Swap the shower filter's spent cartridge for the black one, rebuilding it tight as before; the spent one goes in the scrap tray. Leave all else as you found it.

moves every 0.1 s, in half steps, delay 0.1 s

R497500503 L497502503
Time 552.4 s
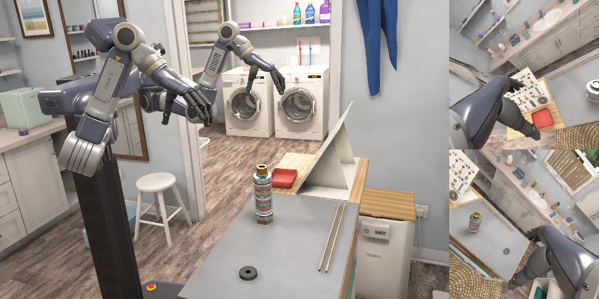C520 R473559476500600500597500476096t515488623i521606624m504606625r487607622l472604602e408572461 L530564568500600500403499524096t515512623i521394624m504394625r487393622l472396602e472582584

R497498503 L497498503
R499488503e503480501 L497488503e500480500
R499476503e503468501 L497476503e501466502
R498464505e503458501 L497464503e501456502
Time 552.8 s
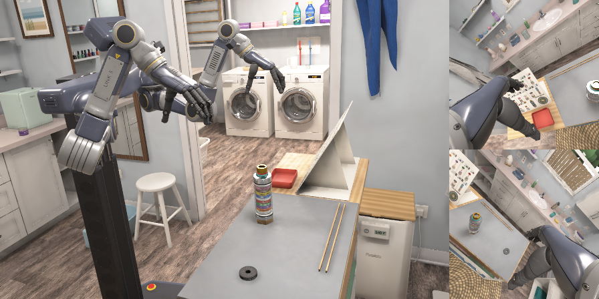C520 R473556476500600500597500476096t515488623i521606624m504606625r487607622l472604602e408569461 L530561568500600500403499524096t515512623i521394624m504394625r487393622l472396602e472579584

R496456506e505450502 L497456503e503448501
R497450503e506444504 L497450503e502440504
R499458503e505452502 L498458505e503448501
R499464503e503456501 L500466504e500456500
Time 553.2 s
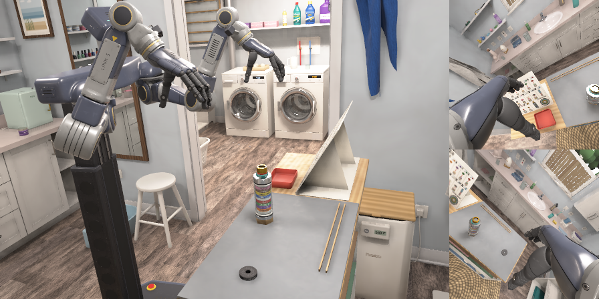C520 R473546476500600500597500476096t515488623i521606624m504606625r487607622l472604602e409559461 L530551568499600500403499524096t515512623i521394624m504394625r487393622l472396602e472569584

R497462503e503456501 L499464503e500454500
R497464503e503456501 L496466502e501456502
R497460503e503452501 L497460503e501452502
R497458503e503452501 L498458505e501448502
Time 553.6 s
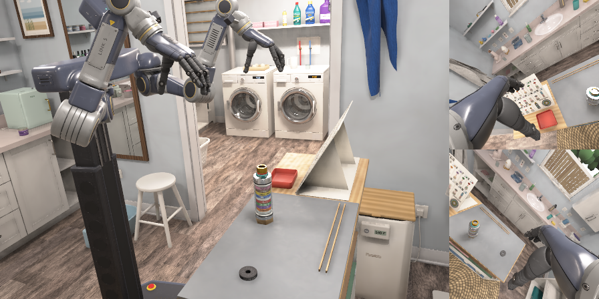C520 R473537476500600500597500476096t515488623i521606624m504606625r487607622l472604602e409551461 L530542568500600500403499524096t515512623i521394624m504394625r487393622l472396602e472560584

R497456503e503450501 L497458503e501448502
R497458503e503450501 L497458503e501448502
R497458503e503450501 L497458503e500448500
R497458503e503450501 L497458503e500448500
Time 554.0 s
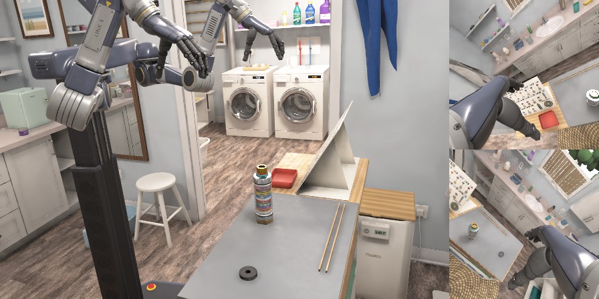C520 R473527476500600500597500476096t515488623i521606624m504606625r487607622l472604602e409541461 L530533568499600500403499524096t515512623i521394624m504394625r487393622l472396602e472550584

R497456503e505450502 L497458503e501448502
R497462503e503454501 L497462503e501452502
R500472504e500460500 L497472503e500462500
R500484504e500474500 L497484503e500474500
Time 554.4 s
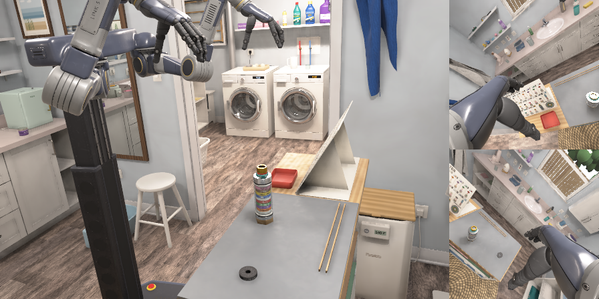C520 R473519476500600500597500476096t515488623i521606624m504606625r487607622l472604602e408532461 L530524568499600500403499524096t515512623i521394624m504394625r487393622l472396602e472542584

hold
hold
hold
B504498497
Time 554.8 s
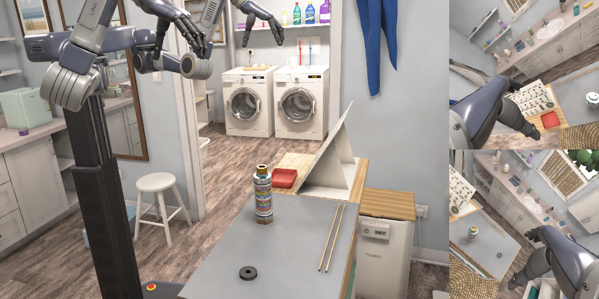C520 R473519476500600500597500476096t515488623i521606624m504606625r487607622l472604602e408531461 L530524568499600501403499524096t515512623i521394624m504394625r487393622l472396602e472541584

B514493491
B525488484
R507506492 B533483477
L511508490 B540479472
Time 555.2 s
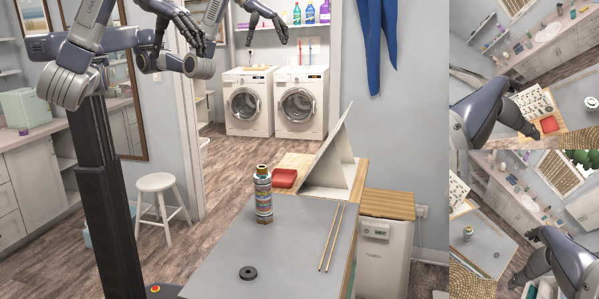C520 R475518466500600500596500472096t515488623i521606624m504606625r487607622l472604602e411531453 L536523556500600500404500529096t515512623i521394624m504394625r487393622l472396602e480541573

B544477470
B545477469
B543478471
B538481474
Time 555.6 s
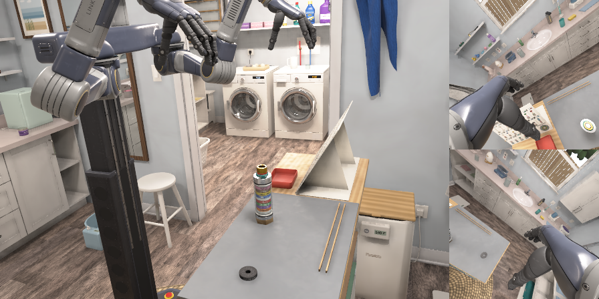C520 R481519441500600501593501463096t515488623i521606624m504606625r487607622l472604602e414531437 L550524525499600501407499537096t515512623i521394624m504394625r487393622l472396602e494541550

B530485479
B521490485
B510495493
hold
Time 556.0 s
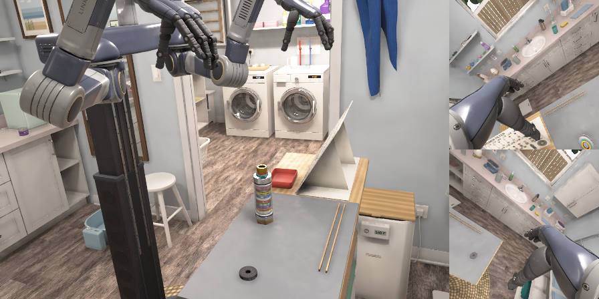C520 R482519430500600501591501459096t515488623i521606624m504606625r487607622l472604602e415531429 L555524510500600501409499542096t515512623i521394624m504394625r487393622l472396602e501541537

hold
hold
hold
hold
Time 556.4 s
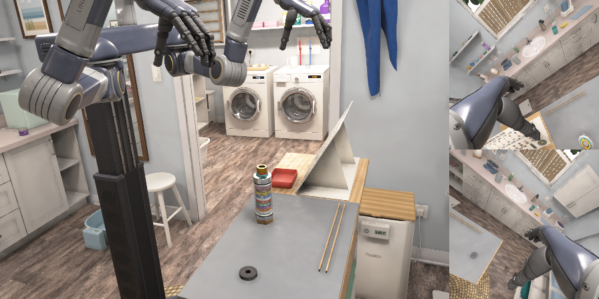C520 R480518432500600500591500459096t515488623i521606624m504606625r487607622l472604602e415531429 L554523513500600500409500542096t515512623i521394624m504394625r487393622l472396602e500541538

hold
hold
hold
hold
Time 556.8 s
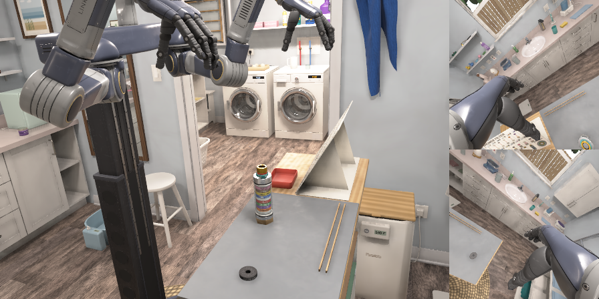C520 R481519431500600501591500459096t515488623i521606624m504606625r487607622l472604602e415531429 L555524511499600501409499542096t515512623i521394624m504394625r487393622l472396602e500541538

hold
hold
Li501500500r500513502l500503502
Li502500500m501500500r501546492l502524507
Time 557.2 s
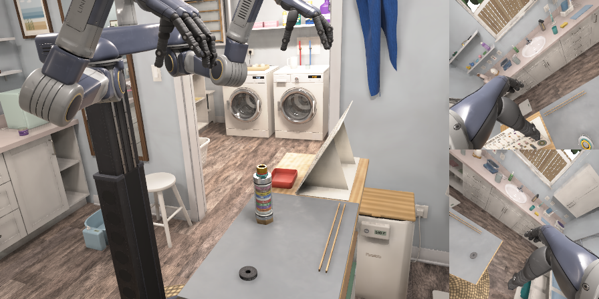C520 R481518431500600500591500459096t515488623i521606624m504606625r487607622l472604602e415531429 L554523512500600501409499542096t515512623i521394624m504394625r487397622l472396603e500541538

R500502503 Li502500500m502500500r502560468l506556494
Lr502547450l507559464
Lr502518457l504535454
Lr501503478l501506469
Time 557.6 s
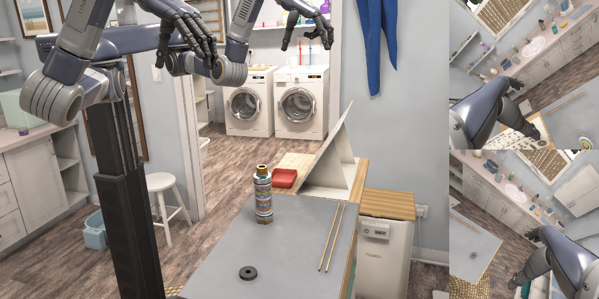C520 R481518431500600500591500459096t515488623i521606624m504606625r487607622l472604602e415531429 L554523511500600501409499542096t515512623i523394624m506394625r490460575l479462573e500541538

Ll500499487
Lr500500498
Lr500500498l500500498
Ri501500500r500487501l500497502 Ll500500499
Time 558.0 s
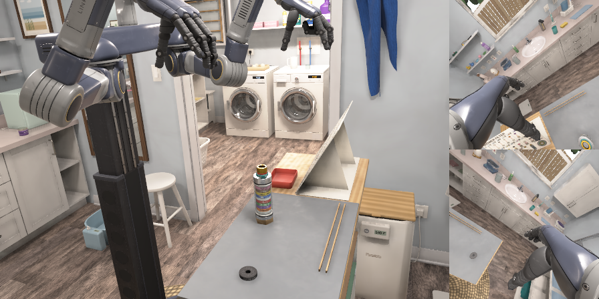C520 R481518431500600500591500459096t515488623i521606624m504606625r487607622l472604602e415531429 L554524511500600501409499542096t515512623i523394624m506394625r490460567l478461560e500541538

Ri502500500m501500500r500460494l502476507
Ri502500500m502500500r502440468l506444494
Rm502500500r503452451l507441464
Rr502479456l504465454
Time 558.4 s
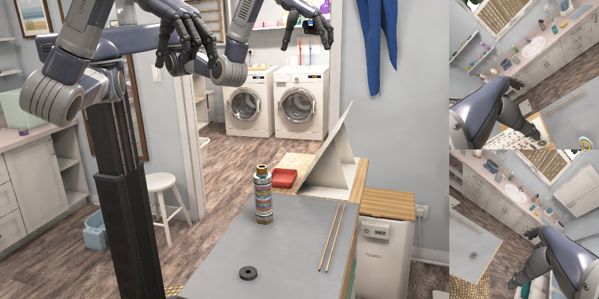C520 R481518431500600500591500459096t515488623i523605624m506606625r489544590l478546594e415531429 L554523511500600501409499542096t515512623i523394624m506394625r490460566l478461560e500541538

Rr501496477l501494469
Rl500501487
Rt500501501i500497501m500498500r500500497 Lt500498501i500503501m500502500
R497522507500492500500t500510501i500487501m500490500e490506500 Lt500490501i500513501m500510500
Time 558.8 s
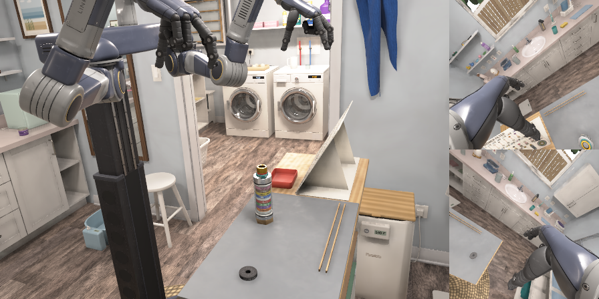C520 R481518431500600500591500459096t515488623i523605625m506606625r490540567l478539561e415531429 L554523511500600501409499542096t515512623i523395625m506394625r490460566l478461560e500541538

R498550511500480500500t500513501i500486501m500488500e463522499 Lt500489501i500514501m500512500
R499572513500472500500t500508501i501496500m500489500e447532501 Lt500488501m500512500
R499584513500466500500t500505500i501498500m500495500e436530506 Lt500495501i500499500m500502500
R499590516502464499500t500504500i500499500m501500500e443534509 Lt500499500i501500500m500501500
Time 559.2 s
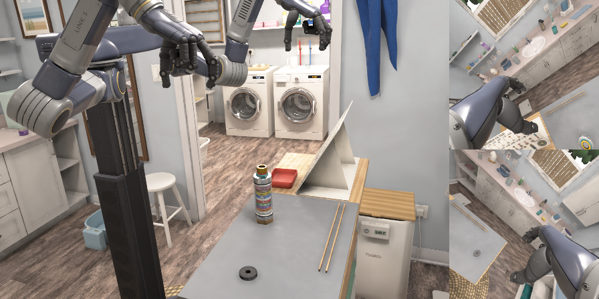C520 R482533433499600500597501478078t515500624i524594626m506593625r490540566l479539560e404538429 L554523511500600501409499542076t515498625i523408626m506407625r490460566l478461560e500541538

R500592517500464497500t500501500i500501500m500499500e463554509 Lt500499500m500501500
R500592517499464498500t500501500i500499500 Lt500494500i500504500m500504500r500500499l501500499
R502592516500464500500 L501502504t500490500i499505500m500506500r500500497l501500497
R502590516500464500500 Lt500502500i500500499m500501500r500500499l501500499
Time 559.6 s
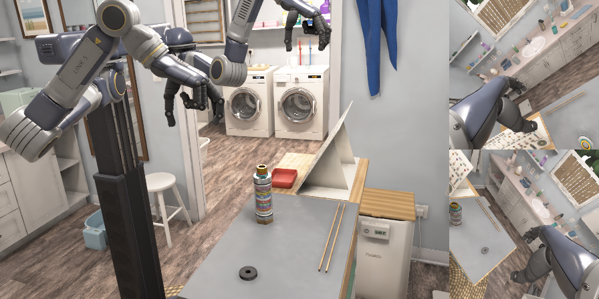C520 R482553436500600500600500505075t515502624i524592626m506592625r490540566l479539560e398553432 L554523511500600501409499542067t515493625i523411626m506411625r490460565l479461558e501541538

R499590516500464500500 Lt500504500i500498500r500500501l500500501
R499590516500464500500e497556520 Lt500504499
R499590516500464500500e498550521
R499590516500464500500e501548522
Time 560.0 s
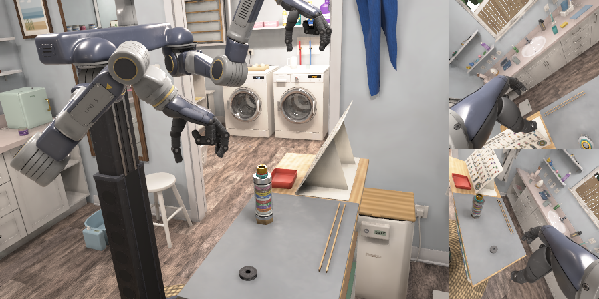C520 R482573439500600500595500533074t515503624i524591626m506592625r490540566l479539560e397568437 L554523511500600501409499542072t515496624i524409626m506410625r490460566l479461559e500541538

R500592514500464500500e503544522
R500592514500464500500e505538521
R500590514499464498500e507534520
R499590516499464498500e509530516
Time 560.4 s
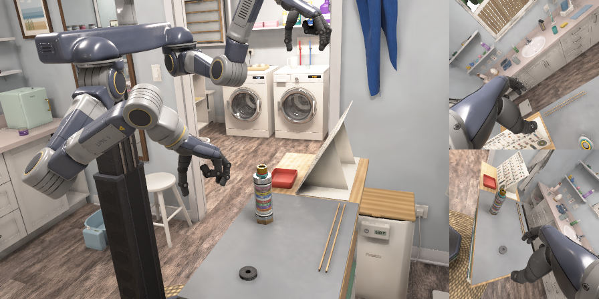C520 R482593441500600500582500557074t515503624i524591626m506592625r490540566l479539560e398578443 L555524511500600501409499542072t515496624i524409626m506410625r490460566l479461559e500541538

R499590516500464500500
R500580514500468500500
R499566513497472500500
R499542508497482500500
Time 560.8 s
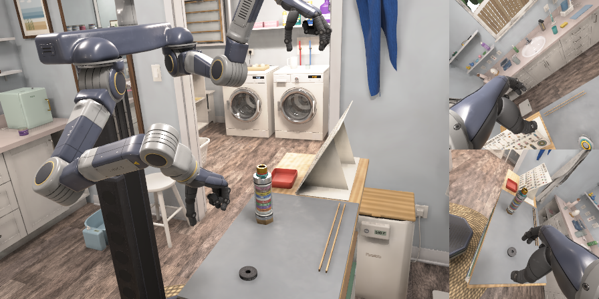C520 R483611444500600500565500576074t515503624i524591626m506592625r490540566l479539560e400584446 L554524511500600501409499542072t515496624i524409626m506410625r490460566l479461559e500541538

R499516506500494500500
hold
hold
hold
hold
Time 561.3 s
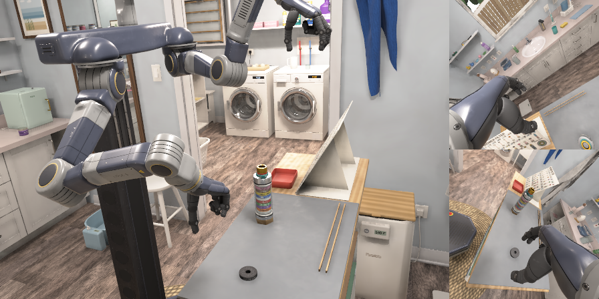C520 R483613444500600500563500578074t515503624i524591626m506592625r490540566l479539560e400584447 L554524511500600501409499542072t515496624i524409626m506410625r490460566l479461559e500541538

hold
R498502504 L497504507e494490495
hold
hold
hold
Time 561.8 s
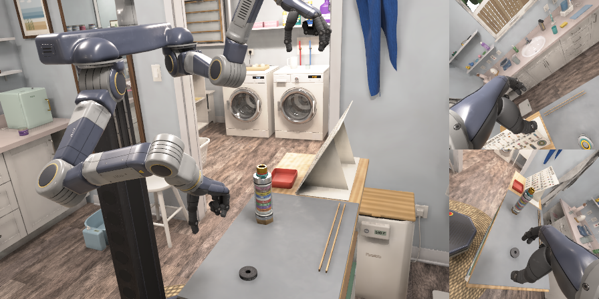C520 R482613444500600500563500577074t515503624i524591626m506592625r490540566l479539560e400585447 L554524512500600500409499542072t515496624i524409626m506410625r490460566l479461559e499541537

hold
L499502506
L501502504502502499500
L503502505502506496500
L508504504501510492500e519504513
L512506504502514489500e527512520
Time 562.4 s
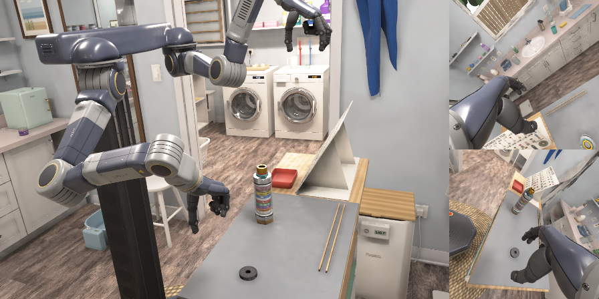C520 R483613444500600500563500577074t515503624i524591626m506592625r490540566l479539560e400585447 L555524512502600502410501545072t515496624i524409626m506410625r490460566l479461559e501542538

L517510503505518487500e530516525
L518514502508524484500e534520530
L519522499512528482500e538524537
L517528496515534482500e540526543
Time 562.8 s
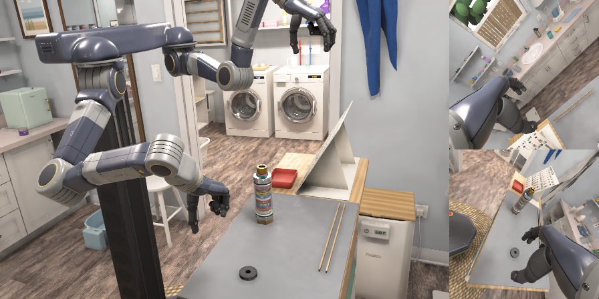C520 R483613444500600500563500577074t515503624i524591626m506592625r490540566l479539560e400585447 L560526511514599506419508558072t515496624i524409626m506410625r490460566l479461559e508548545

L514536495516538484500e540530550
L508550494517542486500e540534557
L503562493518548487500e539534563
L497576495520552491500e534536566
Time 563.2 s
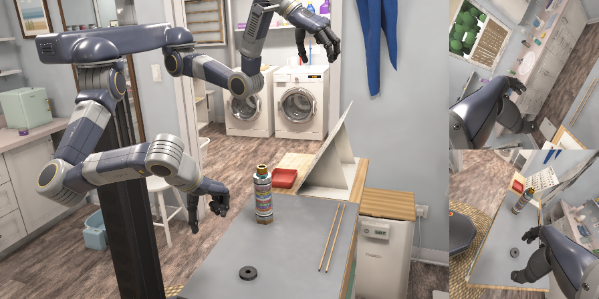C520 R483613444500600500563500577074t515503624i524591626m506592625r490540566l479539560e400584447 L563535509529595513442507581072t515496624i524409626m506410625r490460566l479461559e517557557

L488588496521552495500e530536570
L476598500520554501500e525538573
L463606504517556507500e520536574
L454612508516554513500e515532573
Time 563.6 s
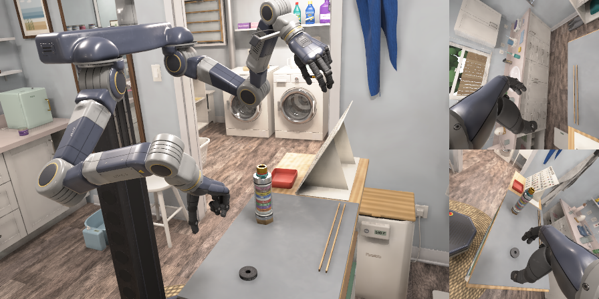C520 R483613444500600500563500577074t515503624i524591626m506592625r490540566l479539560e400585447 L560555508537592514479494598072t515496624i523409626m506410625r490460566l479461559e522567574

L443612513513552518500e508532570
L435606519508550521500e501532568
L429598521505548524500e498528563
L426588523501542526500e496522557
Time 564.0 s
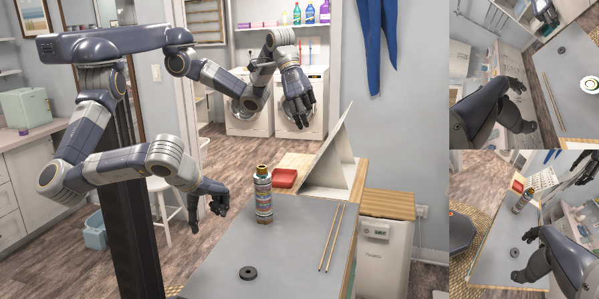C520 R483613444500600500563500577074t515503624i524591626m506592625r490540566l479539560e400585447 L547579511529595509519485597072t515496624i523409626m506410625r490460566l479461559e522575589

L425576526500536527500e493522549
L428562523497532527500e490518541
L436550521496526525500e491514533
L445536519496520522500e494510526
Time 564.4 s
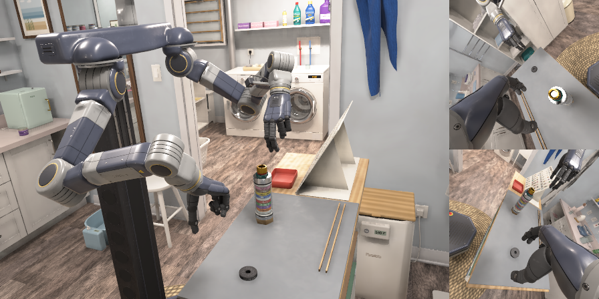C520 R483613444500600500563500577074t515503624i524591626m506592625r490540566l479539560e400584447 L530594515512599503547492588072t515496624i523409626m506410625r490460566l479461559e519580599

L455526517497514517500e497506520
L469518512496510512500e496502512
L483510507e499500506
L493504505500502503500
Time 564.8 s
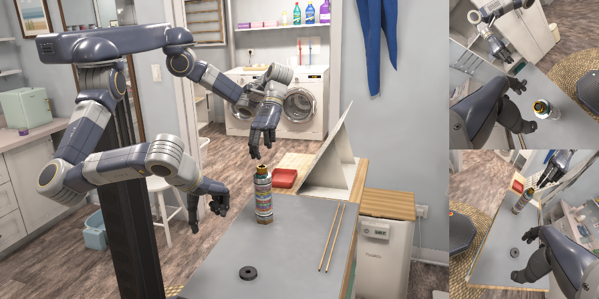C520 R483613444500600500563500577074t515503624i524591626m506592625r490540566l479539560e400584447 L521599517501600500556500583072t515496624i523409626m506410625r490460566l479461559e518582603

hold
hold
hold
L498506501
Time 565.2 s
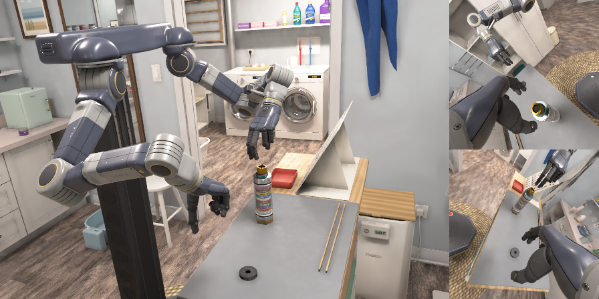C520 R483613444500600500563500577074t515503624i524591626m506592625r490540566l479539560e400585447 L521599517500600500556500583072t515496624i523409626m506410625r490460566l479461559e518582603

L500532503
L498558504t500496500i500503500m500504500
L500570503i500504500
L500572503i500504500
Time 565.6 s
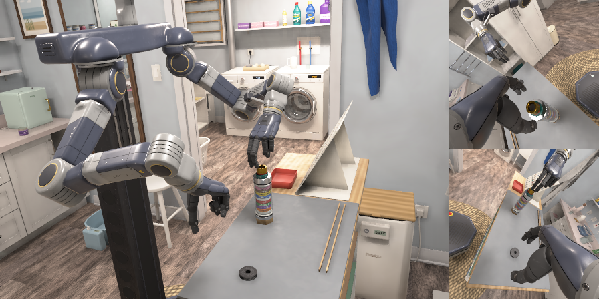C520 R483613444500600500563500577074t515503624i524591626m506592625r490540566l479539560e400585447 L521609517500600500556500583067t516494624i523412626m506413625r490460566l479461559e514587604

L500564503t500494500i500501500m500502500
L501552504500502500500t499500500i500501500m501500500
L500530503500520500500
L498512501502544499500e532468475
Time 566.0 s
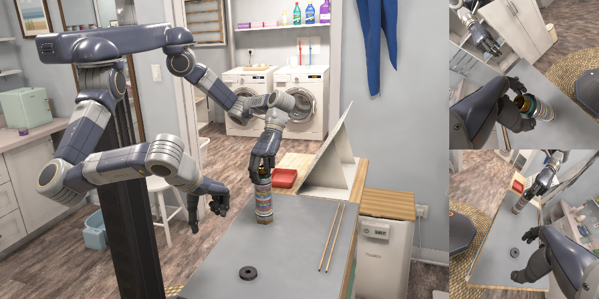C520 R483613444500600500563500577074t515503624i524591626m506592625r490540566l479539560e400585447 L521620518500600500562500579063t515492624i523414626m507414625r490460566l479461559e511590604

L498502501502572499500t500501500
L500500503500596500500
L498500501500606500500
L498500501500608500500t500495500i500503500m500504500
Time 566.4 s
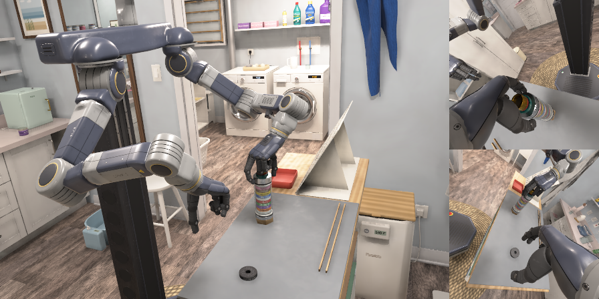C520 R483613444500600500563500577074t515503624i524591626m506592625r490540566l479539560e400585447 L521621518500600501597500524064t515493624i523414626m507413625r490460566l479461559e520579590

L497500502500608500500t500494500i500504500m500505500e517432410
L497500502500602500500t500494500i500504500m500505500e517420420
L500500503500582500500t500495500i500504500m500505500e512426438
L500500503500552500500t500501500i500505500m500505500e507446461
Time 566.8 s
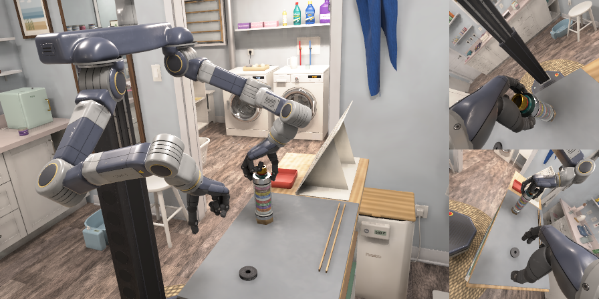C520 R482613444500600500563500577074t515503624i524591626m506592625r490540566l479539560e400585447 L521620517500600500588500452053t515487624i523418626m507419625r490460566l479461559e523564573

L500500503500508500500i500505500m500499500
L501502504500466500500t500496500i500501500m500501500
L499502506500428500500t500489499i500501499m500503499r500500498l500499498e512518555
L499502506499402498500t501485499i500503500m499506499r500500497l501500497
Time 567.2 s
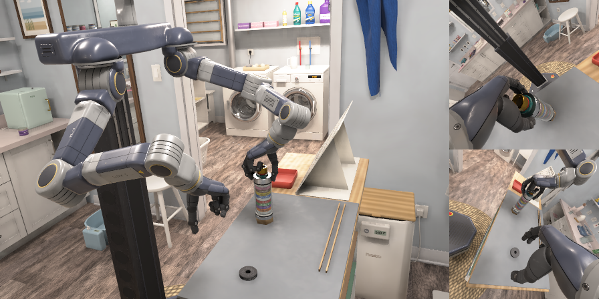C520 R483613444500600500563500577074t515503624i524591626m506592625r490540566l479539560e400585447 L521620517501600501595500470052t514487624i524420626m507420625r490460565l479461559e525564577

L498502504497392500500t502488499i499505500r500500497l501500497e507538600
R498500504 L498500504498390501500t503488499i499507500m500507499r500500497l501499498
L498502504498390501500i499507499r500500497l501500498
L500502503497390500500r500500497l500500498
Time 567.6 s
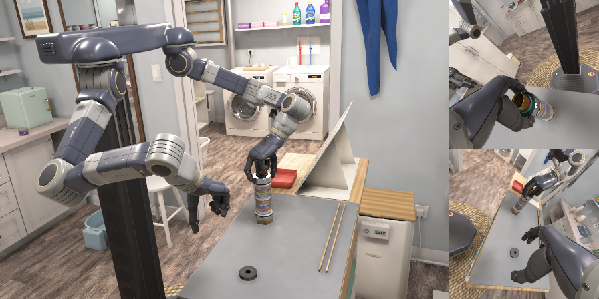C520 R483613445500600500563500577074t515503624i524591626m506592625r490540566l479539560e400585447 L521620518500600501587499550050t515486624i524420626m506421625r490460561l479460555e524574600

L498500501497390500500
L497500502498390501500r500499497l500500498
L497502502498394501500
L497502502499398498500
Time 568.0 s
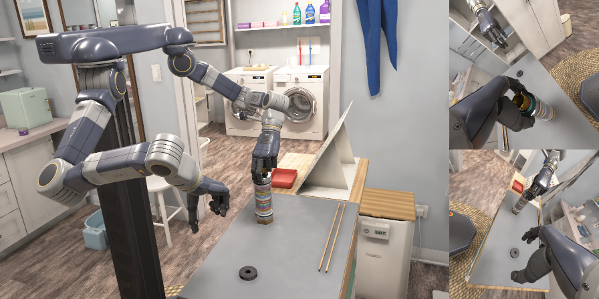C520 R483613445500600500563500577074t515503624i524591626m506592625r490540566l479539560e400585447 L521621518499600501523499597050t515486624i524420625m506422625r491459558l479461553e514584616

L497500502499398498500m500505499r499499498l500499499
L497500500497398500500
L499500498499394498500
L497500500499392498500r500498499l500499499
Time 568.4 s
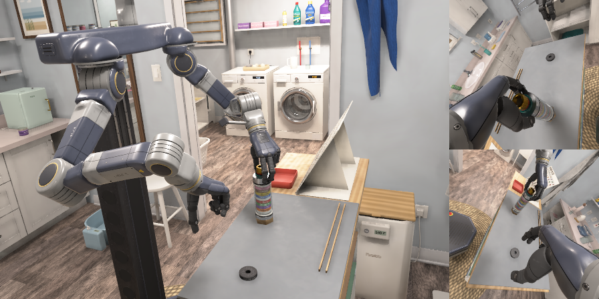C520 R483613445500600500563500577074t515503624i524591626m506592625r490540566l479539560e400585447 L521621518499600501448499585050t515486624i524420625m506422625r490459557l478460552e504595615

L498500501499390498500e485526423
L500498500499390498500t502489499i499505500
L500498500500408497500t501495500i500502500m500502500r500501500
L498500501500434497500t500501500i500499500m500499500l500501501
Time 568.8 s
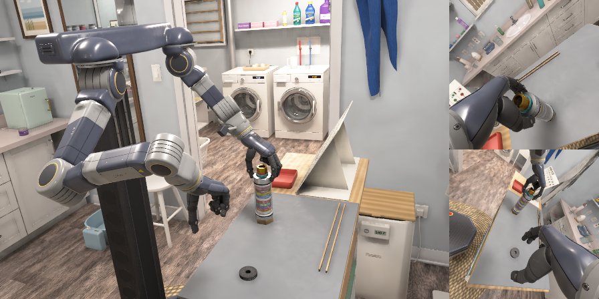C520 R483613444500600500563500577074t515503624i524591626m506592625r490540566l479539560e400585447 L521620518499600500403499525051t515486624i524420626m506421626r490457556l478459551e501599598

L500500503500476497500t500502500i500498500m500498500e508492473
L500500503499520498500t500502500i500497500m500497500
L501500504500560500500t501503500i500496500m500496500
L499502506502590499500t501505500i500496500m500494500r500501502l501500502e508492577
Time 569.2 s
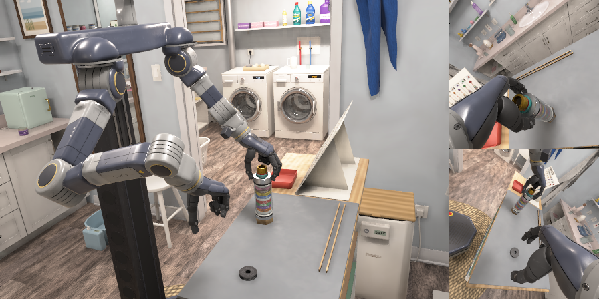C520 R483613444500600500563500577074t515503624i524591626m506592625r490540566l479539560e400584447 L521620517499600500406499534057t515489624i524417626m506418626r490458556l478460552e501599600

L498502504502606499500r500501506l501501504
L498502504500610500500t500502500m500498500r500501505l501501503e529464575
L500500503498608501500l501502503
L500502503498606501500r500500502l501501503
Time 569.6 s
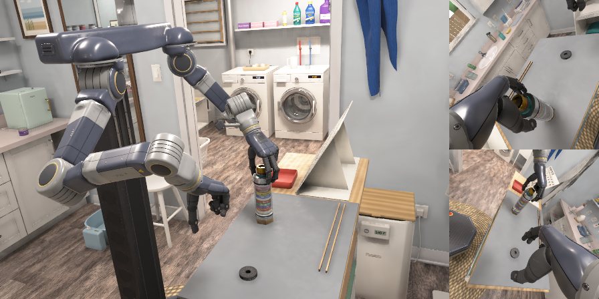C520 R483613445500600500563500577074t515503624i524591626m506592625r490540566l479539560e400584447 L521620518500600501460499592064t515493624i524414626m506414626r490460562l479461556e506592616

L500502503500604500500r500500502l500500502
L501500502500604500500r500500502
L500500500498606501500r500500502l500500501
L497500500500608503500r500500502l500500502
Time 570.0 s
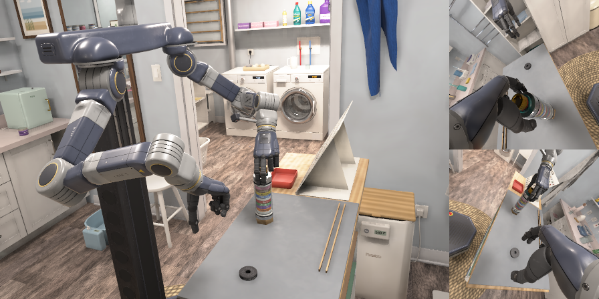C520 R483613445500600500563500577074t515503624i524591626m506592625r490540566l479539560e400584447 L521621518501600501537499593064t515493624i524414626m506414626r490460564l479461558e517581615

L497500500500608503500r500500502
L497498500498610501500
L498500501500610500500e531446398
L498500501500608500500
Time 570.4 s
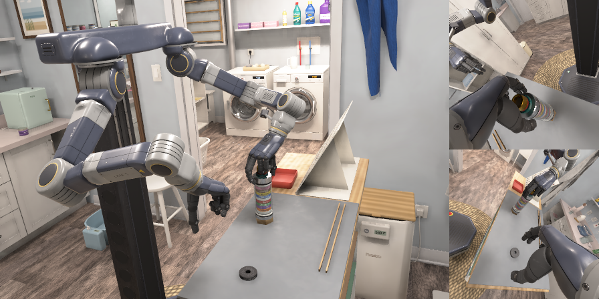C520 R483613445500600500563500577074t515503624i524591626m506592625r490540566l479539560e400584447 L521620518500600500594500535064t515493624i524414626m506414626r490460566l478461560e525572596

L498500501500608500500t500495500i500504500m500505500
L497502502502610499500e497450395
L500502503502596499500t500495500i500504500m500505500
L500500503500570500500t500496500i500505500m500505500
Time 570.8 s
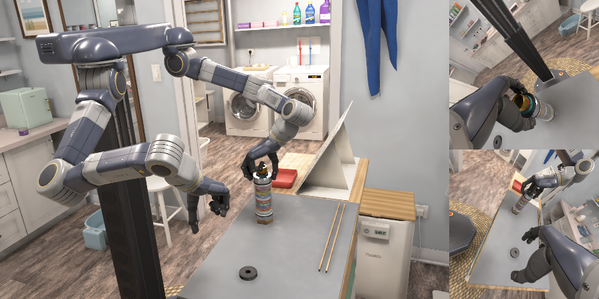C520 R483613444500600500563500577074t515503624i524591626m506592625r490540566l479539560e400585447 L521620517500600500591500458055t515489624i524418626m506418626r490460566l478461560e524563575

Lt500496500i500505500m500505500
L501502504500488497500t500501500i500500499m500502500
L502502506500446497500t500496499i500501499m500501499e511508536
L501502504500414500500t501491499i500503500m500503499r500500497l501499498
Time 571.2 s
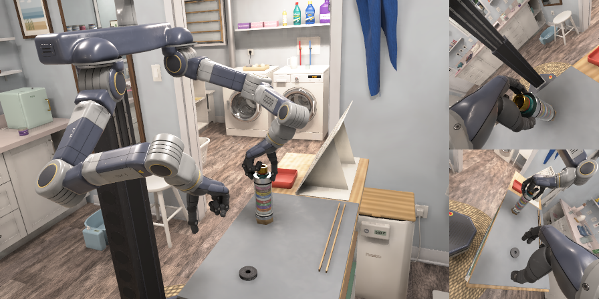C520 R482613444500600500563500577074t515503624i524591626m506592625r490540566l479539560e400585447 L521620517501600500592500462053t515488624i524420625m506421626r490460566l478461560e524563576

L501502504498396501500t501487499i499505500m500505499
L498502504497390500500t501489499i499506500m500506499r500500497l501499497e502540604
L498502504499388498500t501489499i499507499m500508498r500500497
L498502504500388500500r500500497l500500498e481542604
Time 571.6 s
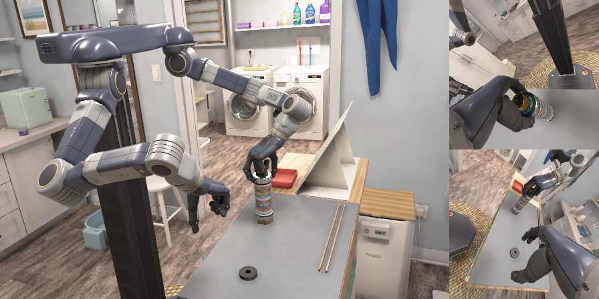C520 R483613445500600500563500577074t515503624i524591626m506592625r490540566l479539560e400584447 L521620517500600501592499540050t514486624i523421625m506421625r490460562l479460557e524572597

L500500503498390501500t502489499r500500497l500500498
L500500503497390500500m499507499r500500497l500500498
L498502504499392498500e465532571
L498500504499396498500t502488499r500499497l500499498
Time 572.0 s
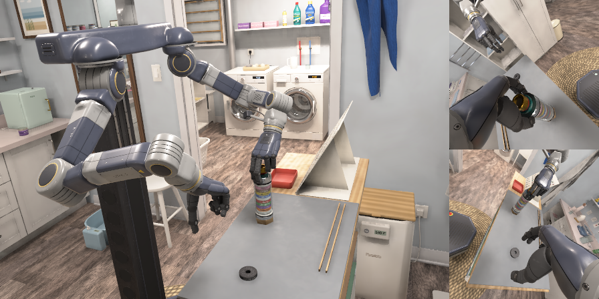C520 R483613445500600500563500577074t515503624i524591626m506592625r490540566l479539560e400585447 L521620518500600501532499595050t515486624i523421625m506421625r490460559l479460554e517581615

L497500502499400498500
L496500501497400500500
L497500500497400500500i500506500r499499499l500499498
L498500501499396498500
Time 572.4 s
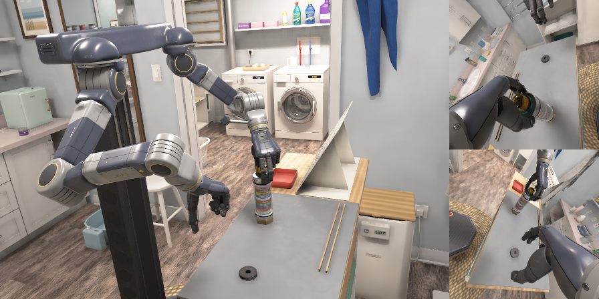C520 R483613445500600500563500577074t515503624i524591626m506592625r490540566l479539560e400585447 L521620518499600500459499591050t515486624i523421625m506421625r490459557l478459552e508591617

L498498501499390498500
L497500500500390500500r500498499e488522410
L497500500500396500500t501492499i500504499m500505499r500499500
L498498501500418497500t500498500i500501500m500501500
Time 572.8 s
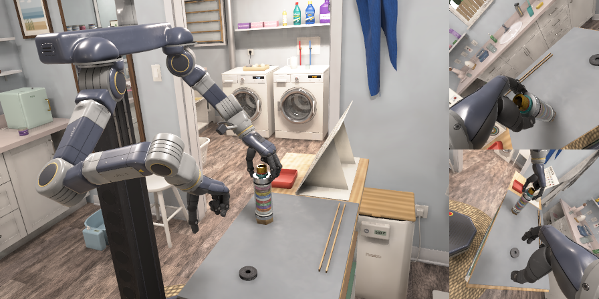C520 R483613445500600500563500577074t515503624i524591626m506592625r490540566l479539560e400584447 L521620518499600500406499533051t515487624i524421625m506421625r490457556l478458551e503597601

L497500502500444497500t500501500i500499500m500499500r500501500
L497500502499470498500t500502500i500497500m500498500r500501500
L498500504500490500500t501503500i500496500m500497500
Lt501504500i500495500m500496500r500500501l500500501
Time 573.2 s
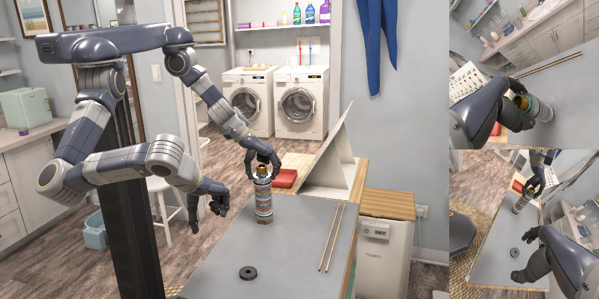C520 R483613444500600500563500577074t515503624i524591626m506592625r490540566l479539560e400584447 L521620517500600499400500507056t515489624i524418625m506418625r490458556l478458551e502598593

Lt500504500i500496500m500495500r500502503l500500503
Li500497500r500501506l500501503
L498502501500506500500t500501500l501502505
L498502501500524500500r500500503l500501503e511494519
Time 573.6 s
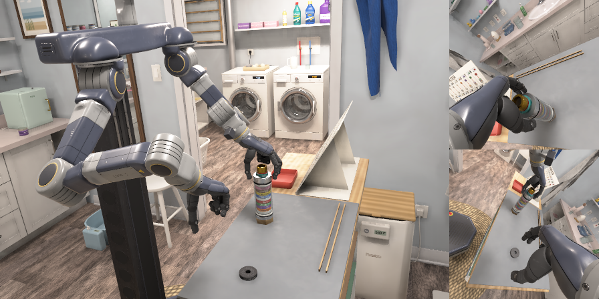C520 R483613444500600500563500577074t515503624i524591626m506592625r490540566l479539560e400584447 L521620517500600500400500509064t515493624i524414625m506414625r490459561l478460555e502597593

L500502503500546500500r500500502
L501502504500574500500r500500502l500500502e510494569
L499502506500598500500r500500502
L499500506500608500500r500500502e519472587
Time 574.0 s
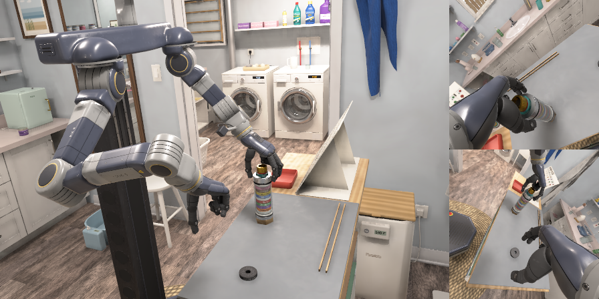C520 R483613444500600500563500577074t515503624i524591626m506592625r490540566l479539560e400585447 L521620517499600501419499558065t515493624i524414625m506414625r490459564l478460558e504596607

L498500504500608500500r500500502l501500501
L500502503500604500500
L500502503498602501500
L500502503498600501500l500501501
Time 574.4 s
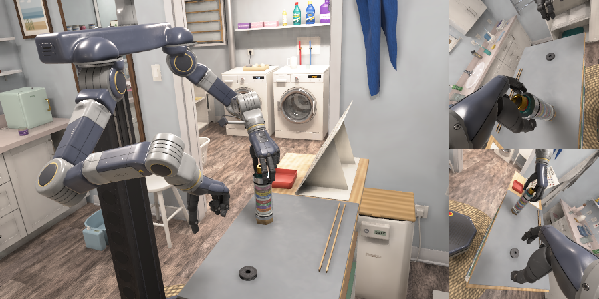C520 R483613445500600500563500577074t515503624i524591626m506592625r490540566l479539560e400584447 L521620518500600502485498599065t515493624i524414625m506414625r490459566l479460559e512586619

L501500502498598501500
L500498500500602503500
L499498498500606503500
L497500500498608501500
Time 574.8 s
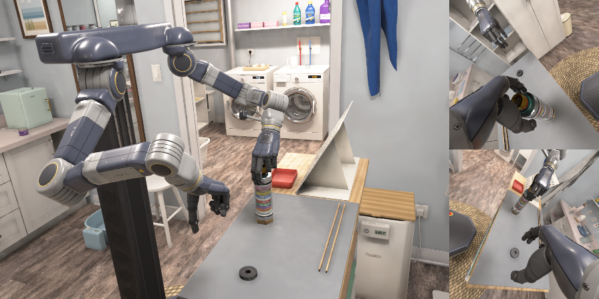C520 R483613445500600500563500577074t515503624i524591626m506592625r490540566l479539560e400584447 L521620518500600501559499581065t515493624i524414625m506414625r490460566l478461559e521577611

L497500500500610500500e535452404
L498500501500610500500
L498500501500610500500t500498500i500502500m500502500
L497502502500608500500t500495500i500505500m500505500e505448389
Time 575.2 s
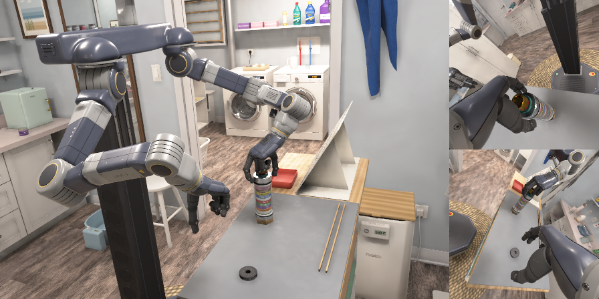C520 R483613444500600500563500577074t515503624i524591626m506592625r490540566l479539560e400585447 L521620518500600500599500511064t515493624i524414625m506414625r490460566l478461559e526568589

L497502502502608499500t500495500
L500500503502590499500t500495500i500505500m500505500
L500502503502566499500t500496500i500505500m500505500
L501502504499524498500t500501500i500505500m500505500
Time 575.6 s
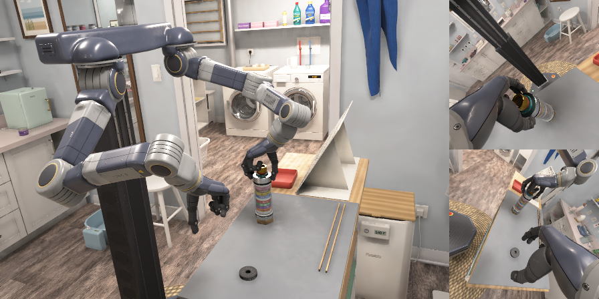C520 R482613444500600500563500577074t515503624i524591626m506592625r490540566l479539560e400585447 L521620517500600500584500446053t515488624i524420625m506420625r490460566l478461559e524561572

L499502506499478498500t500498500i500501500m500501500
L499502506500438500500t500493500i500502500m500501500r500500499l501500499e512510545
L500502503500408500500t501487499i499503500m500502499r500500497l501500497
L500502503500394500500t502487499i499505500m500504499
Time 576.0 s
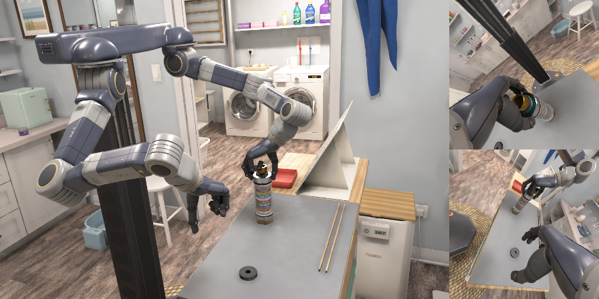C520 R483613444500600500563500577074t515503624i524591626m506592625r490540566l479539560e400585447 L521620517500600500599500483051t514487624i524420626m506421626r490460565l479461558e526564581

L498502504500390500500t502487499i499507499m500506499r500500497l501500497e500538605
L498502504497390500500i499508499m500507499r500500497
L498502504497390500500r500500497l500500498e481540604
L500502503498390501500m500505499r500500497l500500498
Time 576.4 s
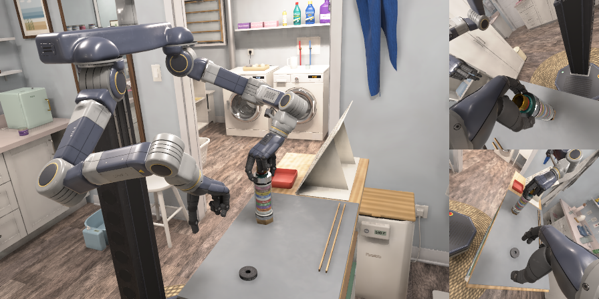C520 R483613445500600500563500577074t515503624i524591626m506592625r490540566l479539560e400584447 L521620518501600501579499561050t514487625i524421625m506422625r490460561l479461555e523574604

L500502503498390501500e468532584
L498502501499394498500t503487499r500499497l500499498
L497502502499400498500
L497502502497404500500
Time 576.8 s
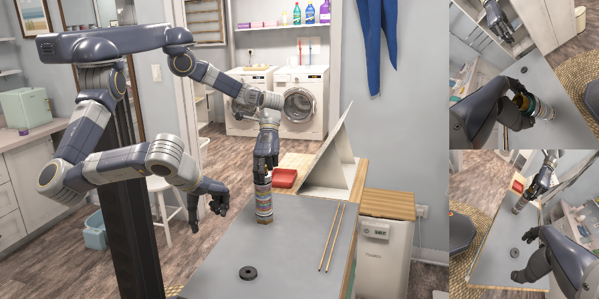C520 R483613445500600500563500577074t515503624i524591626m506592625r490540566l479539560e400585447 L521620518500600502511499599050t515486625i524421625m506422625r490459558l479460553e516580619

L496502501497404500500r499499498l500499499
L497500500497402500500
L497500500499398498500
L500500500499394498500t501487498r500498499l500499499e479538429
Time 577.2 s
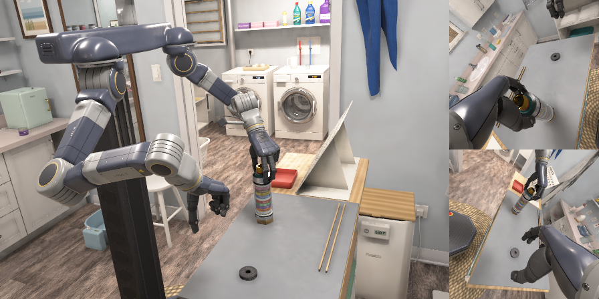C520 R483613445500600500563500577074t515503624i524591626m506592625r490540566l479539560e400584447 L521620518499600500441499581050t516487625i524421625m506422625r490458556l478459551e508591615

L500500500499390498500
L498500501499394498500t501491499i500505499m500504499r500499500e494516401
L497500502500418497500t501497500i500501500m500501500r500501500l500501501
L498500501500450497500t501501500i500499500m500499500
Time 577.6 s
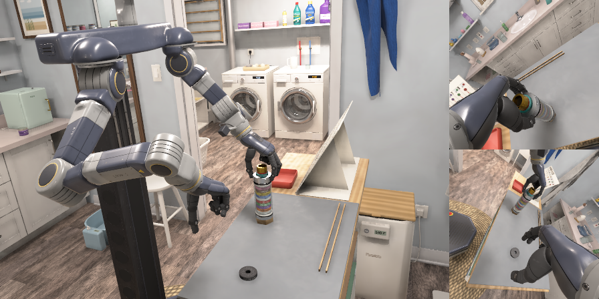C520 R483613444500600500563500577074t515503624i524591626m506592625r490540566l479539560e400585447 L521620518499600500402499520051t515487624i524421625m506422625r490457556l478459551e505596597

L498500501500494497500t501502500i500498500m500498500r500501500
L500500503500536500500t501503500i500496500m500496500
L499500506500574500500t501504500i500495500m500495500r500500501e511488568
L499502506502598499500t500504500i500495500m500494500r500502503l501501504
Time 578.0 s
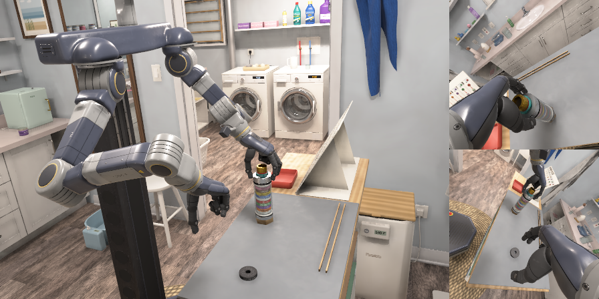C520 R483613444500600500563500577074t515503624i524591626m506592625r490540566l479539560e400585447 L521620517499600500409499541059t516491624i524417626m506417626r490458556l478459552e506595603

L499502506500608500500r500501506l501501503e522466587
L500502503500610500500t499501500r500501504l501502503
L498502501500604500500l501501504
L498502501498598501500m501500500r500500502
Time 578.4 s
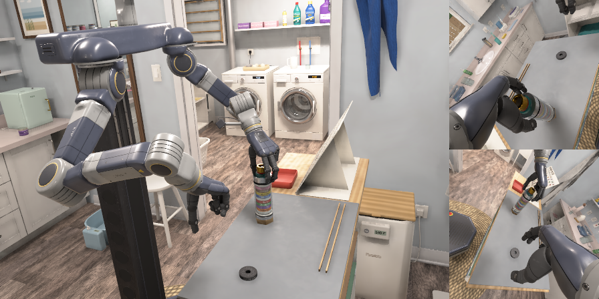C520 R483613445500600500563500577074t515503624i524591626m506592625r490540566l479539560e400585447 L521620518500600501466499594065t515493624i524414625m506414626r490460562l479461556e512587618

L500500503498594501500r500500502l500499503
L501500502500594500500r500500502l500500502
L500500500498598501500r500500502l500500501
L498500501500602503500r500500502
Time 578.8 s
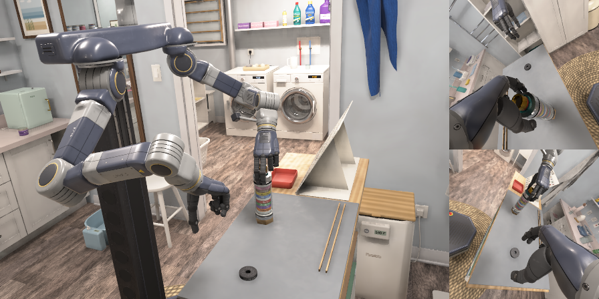C520 R483613445500600500563500577074t515503624i524591626m506592625r490540566l479539560e400585447 L521620518500600501537499593065t515493624i524414625m507414626r490460564l478461559e520577616

L498500501501604502500r500500502
L497500500500606500500e532458407
L497500500500608500500
L498500501500610500500
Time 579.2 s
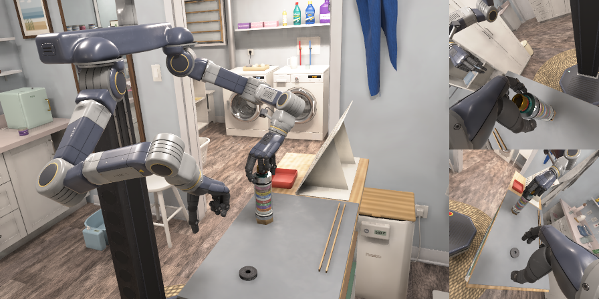C520 R483613445500600500563500577074t515503624i524591626m506592625r490540566l479539560e400584447 L521620518500600501593499537065t515493624i524414625m507414626r490460566l478461559e526569597

L497502502500610500500t500495500i500505500m500505500e505452389
L497502502500608500500
L500500503502598499500t500495500i500505500m500505500
L500502503502574499500t500496500i500505500m500505500
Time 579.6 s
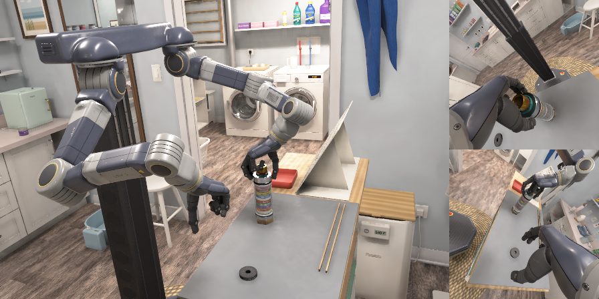C520 R483613444500600500563500577074t515503624i524591626m506592625r490540566l479539560e400584447 L521620517500600500591500459055t515489624i524419625m507418626r490460566l478461559e525561575

L501502504502536499500t500496500i500505500m500505500
L499502506500492500500t500499500i500501500m500501500e503494505
L501502504499450498500t500495500i500502500m500501500r500500499e513504535
L501502504499416498500t501490499i499503500m500503499r500500497l501500498
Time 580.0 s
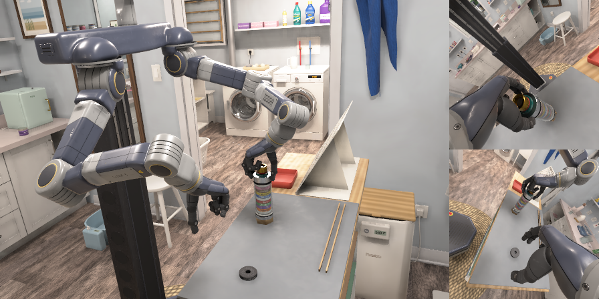C520 R482613444500600500563500577074t515503624i524591626m506592625r490540566l479539560e400585447 L521620517500600500592500460053t514488624i524420626m507420626r490460566l478461559e525561575

L501502504500396500500t502488499i499505500m499505499e513530591
L500502503500390500500i499505499m499506498r500500497l501499497
L498502504499390498500t501488499i500507499m500508498r500500497
L498502504497390500500r500500497l501500498e486538608
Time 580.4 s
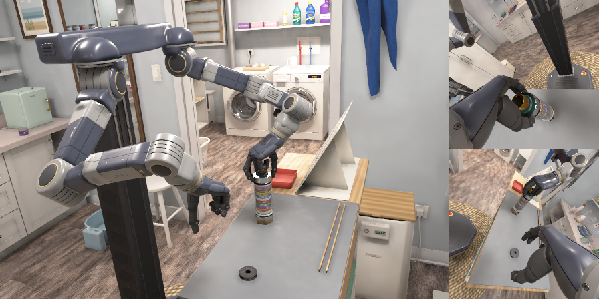C520 R483613445500600500563500577074t515503624i524591626m506592625r490540566l479539560e400585447 L521620517500600501592499539050t515486624i524421625m506421625r490460562l479460556e526570597

L500500503497392500500m500507499r500500497l500500498
L500500503497394500500
L498502504497396500500t502488499r500499497l500500498
L498502504499400498500e460542548
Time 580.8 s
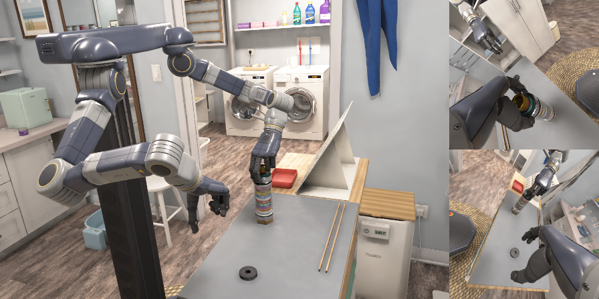C520 R483613445500600500563500577074t515503624i524591626m506592625r490540566l479539560e400585447 L521620518500600501536500593050t514486624i524421625m507421625r490460559l479460554e519577616

L497500502500404500500l500499498
L497500502500406500500r499499498
L498500501499406498500
L498500501499400498500
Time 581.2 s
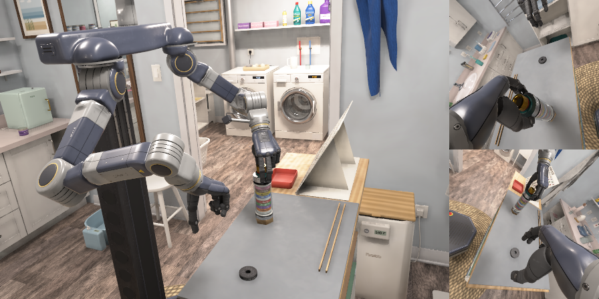C520 R483613445500600500563500577074t515503624i524591626m506592625r490540566l479539560e400585447 L521620518499600500465499594050t515486624i524421625m507421625r490459557l478459552e511587619

L497500500500394497500r500498499l500499499
L497500500500392497500
L498500501499392498500t502489499m500506499e491518401
L498498501500408500500t501495500i500502500m500503500r500501500
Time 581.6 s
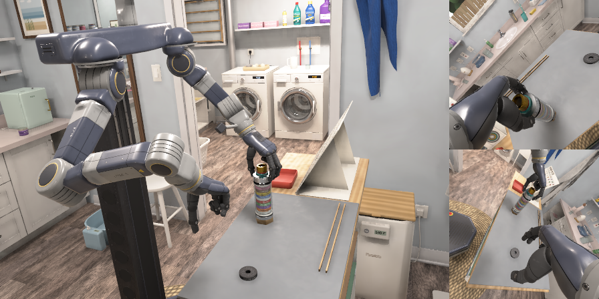C520 R483613445500600500563500577074t515503624i524591626m506592625r490540566l479539560e400585447 L521620518499600499408499539050t515486624i524422625m507421625r490457556l478458551e505596603

L497498502502432499500t500501500i500499500m500499500l500501501
L497500502502460499500t500501500i500498500m500498500
Lt500502500i500497500m500497500
Lt500503500i500496500m500497500
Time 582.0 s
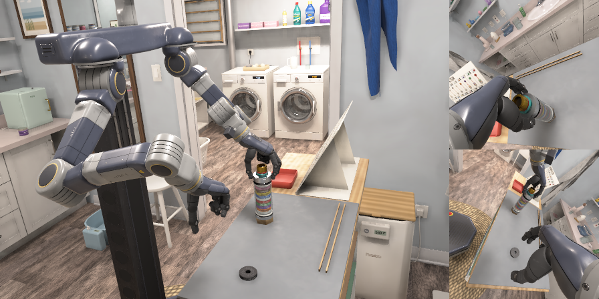C520 R483613444500600500563500577074t515503624i524591626m506592625r490540566l479539560e400585447 L521619517499600499400499507055t514488625i524419625m507418626r490458556l478459552e504596593

Lt501505500i500494500m500495500r500501503l501500502
Lr500501504l501500503
Lt501502500r500501507l501501503
L500502503500514500500l501502503
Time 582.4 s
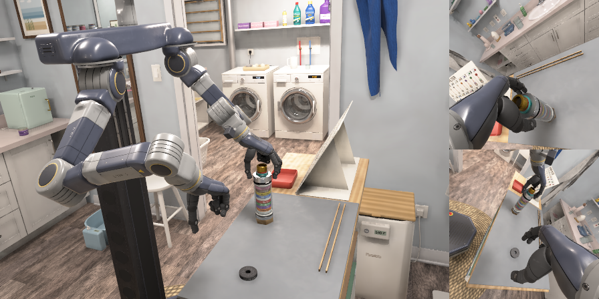C520 R483613444500600500563500577074t515503624i524591626m506592625r490540566l479539560e400585447 L521619517500600500400500507064t515493625i524414625m507413626r490459561l478460554e504596593

L500502503500536500500i499500500r500500504l501502503e509494533
L498502504500564500500r500500502
L499502506500592500500r500500502l500500502e513486584
L499502506500606500500
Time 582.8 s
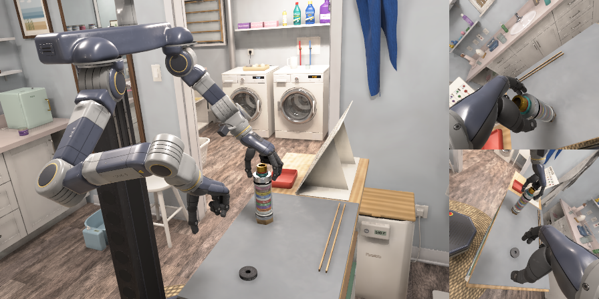C520 R482613444500600500563500577074t515503624i524591626m506592625r490540566l479539560e400585447 L521620517499600501414499551065t515493625i523414625m507413626r490460565l479462558e506595605

L499500506500608500500r500500501e526460579
L498500501500606500500l500499501
L498502501498602501500
L500502503498600501500
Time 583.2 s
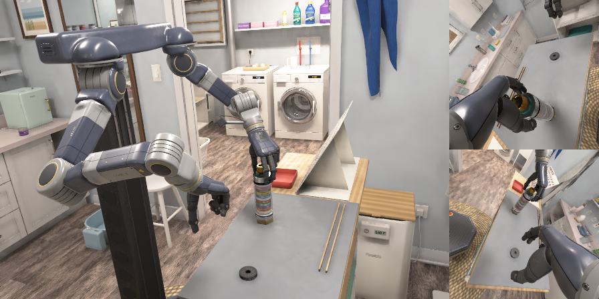C520 R483613445500600500563500577074t515503624i524591626m506592625r490540566l479539560e400584447 L521620518500600501477499597065t515493625i523414625m507413626r490460566l479461559e512586619

L500500503498596501500
L500500500498596501500
L500500500498600501500
L498500501501604502500
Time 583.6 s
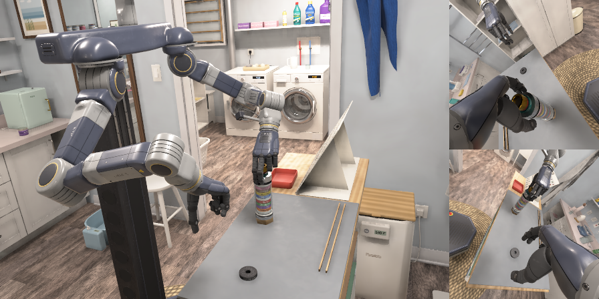C520 R483613445500600500563500577074t515503624i524591626m506592625r490540566l479539560e400584447 L521620518500600501549499587065t515493625i523414625m507413626r490460566l479461559e520577613

L498500501500606500500
L497500500500608500500e530452400
L498500501500610500500
L498500501500610500500t500496500i500505500m500505500
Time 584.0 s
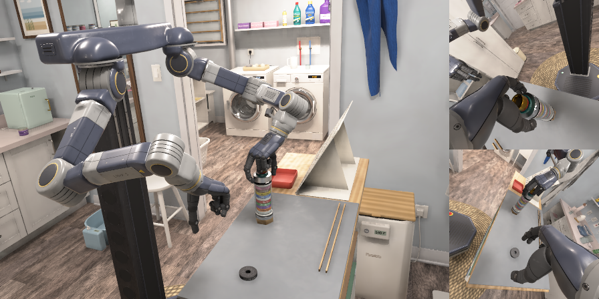C520 R483613444500600500563500577074t515503624i524591626m506592625r490540566l479539560e400585447 L521620518500600500597500523065t515493625i523414625m507413626r490460566l479461559e526568592

L497502502500608500500e499452391
L497502502502602499500t500496500i500505500m500505500
L500500503502582499500t500496500i500505500m500505500
L501502504502550499500t500496500i500505500m500506500
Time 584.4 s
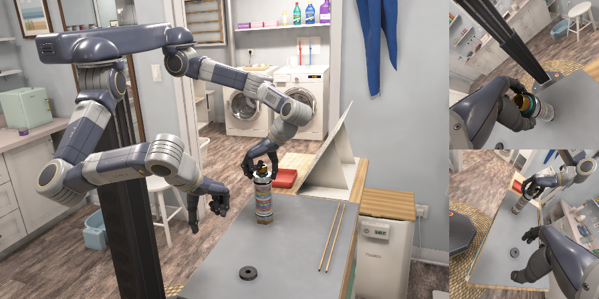C520 R482613444500600500563500577074t515503624i524591626m506592625r490540566l479539560e400585447 L521619517500600500587500451055t515489625i523419625m507420626r490460566l479461559e524560573

L501502504499504498500t500501500i501500500m500506500
L501502504499462498500t499499500i500501500m500501500e510502527
L501502504500426500500t500494500i500503500m500502499r500500499
L501502504500402500500t501489499i499505499m499504498r500500497l500500497
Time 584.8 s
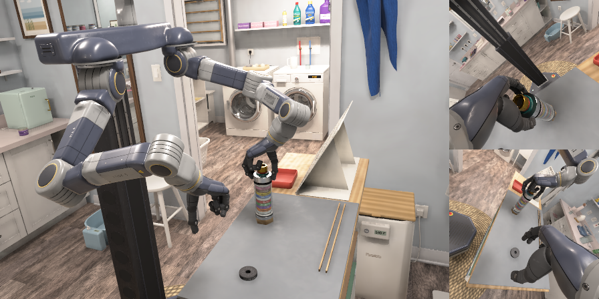C520 R483613445500600500563500577074t515503624i524591626m506592625r490540566l479539560e400585447 L521619517500600501596500472052t515488625i524421626m507422626r490460566l479461559e525562578

L500502503499392498500t502488499i499506499m499506498l501500497e507536600
L500502503497390500500r500500497
L498502504498390501500t501489499i499507500m500507499r500500497l501499498e488538609
L498500504498390501500l501500498
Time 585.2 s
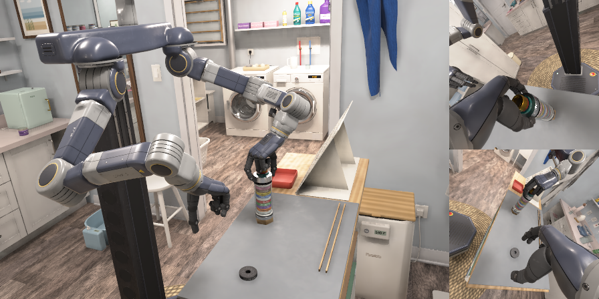C520 R483613445500600500563500577074t515503624i524591626m506592625r490540566l479539560e400585447 L521620518500600501586499552050t515487625i524421625m506423625r490460562l479460556e525571601

L500500503499390498500r500500497l500500498
L500502503499392498500
L498502504497396500500r500499497l500500498e456544553
L498502504498400501500
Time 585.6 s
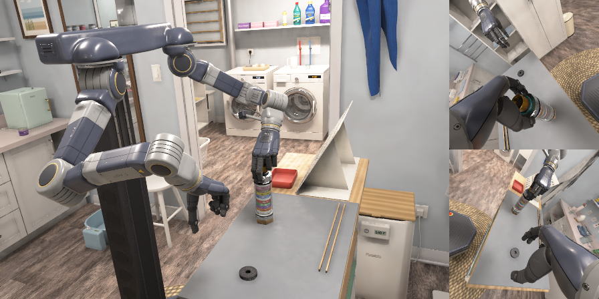C520 R483613445500600500563500577074t515503624i524591626m506592625r490540566l479539560e400585447 L521619518500600501521499598050t515487625i524421626m506423625r490460559l479460553e517581618

L498502501500402500500
L498500501500400500500r499499499l500499499
L498500501499396498500
L498500501499394498500
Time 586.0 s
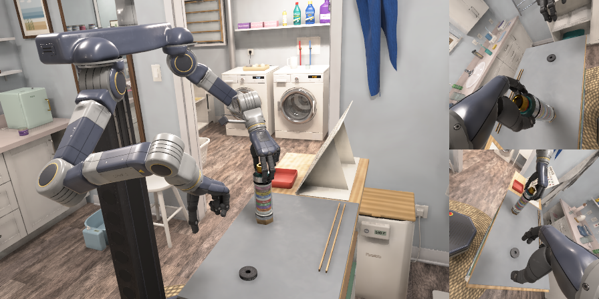C520 R483613445500600500563500577074t515503624i524591626m506592625r490540566l479539560e400585447 L521619517499600500447500585050t515487625i524422626m506423626r490459557l478459552e508591616

L498500501500392500500r500499499l500499499
L498500501502390499500t501489499i500506499m500506499e495516399
L497500502502408499500t501495500i500503500m500503500
L497500502502434499500t500501500i500499500m500499500r500501501l500501501
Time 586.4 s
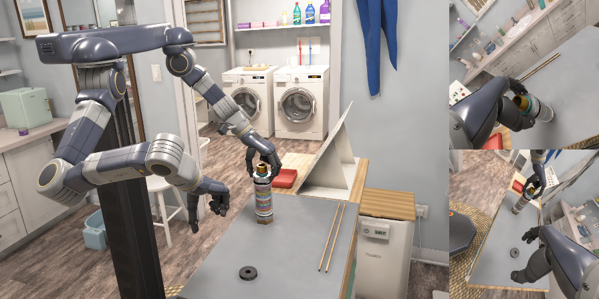C520 R483613444500600500563500577074t515503624i524591626m506592625r490540566l479539560e400584447 L521619517500600499403500524050t514487625i524422626m506422626r490458556l478458551e504597598

L498500504502474499500t500502500i499498500m500498500
L498500504503516500500t501503500i499497500m500497500
L499502506503552500500t501504500i500496500m500496500e512492545
L499504506502578499500t500505500i500494500m500492499r500500502l501500502
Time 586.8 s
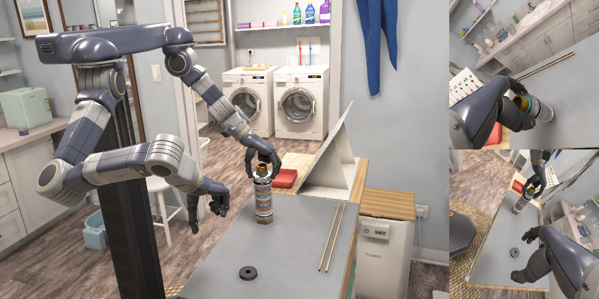C520 R482613444500600500563500577074t515503624i524591626m506592625r490540566l479539560e400585447 L521619517500600500405500530057t515491625i523418626m506419626r490459557l478460552e504597599

L499502506500590500500t500502500m500494499r500501504l501500503e513484577
L498502504500592500500l500501503
L497502502500592500500m501500500
L498504501500594500500m500501500r500500502l500500502e536450548
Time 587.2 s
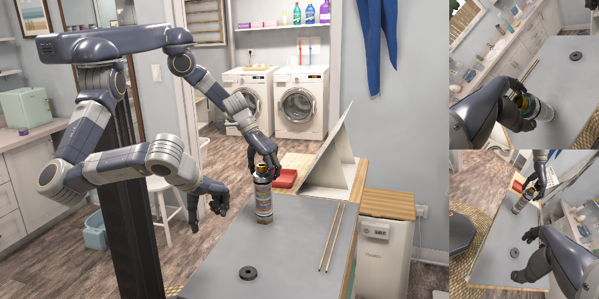C520 R483613445500600500563500577074t515503624i524591626m506592625r490540566l479539560e400585447 L521619518500600500445500584065t515493625i523414626m506413625r490460561l478460555e507593615

L500504503500594500500r500500502l501500502
L500502503501592502500t500499500m500502500r500500504l501501504
L500500503501592502500t500496500i500503500m500505500
L500500500498592501500m500505500
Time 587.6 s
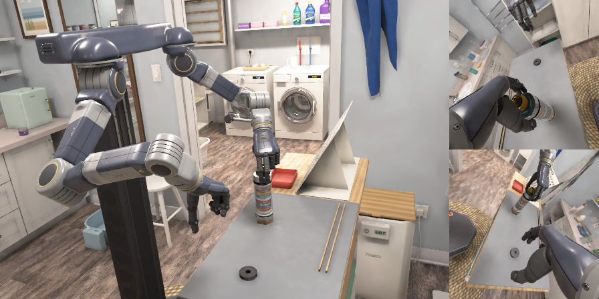C520 R483613445500600500563500577074t515503624i524591626m506592625r490540566l479539560e400585447 L521619518500600501513499599062t515492625i523414626m506416625r490460565l479461559e516581618

L497500500498578501500t500496500i500503500m500505500r500500501
L497500500498556501500t500496500i500504500m500505500
L498500501498520501500t500496500m500505500
L498502504500482500500t500501500i500504500m500500499
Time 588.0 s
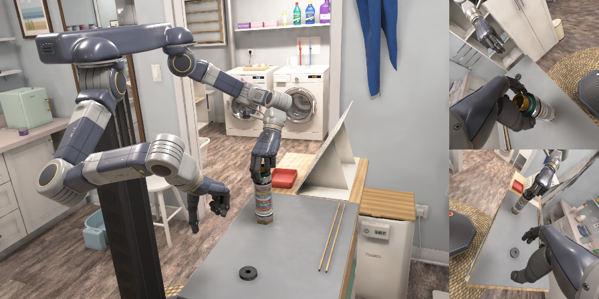C520 R483613444500600500563500577074t515503624i524591626m506592625r490540566l479539560e400585447 L521619517500600500551500586053t515488625i523419626m506421626r490460566l479461560e520578613

L499502506500446500500i500505500m500499500
L496502505500422500500i500505500
L498500504500412500500t500498499i500501499m500501500
L498500501500408500500t500493499i500502499m500504499r500500499l500499499
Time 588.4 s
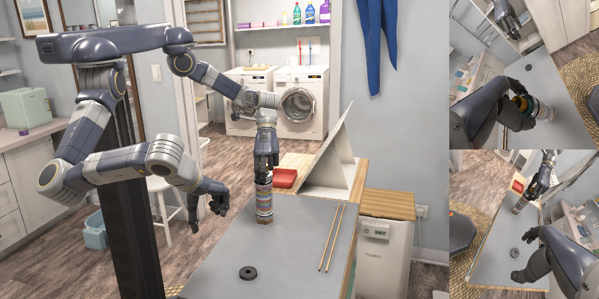C520 R482613445500600500563500577074t515503624i524591626m506592625r490540566l479539560e400585447 L521619518500600501501499600053t515489624i524423626m506420625r490460566l479461560e514583619

L500500500498408501500t501489499i500504499m500505499r500500497l501500497
L500500500497408500500t501489499i499506499m500505499l501500497e474538470
L501500502499406498500t501488499i499507499m500507499r500500497l501500497
L500500503502406499500r500500497l501500497
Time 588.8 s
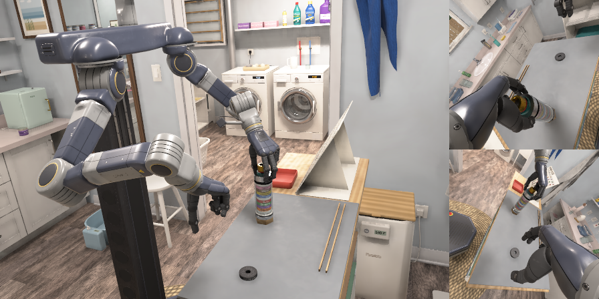C520 R483613444500600500563500577074t515503624i524591626m506592625r490540566l479539560e400584447 L521619517499600500436500577049t515486624i524423625m506421625r490460563l479461557e507592614

L500498503500406500500r500500497e496518417
L498500501500408500500r500500497l500500498
L498500501502422499500
L498498504502444499500r500499497l500499498
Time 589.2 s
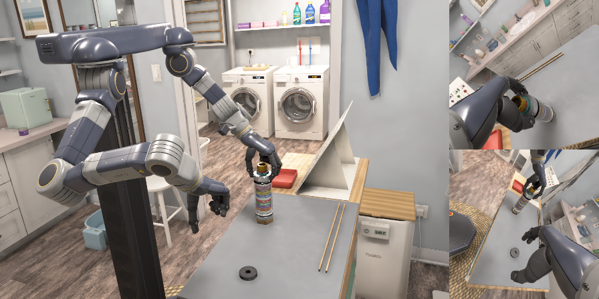C520 R483613444500600500563500577074t515503624i524591626m506592625r490540566l479539560e400585447 L521619517499600499402500521049t515487624i524423625m506422625r490460559l479461554e505596597

L498496504502468499500
L498494504
L498496504500498500500r499499499l500499499
hold
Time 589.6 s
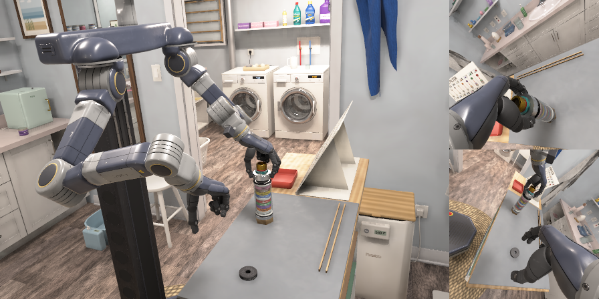C520 R483613444500600500563500577074t515503624i524591626m506592625r490540566l479539560e400585447 L521618517500600500400500507049t515487624i524423625m506422625r490459557l479460552e505596593

hold
Lr500498499l500499499
L500500503
L503490508500504500500e514488502
L509474513500512500500
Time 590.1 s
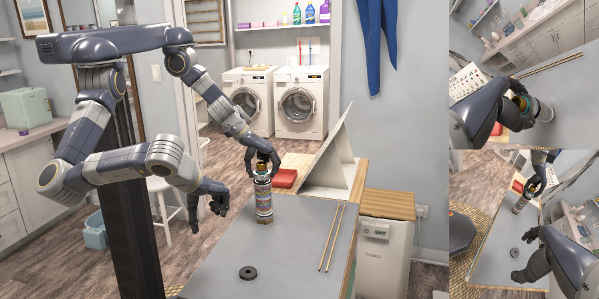C520 R483613444500600500563500577074t515503624i524591626m506592625r490540566l479539560e400585447 L521617518500600500400500508049t515487624i524423625m506422625r490457556l478458551e506595593

L522476521500520500500
L538492530500528500500
L545508537500534500500
L545518537500534500500
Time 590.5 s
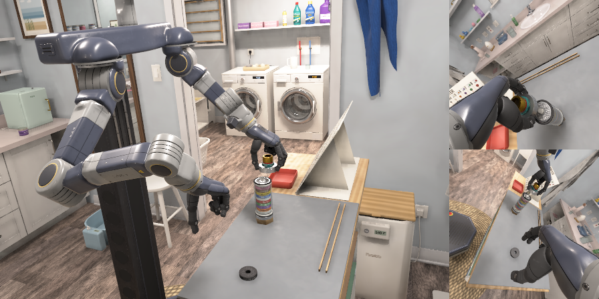C520 R483613444500600500563500577074t515503624i524591626m506592625r490540566l479539560e400585447 L529615523500600500404500528049t515487624i524423625m506422625r490457556l478458551e506595604

L541524534500534500500e491496567
L540530533500534500500e491494563
R507500520 L539534531500534500500e487496558
R521498547 L537538528500534500500e487494551
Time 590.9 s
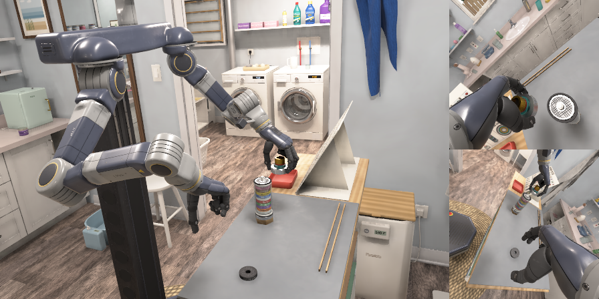C520 R483613446500600500563500577074t515503624i524591626m506592625r490540566l479539560e400585447 L538621529499600500415499552049t515487624i524423625m506422625r490457556l478458551e503595618

R535498571 L534540527499534498500e491490546
R544498587 L532544529499534498500
R547498594e539504497 L528548526500534500500
R546498597e545500495 L524550520500534500500
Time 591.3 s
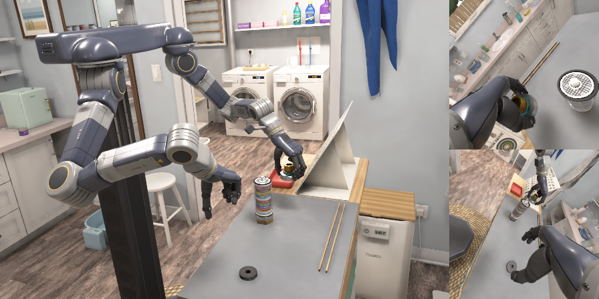C520 R493612463500600500563500577074t515503624i524591626m506592625r490540566l479539560e407587448 L546631535500600500431499573049t515487624i524423625m506422625r490457556l478458551e501593627

R545498595e551500496 L520552515500534500500
R547498594e558500499 L518554515500534500500
R547500594e564498501 L514556512500534500500
R545502595e567496504 L509558509500534500500
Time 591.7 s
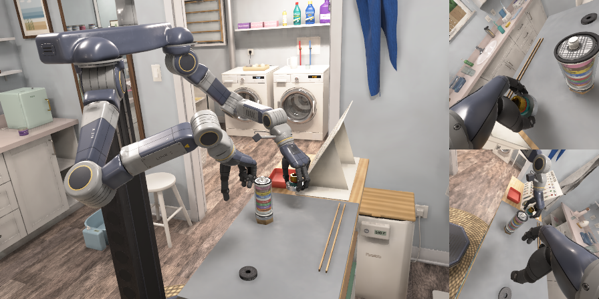C520 R504612484499600500563500578074t515503624i524591626m506592625r490540566l479539560e419587448 L550643538499600501453499588049t515487624i524423625m506422625r490457556l478458551e503589630

R544502594e571494506 L505556507499532498500
R546502593e576492510 L501554504499530498500
R546506593e578492516 L500546503500520500500
R546510593e578490524 L498536501500508500500
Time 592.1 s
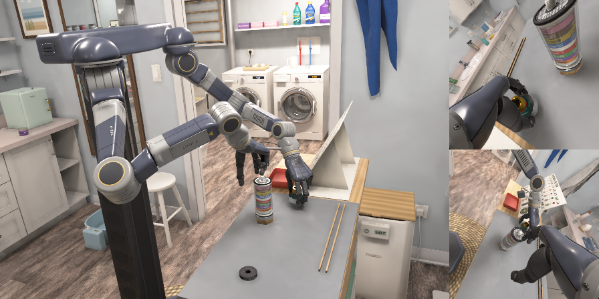C520 R514612505499600500563501578074t515503624i524591626m506592625r490540566l479539560e435586450 L551654538499600501472499596049t515487624i524423625m506422625r490457556l478458551e505589628

R537516577 L498524501
R525522556
R513518532
hold
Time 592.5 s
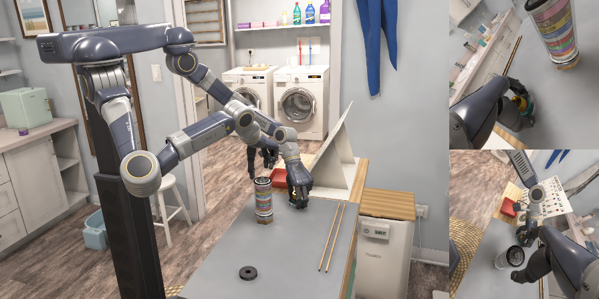C520 R521616518500600500563500578074t515503624i524591626m506592625r490540566l479539560e445586455 L551657539500600500473500596049t515487624i524424625m506422625r490457556l478458551e505589627

hold
hold
hold
hold
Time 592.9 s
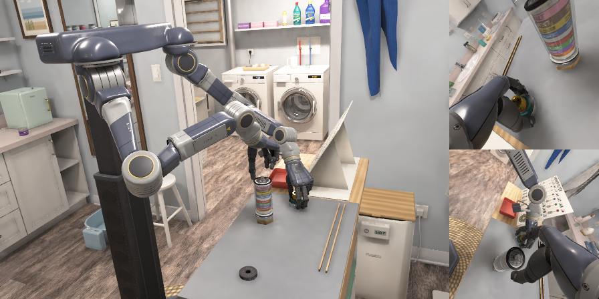C520 R521616518500600500563500577074t515503624i524591626m506592625r490540566l479539560e444587455 L551657539500600500472500596049t515487624i524424625m506422625r490457556l478458551e505589627

R497502500
hold
R496502498
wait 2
R499524498 Lt500492500i499504500m500504499
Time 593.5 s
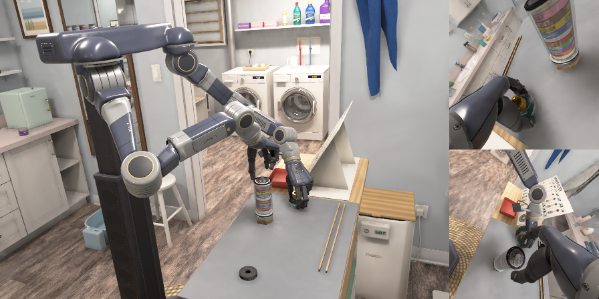C520 R521616518500600500563500577074t515503624i524591626m506592625r490540566l479539560e444587455 L551657539500600500472500596049t515487624i524424625m506422625r490457556l478458551e505589627

R500546497 Lt500498500i500501500m500501500
R500554497 Lt500501500i500499500m500499500
R499550498t500504500i500497500m500496500 Lt500502500i500498500m500498500
R497534500t500505500i500496500m500495500 Lt500503500i500496500m500496500
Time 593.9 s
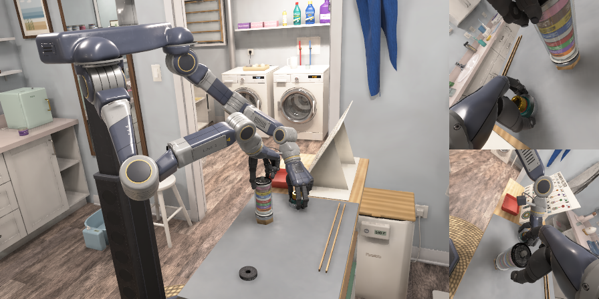C520 R521626517500600500563500577072t515504624i524590626m506591625r490540566l479539560e441591458 L551657539499600500472500596053t515489624i524422625m506421625r490457556l478458551e505589627

R497518500t500505500m500495500 Lt500505500i500493500m500494500r500500501l500500501
Rt500505500i500496500m500495500 Lt500508500i500489500m500490500r500501502l500502504
Rt500505500i500496500m500495500 L497502500t500506500r500502506l500501503
R498502501t500504500i500496500m500495500 Lm500494500r500501504l501502505
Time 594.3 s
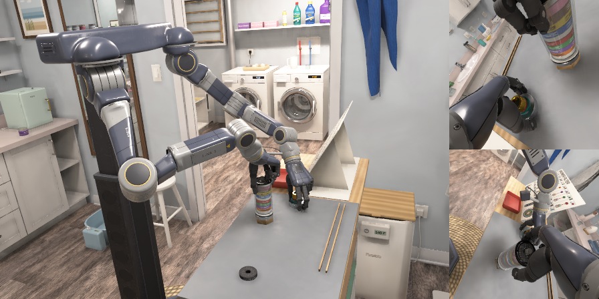C520 R521628517500600500563500577059t515510624i524585626m506584625r490540566l479539560e440592458 L551657539500600500472499596070t515496624i524411625m506412625r490459559l478460554e505589627

Rt500504500i500496500m500495500 Ll501500503
Rt500504500i500496500m500495500 Lm500497500r500500502l500500503
Rt500499500i500495500m500498500 Ll500500502
Ri500495500m500501500 Lr500500502
R497500500t500501500i500500499m500499500 Lr500500502l501500501
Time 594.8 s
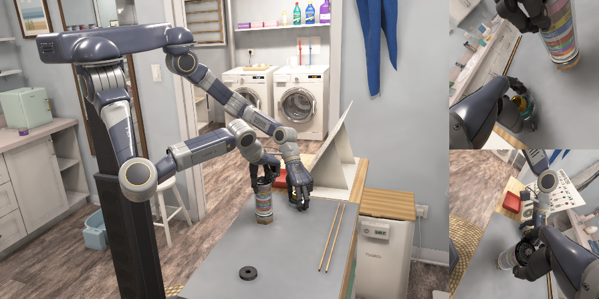C520 R521629517500600500563500577054t515511624i524580626m506580626r490540566l479539560e440592459 L551657539500600500472500596073t515497624i524410625m506409625r490459563l478460558e505589627

R497498500t500508499i500499499m500497499r500500499l500501499 Lr500500502l501500501
R497492500t500512499i499497500m500494499r500500497l501500497e508488490
R497468500t500513499i499495500m500494499l501500497 Lm500499501r500501502
R497444500t501511499r500500497l501501497 Lm500500501
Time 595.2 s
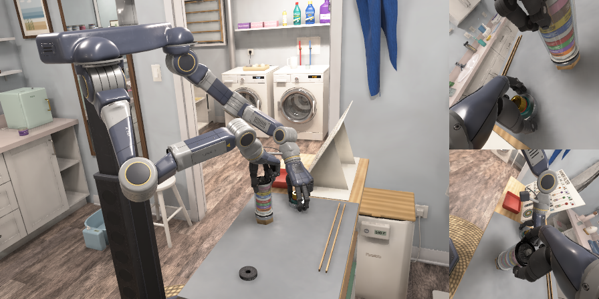C520 R521627517500600500563500577051t515514624i524580625m506579625r490540564l479539558e441590457 L551657539500600500472500596073t515497624i524410625m506409625r490459565l479460559e505589627

R498430501t501512499i500493499m500492498r500500497l501501497 Lr500501502
R498426501r500500497
R497424500r500500497l500500498
R497424500e533456481
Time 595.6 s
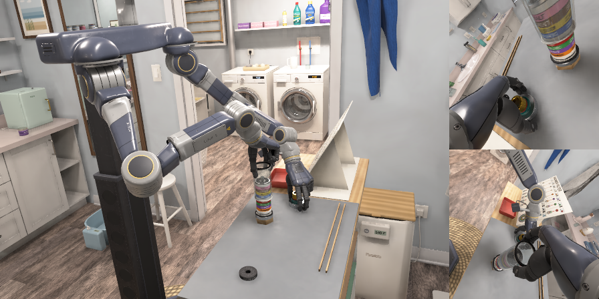C520 R521611517500600500563500577050t515513624i524579625m506578625r490540561l479540555e446584454 L551657539500600500472500596073t515497624i524410625m506409626r490460566l479460559e505589627

R499426498m500495500r500501497l500500498e533452481
R501434494 Lm500500499
R509458474 Lm500501499r500499501
R516486450m500494499r500501499l500501499
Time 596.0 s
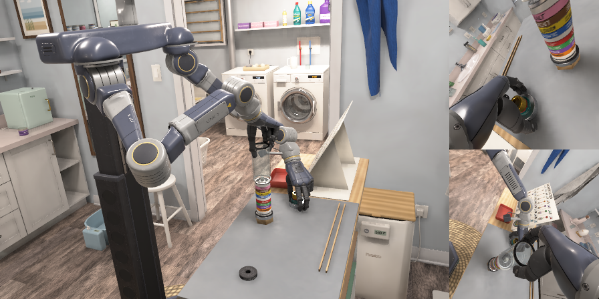C520 R522596516500600500563500578050t515513624i524579625m506578626r490541558l479540553e451576451 L551657539500600500472500596073t515497624i524410625m506409625r490460566l479460559e505589627

R524518427
R529542416
R529560413r499501499l500501499
R528568419
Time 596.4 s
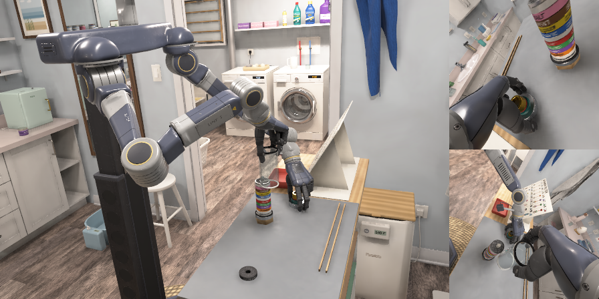C520 R528601500500600500563500578050t515513624i524579625m506578626r490541557l478541552e447578450 L551657539499600500472499596072t515497624i524410625m506410625r490460567l479460559e505589627

R527574424e492506499
R525578428e498504501 Lr499500500
R522584433e503508508
R518586446e506510513
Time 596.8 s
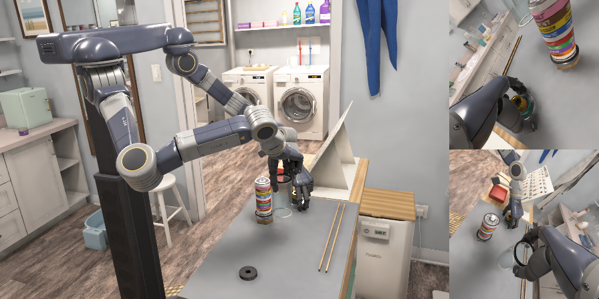C520 R534618483500600500563500577050t515513624i524579625m506578626r490542556l478542551e445581451 L551657538499600500472500596072t515497624i524410625m506410625r490460567l479460559e505590627

R510574466e508510514
R504560485e506508513
R501546494 Lm500499501r501500500
R497534500t501509499i499496500m500496499r500501500
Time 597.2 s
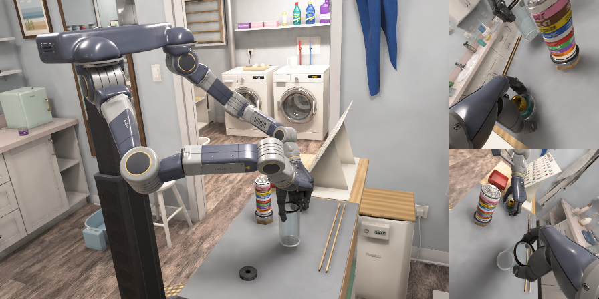C520 R537633476500600500563500577050t515513624i524579625m506578626r490542556l478542551e446584454 L551657538499600500472499596072t515497624i524410625m506410625r489460567l479460559e505589627

R498520501t500503500i500499500m500499500
R498508501t500499500i500501500m500501500r500499500
Rt500498500i500502500m500502500r500499500 Lr500500499
Rt500497500i500503500m500504500 L498498501
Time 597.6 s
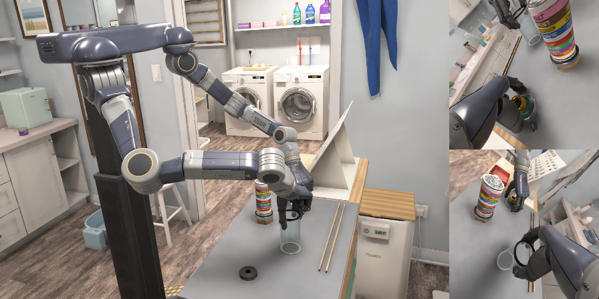C520 R537636476500600500563500578053t515512624i524580625m506579626r490542556l478542551e446585454 L551657539500600500472500596072t515497624i524410625m506410626r490460567l479460559e505589627

Rt500496500i500504500m500504500 L498480501
R498498501t500491500i500510500m500511500r500500503l500498504 L498460501t500496500i500505500m500504499
R497478500r500499504l500499503 L497442500499506498500t500495500
R496458498t500501500i500499500m500500499r500499507l501498505 L493430497500510500500t500499500i500501500m500501500
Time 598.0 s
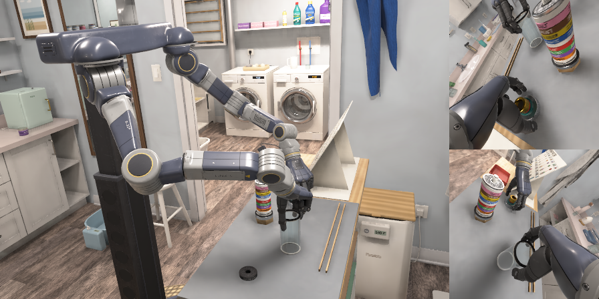C520 R537636476500600500563500577068t515505625i524589625m506588626r490541558l478540553e446584454 L551651539500600500473500596068t515495624i524413625m506412625r490460566l479460559e506587629

R488454494l501500503 L488418494500514500500t500495500i500503500m500502500e531462513
R475460486r500500504l500500503 L481412487500518500500t500498500i500501500e536456509
R451472466l500500502 L471412479500518500500t500496500i500503500e533458501
R432486448r500500502 L460414474500520500500t500501500i500499500e533460494
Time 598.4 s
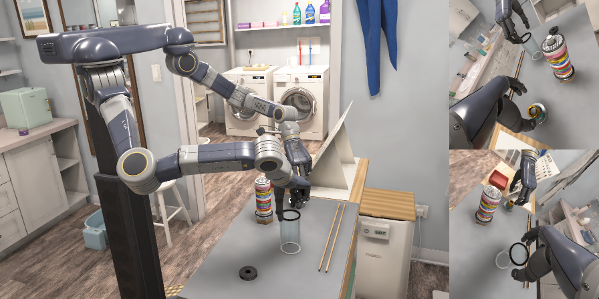C520 R533626474500600500563500577063t516507624i524585625m506585625r490541564l478540557e441583450 L548632537500600500484500599062t515491624i524416625m506414625r490460566l479460559e511579631

R420504442l501500501 L451422469501520502500t500501500e532464487
R418518443l501500501 L444430462501518502500t500501500e532468480
R424534444 L436442454498518501500e532470473
R430548449 L432456452500520500500
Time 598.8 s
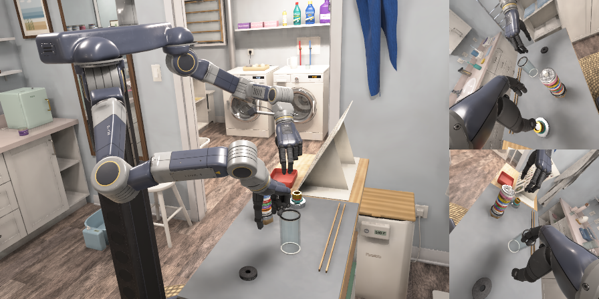C520 R516628461501600500563500577063t515508624i524585625m506585625r490541566l479540559e425588449 L537615529500600500499500600062t515492624i524415625m506414625r490460566l479460559e518573628

R440564457e457516508 L432476455500518500500
R451574466e468514510 L436498457498516501500
R471570479 L452522470498514501500
R487558492 L474536484500510500500
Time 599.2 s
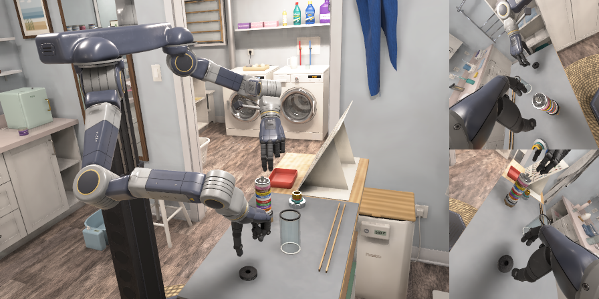C520 R504642452500600500563500577063t515508624i524585625m506585625r490541566l479539559e417592452 L523612519500600500512500599062t515492624i524415625m506414625r490460566l479460559e521572620

R496532501 L490526497
L497510502500502500500
hold
hold
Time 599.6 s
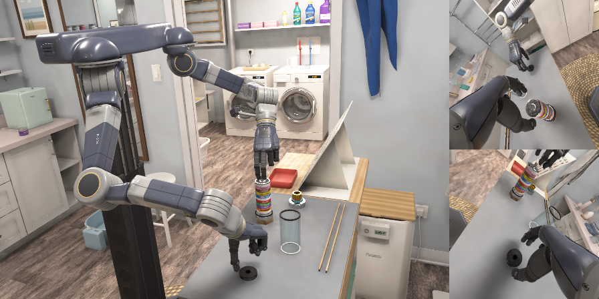C520 R504648451500600500563500578063t515508624i524585625m506585625r490541566l479539559e418593453 L521616518500600501516499599062t515492624i524415625m506414625r490460566l479460559e520574619

hold
R498502501
L500502500
R500502503 L500500500
hold
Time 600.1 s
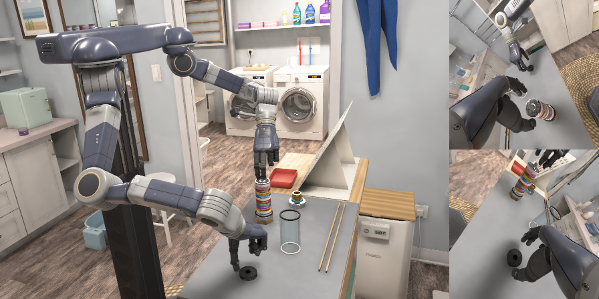C520 R504648451500600500563500577063t515508624i524585625m506585625r490541566l479539559e418593453 L521616517500600501516499599062t515492624i524415625m506414625r490460566l479460559e521574619

hold
hold
L497518502
L497534502
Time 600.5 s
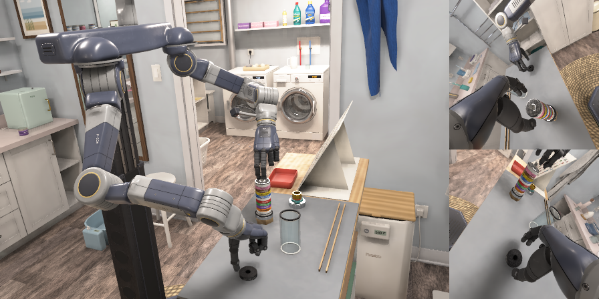C520 R504648452500600500563500577063t515508624i524585625m506585625r490541566l479539559e418593454 L521617517500600501516499599062t515492624i524415625m506414625r490460566l479460559e520574619

L498540504
R498504501 L498542504
R501518502 L497540502
R503534500 L498534501t500496500i500505500m500504500e497506500
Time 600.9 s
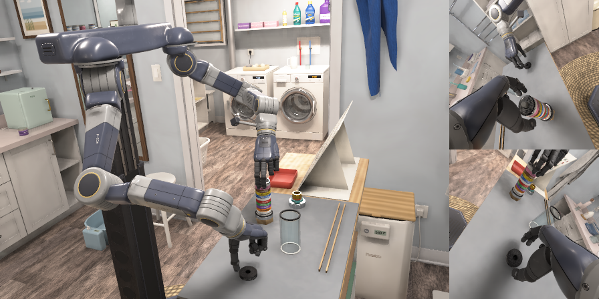C520 R504649451500600500563500577063t515508624i524585625m506585625r490541566l479539559e418594454 L521626518500600501516500599062t515492624i524415625m506414625r490460566l479460559e517579619

R503540500 L500526503t500495500m500505500
R500536500t500504500i499496500m500496500 L500516503t500495500i500505500m500505500
R498526501t500505500i499495500m500495500 L498508501t500496500i500505500m500505500
R498516501i500495500m500495500 Lt500496500i500505500m500505500
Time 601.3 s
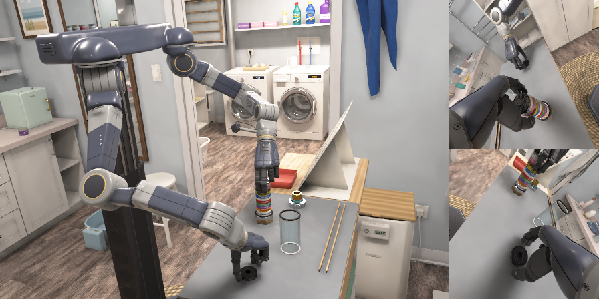C520 R504657451500600500563500577056t516511624i523582625m506582625r490541566l479539559e420595455 L521629518500600501516499599051t515486624i524421625m506420625r490460566l479460559e517580619

Rt499504500i500495500m500495500 Lt500496500i500505500m500505500
Rt499504500i500495500m500495500 Lt500496500i500505500m500504500
Ri500495500m500495500 Lt500496500i500505500m500504500
Rt500504500i500495500m500496500 Lt500501500i499500500m500504500
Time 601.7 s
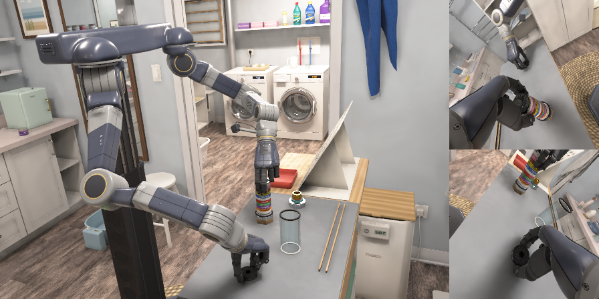C520 R504657451500600500563500577047t515514625i524576626m506576625r490541566l479539559e420595455 L521629517500600501516499599042t515483625i524426625m506426625r490460566l479460559e517580619

Rt500505500i500495500m500496500 Lm500501500
Ri500495500m500496500 Lt500495500i500502500
Rt500501500i500499500m500496500 L497498502t500489498i500505499m500502499r500500498l500500498
R498500501t500503500i500498500m501500500 L497494502t501487498i500507499m500505499r500500497
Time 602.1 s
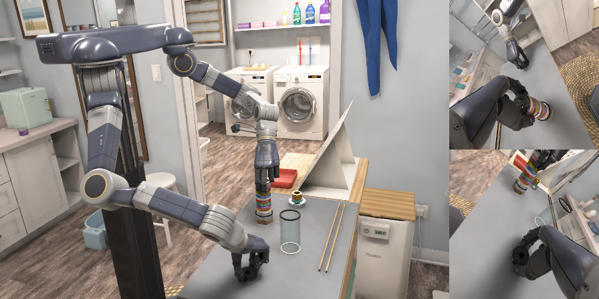C520 R504657451500600500563500577042t515516625i524573626m506572625r490541566l479539559e420595455 L521629518500600501516499599041t515482625i524426625m506426625r490460565l479460559e517580619

Rt501508499i500496499m500498499r500500498l500500499 L500478503m500506498r500500497l500500497
R498500501t501513498i499494499m500496499r500500497l500500497 L498460501i499507499m500507498r500500497
R498498501t501513498r500500497 L498450501r500500497l501499498
R500492503t501513498i499492499m500494499r500500497l501500498 L498452504r500500497l501499498
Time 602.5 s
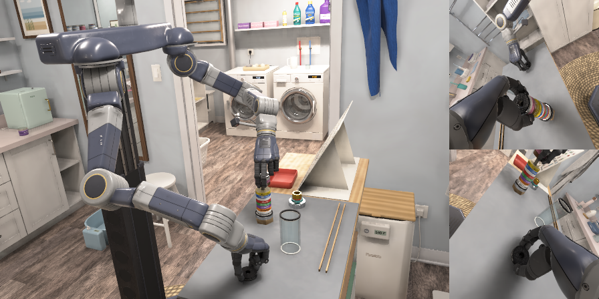C520 R504657451500600500563500577040t515518624i524573626m506572625r490540563l479540557e420595455 L521621518500600501516499599039t515481624i524427625m506427625r490460561l479460555e519577619

R500474507m500493498r500500497l501501498 L501458512e513472508
R503458518l501501498 L507468524r500500497l500500498e507476520
R509446540m500494498r500500497l500500498 L518486553e490490541
R514438561l500500498 L525506580r499499498l500500498e472502564
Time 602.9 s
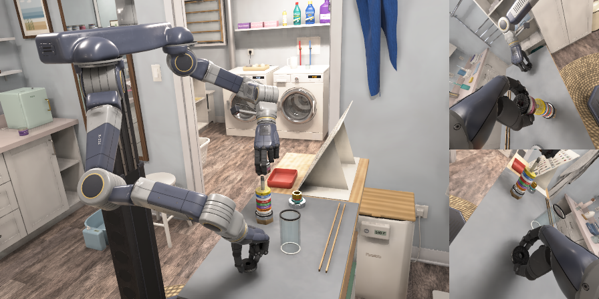C520 R505648455500600500563500577040t515517625i524572626m506572625r490540560l479540554e418595455 L523614523500600501516499599039t516482624i524427625m506427625r491460558l479459553e519573625

R516438575e503494493 L530518594e460506572
R516442579r500501498l500501498 L530524599e455506568
R516444579 L531528596r500499499l500499499e452506561
R518446578 L531532593e452504553
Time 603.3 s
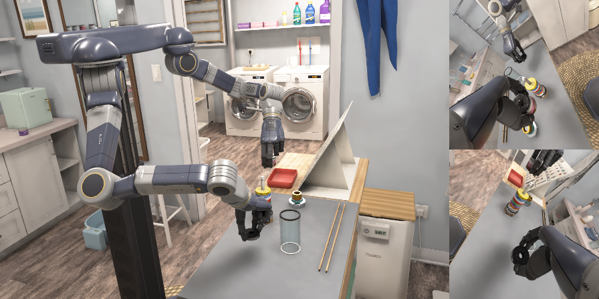C520 R510635472500600500563500577040t515517625i524572626m506572625r490541558l478541552e420594454 L530619544500600500516500599039t516482624i524427625m506427625r490459557l479459552e508576640

R519448579t500513498r500501498l500501499 L531534593e455502547
R518450581 L531536593r500499499e457502540
R519450582 L528538592e460502533
R520452584 L527540591e464502525
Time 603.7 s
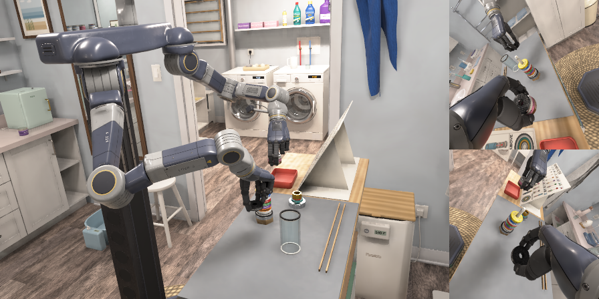C520 R514623490500600500563500577040t515517625i524572626m506572625r490542556l478542551e427592454 L537627564500600500516500599039t516482624i524427625m506427625r490458556l478458551e497578650

R518456585 L529544590e469502519
R518462585 L529548587e476502514
R520470584 L527554584e481504508
R516480579 L524558576
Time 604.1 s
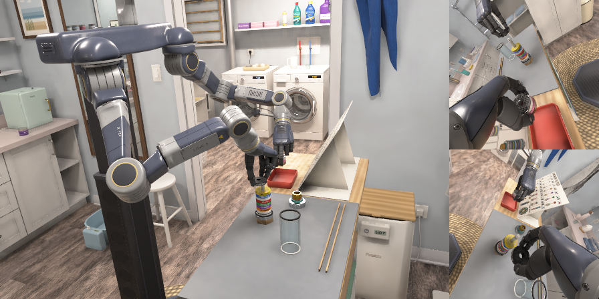C520 R519614509500600500563500577040t515517625i524572626m506572625r490542556l478542551e439589455 L544637584500600499516501599039t516482624i524427625m506427625r490458556l478458551e490579653

R511500558 L516556555
R507518534 L507548531
R500518514 L502528513
hold
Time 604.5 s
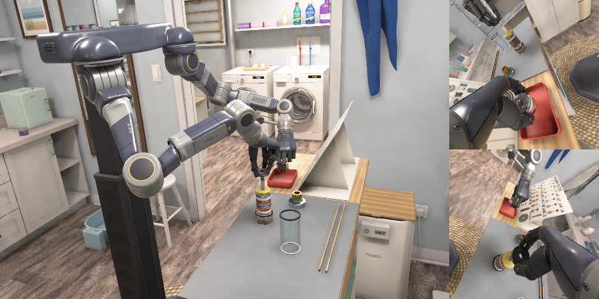C520 R522616518500600500563500577040t515517625i524572626m506572625r490542556l478542551e444589458 L547647592500600499516501599039t516482624i524427625m506427625r490458556l478458551e488582652

hold
hold
hold
hold
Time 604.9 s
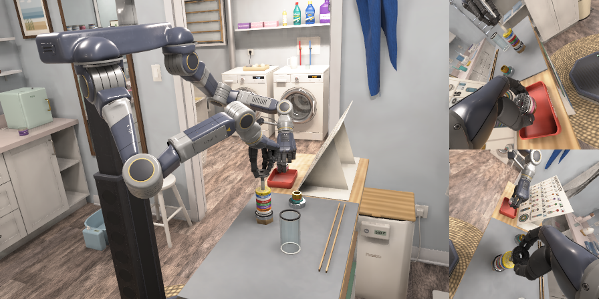C520 R521616518500600500563500577040t515517625i524572626m506572625r490542556l478542551e444589458 L547647592500600500516500599039t516482624i524427625m506427625r490458556l478458551e488582652

R496500498
hold
hold
hold
R499504498 L496522498
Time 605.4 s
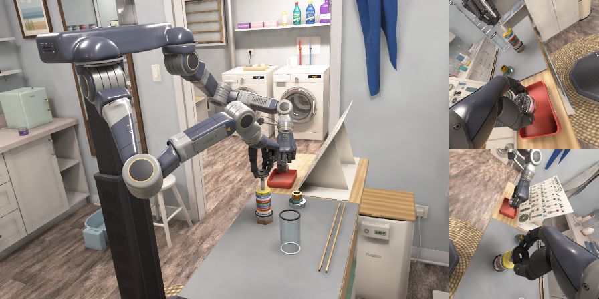C520 R521616518500600500563500577040t515517625i524572626m506572625r490542556l478542551e444589458 L547647592500600500516500599039t516482624i524427625m506427625r490458556l478458551e488582652

R500506500 L496546498
R500506500 L496552498e506510488
R497508500 L497546500t500491499i499505499m500504499
R497508500 L497528500t500497500i500502500m500501500
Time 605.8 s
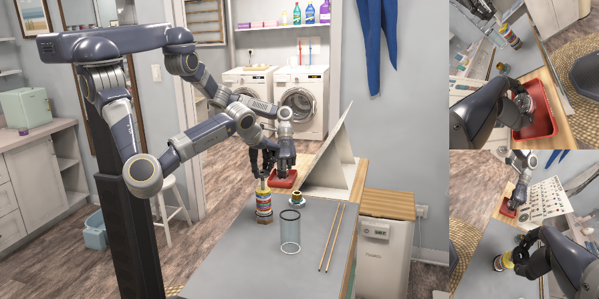C520 R522617518500600500563500577040t515517625i524572626m506572625r490542556l478542551e444590458 L547656592500600500516500599039t516482624i524427625m506427625r490458556l478458551e489585649

R496508498 L497512500t500501500i500499500m500499500
R496508498 Lt500502500i500498500m500498500
R497508500t502513498r499501500 Lt500503500i500496500m500497500
R497506500 Lt500504500i500495500m500496500
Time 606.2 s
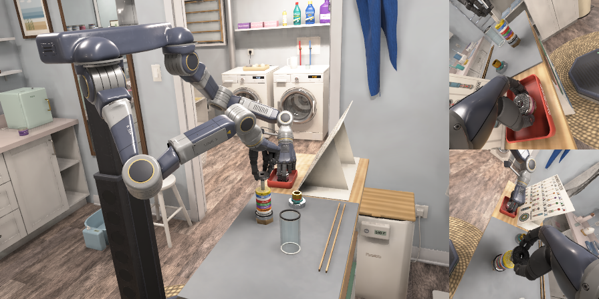C520 R522618518500600500563500577040t515517625i524572626m506572625r490542556l478542551e443590459 L547658592500600500516500599043t515484625i524426625m506426625r490458556l478458551e489586648

R497504500 Lt500507500i500490500m500493500r500500503l500500503
Lt500507500i500490500r500501504l500501503
Rt500509499i499495499m500496499 Li500492500m500495500r500502507l501502506
R497502500 L497500500t500500499r500500504l500501503
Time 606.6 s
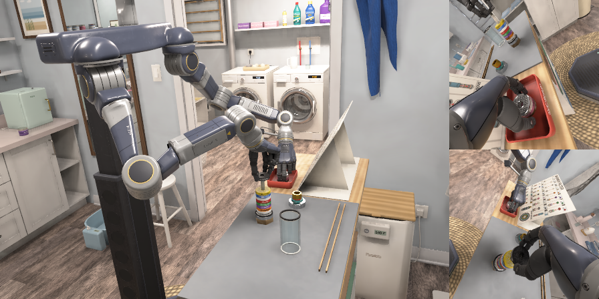C520 R522619518500600500563500577040t516517625i524572626m506571625r490543556l478542551e443590459 L547658592500600500516500599058t515491625i524417625m506419625r490459559l478459554e489586648

R497510500 L497492500t500498500i499498500m500497501r500500503l500500503
R497518500 L497486500t500495500i500503500m500503500r500501504l500501503
R496528498 L499488498t500494500i500505500m500505500r500501503
R496536498 Li500505500m500505500
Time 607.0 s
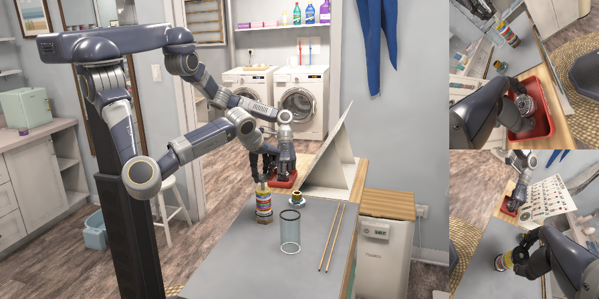C520 R522621518500600500563500577040t516517625i524572626m506571625r490543556l478542551e442592460 L547656592500600500516500599056t515488624i524416625m506419625r490460565l478461559e488585649

R497538500 Lt500496500i500505500m500505500
R499532498t500507499i500496499m500497499 Lt500496500i500505500m500505500
R497522500t500502500i500499500m500499500 Li500505500m500505500
R497510500t500499500i500501500m500501500 Lt500496500i500505500m500505500
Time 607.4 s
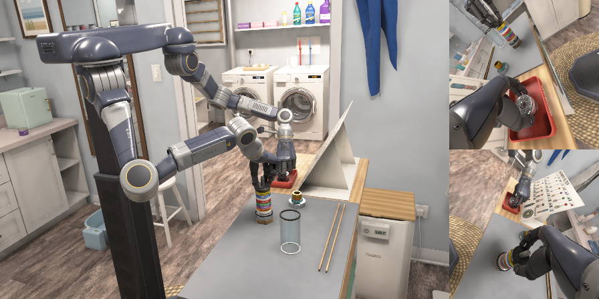C520 R522629518500600500563500577041t516517625i524573626m506572625r490543556l478542551e440594461 L547656592500600500516500599044t515483624i524423625m506425625r490460566l478461559e488585649

Rt500498500i500502500m500502500 Lt500501500i500505500m500500499
Rt500497500i500504500m500504500 Li500505500m500499500
Rt500496500i500504500m500504500 L497498500t499500500i500499500m500501500
R497498500t500490500i500512500m500512500r500500503l500498504 L497492500t500493500i500501500m500503500
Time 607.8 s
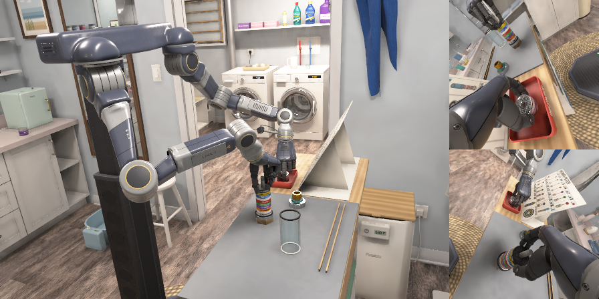C520 R522629518500600500563500577047t515514625i524576626m506575625r490543556l478542551e440594461 L547656592500600500516500599043t515484624i524428625m506426625r490460566l478461559e488585649

R497480500t500494500r500499504l500499503 L497472500t500489499i499503499m500505499r500500497l501499498
R497460500r500498507l501498505e517478483 L497452495t501488498i499505499m500507498
R497450500i500501500l500500503 L489438478r500500497l501499497
R498450497t500496500i500504500m500505500r500501503l500500503 L483430455t500489498i500506499m500508498r500500497e513474515
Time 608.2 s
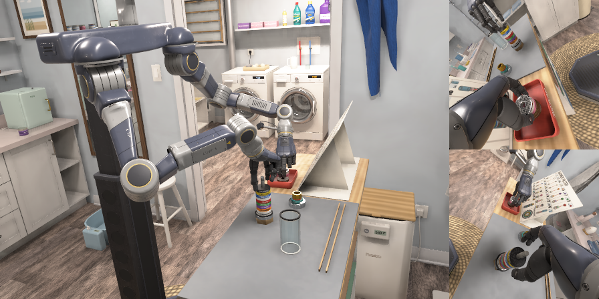C520 R522623518500600500563500577064t515507625i524587626m506586625r490541562l478540556e442591459 L547648591500600500516500599039t515481624i523428625m506427625r490460563l479460557e488582652

R503456483t500495500i500505500m500506500r500500502l500500502 L476432434r500500497l500500498e522476507
R509466464 L470440416r500500497l500500498e527484496
R520482435l501500501 L467448408e534488489
R530498410r500499501l501500501 L465454405t500488498i499504499r500499497l500499498e541488481
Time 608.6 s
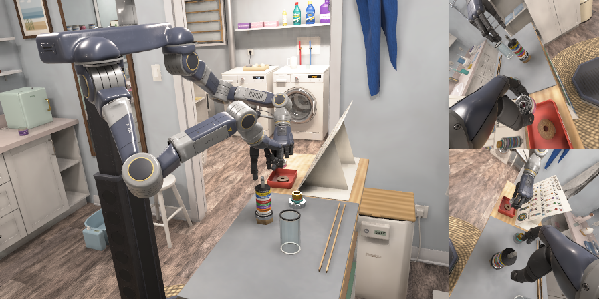C520 R524614513500600500563500578074t515503625i524591626m506591625r490541565l478540558e444587455 L541634576500600500516500599038t515481624i524429625m506427625r490460560l479460555e493579652

R535510400 L466458404e546488475
R533518398l500499501 L466460404l500499498
R531526402 L464462403r499499498l500499498
R530532408 L464464403
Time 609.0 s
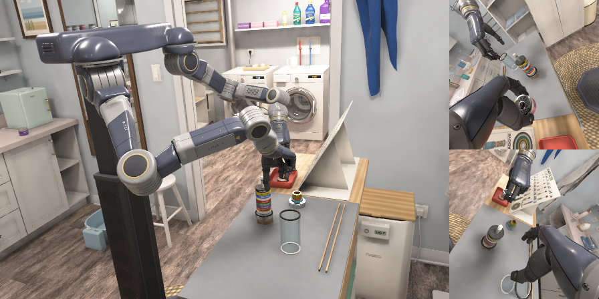C520 R531616491500600500563500577074t515502625i524591626m506592625r490540566l478539559e444584452 L534624555500600501516499599039t515481624i524428625m506427625r490459557l478459552e503577644

R524536429 L464468403e560484443
R515536455 L462470402r500498499e560480436
R507524478 L464474400e556484426
L465480405e550488421
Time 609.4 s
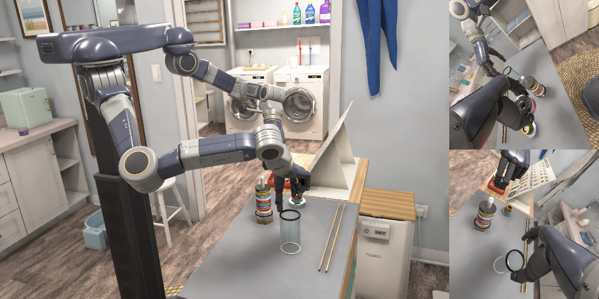C520 R536624477500600500563500578074t515502625i524591626m506592625r490540566l478539559e446582453 L526617533500600501516499599039t515481624i524428625m506427625r490457556l478458551e516574630

R497502500 L470494423e534492434
L478506447e520496452
L489508474
hold
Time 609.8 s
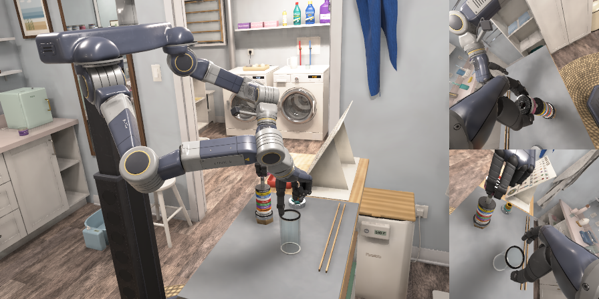C520 R537624476500600500563500577074t515502625i524591626m506592625r490540566l478539559e446582452 L521616517500600501516499599039t515481624i524428625m506427625r490457556l478458551e521574619

hold
L498500504
hold
hold
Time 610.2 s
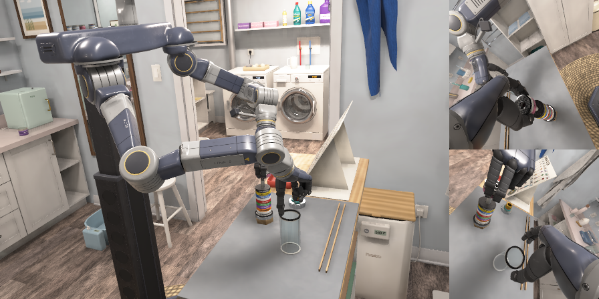C520 R537624476500600500563500577074t515502625i524591626m506592625r490540566l478539559e446582452 L521616517500600501516499599039t515481624i524428625m506427625r490457556l478458551e520574619

hold
R496522501 L497502502
R496544501 L495502503
R497552502 L493502505
R497548502t500503500i500498500m500496500 L493502505
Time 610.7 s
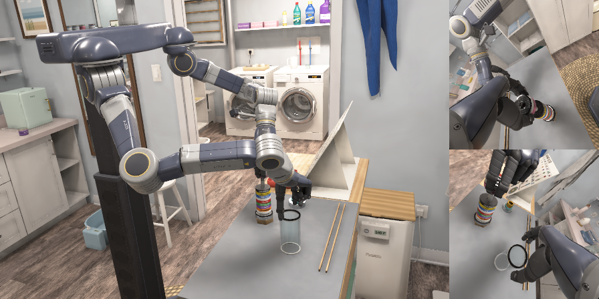C520 R536630476500600500563500577074t515502625i524591626m506592625r490540566l478539559e445585454 L521616518500600501516500599039t515481624i524428625m506427625r490457556l478458551e520574620

R498532501i500497500m500495500 L495504503
R498518501t500503500m500495500 L497508500
Rt500503500i500497500m500495500 L497510500
Rt500503500i500497500m500495500 L498508501
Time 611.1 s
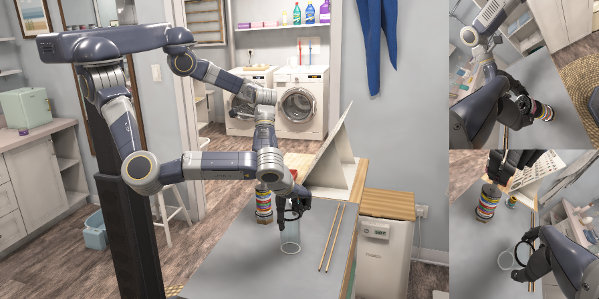C520 R536636476500600500563500577068t515505625i524589626m506586625r490540566l478539559e445586456 L520617518500600501516499599039t515481624i524428625m506427625r490457556l478458551e520575620

Rt499503500i500497500m500495500 L498508501
Rt499503500i500497500m500495500 L497508502
Rt500503500i500497500m500495500 L497506502
Rt500503500i500497500m500495500
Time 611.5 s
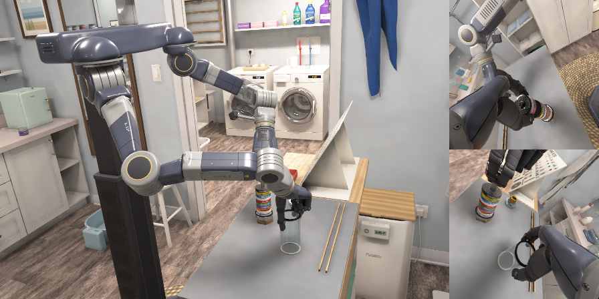C520 R536636476500600500563500577059t515509625i524585626m506580625r490540566l478539559e445586456 L520619518500600501516499599038t515481624i524428625m506427625r490457556l478458551e519575620

Rt500504500i500496500m500495500
Ri500496500m500500499
Rt500499500i500496500m500501500 L498502501
Ri500495500 L498508501
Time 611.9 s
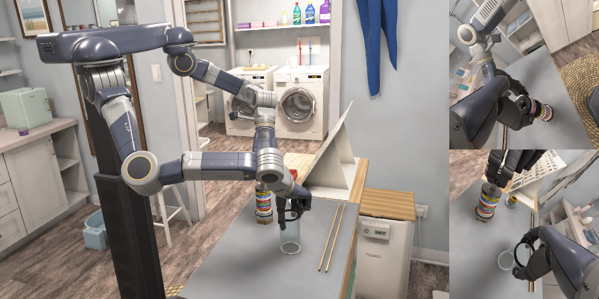C520 R536636476500600500563500577054t515511625i524580626m506578625r490540566l478539559e445586456 L520619518500600501516499599038t515481624i524428625m506427625r490457556l478458551e519575620

Ri500494499 L498516501
Rt500503500i499499500m500499500 L498522501
Rt501509499i499498499m500497499r500501499l501500499 L498526501
Rt501513499i499497500m500495499r500500497l501500497 L498528501
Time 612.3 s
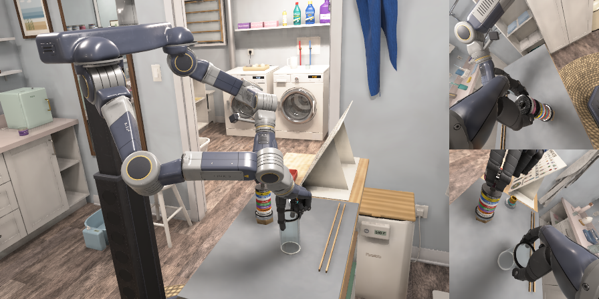C520 R536636476500600500563500577053t515510625i524578626m506578625r490540566l478539559e445586456 L520622518500600501516499599039t515481624i524428625m506427625r490457556l478458551e518578620

Ri500494499m500495499 L497526502t500491499i500503500m500506499
Rt500512499i500492499m500493499r500500497l501501497 L497516502t500497500i500501500m500502500
Ri499491499r500500497 L498508501t500501500i500499500m500499500
Ri499492499l501501498 Lt500502500i500498500m500498500
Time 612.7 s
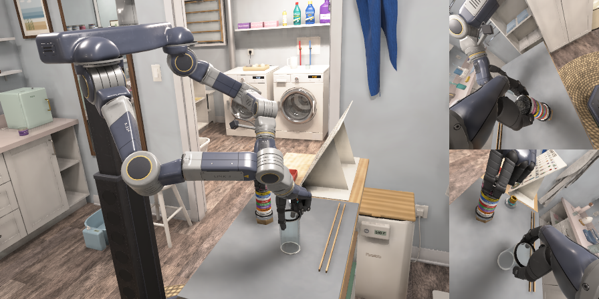C520 R536636476500600500563500577051t515512624i524578625m506577625r490540562l479540556e445586456 L520626518500600500516500599040t515482625i524428625m506426626r490457556l478458551e517579620

Rr500500497l500500498 Lt500503500i500497500m500497500
Lt500504500i500496500m500496500
Rr500501497l500500498 L498498501t500511500i500488500m500488500r500502504l501502502
L498484501t500510500i500488500m500489499l500501503e512484499
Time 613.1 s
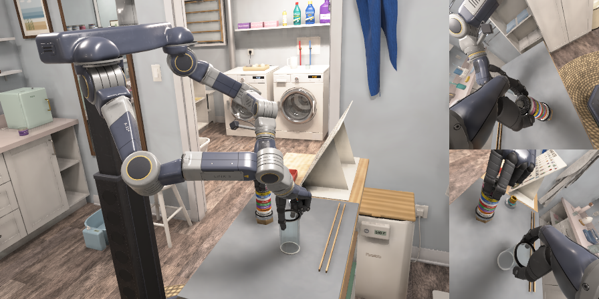C520 R536636476500600500563500577050t515512624i524577625m506577625r490540559l479540553e445586456 L520627518500600501516499599048t515486625i524423625m506422626r490457556l478458551e517579620

L497468502i500491500r500502507l501502506e516478501
Rr500501499l500501499 L497460502r500500504l500501504e516478498
Re503490493 L498460501t500503500i500497500m500497500r500500502l500500503e515478497
L505460504500496500500r500500502l500500502e513478501
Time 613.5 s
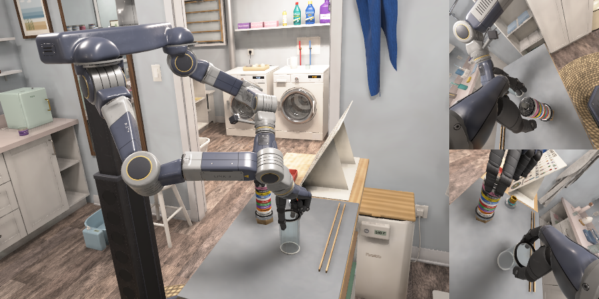C520 R536636476500600500563500577050t515512624i524577625m506577625r490541557l478541552e445586455 L520620518500600500516500599068t515495625i524412625m506412625r490459563l478461557e519575620

Rr500501499l500501499 L512466511500492500500e509480509
R497502502 L533490526500486500500r500500502e499490520
L554516538500482500500r500500502l501500501e487502531
R497498502 L563540544500480500500e479512532
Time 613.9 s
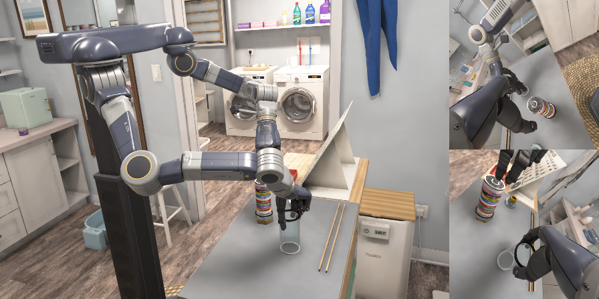C520 R536636476500600500563500577050t515512624i524577625m506577625r490542556l478542551e445586455 L526615522500600500508500600072t515497625i524410625m506410625r490459565l478461559e518574624

R497492502 L564556546500478500500r500501501e475518530
R496472508 L563566544500476500500e473522524
R493450515 L559570542500476500500e475524517
R486432532 L555574540499476498500e476524512
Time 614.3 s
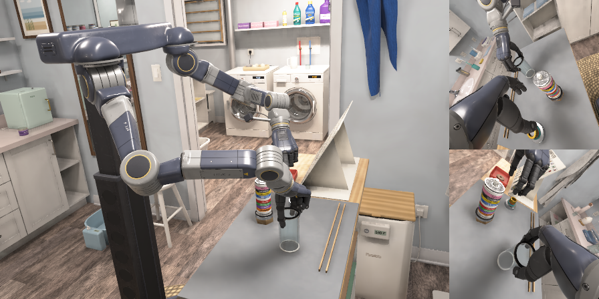C520 R536632478500600500563500577050t515512624i524577625m506577625r490542556l478542551e445585454 L540627531499600500490500600072t515497625i524410625m506410625r490460566l479461559e512579630

R479422549 L550574536499476498500
R477418561 L537564528502480499500
R474422564 L522552517502486499500
R473426566 L510530508
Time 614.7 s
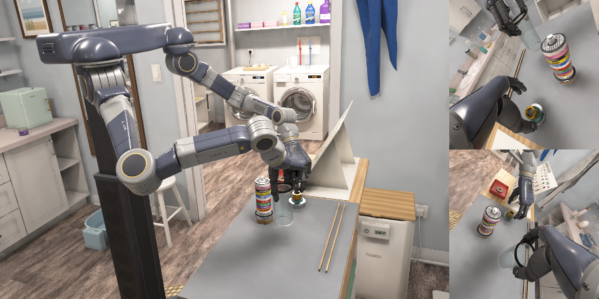C520 R532615489500600500563500577050t515512624i524577625m506577625r490542556l478542551e444583452 L550642538499600500475499597072t515497625i524410625m506410625r490460566l479461559e507585630

R474430567e521474492
R472432571e527470493
R469436574e530472498
R470446572
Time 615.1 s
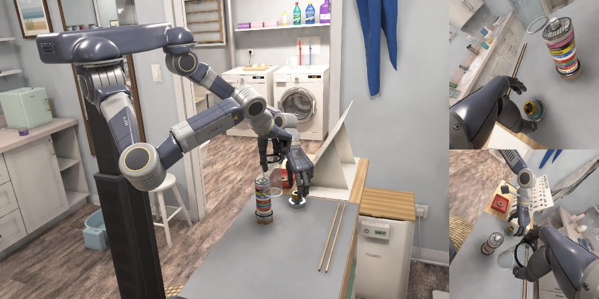C520 R526599504500600500563500577050t515512624i524577625m506577625r490542556l478542551e449578451 L551644538500600500473500596072t515497625i524410625m506410625r490460566l479461559e507585630

R472462568
R480492551
R486518529 L497502500
R492532513 L497502500
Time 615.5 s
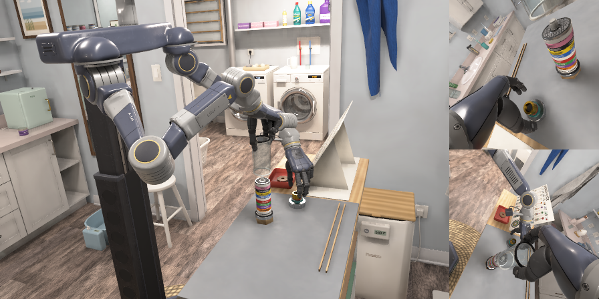C520 R522593517500600500563500577050t515512624i524577625m506577625r490542556l478542551e452578453 L551644539500600500473500596072t515497625i524410625m506410625r490460566l479461559e507585630

R497532502
R497520500
hold
hold
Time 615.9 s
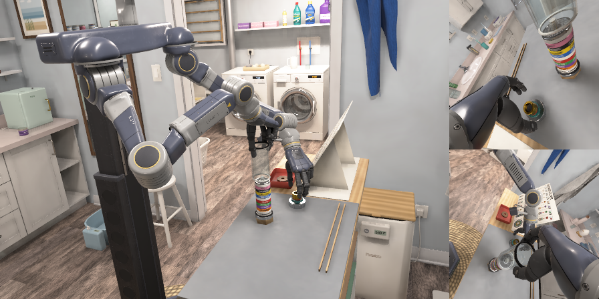C520 R521598518500600500563500577050t515512624i524577625m506577625r490542556l478542551e450581454 L551644538500600500473500596072t515497625i524410625m506410625r490460566l479461559e507585630

hold
R500502497 L501512504
R504504495 L503526505
R502506496 L502536503
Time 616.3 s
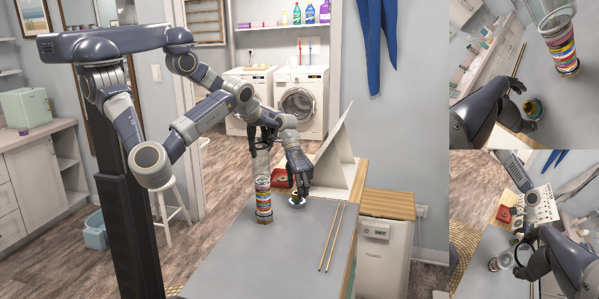C520 R522599517500600500563500577050t515512624i524577625m506577625r490542556l478542551e450581454 L552647539500600500473500596072t515497625i524410625m506410625r490460566l479461559e506586630

R499506498 L500538503
R497508500 L497538500
R496508501 L497534500t500497500i500505500m500504500e500504493
R496508501 L498524501t500496500i500506500m500505500e502500496
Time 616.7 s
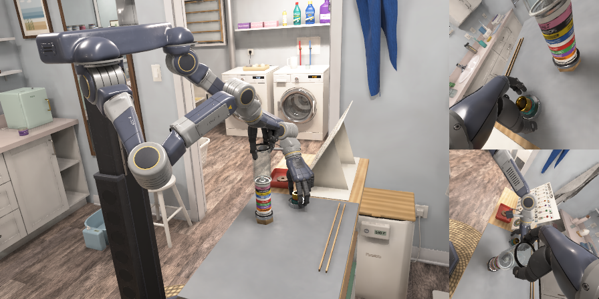C520 R522600517500600500563500577050t515512624i524577625m506577625r490542556l478542551e450581454 L552655539500600500473500596070t515496625i524412625m506411625r490460566l479461559e505588628

R498508501 L498514501t500496500i500505500m500505500e502500499
R498506501 L497506500t500496500i500505500m500505500e502498499
Lt500496500i500505500m500505500e503496500
L498502501t500496500i500505500m500505500
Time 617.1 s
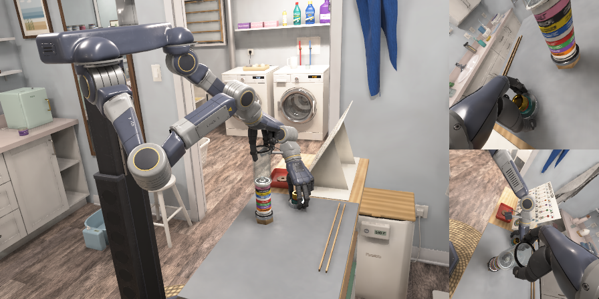C520 R522601517500600500563500577050t515512624i524577625m506577625r490542556l478542551e450582454 L552657539500600500473500596058t515491625i524419625m506418625r490460566l479461559e505589627

Lt500496500i499500500m500505500
Lt500496500m500505500
R497502500 Lt500496500i500499500m500500501
R498512504497500500500 Li500503500m500501500
R497524507494500499500 Lt500493500i500505500m500504499r500499498l500500498
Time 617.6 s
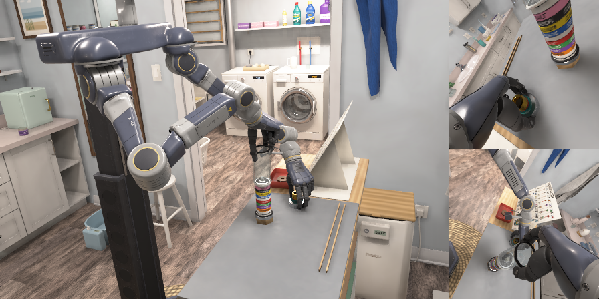C520 R522601517500600500563500577050t515512624i524577625m506577625r490542556l478542551e450582455 L552657539500600500473500596053t515488625i524419625m506421626r490460566l479461559e505589627

R496534505494500499500 Lt501489499i500507500m500506498r500500497
R498540504496500501500e498504501 Lr500500497l500500497
R498546501 Lt501488498i499507499m500507498r500500497
R497550500 Lm500507499r500500497l501499498
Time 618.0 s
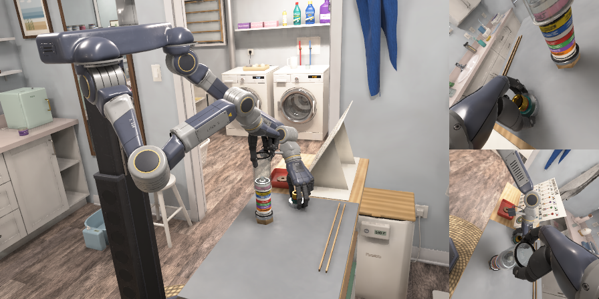C520 R522609518500600496563503577050t515512624i524577625m506577625r490542556l478542551e448585456 L552657539500600500473500596051t515486625i524420626m506422625r490460563l479460557e505589627

R497554500 L497498500t500489499r500500497l501499498
R497554500 L497492500r500500497l500499498
R497550500 L497478500
R497544500 L498462501r500499497l500500498
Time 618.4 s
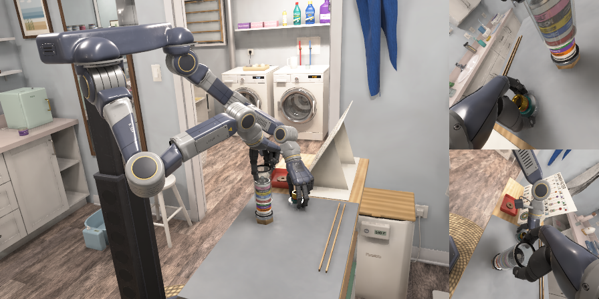C520 R522621518500600496563503577050t515512624i524577625m506577625r490542556l478542551e444590458 L552656539500600500473500596050t515487624i524421625m506423625r490460559l479459554e505588628

R497538500 L498454501
R497530500t501509500i500495500m499495499r500501500 L499452498l500499498
R497518500t500503500i500498500m500498500 L497456500e514478510
R497508500t500499500i500501500m500501500r500499500 L497462500r499499499e514478510
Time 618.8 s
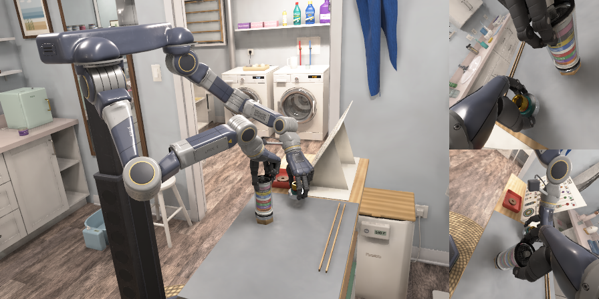C520 R522628518500600496563503577051t515511625i524577626m506577625r490543556l478542551e442592460 L552646539500600500473500596050t515487624i524421625m506423625r490459557l478459552e507585631

Rt500498500i500502500m500502500r500499500 L497478500e511486505
Rt500497500i500504500m500504500
Rt500496500i500505500m500505500 Lr500498499
Rt500491500i500512500m500512500r500500503l500498504
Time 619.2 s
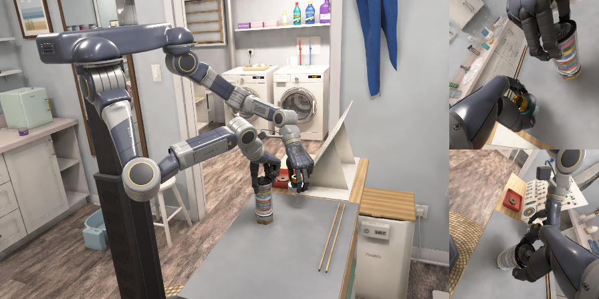C520 R522629518500600496563503577057t514508625i524581626m506580626r490542556l478542551e442592460 L552642539500600500473500596050t515487624i524421625m506423625r490458556l478458551e508584631

Rt500495500r500499503l500499503
Rr500499507l501498505
R497498500l501500503
R497480500l500500503e512484489
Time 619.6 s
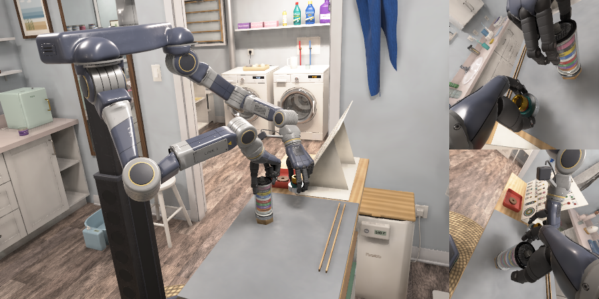C520 R522629518500600496563503577074t514502625i524591626m506591626r491541562l478540555e442592460 L552642539500600500473500596050t515487624i524421625m506423625r490457556l478458551e508584631

R497462500r500500502l500500502e518476485
R497452500t501500500r500500502
R496452498l500500501
R486458480l500500501
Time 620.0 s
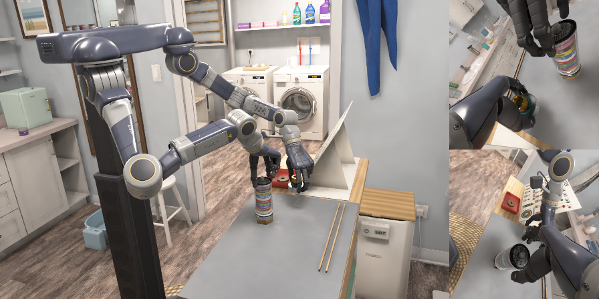C520 R522620518500600496563503577074t515502625i524591626m506591625r491541565l478540558e445588457 L552642539500600500473500596050t515487624i524421625m506423625r490457556l478458551e508584631

R474468457 L497496500500496500500
R463480430l501499501 L492478496500486500500
R452488414503500500500e438500471 L484458492500474500500
R446492406e429500472 L478450486500468500500
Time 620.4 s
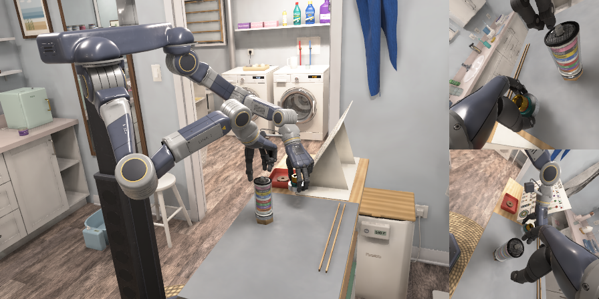C520 R516613507500600496563503577074t515502625i524591626m506591625r491541566l479539559e435588452 L551638539499600500466499594050t515487624i524421625m506423625r490457556l478458551e507584632

R445496404e432500480 L472452481500466500500
R448500405501500502500e435500484 L467456477500464500500
R449500406e440498488 L466458475500464500500
R449502406501500502500e444494490 L463462475499464498500
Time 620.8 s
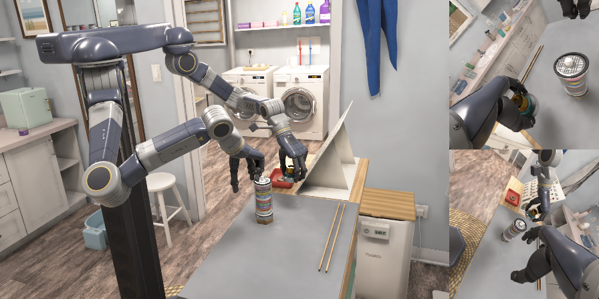C520 R505612485500600498563501577074t515502625i524591626m506591625r491541566l479539559e419589449 L545628534499600500442499582050t515487624i524421625m506423625r490457556l478458551e507586630

R449502406e450490491 L460464474499464498500
R449502406e454488491 L458466471500464500500
R449504406500500500500e460486492 L458470471500464500500
R449504406503500500500e466484490 L456474469500464500500
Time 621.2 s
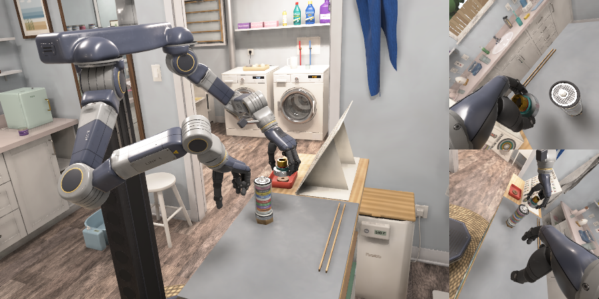C520 R494612465500600499563501577074t515502625i524591626m506591625r491541566l479539559e407588449 L536620528500600500422500563050t515487624i524421625m506423625r490457556l478458551e508590620

R452504411e472482488 L455476471500466500500
R460504426 L454478469500466500500
R469502446 L454484469500464500500
R483502473 L458498476501468502500
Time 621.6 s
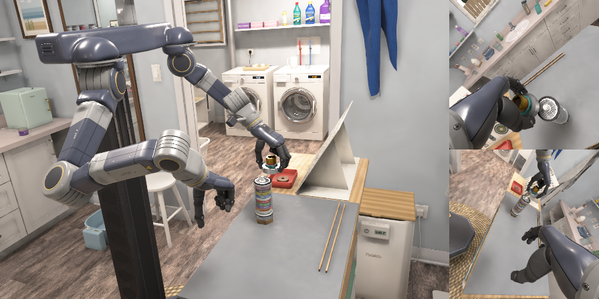C520 R484613446500600500563500577074t515502625i524591626m506591625r491541566l479539559e401586448 L527614521500600500408500540050t515487624i524421625m506423625r490457556l478458551e510591604

L467508481498474501500
R498500504 L481508491500484500500
R499500506 L493504500
Le509492496
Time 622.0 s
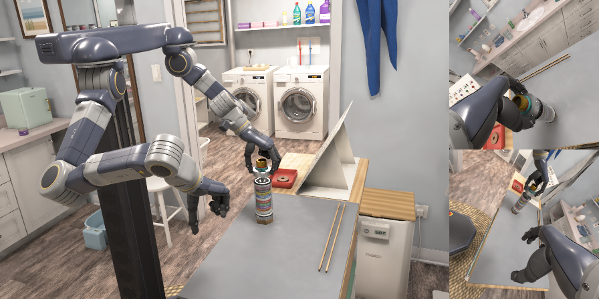C520 R483613444500600500563500577074t515502625i524591626m506591625r491541566l479539559e401586448 L521615517500600500403500524050t515487624i524421625m506423625r490457556l478458551e509592596

hold
hold
hold
hold
hold
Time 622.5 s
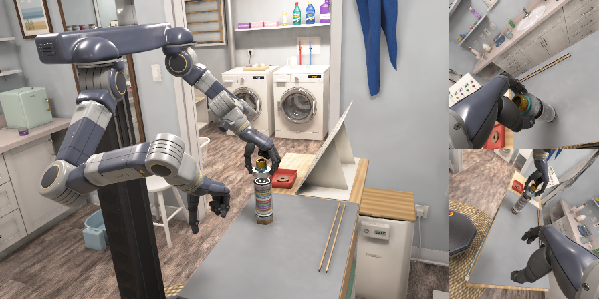C520 R483613444500600500563500577074t515502625i524591626m506591625r491541566l479539559e401586447 L521615517500600500403500525050t515487624i524421625m506423625r490457556l478458551e510591597

R499500506
hold
hold
hold
L501504504
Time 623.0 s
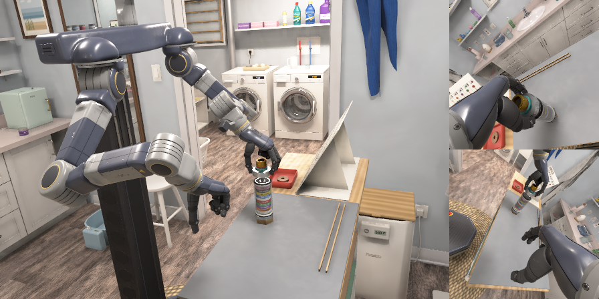C520 R483613444500600500563500577074t515502625i524591626m506591625r491541566l479539559e401586448 L521615517500600500403500525050t515487624i524421625m506423625r490457556l478458551e510591597

L502506506
L502508506
L500508503
L500508503
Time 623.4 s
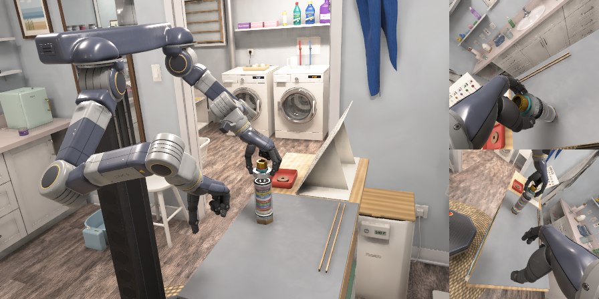C520 R483613444500600500563500577074t515502625i524591626m506591625r491541566l479539559e401586448 L522617518500600500403500525050t515487624i524421625m506423625r490457556l478458551e510592597

L500508503
L500508503
L497508502
L498506504
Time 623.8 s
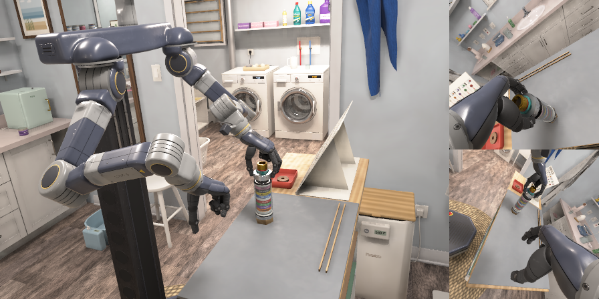C520 R483613444500600500563500577074t515502625i524591626m506591625r491541566l479539559e401586448 L521618518500600500403500525050t515487624i524421625m506423625r490457556l478458551e509593598

hold
hold
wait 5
L498506504
L498510504498502501500
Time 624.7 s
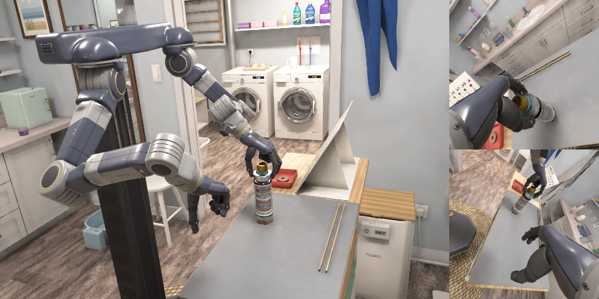C520 R483613444500600500563500577074t515502625i524591626m506591625r491541566l479539559e401586448 L521619518500600500403500525050t515487624i524421625m506423625r490457556l478458551e509593598

L501508504498520501500
L498504504500542500500e512488541
L498504504500570500500
L501504504500592500500e518468581
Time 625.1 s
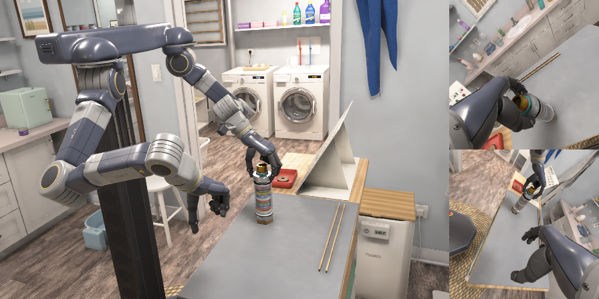C520 R483613444500600500563500577074t515502625i524591626m506591625r491541566l479539559e401586448 L521620518500600500415500553050t515487624i524421625m506423625r490457556l478458551e510591607

L499504506500602500500
R500502503 L498504504500604500500
L498506504501598502500t498488499i500506500
L501506504501592502500
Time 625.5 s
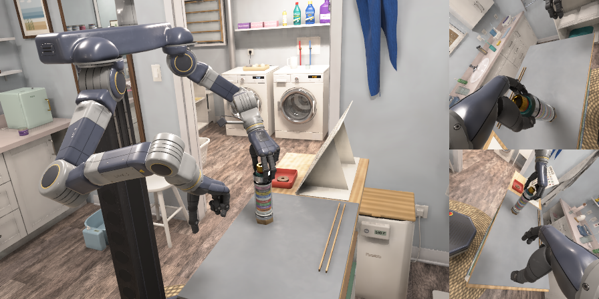C520 R483613444500600500563500577074t515502625i524591626m506591625r491541566l479539559e401586448 L521620518500600501476499597050t515487624i524421625m506423625r490457556l478458551e516581620

L501504504501590502500
L501504504500590500500
L500506503500594500500
L500506503501600502500
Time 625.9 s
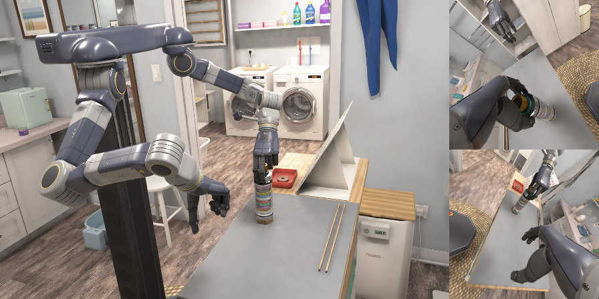C520 R483613444500600500563500577074t515502625i524591626m506591625r491541566l479539559e401586448 L521620518501600500543500590050t515486624i524421626m506422625r490457556l478458551e522573616

L500504503503604500500
L501504502503606500500e527462400
L498506501503606500500
L498504501502604499500e510458390
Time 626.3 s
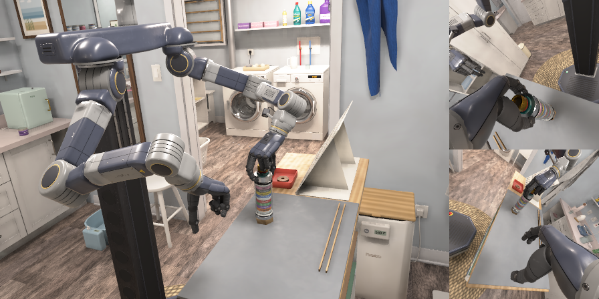C520 R483613444500600500563500577074t515502625i524591626m506591625r491541566l479539559e401586448 L521620518500600500594500533050t514486624i524421626m506422625r490457556l478458551e527567596

L500504503502604499500t500489499m500507498
L500504503502606499500
L498504504502596499500t500494500i499503500m500504500e487466409
L498502501502572499500t500499500i500501500m500500501
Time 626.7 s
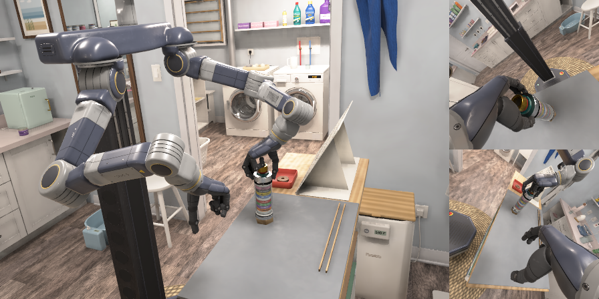C520 R483613444500600500563500577074t515502625i524591626m506591625r491541566l479539559e401586448 L521620518500600499591500459050t515487625i524421626m506422625r490457556l478458551e525560576

L500500503502536499500t500501500i500499500m500499500
L500502503502492499500t500502500i500497500m500497500
L499502506502450499500t499503500i500496500m500496500e510506532
L499502506500416500500t500506500i500493500m500493500r500501502l500501501
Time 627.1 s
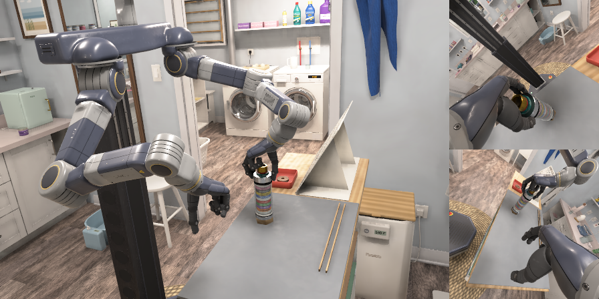C520 R483613444500600500563500577074t515502625i524591626m506591625r491541566l479539559e401586448 L521620518500600500592500461056t515489625i524418626m506419625r490457556l478458551e526559576

L500500503499398498500t500504500i500495500r500502504l501502503e514526593
L498500504500392500500i499498500r500503505l500501503
L498500504498390501500r500501506l501501505e498532609
L498502501497390500500
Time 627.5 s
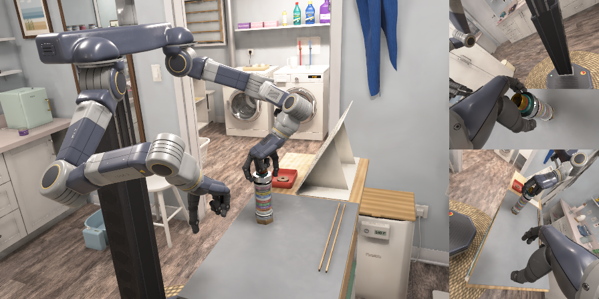C520 R483613444500600500563500577074t515502625i524591626m506591625r491541566l479539559e401586448 L522620518500600501592499539065t515493625i524413626m506413625r490460561l478460555e527567598

L498500501497392500500r500499503l501501504
L497500502498394501500r500500502l500500502e477520589
L498502504498398501500r500500502l500500502
L497502502500404500500e467534550
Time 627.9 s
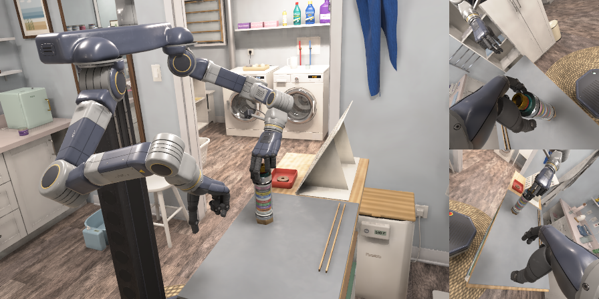C520 R483613444500600500563500577074t515502625i524591626m506591625r491541566l479539559e401586448 L522620518500600501536499593065t515493625i523414626m506413625r490459565l479461559e522572617

L497500502499408498500r500501501
L498500501497410500500
L498502501498410501500
L498502501500404500500
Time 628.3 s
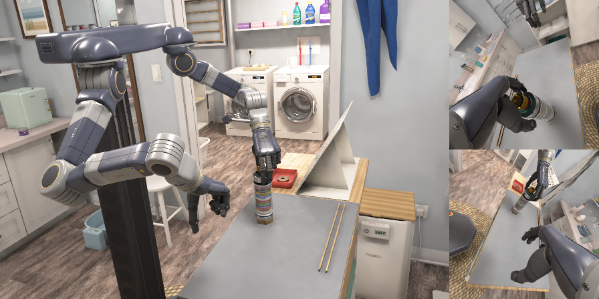C520 R483613444500600500563500577074t515502625i524591626m506591625r491541566l479539559e401586448 L521620518499600500468500595065t515493625i523414626m506413625r490460566l479461560e514582621

L498502501502396499500
L498502501502392499500t500496500i500504500m500505500
L498502501500390500500e490528399
L500504503502404499500t500496500i500504500m500505500
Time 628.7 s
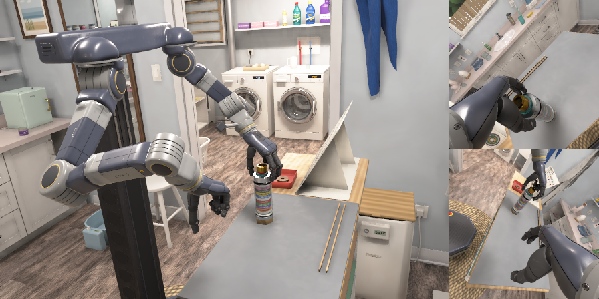C520 R483613444500600500563500577074t515502625i524591626m506591625r491541566l479539559e401586448 L521619518499600499409500543059t515490625i523417626m506417625r490460566l479461560e509593605

L498504504502428499500t500496500i500504500m500505500
Lt500501500i500504500m500505500
L499504506503512500500i500505500m500505500
L499504506503554500500i500505500m500499500e515488548
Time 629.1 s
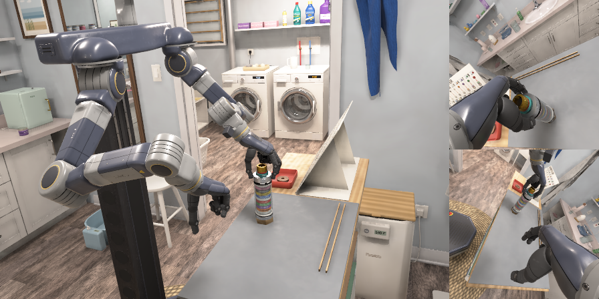C520 R483613444500600500563500577074t515502625i524591626m506591625r491541566l479539559e401586448 L521619518500600499402500518054t515491625i523422626m506422625r490460566l479461560e507594597

L499504506503586500500i500506500
L498502504502604499500t500499500i500501500m500501500e520468591
L497502502500610500500t501493499i500502499m500505499r500500499l500500499
L497504502500606500500t501489499i500504499m500507499r500500497l500500497
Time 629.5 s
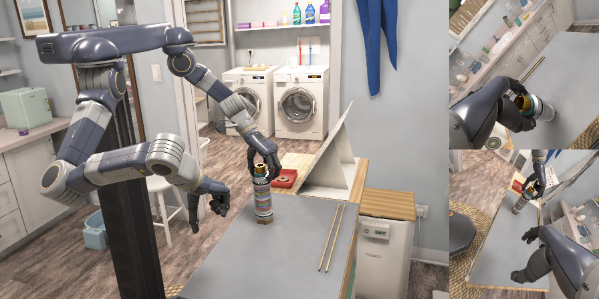C520 R483613445500600500563500577074t515502625i524591626m506591625r491541566l479539559e401586448 L522620518500600501438499579052t515490624i523423626m506423625r490460566l479461559e511588615

L498504504500600500500t500489499i500507499m500505499l501500497
L498502504501594502500m500505499r500500497
L500502503501592502500t500489499i499509499m500506499r500500497l501499498
L500502503500592503500l500500498
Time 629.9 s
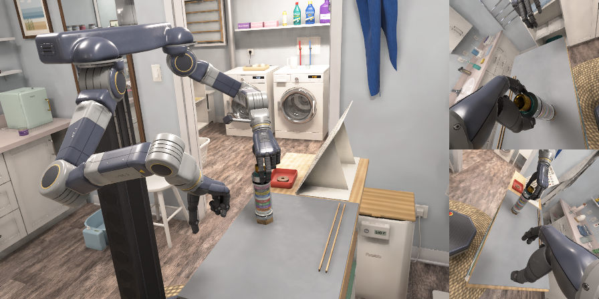C520 R483613444500600500563500577074t515502625i524591626m506591625r491541566l479539559e401586448 L522620518501600501506499600050t515488624i524423625m506425625r490460562l479460556e519576620

L500502503500594503500r500500497l500500498
L498502504500600500500l500500498
L497504502500606500500r500499497l500499498
L497504502503610500500e531460398
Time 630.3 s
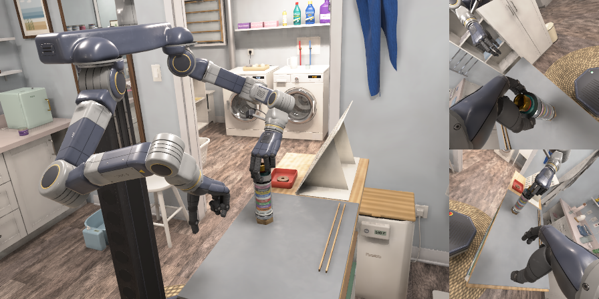C520 R483613444500600500563500577074t515502625i524591626m506591625r491541566l479539559e401586448 L522620518501600500572500569050t515488624i523423625m506425625r490460559l479460553e524571608

L498502504503610500500t500489499l500499498
L500502503503610500500r499499498
L500502503503610500500e500454382
L498502504502610499500i500508499l500499499
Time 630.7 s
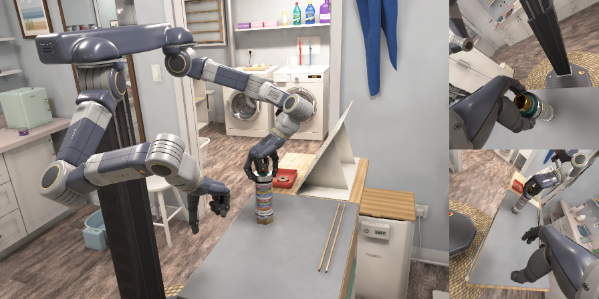C520 R483613444500600500563500577074t515502625i524591626m506591625r491541566l479539559e401586448 L521620518500600500600500493050t515488624i523423625m506425625r490459556l478459551e527563584

L500502503502594499500t500495500i500504500m500503500
L500502503502568499500t500501500i500499500m500499500r501500501l500500501e487472440
L500502503500528500500t500502500i500498500m500498500l500501501
L501502504499484498500t500502500i500497500m500497500
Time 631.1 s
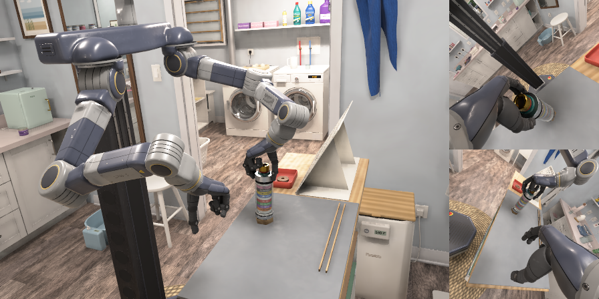C520 R483613444500600500563500577074t515502625i524591626m506591625r491541566l479539559e401586448 L521620518500600500584500445053t515490624i523422626m506423625r491459557l478459552e524558572

L499502506499442498500t500503500i500496500m500496500
L498502504500410500500t500505500i500493500m500491500r499501502l501500502e515522573
L500502503498394501500t500503500m500491500l500500502
L500502503498392501500t501500500r500501506l501502505e505534604
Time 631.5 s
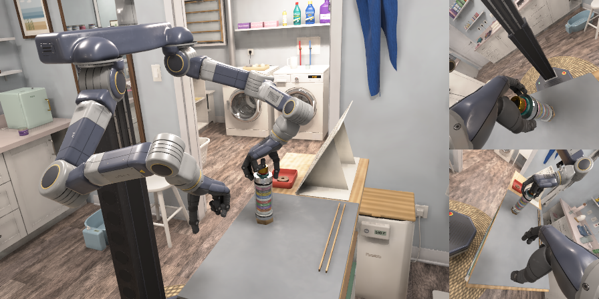C520 R483613444500600500563500577074t515502625i524591626m506591625r491541566l479539559e401586448 L522620518500600501600500502065t515494624i523415626m506414625r490460559l478459553e527564587

L497500502498392501500t500498500m500499500
L497500502497390500500r500500503l501501504e487532607
L498500501497392500500r500500502
L497500502498394501500m500501500r500500502l500500502
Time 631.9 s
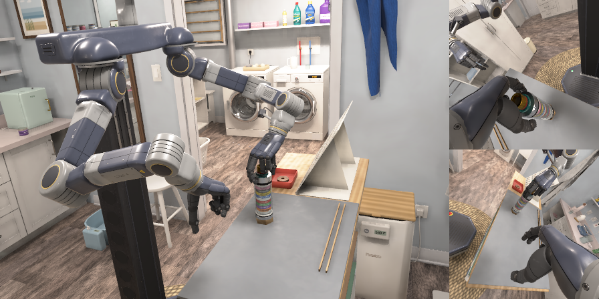C520 R483613444500600500563500577074t515502625i524591626m506591625r491541566l479539559e401586448 L522620518500600501566499575064t515493624i523414626m506413625r490460564l479461558e524571610

L497500502498398501500r500500502e466532566
L497502502499402498500e450558540
L497502502500404500500e449564519
L498500501498406501500
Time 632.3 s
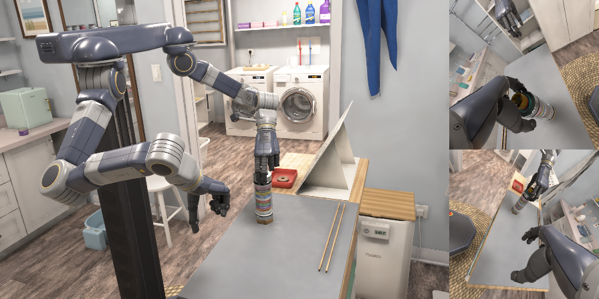C520 R483613445500600500563500577074t515502625i524591626m506591625r491541566l479539559e401586448 L521620518499600501496499600064t515493624i523414626m506414625r490460566l479461560e514583620

L500500500499406498500
L498502501500400500500
L498502501500392500500t500496500i500503500m500503500
L498504501502390499500t500494500i500504500m500505500e484530411
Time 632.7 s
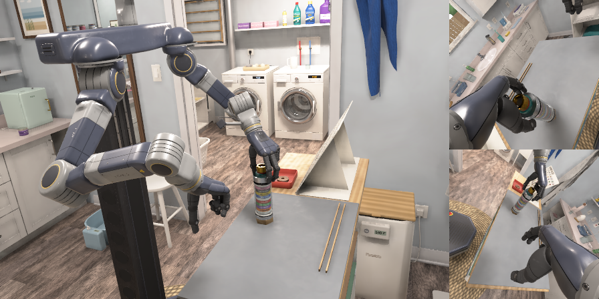C520 R483613444500600500563500577074t515502625i524591626m506591625r491541566l479539559e401586448 L522620518499600499428500570062t515492624i523415626m506414625r490460566l479461560e506594612

L497504502502396499500i500504500m500505500
L498504504502432499500t501500500i500505500m500505500
L498504504503474500500t500502500i500505500m500505500
Li500505500m500505500
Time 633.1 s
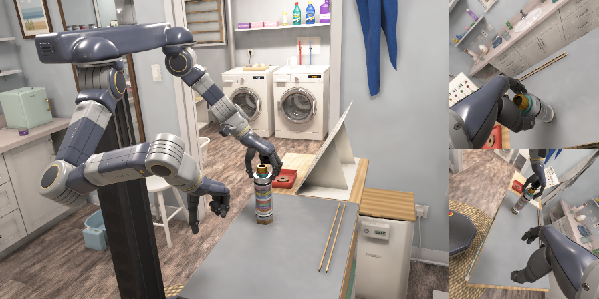C520 R483613444500600500563500577074t515502625i524591626m506591625r491541566l479539559e401586448 L521620517500600499403500526054t515490624i523421626m506421625r490460566l479461560e504597599

L499502506502500499500i500505500m500505500
Li500506500m500499500
Lt500496500i500501500m500501500
Lt501490500i500501499m500503499r500499499l500500499
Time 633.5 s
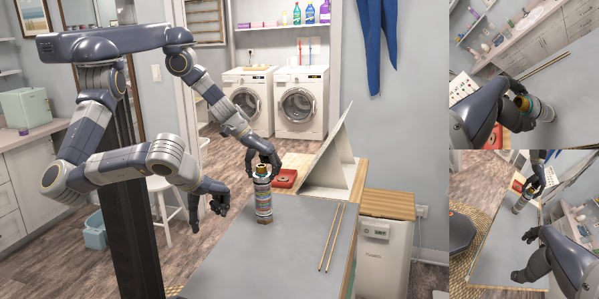C520 R483613444500600500563500577074t515502625i524591626m506591625r491541566l479539559e401586448 L522620518500600500403500525053t515491624i524424626m506423625r490460566l479461560e504597599

Lt501486499i500504499m500506499r500500497l501500497
L498502504i499506499
Lt501488499i499508499m500507498r500500497l501499497
L498502504500508500500r500500497
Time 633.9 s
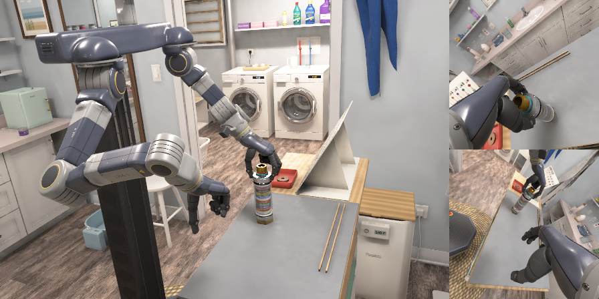C520 R483613444500600500563500577074t515502625i524591626m506591625r491541566l479539559e401586448 L521620518500600500403500526050t515488624i524423625m506423625r490460562l479461556e504597599

L500502503500528500500r500500497l500500498e512492524
L500502503500554500500t500488499r500500497l500500498
L500502503501580502500
L498502504501596502500m500506499r500499497l500499498e521468575
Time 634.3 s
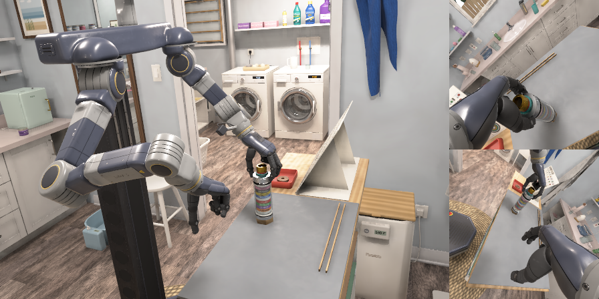C520 R483613444500600500563500577074t515502625i524591626m506591625r491541566l479539559e401586448 L522620518500600501420499560049t515488624i524424625m506424625r491460559l479460554e505595608

L498502504500602500500
L498504504500602500500
L498504504501600502500r499499499l500499499
L499504506501598502500
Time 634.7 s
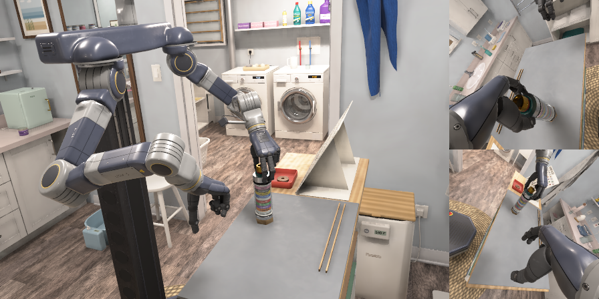C520 R483613444500600500563500577074t515502625i524591626m506591625r491541566l479539559e401586448 L521620518500600501485499599050t515488624i524424625m506424625r490459557l479459552e513584620

L501504504500596503500
L500504503501596502500t499488499r500498499l500499499
L500504503501600502500
L500504503501604502500
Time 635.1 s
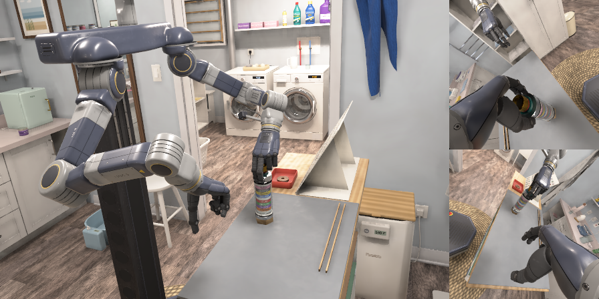C520 R483613444500600500563500577074t515502625i524591626m506591625r491541566l479539559e401586448 L522620518500600500555500583050t515488624i524424625m506424625r490457556l478458551e521576612

L498504504503604500500
L498504504502604499500e529452399
L500504503502606499500
L500504503503606498500
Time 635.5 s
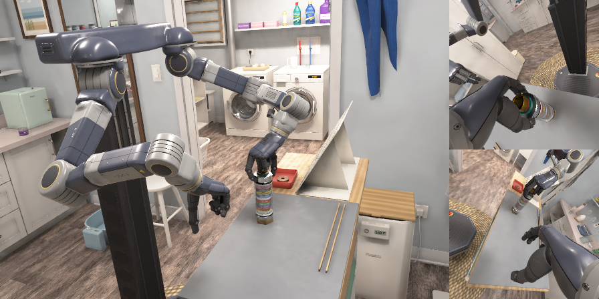C520 R483613444500600500563500577074t515502625i524591626m506591625r491541566l479539559e401586448 L522620518500600499598500519049t515488624i524424625m506424625r490457556l478458551e526568592

L498504504503604498500e498454394
L500502503503598498500t500492499i500505499m500504499
L500502503503578498500t500498500i500501500m500501500
L500502503502548499500t500501500i500499500m500499500
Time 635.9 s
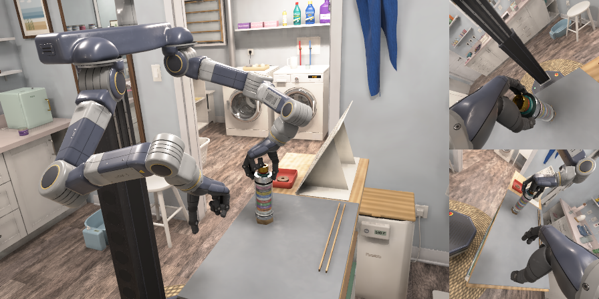C520 R483613444500600500563500577074t515502625i524591626m506591625r491541566l479539559e401586448 L521620518500600500587500451050t515489624i524424625m506423625r490457556l478458551e524561574

L500502503502504499500t500502500i500498500m500498500
L500502503502462499500t500503500i500497500m500497500e507502520
L499502506499426498500t500504500i500495500m500495500
L499502506499402498500i500493500m500493500r500501502l500500503e514530586
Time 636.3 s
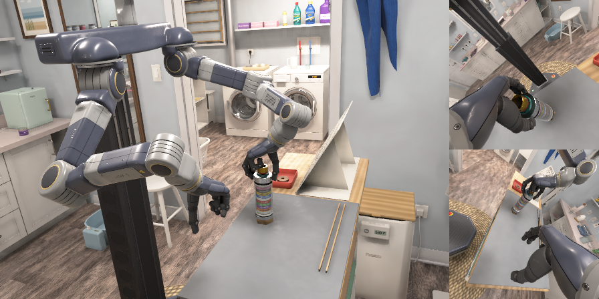C520 R483613444500600500563500577074t515502625i524591626m506591625r491541566l479539559e401586448 L522620518501600500596500472058t514492624i524419625m506419625r490457556l478458551e525563579

L498502504500392500500t500501500i500494500r500502506l500501504
L498500504498390501500r500501504l501503506e498538604
L498500504497390500500r500502506l500502503
L498502504497392500500r500501505l500500502e478536601
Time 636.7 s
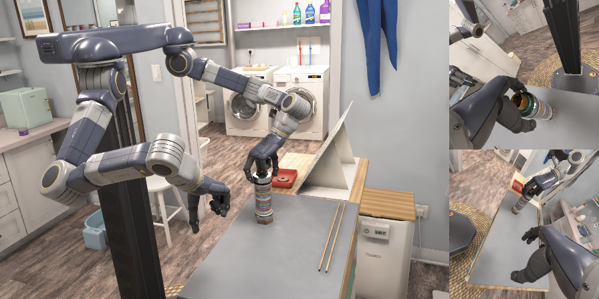C520 R483613444500600500563500577074t515502625i524591626m506591625r491541566l479539559e401586448 L522620518501600501585499552064t514493624i524414625m506414625r490459562l478460557e525572601

L498502501498392501500r500501503l500500502
L498500501498392501500r500500502
L497502502500396500500e454548552
L497502502499400498500l501500501
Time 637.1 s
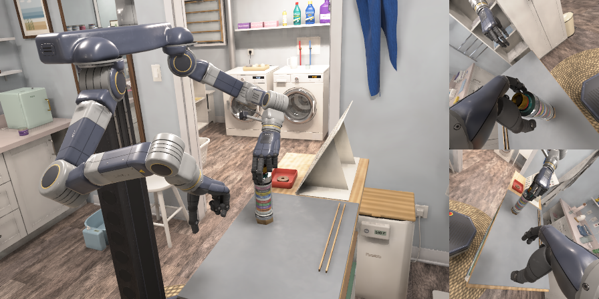C520 R483613444500600500563500577074t515502625i524591626m506591625r491541566l479539559e401586448 L522620518500600501521499598064t514493624i524414625m506414625r490460566l478460558e516581618

L498500501499402498500
L498500501497402500500l501501501
L498502501500398500500
L498502501500392500500t501498500i500502500m501501500
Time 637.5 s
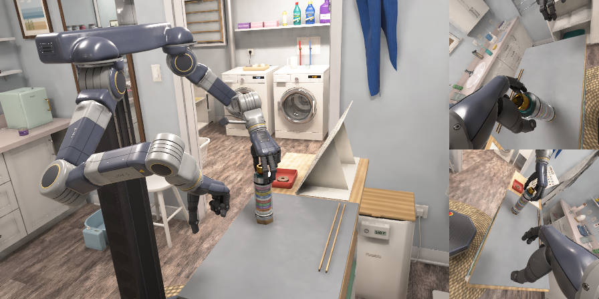C520 R483613444500600500563500577074t515502625i524591626m506591625r491541566l479539559e401586448 L521620518499600500448500585064t514493624i524414625m506414625r490460566l479461560e507592616

L498502501502390499500t501495500i500505500m501505500e483534417
L498504501502392499500t500495500i500505500m500505500
L500504503502408499500t500495500i500505500m500505500e503504410
L498504504503434500500t500501500i500505500m500505500
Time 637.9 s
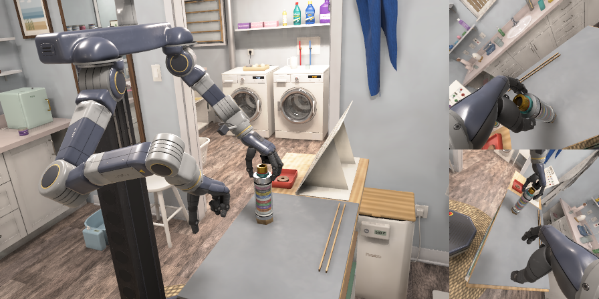C520 R483613444500600500563500577074t515502625i524591626m506591625r491541566l479539559e401586448 L522620517500600499403500524055t515489624i524419625m506419625r490460566l479461560e503597599

L499504506503476500500t500501500i500505500m500505500
L499504506502520499500t501497500i499500500m499500500
L497504507502562499500t501491500i499500500m500500499r500500499l500500499e506494554
L497504507502592499500t500486499i499502500m500503499r500500497l500500497
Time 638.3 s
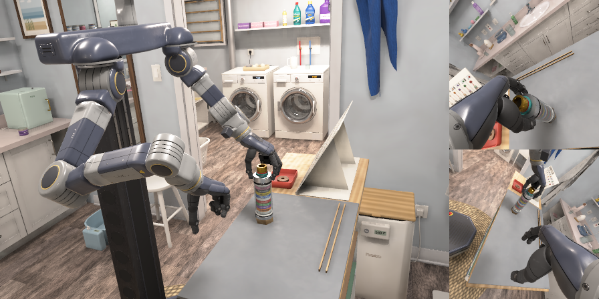C520 R483613444500600500563500577074t515502625i524591626m506591625r491541566l479539559e401586448 L521620518500600500406500534052t516488624i523421625m506421625r490460566l479461559e503597601

L499502506502606499500t499489499i500505499m500505499e518476585
L500502503500610500500t499489499i500508499m500507499r500500497l501500497
L500502503500608500500m500508499r500500497
L500504503501602502500m500507499r500500497l501499498
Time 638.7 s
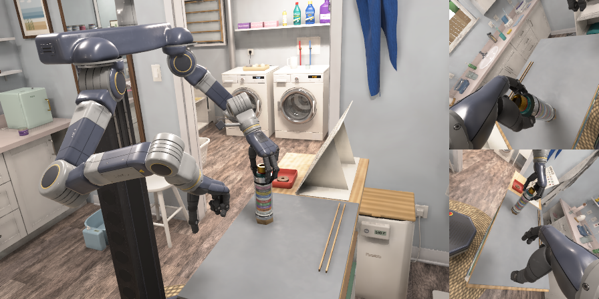C520 R483613444500600500563500577074t515502625i524591626m506591625r491541566l479539559e401586448 L521620518500600501459500591049t516486624i524422625m506422625r490460562l479461556e508591617

L500504503501600502500r500500497l500500498
L501504504500600500500
L501502504500602500500t498488498r500499497l500500498
L500502503501606502500
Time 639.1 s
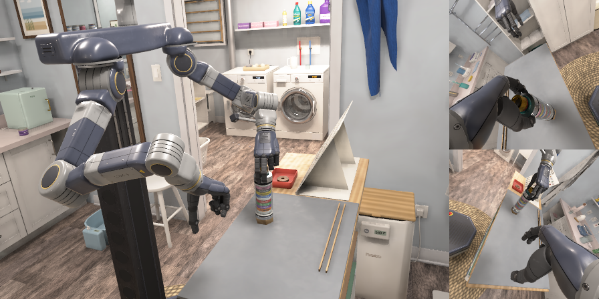C520 R483613444500600500563500577074t515502625i524591626m506591625r491541566l479539559e401586448 L521620518501600501533499594049t516486624i524422625m506422625r491460559l479461553e518580616

L501504502501610502500
L501502502501610502500t499489499r499499499l500499499e538452407
L498502501501610502500
L498502501502612499500
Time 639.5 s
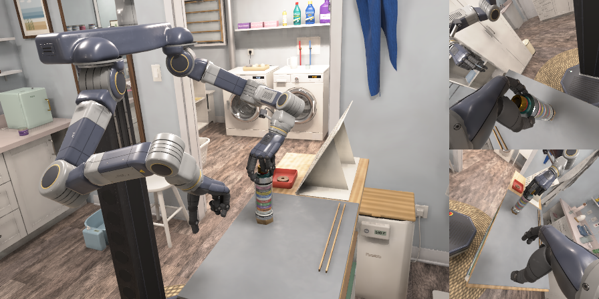C520 R483613444500600500563500577074t515502625i524591626m506591625r491541566l479539559e401586448 L522620518500600500592500540049t515486624i524423625m506422625r490459557l479460552e525571598

L498502501502612499500i499505500r500499499l500499499e509446388
L498502501502610499500
L498502501502600499500t500493500i499503500m500504500
L498502501502578499500t500499500i500501500m500501500r500500501l500501501
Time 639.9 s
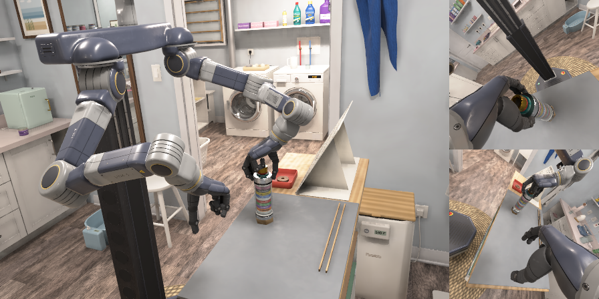C520 R483613444500600500563500577074t515502625i524591626m506591625r491541566l479539559e401586448 L521620518500600500592500462050t515487624i524422625m506422625r490458556l478459551e525562576

L500500503502544499500t500501500i500499500m500499500r500501501
L500502503500498500500t500502500i500498500m500497500e502490496
L500502503500456500500t499503500i500496500m500496500e510502527
L500502503500420500500t500506500i500493500m500494500r500500501l501500501
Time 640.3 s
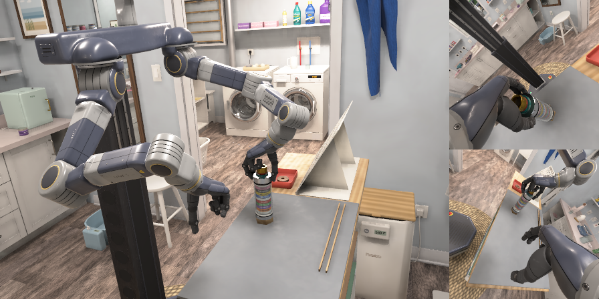C520 R483613444500600500563500577074t515502625i524591626m506591625r491541566l479539559e401586448 L522620518500600500591500459055t515489625i524419625m506419625r490459557l478460552e525562575

L498502504500398500500t500504500i500493500r500502503l501502502e511532588
L498500504498392501500r500501506l501501505
L498500504497392500500i500499500e494540607
L498500504499390498500l500500503
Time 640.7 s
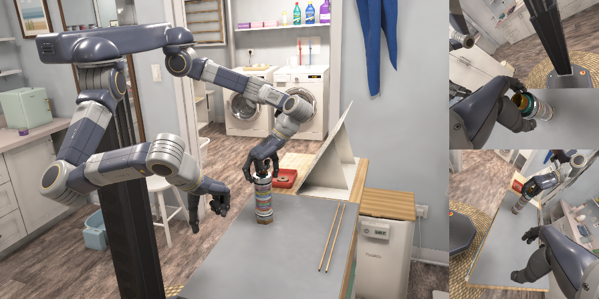C520 R483613444500600500563500577074t515502625i524591626m506591625r491541566l479539559e401586448 L522621518500600501593499537065t515493625i524413626m506414625r490460563l479461556e525570596

L500500503498390501500r500500502l500500502e476536598
L498500501498392501500r500500502l500500502
L497502502497394500500r500500502e459542570
L497502502499398498500e450554547
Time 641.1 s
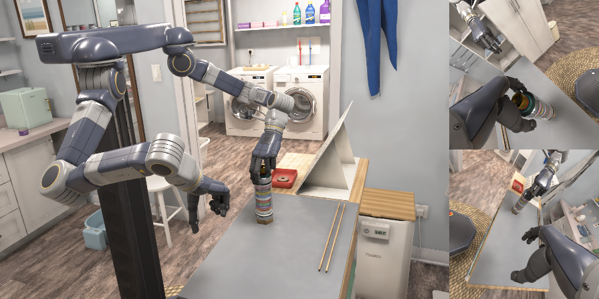C520 R483613444500600500563500577074t515502625i524591626m506591625r491541566l479539559e401586448 L522621518500600501536499593065t515493625i524413626m506414625r490460565l478461559e518580616

L497500502500400500500r500500501
L498500501498400501500
L498502501499400498500
L498502501500398500500
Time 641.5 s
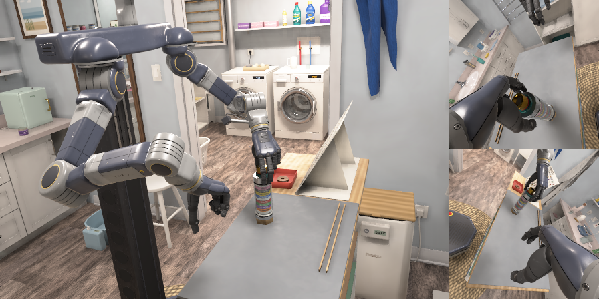C520 R483613444500600500563500577074t515502625i524591626m506591625r491541566l479539559e401586448 L521620518499600500462500592065t515493625i524413626m506414625r490460566l478461559e507591618

L498502501500394500500t500497500i500503500m501503500
L500504503502390499500t500496500i500505500m501505500e486526414
L498504504502392499500t500496500m500505500
L497504502502412499500t500496500i500505500m500505500
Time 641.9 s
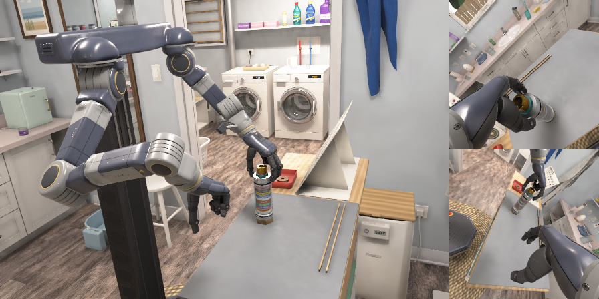C520 R483613444500600500563500577074t515502625i524591626m506591625r491541566l479539559e401586448 L522620518499600498407500536057t515490625i524417626m507418625r490460566l478461559e502598602

L497504502503438500500t500496500i500505500m500505500
L498504504503468500500t500501500i500505500m500505500
L499504506502490499500i500505500m500499500
Li500506500m500499500
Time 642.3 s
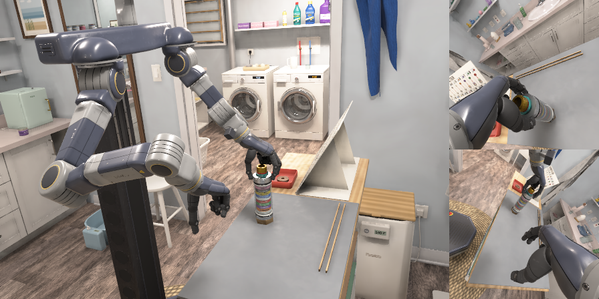C520 R483613444500600500563500577074t515502625i524591626m506591625r491541566l479539559e401586448 L522620518500600499400500507054t514491625i524423626m507421625r490460566l478461559e501598594

Lt501498500i500501500m500501500
Lt501493500i499502500m500504500r500500499
Lt500488499i499504499m500506499r500500497l501499498
Lt500487499i499506499m500506499
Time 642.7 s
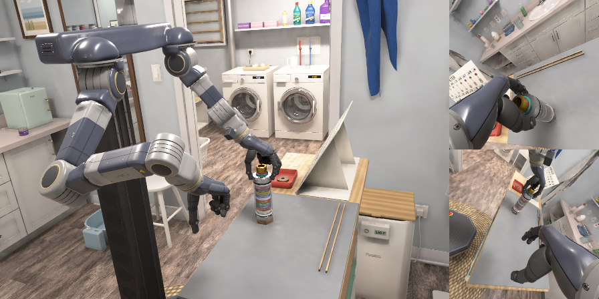C520 R483613444500600500563500577074t515502625i524591626m506591625r491541566l479539559e401586448 L521620518500600499400500507051t515489625i524424626m507422625r490460565l479461559e501598593

Lt500489499r500500497l501500497
Lt500488499i499508499m499508499r500500497l500500498
Lr500500497l500500498
Lr500500497l500500498
hold
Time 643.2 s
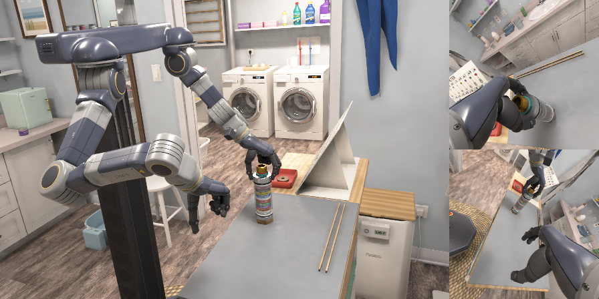C520 R483613444500600500563500577074t515502625i524591626m506591625r491541566l479539559e401586448 L522620518500600500400500507050t515488624i524424626m506422626r490460561l479460555e501598593

L497502502501510502500m500507498r500499497l500499498e511492505
L498502504501528502500
L500502503500554500500
L498502504500584500500t499488499i500507499r500499499l500499498e507494576
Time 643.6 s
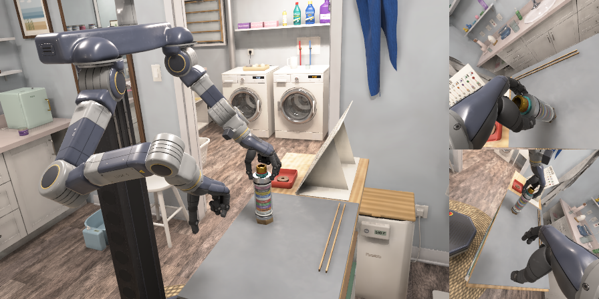C520 R483613444500600500563500577074t515502625i524591626m506591625r491541566l479539559e401586448 L522620518500600500403500522050t515488624i524424625m506423625r490459558l479459553e502598599

L499504506500604500500
L499504506501610502500e523468582
L498504504501608502500r499499499
L498504504501604502500
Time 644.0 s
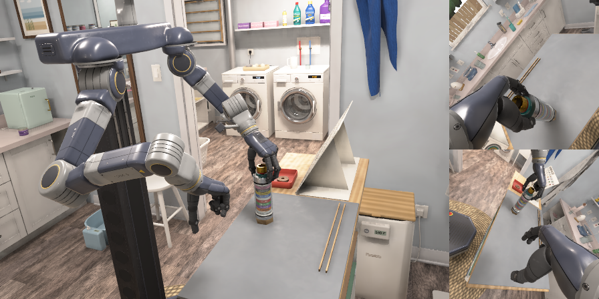C520 R483613444500600500563500577074t515502625i524591626m506591625r491541566l479539559e401586448 L521621518500600501446499584050t515488624i524424625m506422625r490458557l478459551e506592616

L499504506501600502500
L501506504501598502500
L502504506501600502500
L502504506501604502500
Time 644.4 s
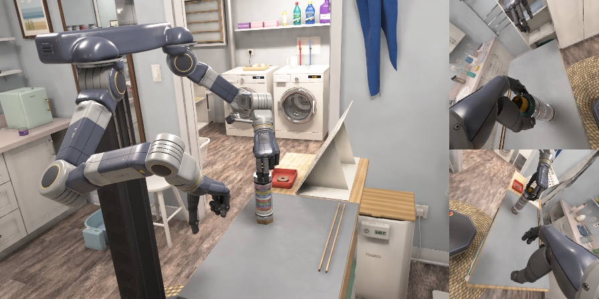C520 R483613444500600500563500577074t515502625i524591626m506591625r491541566l479539559e401586448 L521621518500600501518499598050t515488624i524424625m506423625r490458556l478458551e516581617

L502504503501608502500
L501504502501610502500
L501504502502610499500e536448399
L500504503502610499500
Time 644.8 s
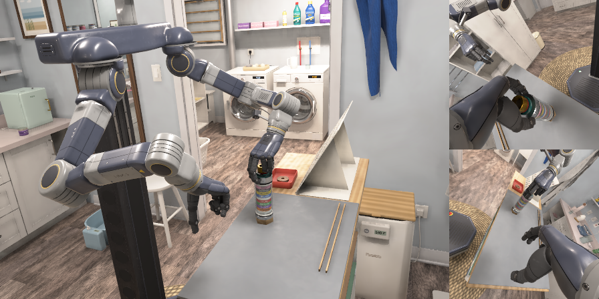C520 R483613444500600500563500577074t515502625i524591626m506591625r491541566l479539559e401586448 L521621518500600500584500554050t515488624i524424625m506422625r490458556l478458551e524573599

L500504503502610499500t498488499r500499499
L501504502502610499500e502448388
L501504502502606499500t499491499i499505499m500505499r500499500
L501502502502586499500t500497500i500502500m500502500r500501500
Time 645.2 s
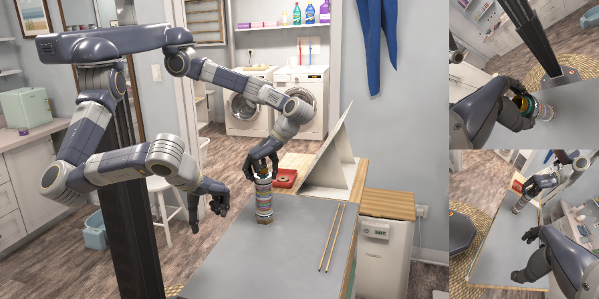C520 R483613444500600500563500577074t515502625i524591626m506591625r491541566l479539559e401586448 L521621518500600499597500475050t514488624i524424625m506422625r490457556l478458551e525563577

L500502503502556499500t501501500i500499500m500499500
L500502503500510497500t501502500i500498500m500498500
L500502503500468497500t500503500i500497500m500497500e507500520
L501502504500430500500t500504500i500496500m500496500
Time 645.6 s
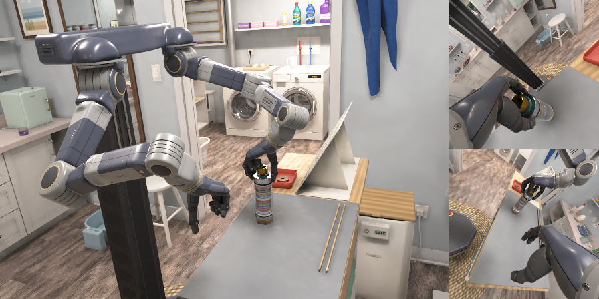C520 R483613444500600500563500577074t515502625i524591626m506591625r491541566l479539559e401586448 L521621518500600500587500451054t515490624i524422625m506420625r490458556l478458551e524562574

L501502504500406500500t500503500i500492500m500494500r500502503l500501504e513526577
L498502504500396500500t500501500r500501506l500501503
L497500502499394498500r500501504l501502505e498538602
L498500504497394500500r500500502l500500503
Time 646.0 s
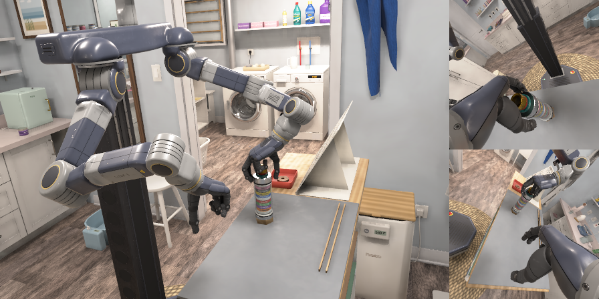C520 R483613444500600500563500577074t515502625i524591626m506591625r491541566l479539559e401586448 L522621518500600501598499519064t515493624i524414625m506414625r490460560l478460554e525570594

L498500504498394501500r500500502l500500503e477538599
L498500501498394501500l500500502
L498502501497394500500r500500502
L498502504500398500500r500500502l501500501e469528564
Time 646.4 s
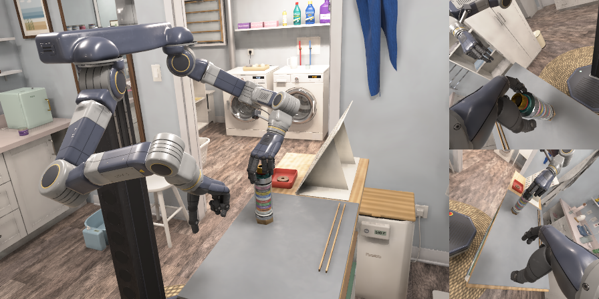C520 R483613444500600500563500577074t515502625i524591626m506591625r491541566l479539559e401586448 L522621518500600501554499584065t515493624i524414625m506413625r490460563l478460558e518579614

L497500502500402500500r500500502l501500501
L498502501498404501500r500500502
L498502501497404500500i500501500m500501500r500500502l500501501
L498502501500400500500t500495500i500505500m500505500
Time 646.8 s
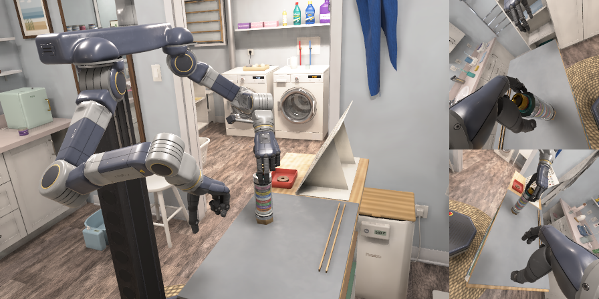C520 R483613444500600500563500577074t515502625i524591626m506591625r491541566l479539559e401586448 L522621518499600500482500598065t515493624i524414625m506413625r490460565l479460559e511587620

L498500501500396500500
L498502501500408500500t500495500i500505500m500505500
L500504503502432499500t500496500i500505500m500505500e494516446
L501504504503472498500t500496500i500505500m500505500
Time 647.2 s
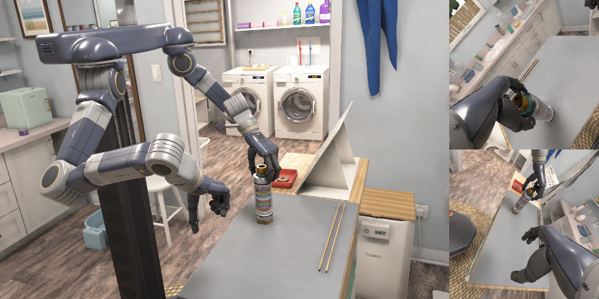C520 R483613444500600500563500577074t515502625i524591626m506591625r491541566l479539559e401586448 L521620518499600499423500563054t515488624i524419625m506419625r490460566l478461559e504596609

L501504504502514499500t501501500i500505500m500500501
L499504506503552500500t501496500i499501500m500501500
L498504504503582500500t500491499i499502499m500503499r500500498l501499498
L498504504500596500500t500487499i499504500m500505499r500500497e540446550
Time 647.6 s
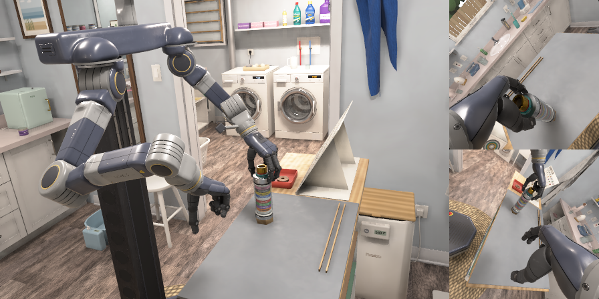C520 R483613444500600500563500577074t515502625i524591626m506591625r491541566l479539559e401586448 L521621518500600501436499577052t515488625i524421626m506421625r490460566l478461559e507592615

L499504506500596500500i500506500r500500497l501500497
L499504506500596500500t499489499i500508500m500506499r500500497l500500498
L500504503501596502500i500509499m500507499r500500497l500500498
L500504503501596502500r500500497l500500498
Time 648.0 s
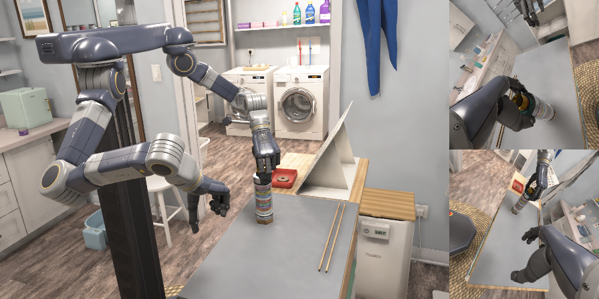C520 R483613444500600500563500577074t515502625i524591626m506591625r491541566l479539559e401586448 L521621518501600500504500600050t515486624i524421626m506421625r490460562l479460556e517580619

L500504503501598502500
L500504503501602502500i499507499r500499497l500499498
L500504503503602500500
L498502504502590499500r500499498l500499498
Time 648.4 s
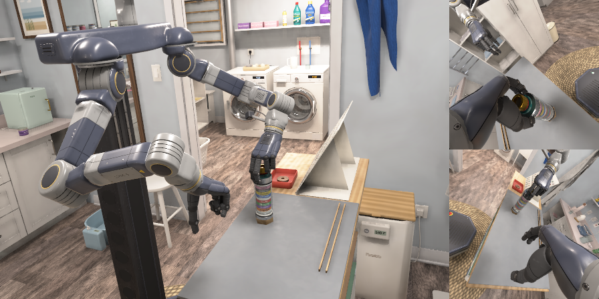C520 R483613444500600500563500577074t515502625i524591626m506591625r491541566l479539559e401586448 L521621518500600500571500571050t515486624i524421625m506422625r490459559l479460553e523573605

L498502504500570500500
L498502504501544502500m500506499r500499498l500499498e513474452
L500502503502520499500
hold
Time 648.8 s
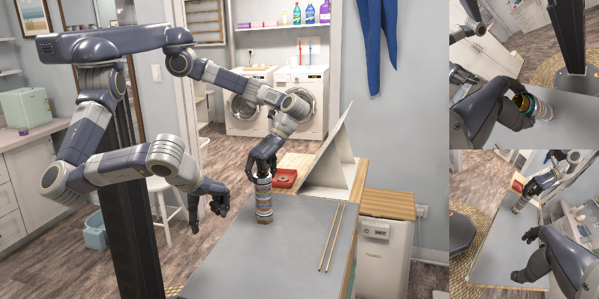C520 R483613444500600500563500577074t515502625i524591626m506591625r491541566l479539559e401586448 L521621517499600500594501533050t515486624i523421625m506422625r490458557l478459551e526569596

L499502506t498489499r499498499
hold
L500502503502518499500t498483497i500510499m500508498r500499500
L500504503502556499500t499477495i500513498m500511497
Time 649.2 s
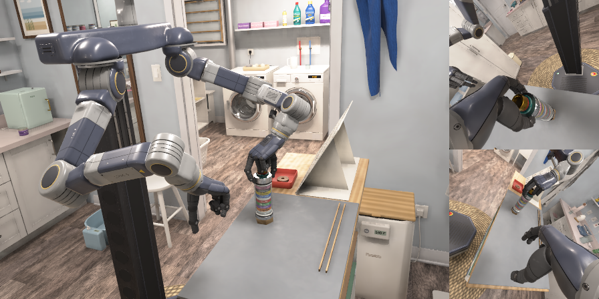C520 R483613444500600500563500577074t515502625i524591626m506591625r491541566l479539559e401586448 L521621518500600500595500531050t515486624i523421625m506422625r490457556l478458551e526569594

L500502503500578500500
L500502503500570500500t499478496e500466431
L500502503502546499500i499514498
L501500504500522497500
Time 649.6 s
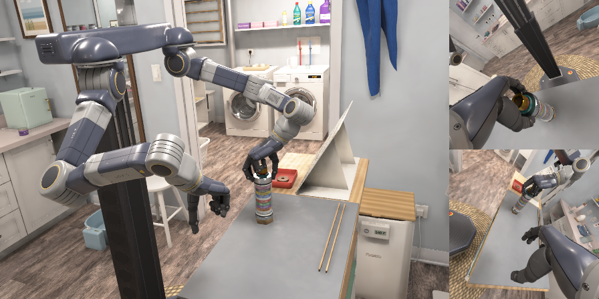C520 R483613444500600500563500577074t515502625i524591626m506591625r491541566l479539559e401586448 L521621517499600500599501483049t517485624i524421625m506422625r490457556l478458551e526563580

Lt496478496
hold
hold
Lt497488498i500508499m500506499
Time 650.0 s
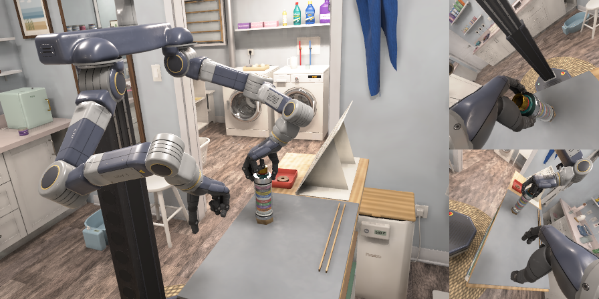C520 R483613444500600500563500577074t515502625i524591626m506591625r491541566l479539559e401586448 L521621518500600500598500478049t517485624i523421625m506422625r490457556l478458551e526563580

Lt500499500i500501500m500501500
Lt500501500i500499500m500499500
Lt500502500i500498500m500497500
Lt499503500i500497500m500497500
Lt499507500i500494500m500493500r500501502l500501501
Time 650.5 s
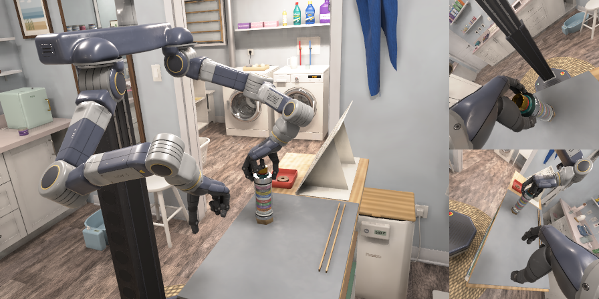C520 R483613444500600500563500577074t515502625i524591626m506591625r491541566l479539559e401586448 L522621518500600500597500478054t517488624i523418625m506420625r490457556l478458551e526563580

L497502502t499511500i500488500m500489500r500503503l500501504
Lt499509500i501492500r500502506l500501503
Lt499505500r500501505l501501505
hold
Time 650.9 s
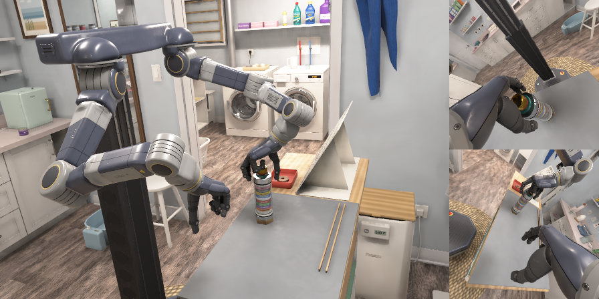C520 R483613444500600500563500577074t515502625i524591626m506591625r491541566l479539559e401586448 L521621518500600500597500477075t516498624i523408625m506409625r490459561l478460554e526563580

L500492503t499500500r500500502l500500503
L500470503r500500502l500500502
L500452503r500500502
L498444504r500500502
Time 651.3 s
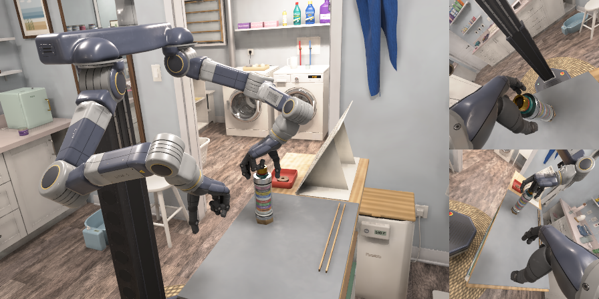C520 R483613444500600500563500577074t515502625i524591626m506591625r491541566l479539559e401586448 L522616518500600500597500477076t515499624i524408625m506408625r490459564l478460558e527561580

L499446513500494500500l500501501e512472514
L505448528500482500500e516474540
L508456546500472500500l501500501e519472565
L510464559498466501500e516478582
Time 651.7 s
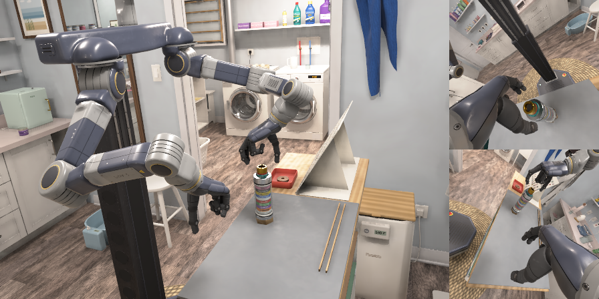C520 R483613444500600500563500577074t515502625i524591626m506591625r491541566l479539559e401586448 L522604521501600500599499486076t515499624i524408625m506408625r490459566l478461559e530556589

L511470568500466503500e508488587
L511474571501466502500e499498589
L510476569500466500500e493498588
L510480569500466500500
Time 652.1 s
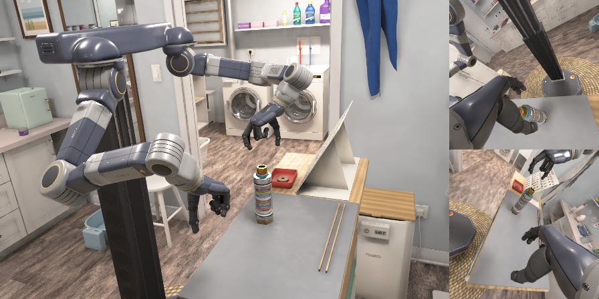C520 R483613445500600500563500577074t515502625i524591626m506591625r491541566l479539559e401586448 L525597536500600500599500513076t515499624i524408625m506408625r490459566l479461560e530555610

L511482568500468500500
L510486559501472502500
L507490544501480502500
L502498520500490500500
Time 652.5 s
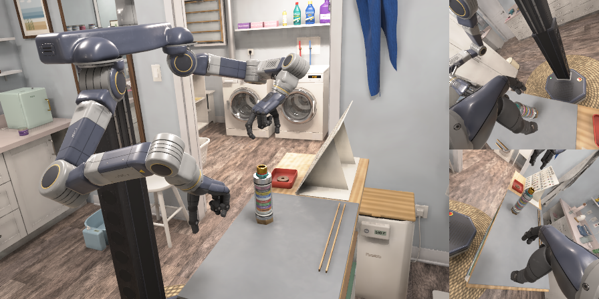C520 R483613445500600500563500577074t515502625i524591626m506591625r491541566l479539559e401586448 L527593549500600500594500535076t515499624i524408625m506408625r490459566l479461560e526557625

L499502506
hold
hold
hold
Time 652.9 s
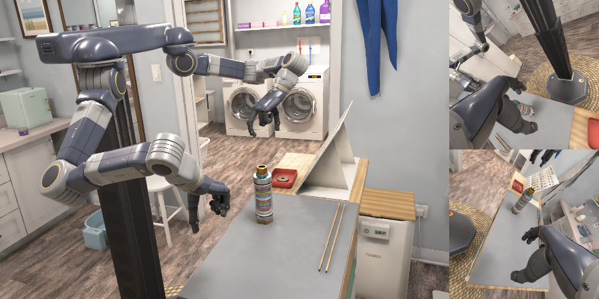C520 R483613444500600500563500577074t515502625i524591626m506591625r491541566l479539559e401586448 L528593550500600500593500537076t515499624i524408625m506408625r490459566l479461560e525557626

hold
hold
hold
hold
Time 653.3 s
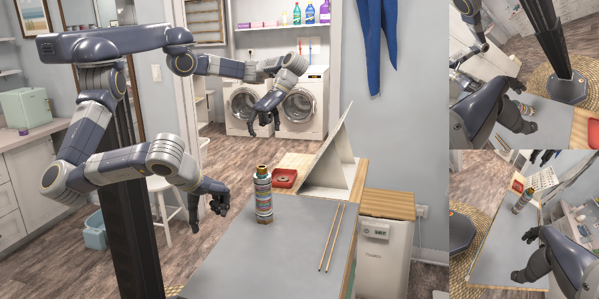C520 R483613444500600500563500577074t515502625i524591626m506591625r491541566l479539559e401586448 L528593551500600500593500537076t515499624i524408625m506408625r490459566l479461560e525557626

hold
hold
hold
hold
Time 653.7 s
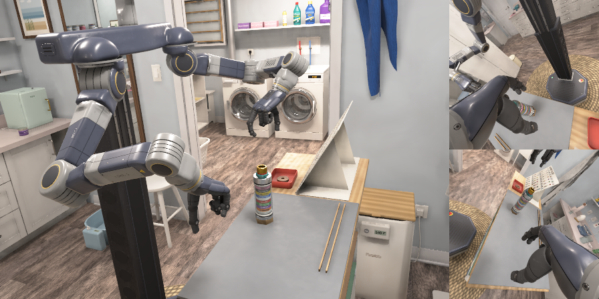C520 R483613444500600500563500577074t515502625i524591626m506591625r491541566l479539559e401586448 L528593550500600500593500537076t515499624i524408625m506408625r490459566l479461560e525557626

done
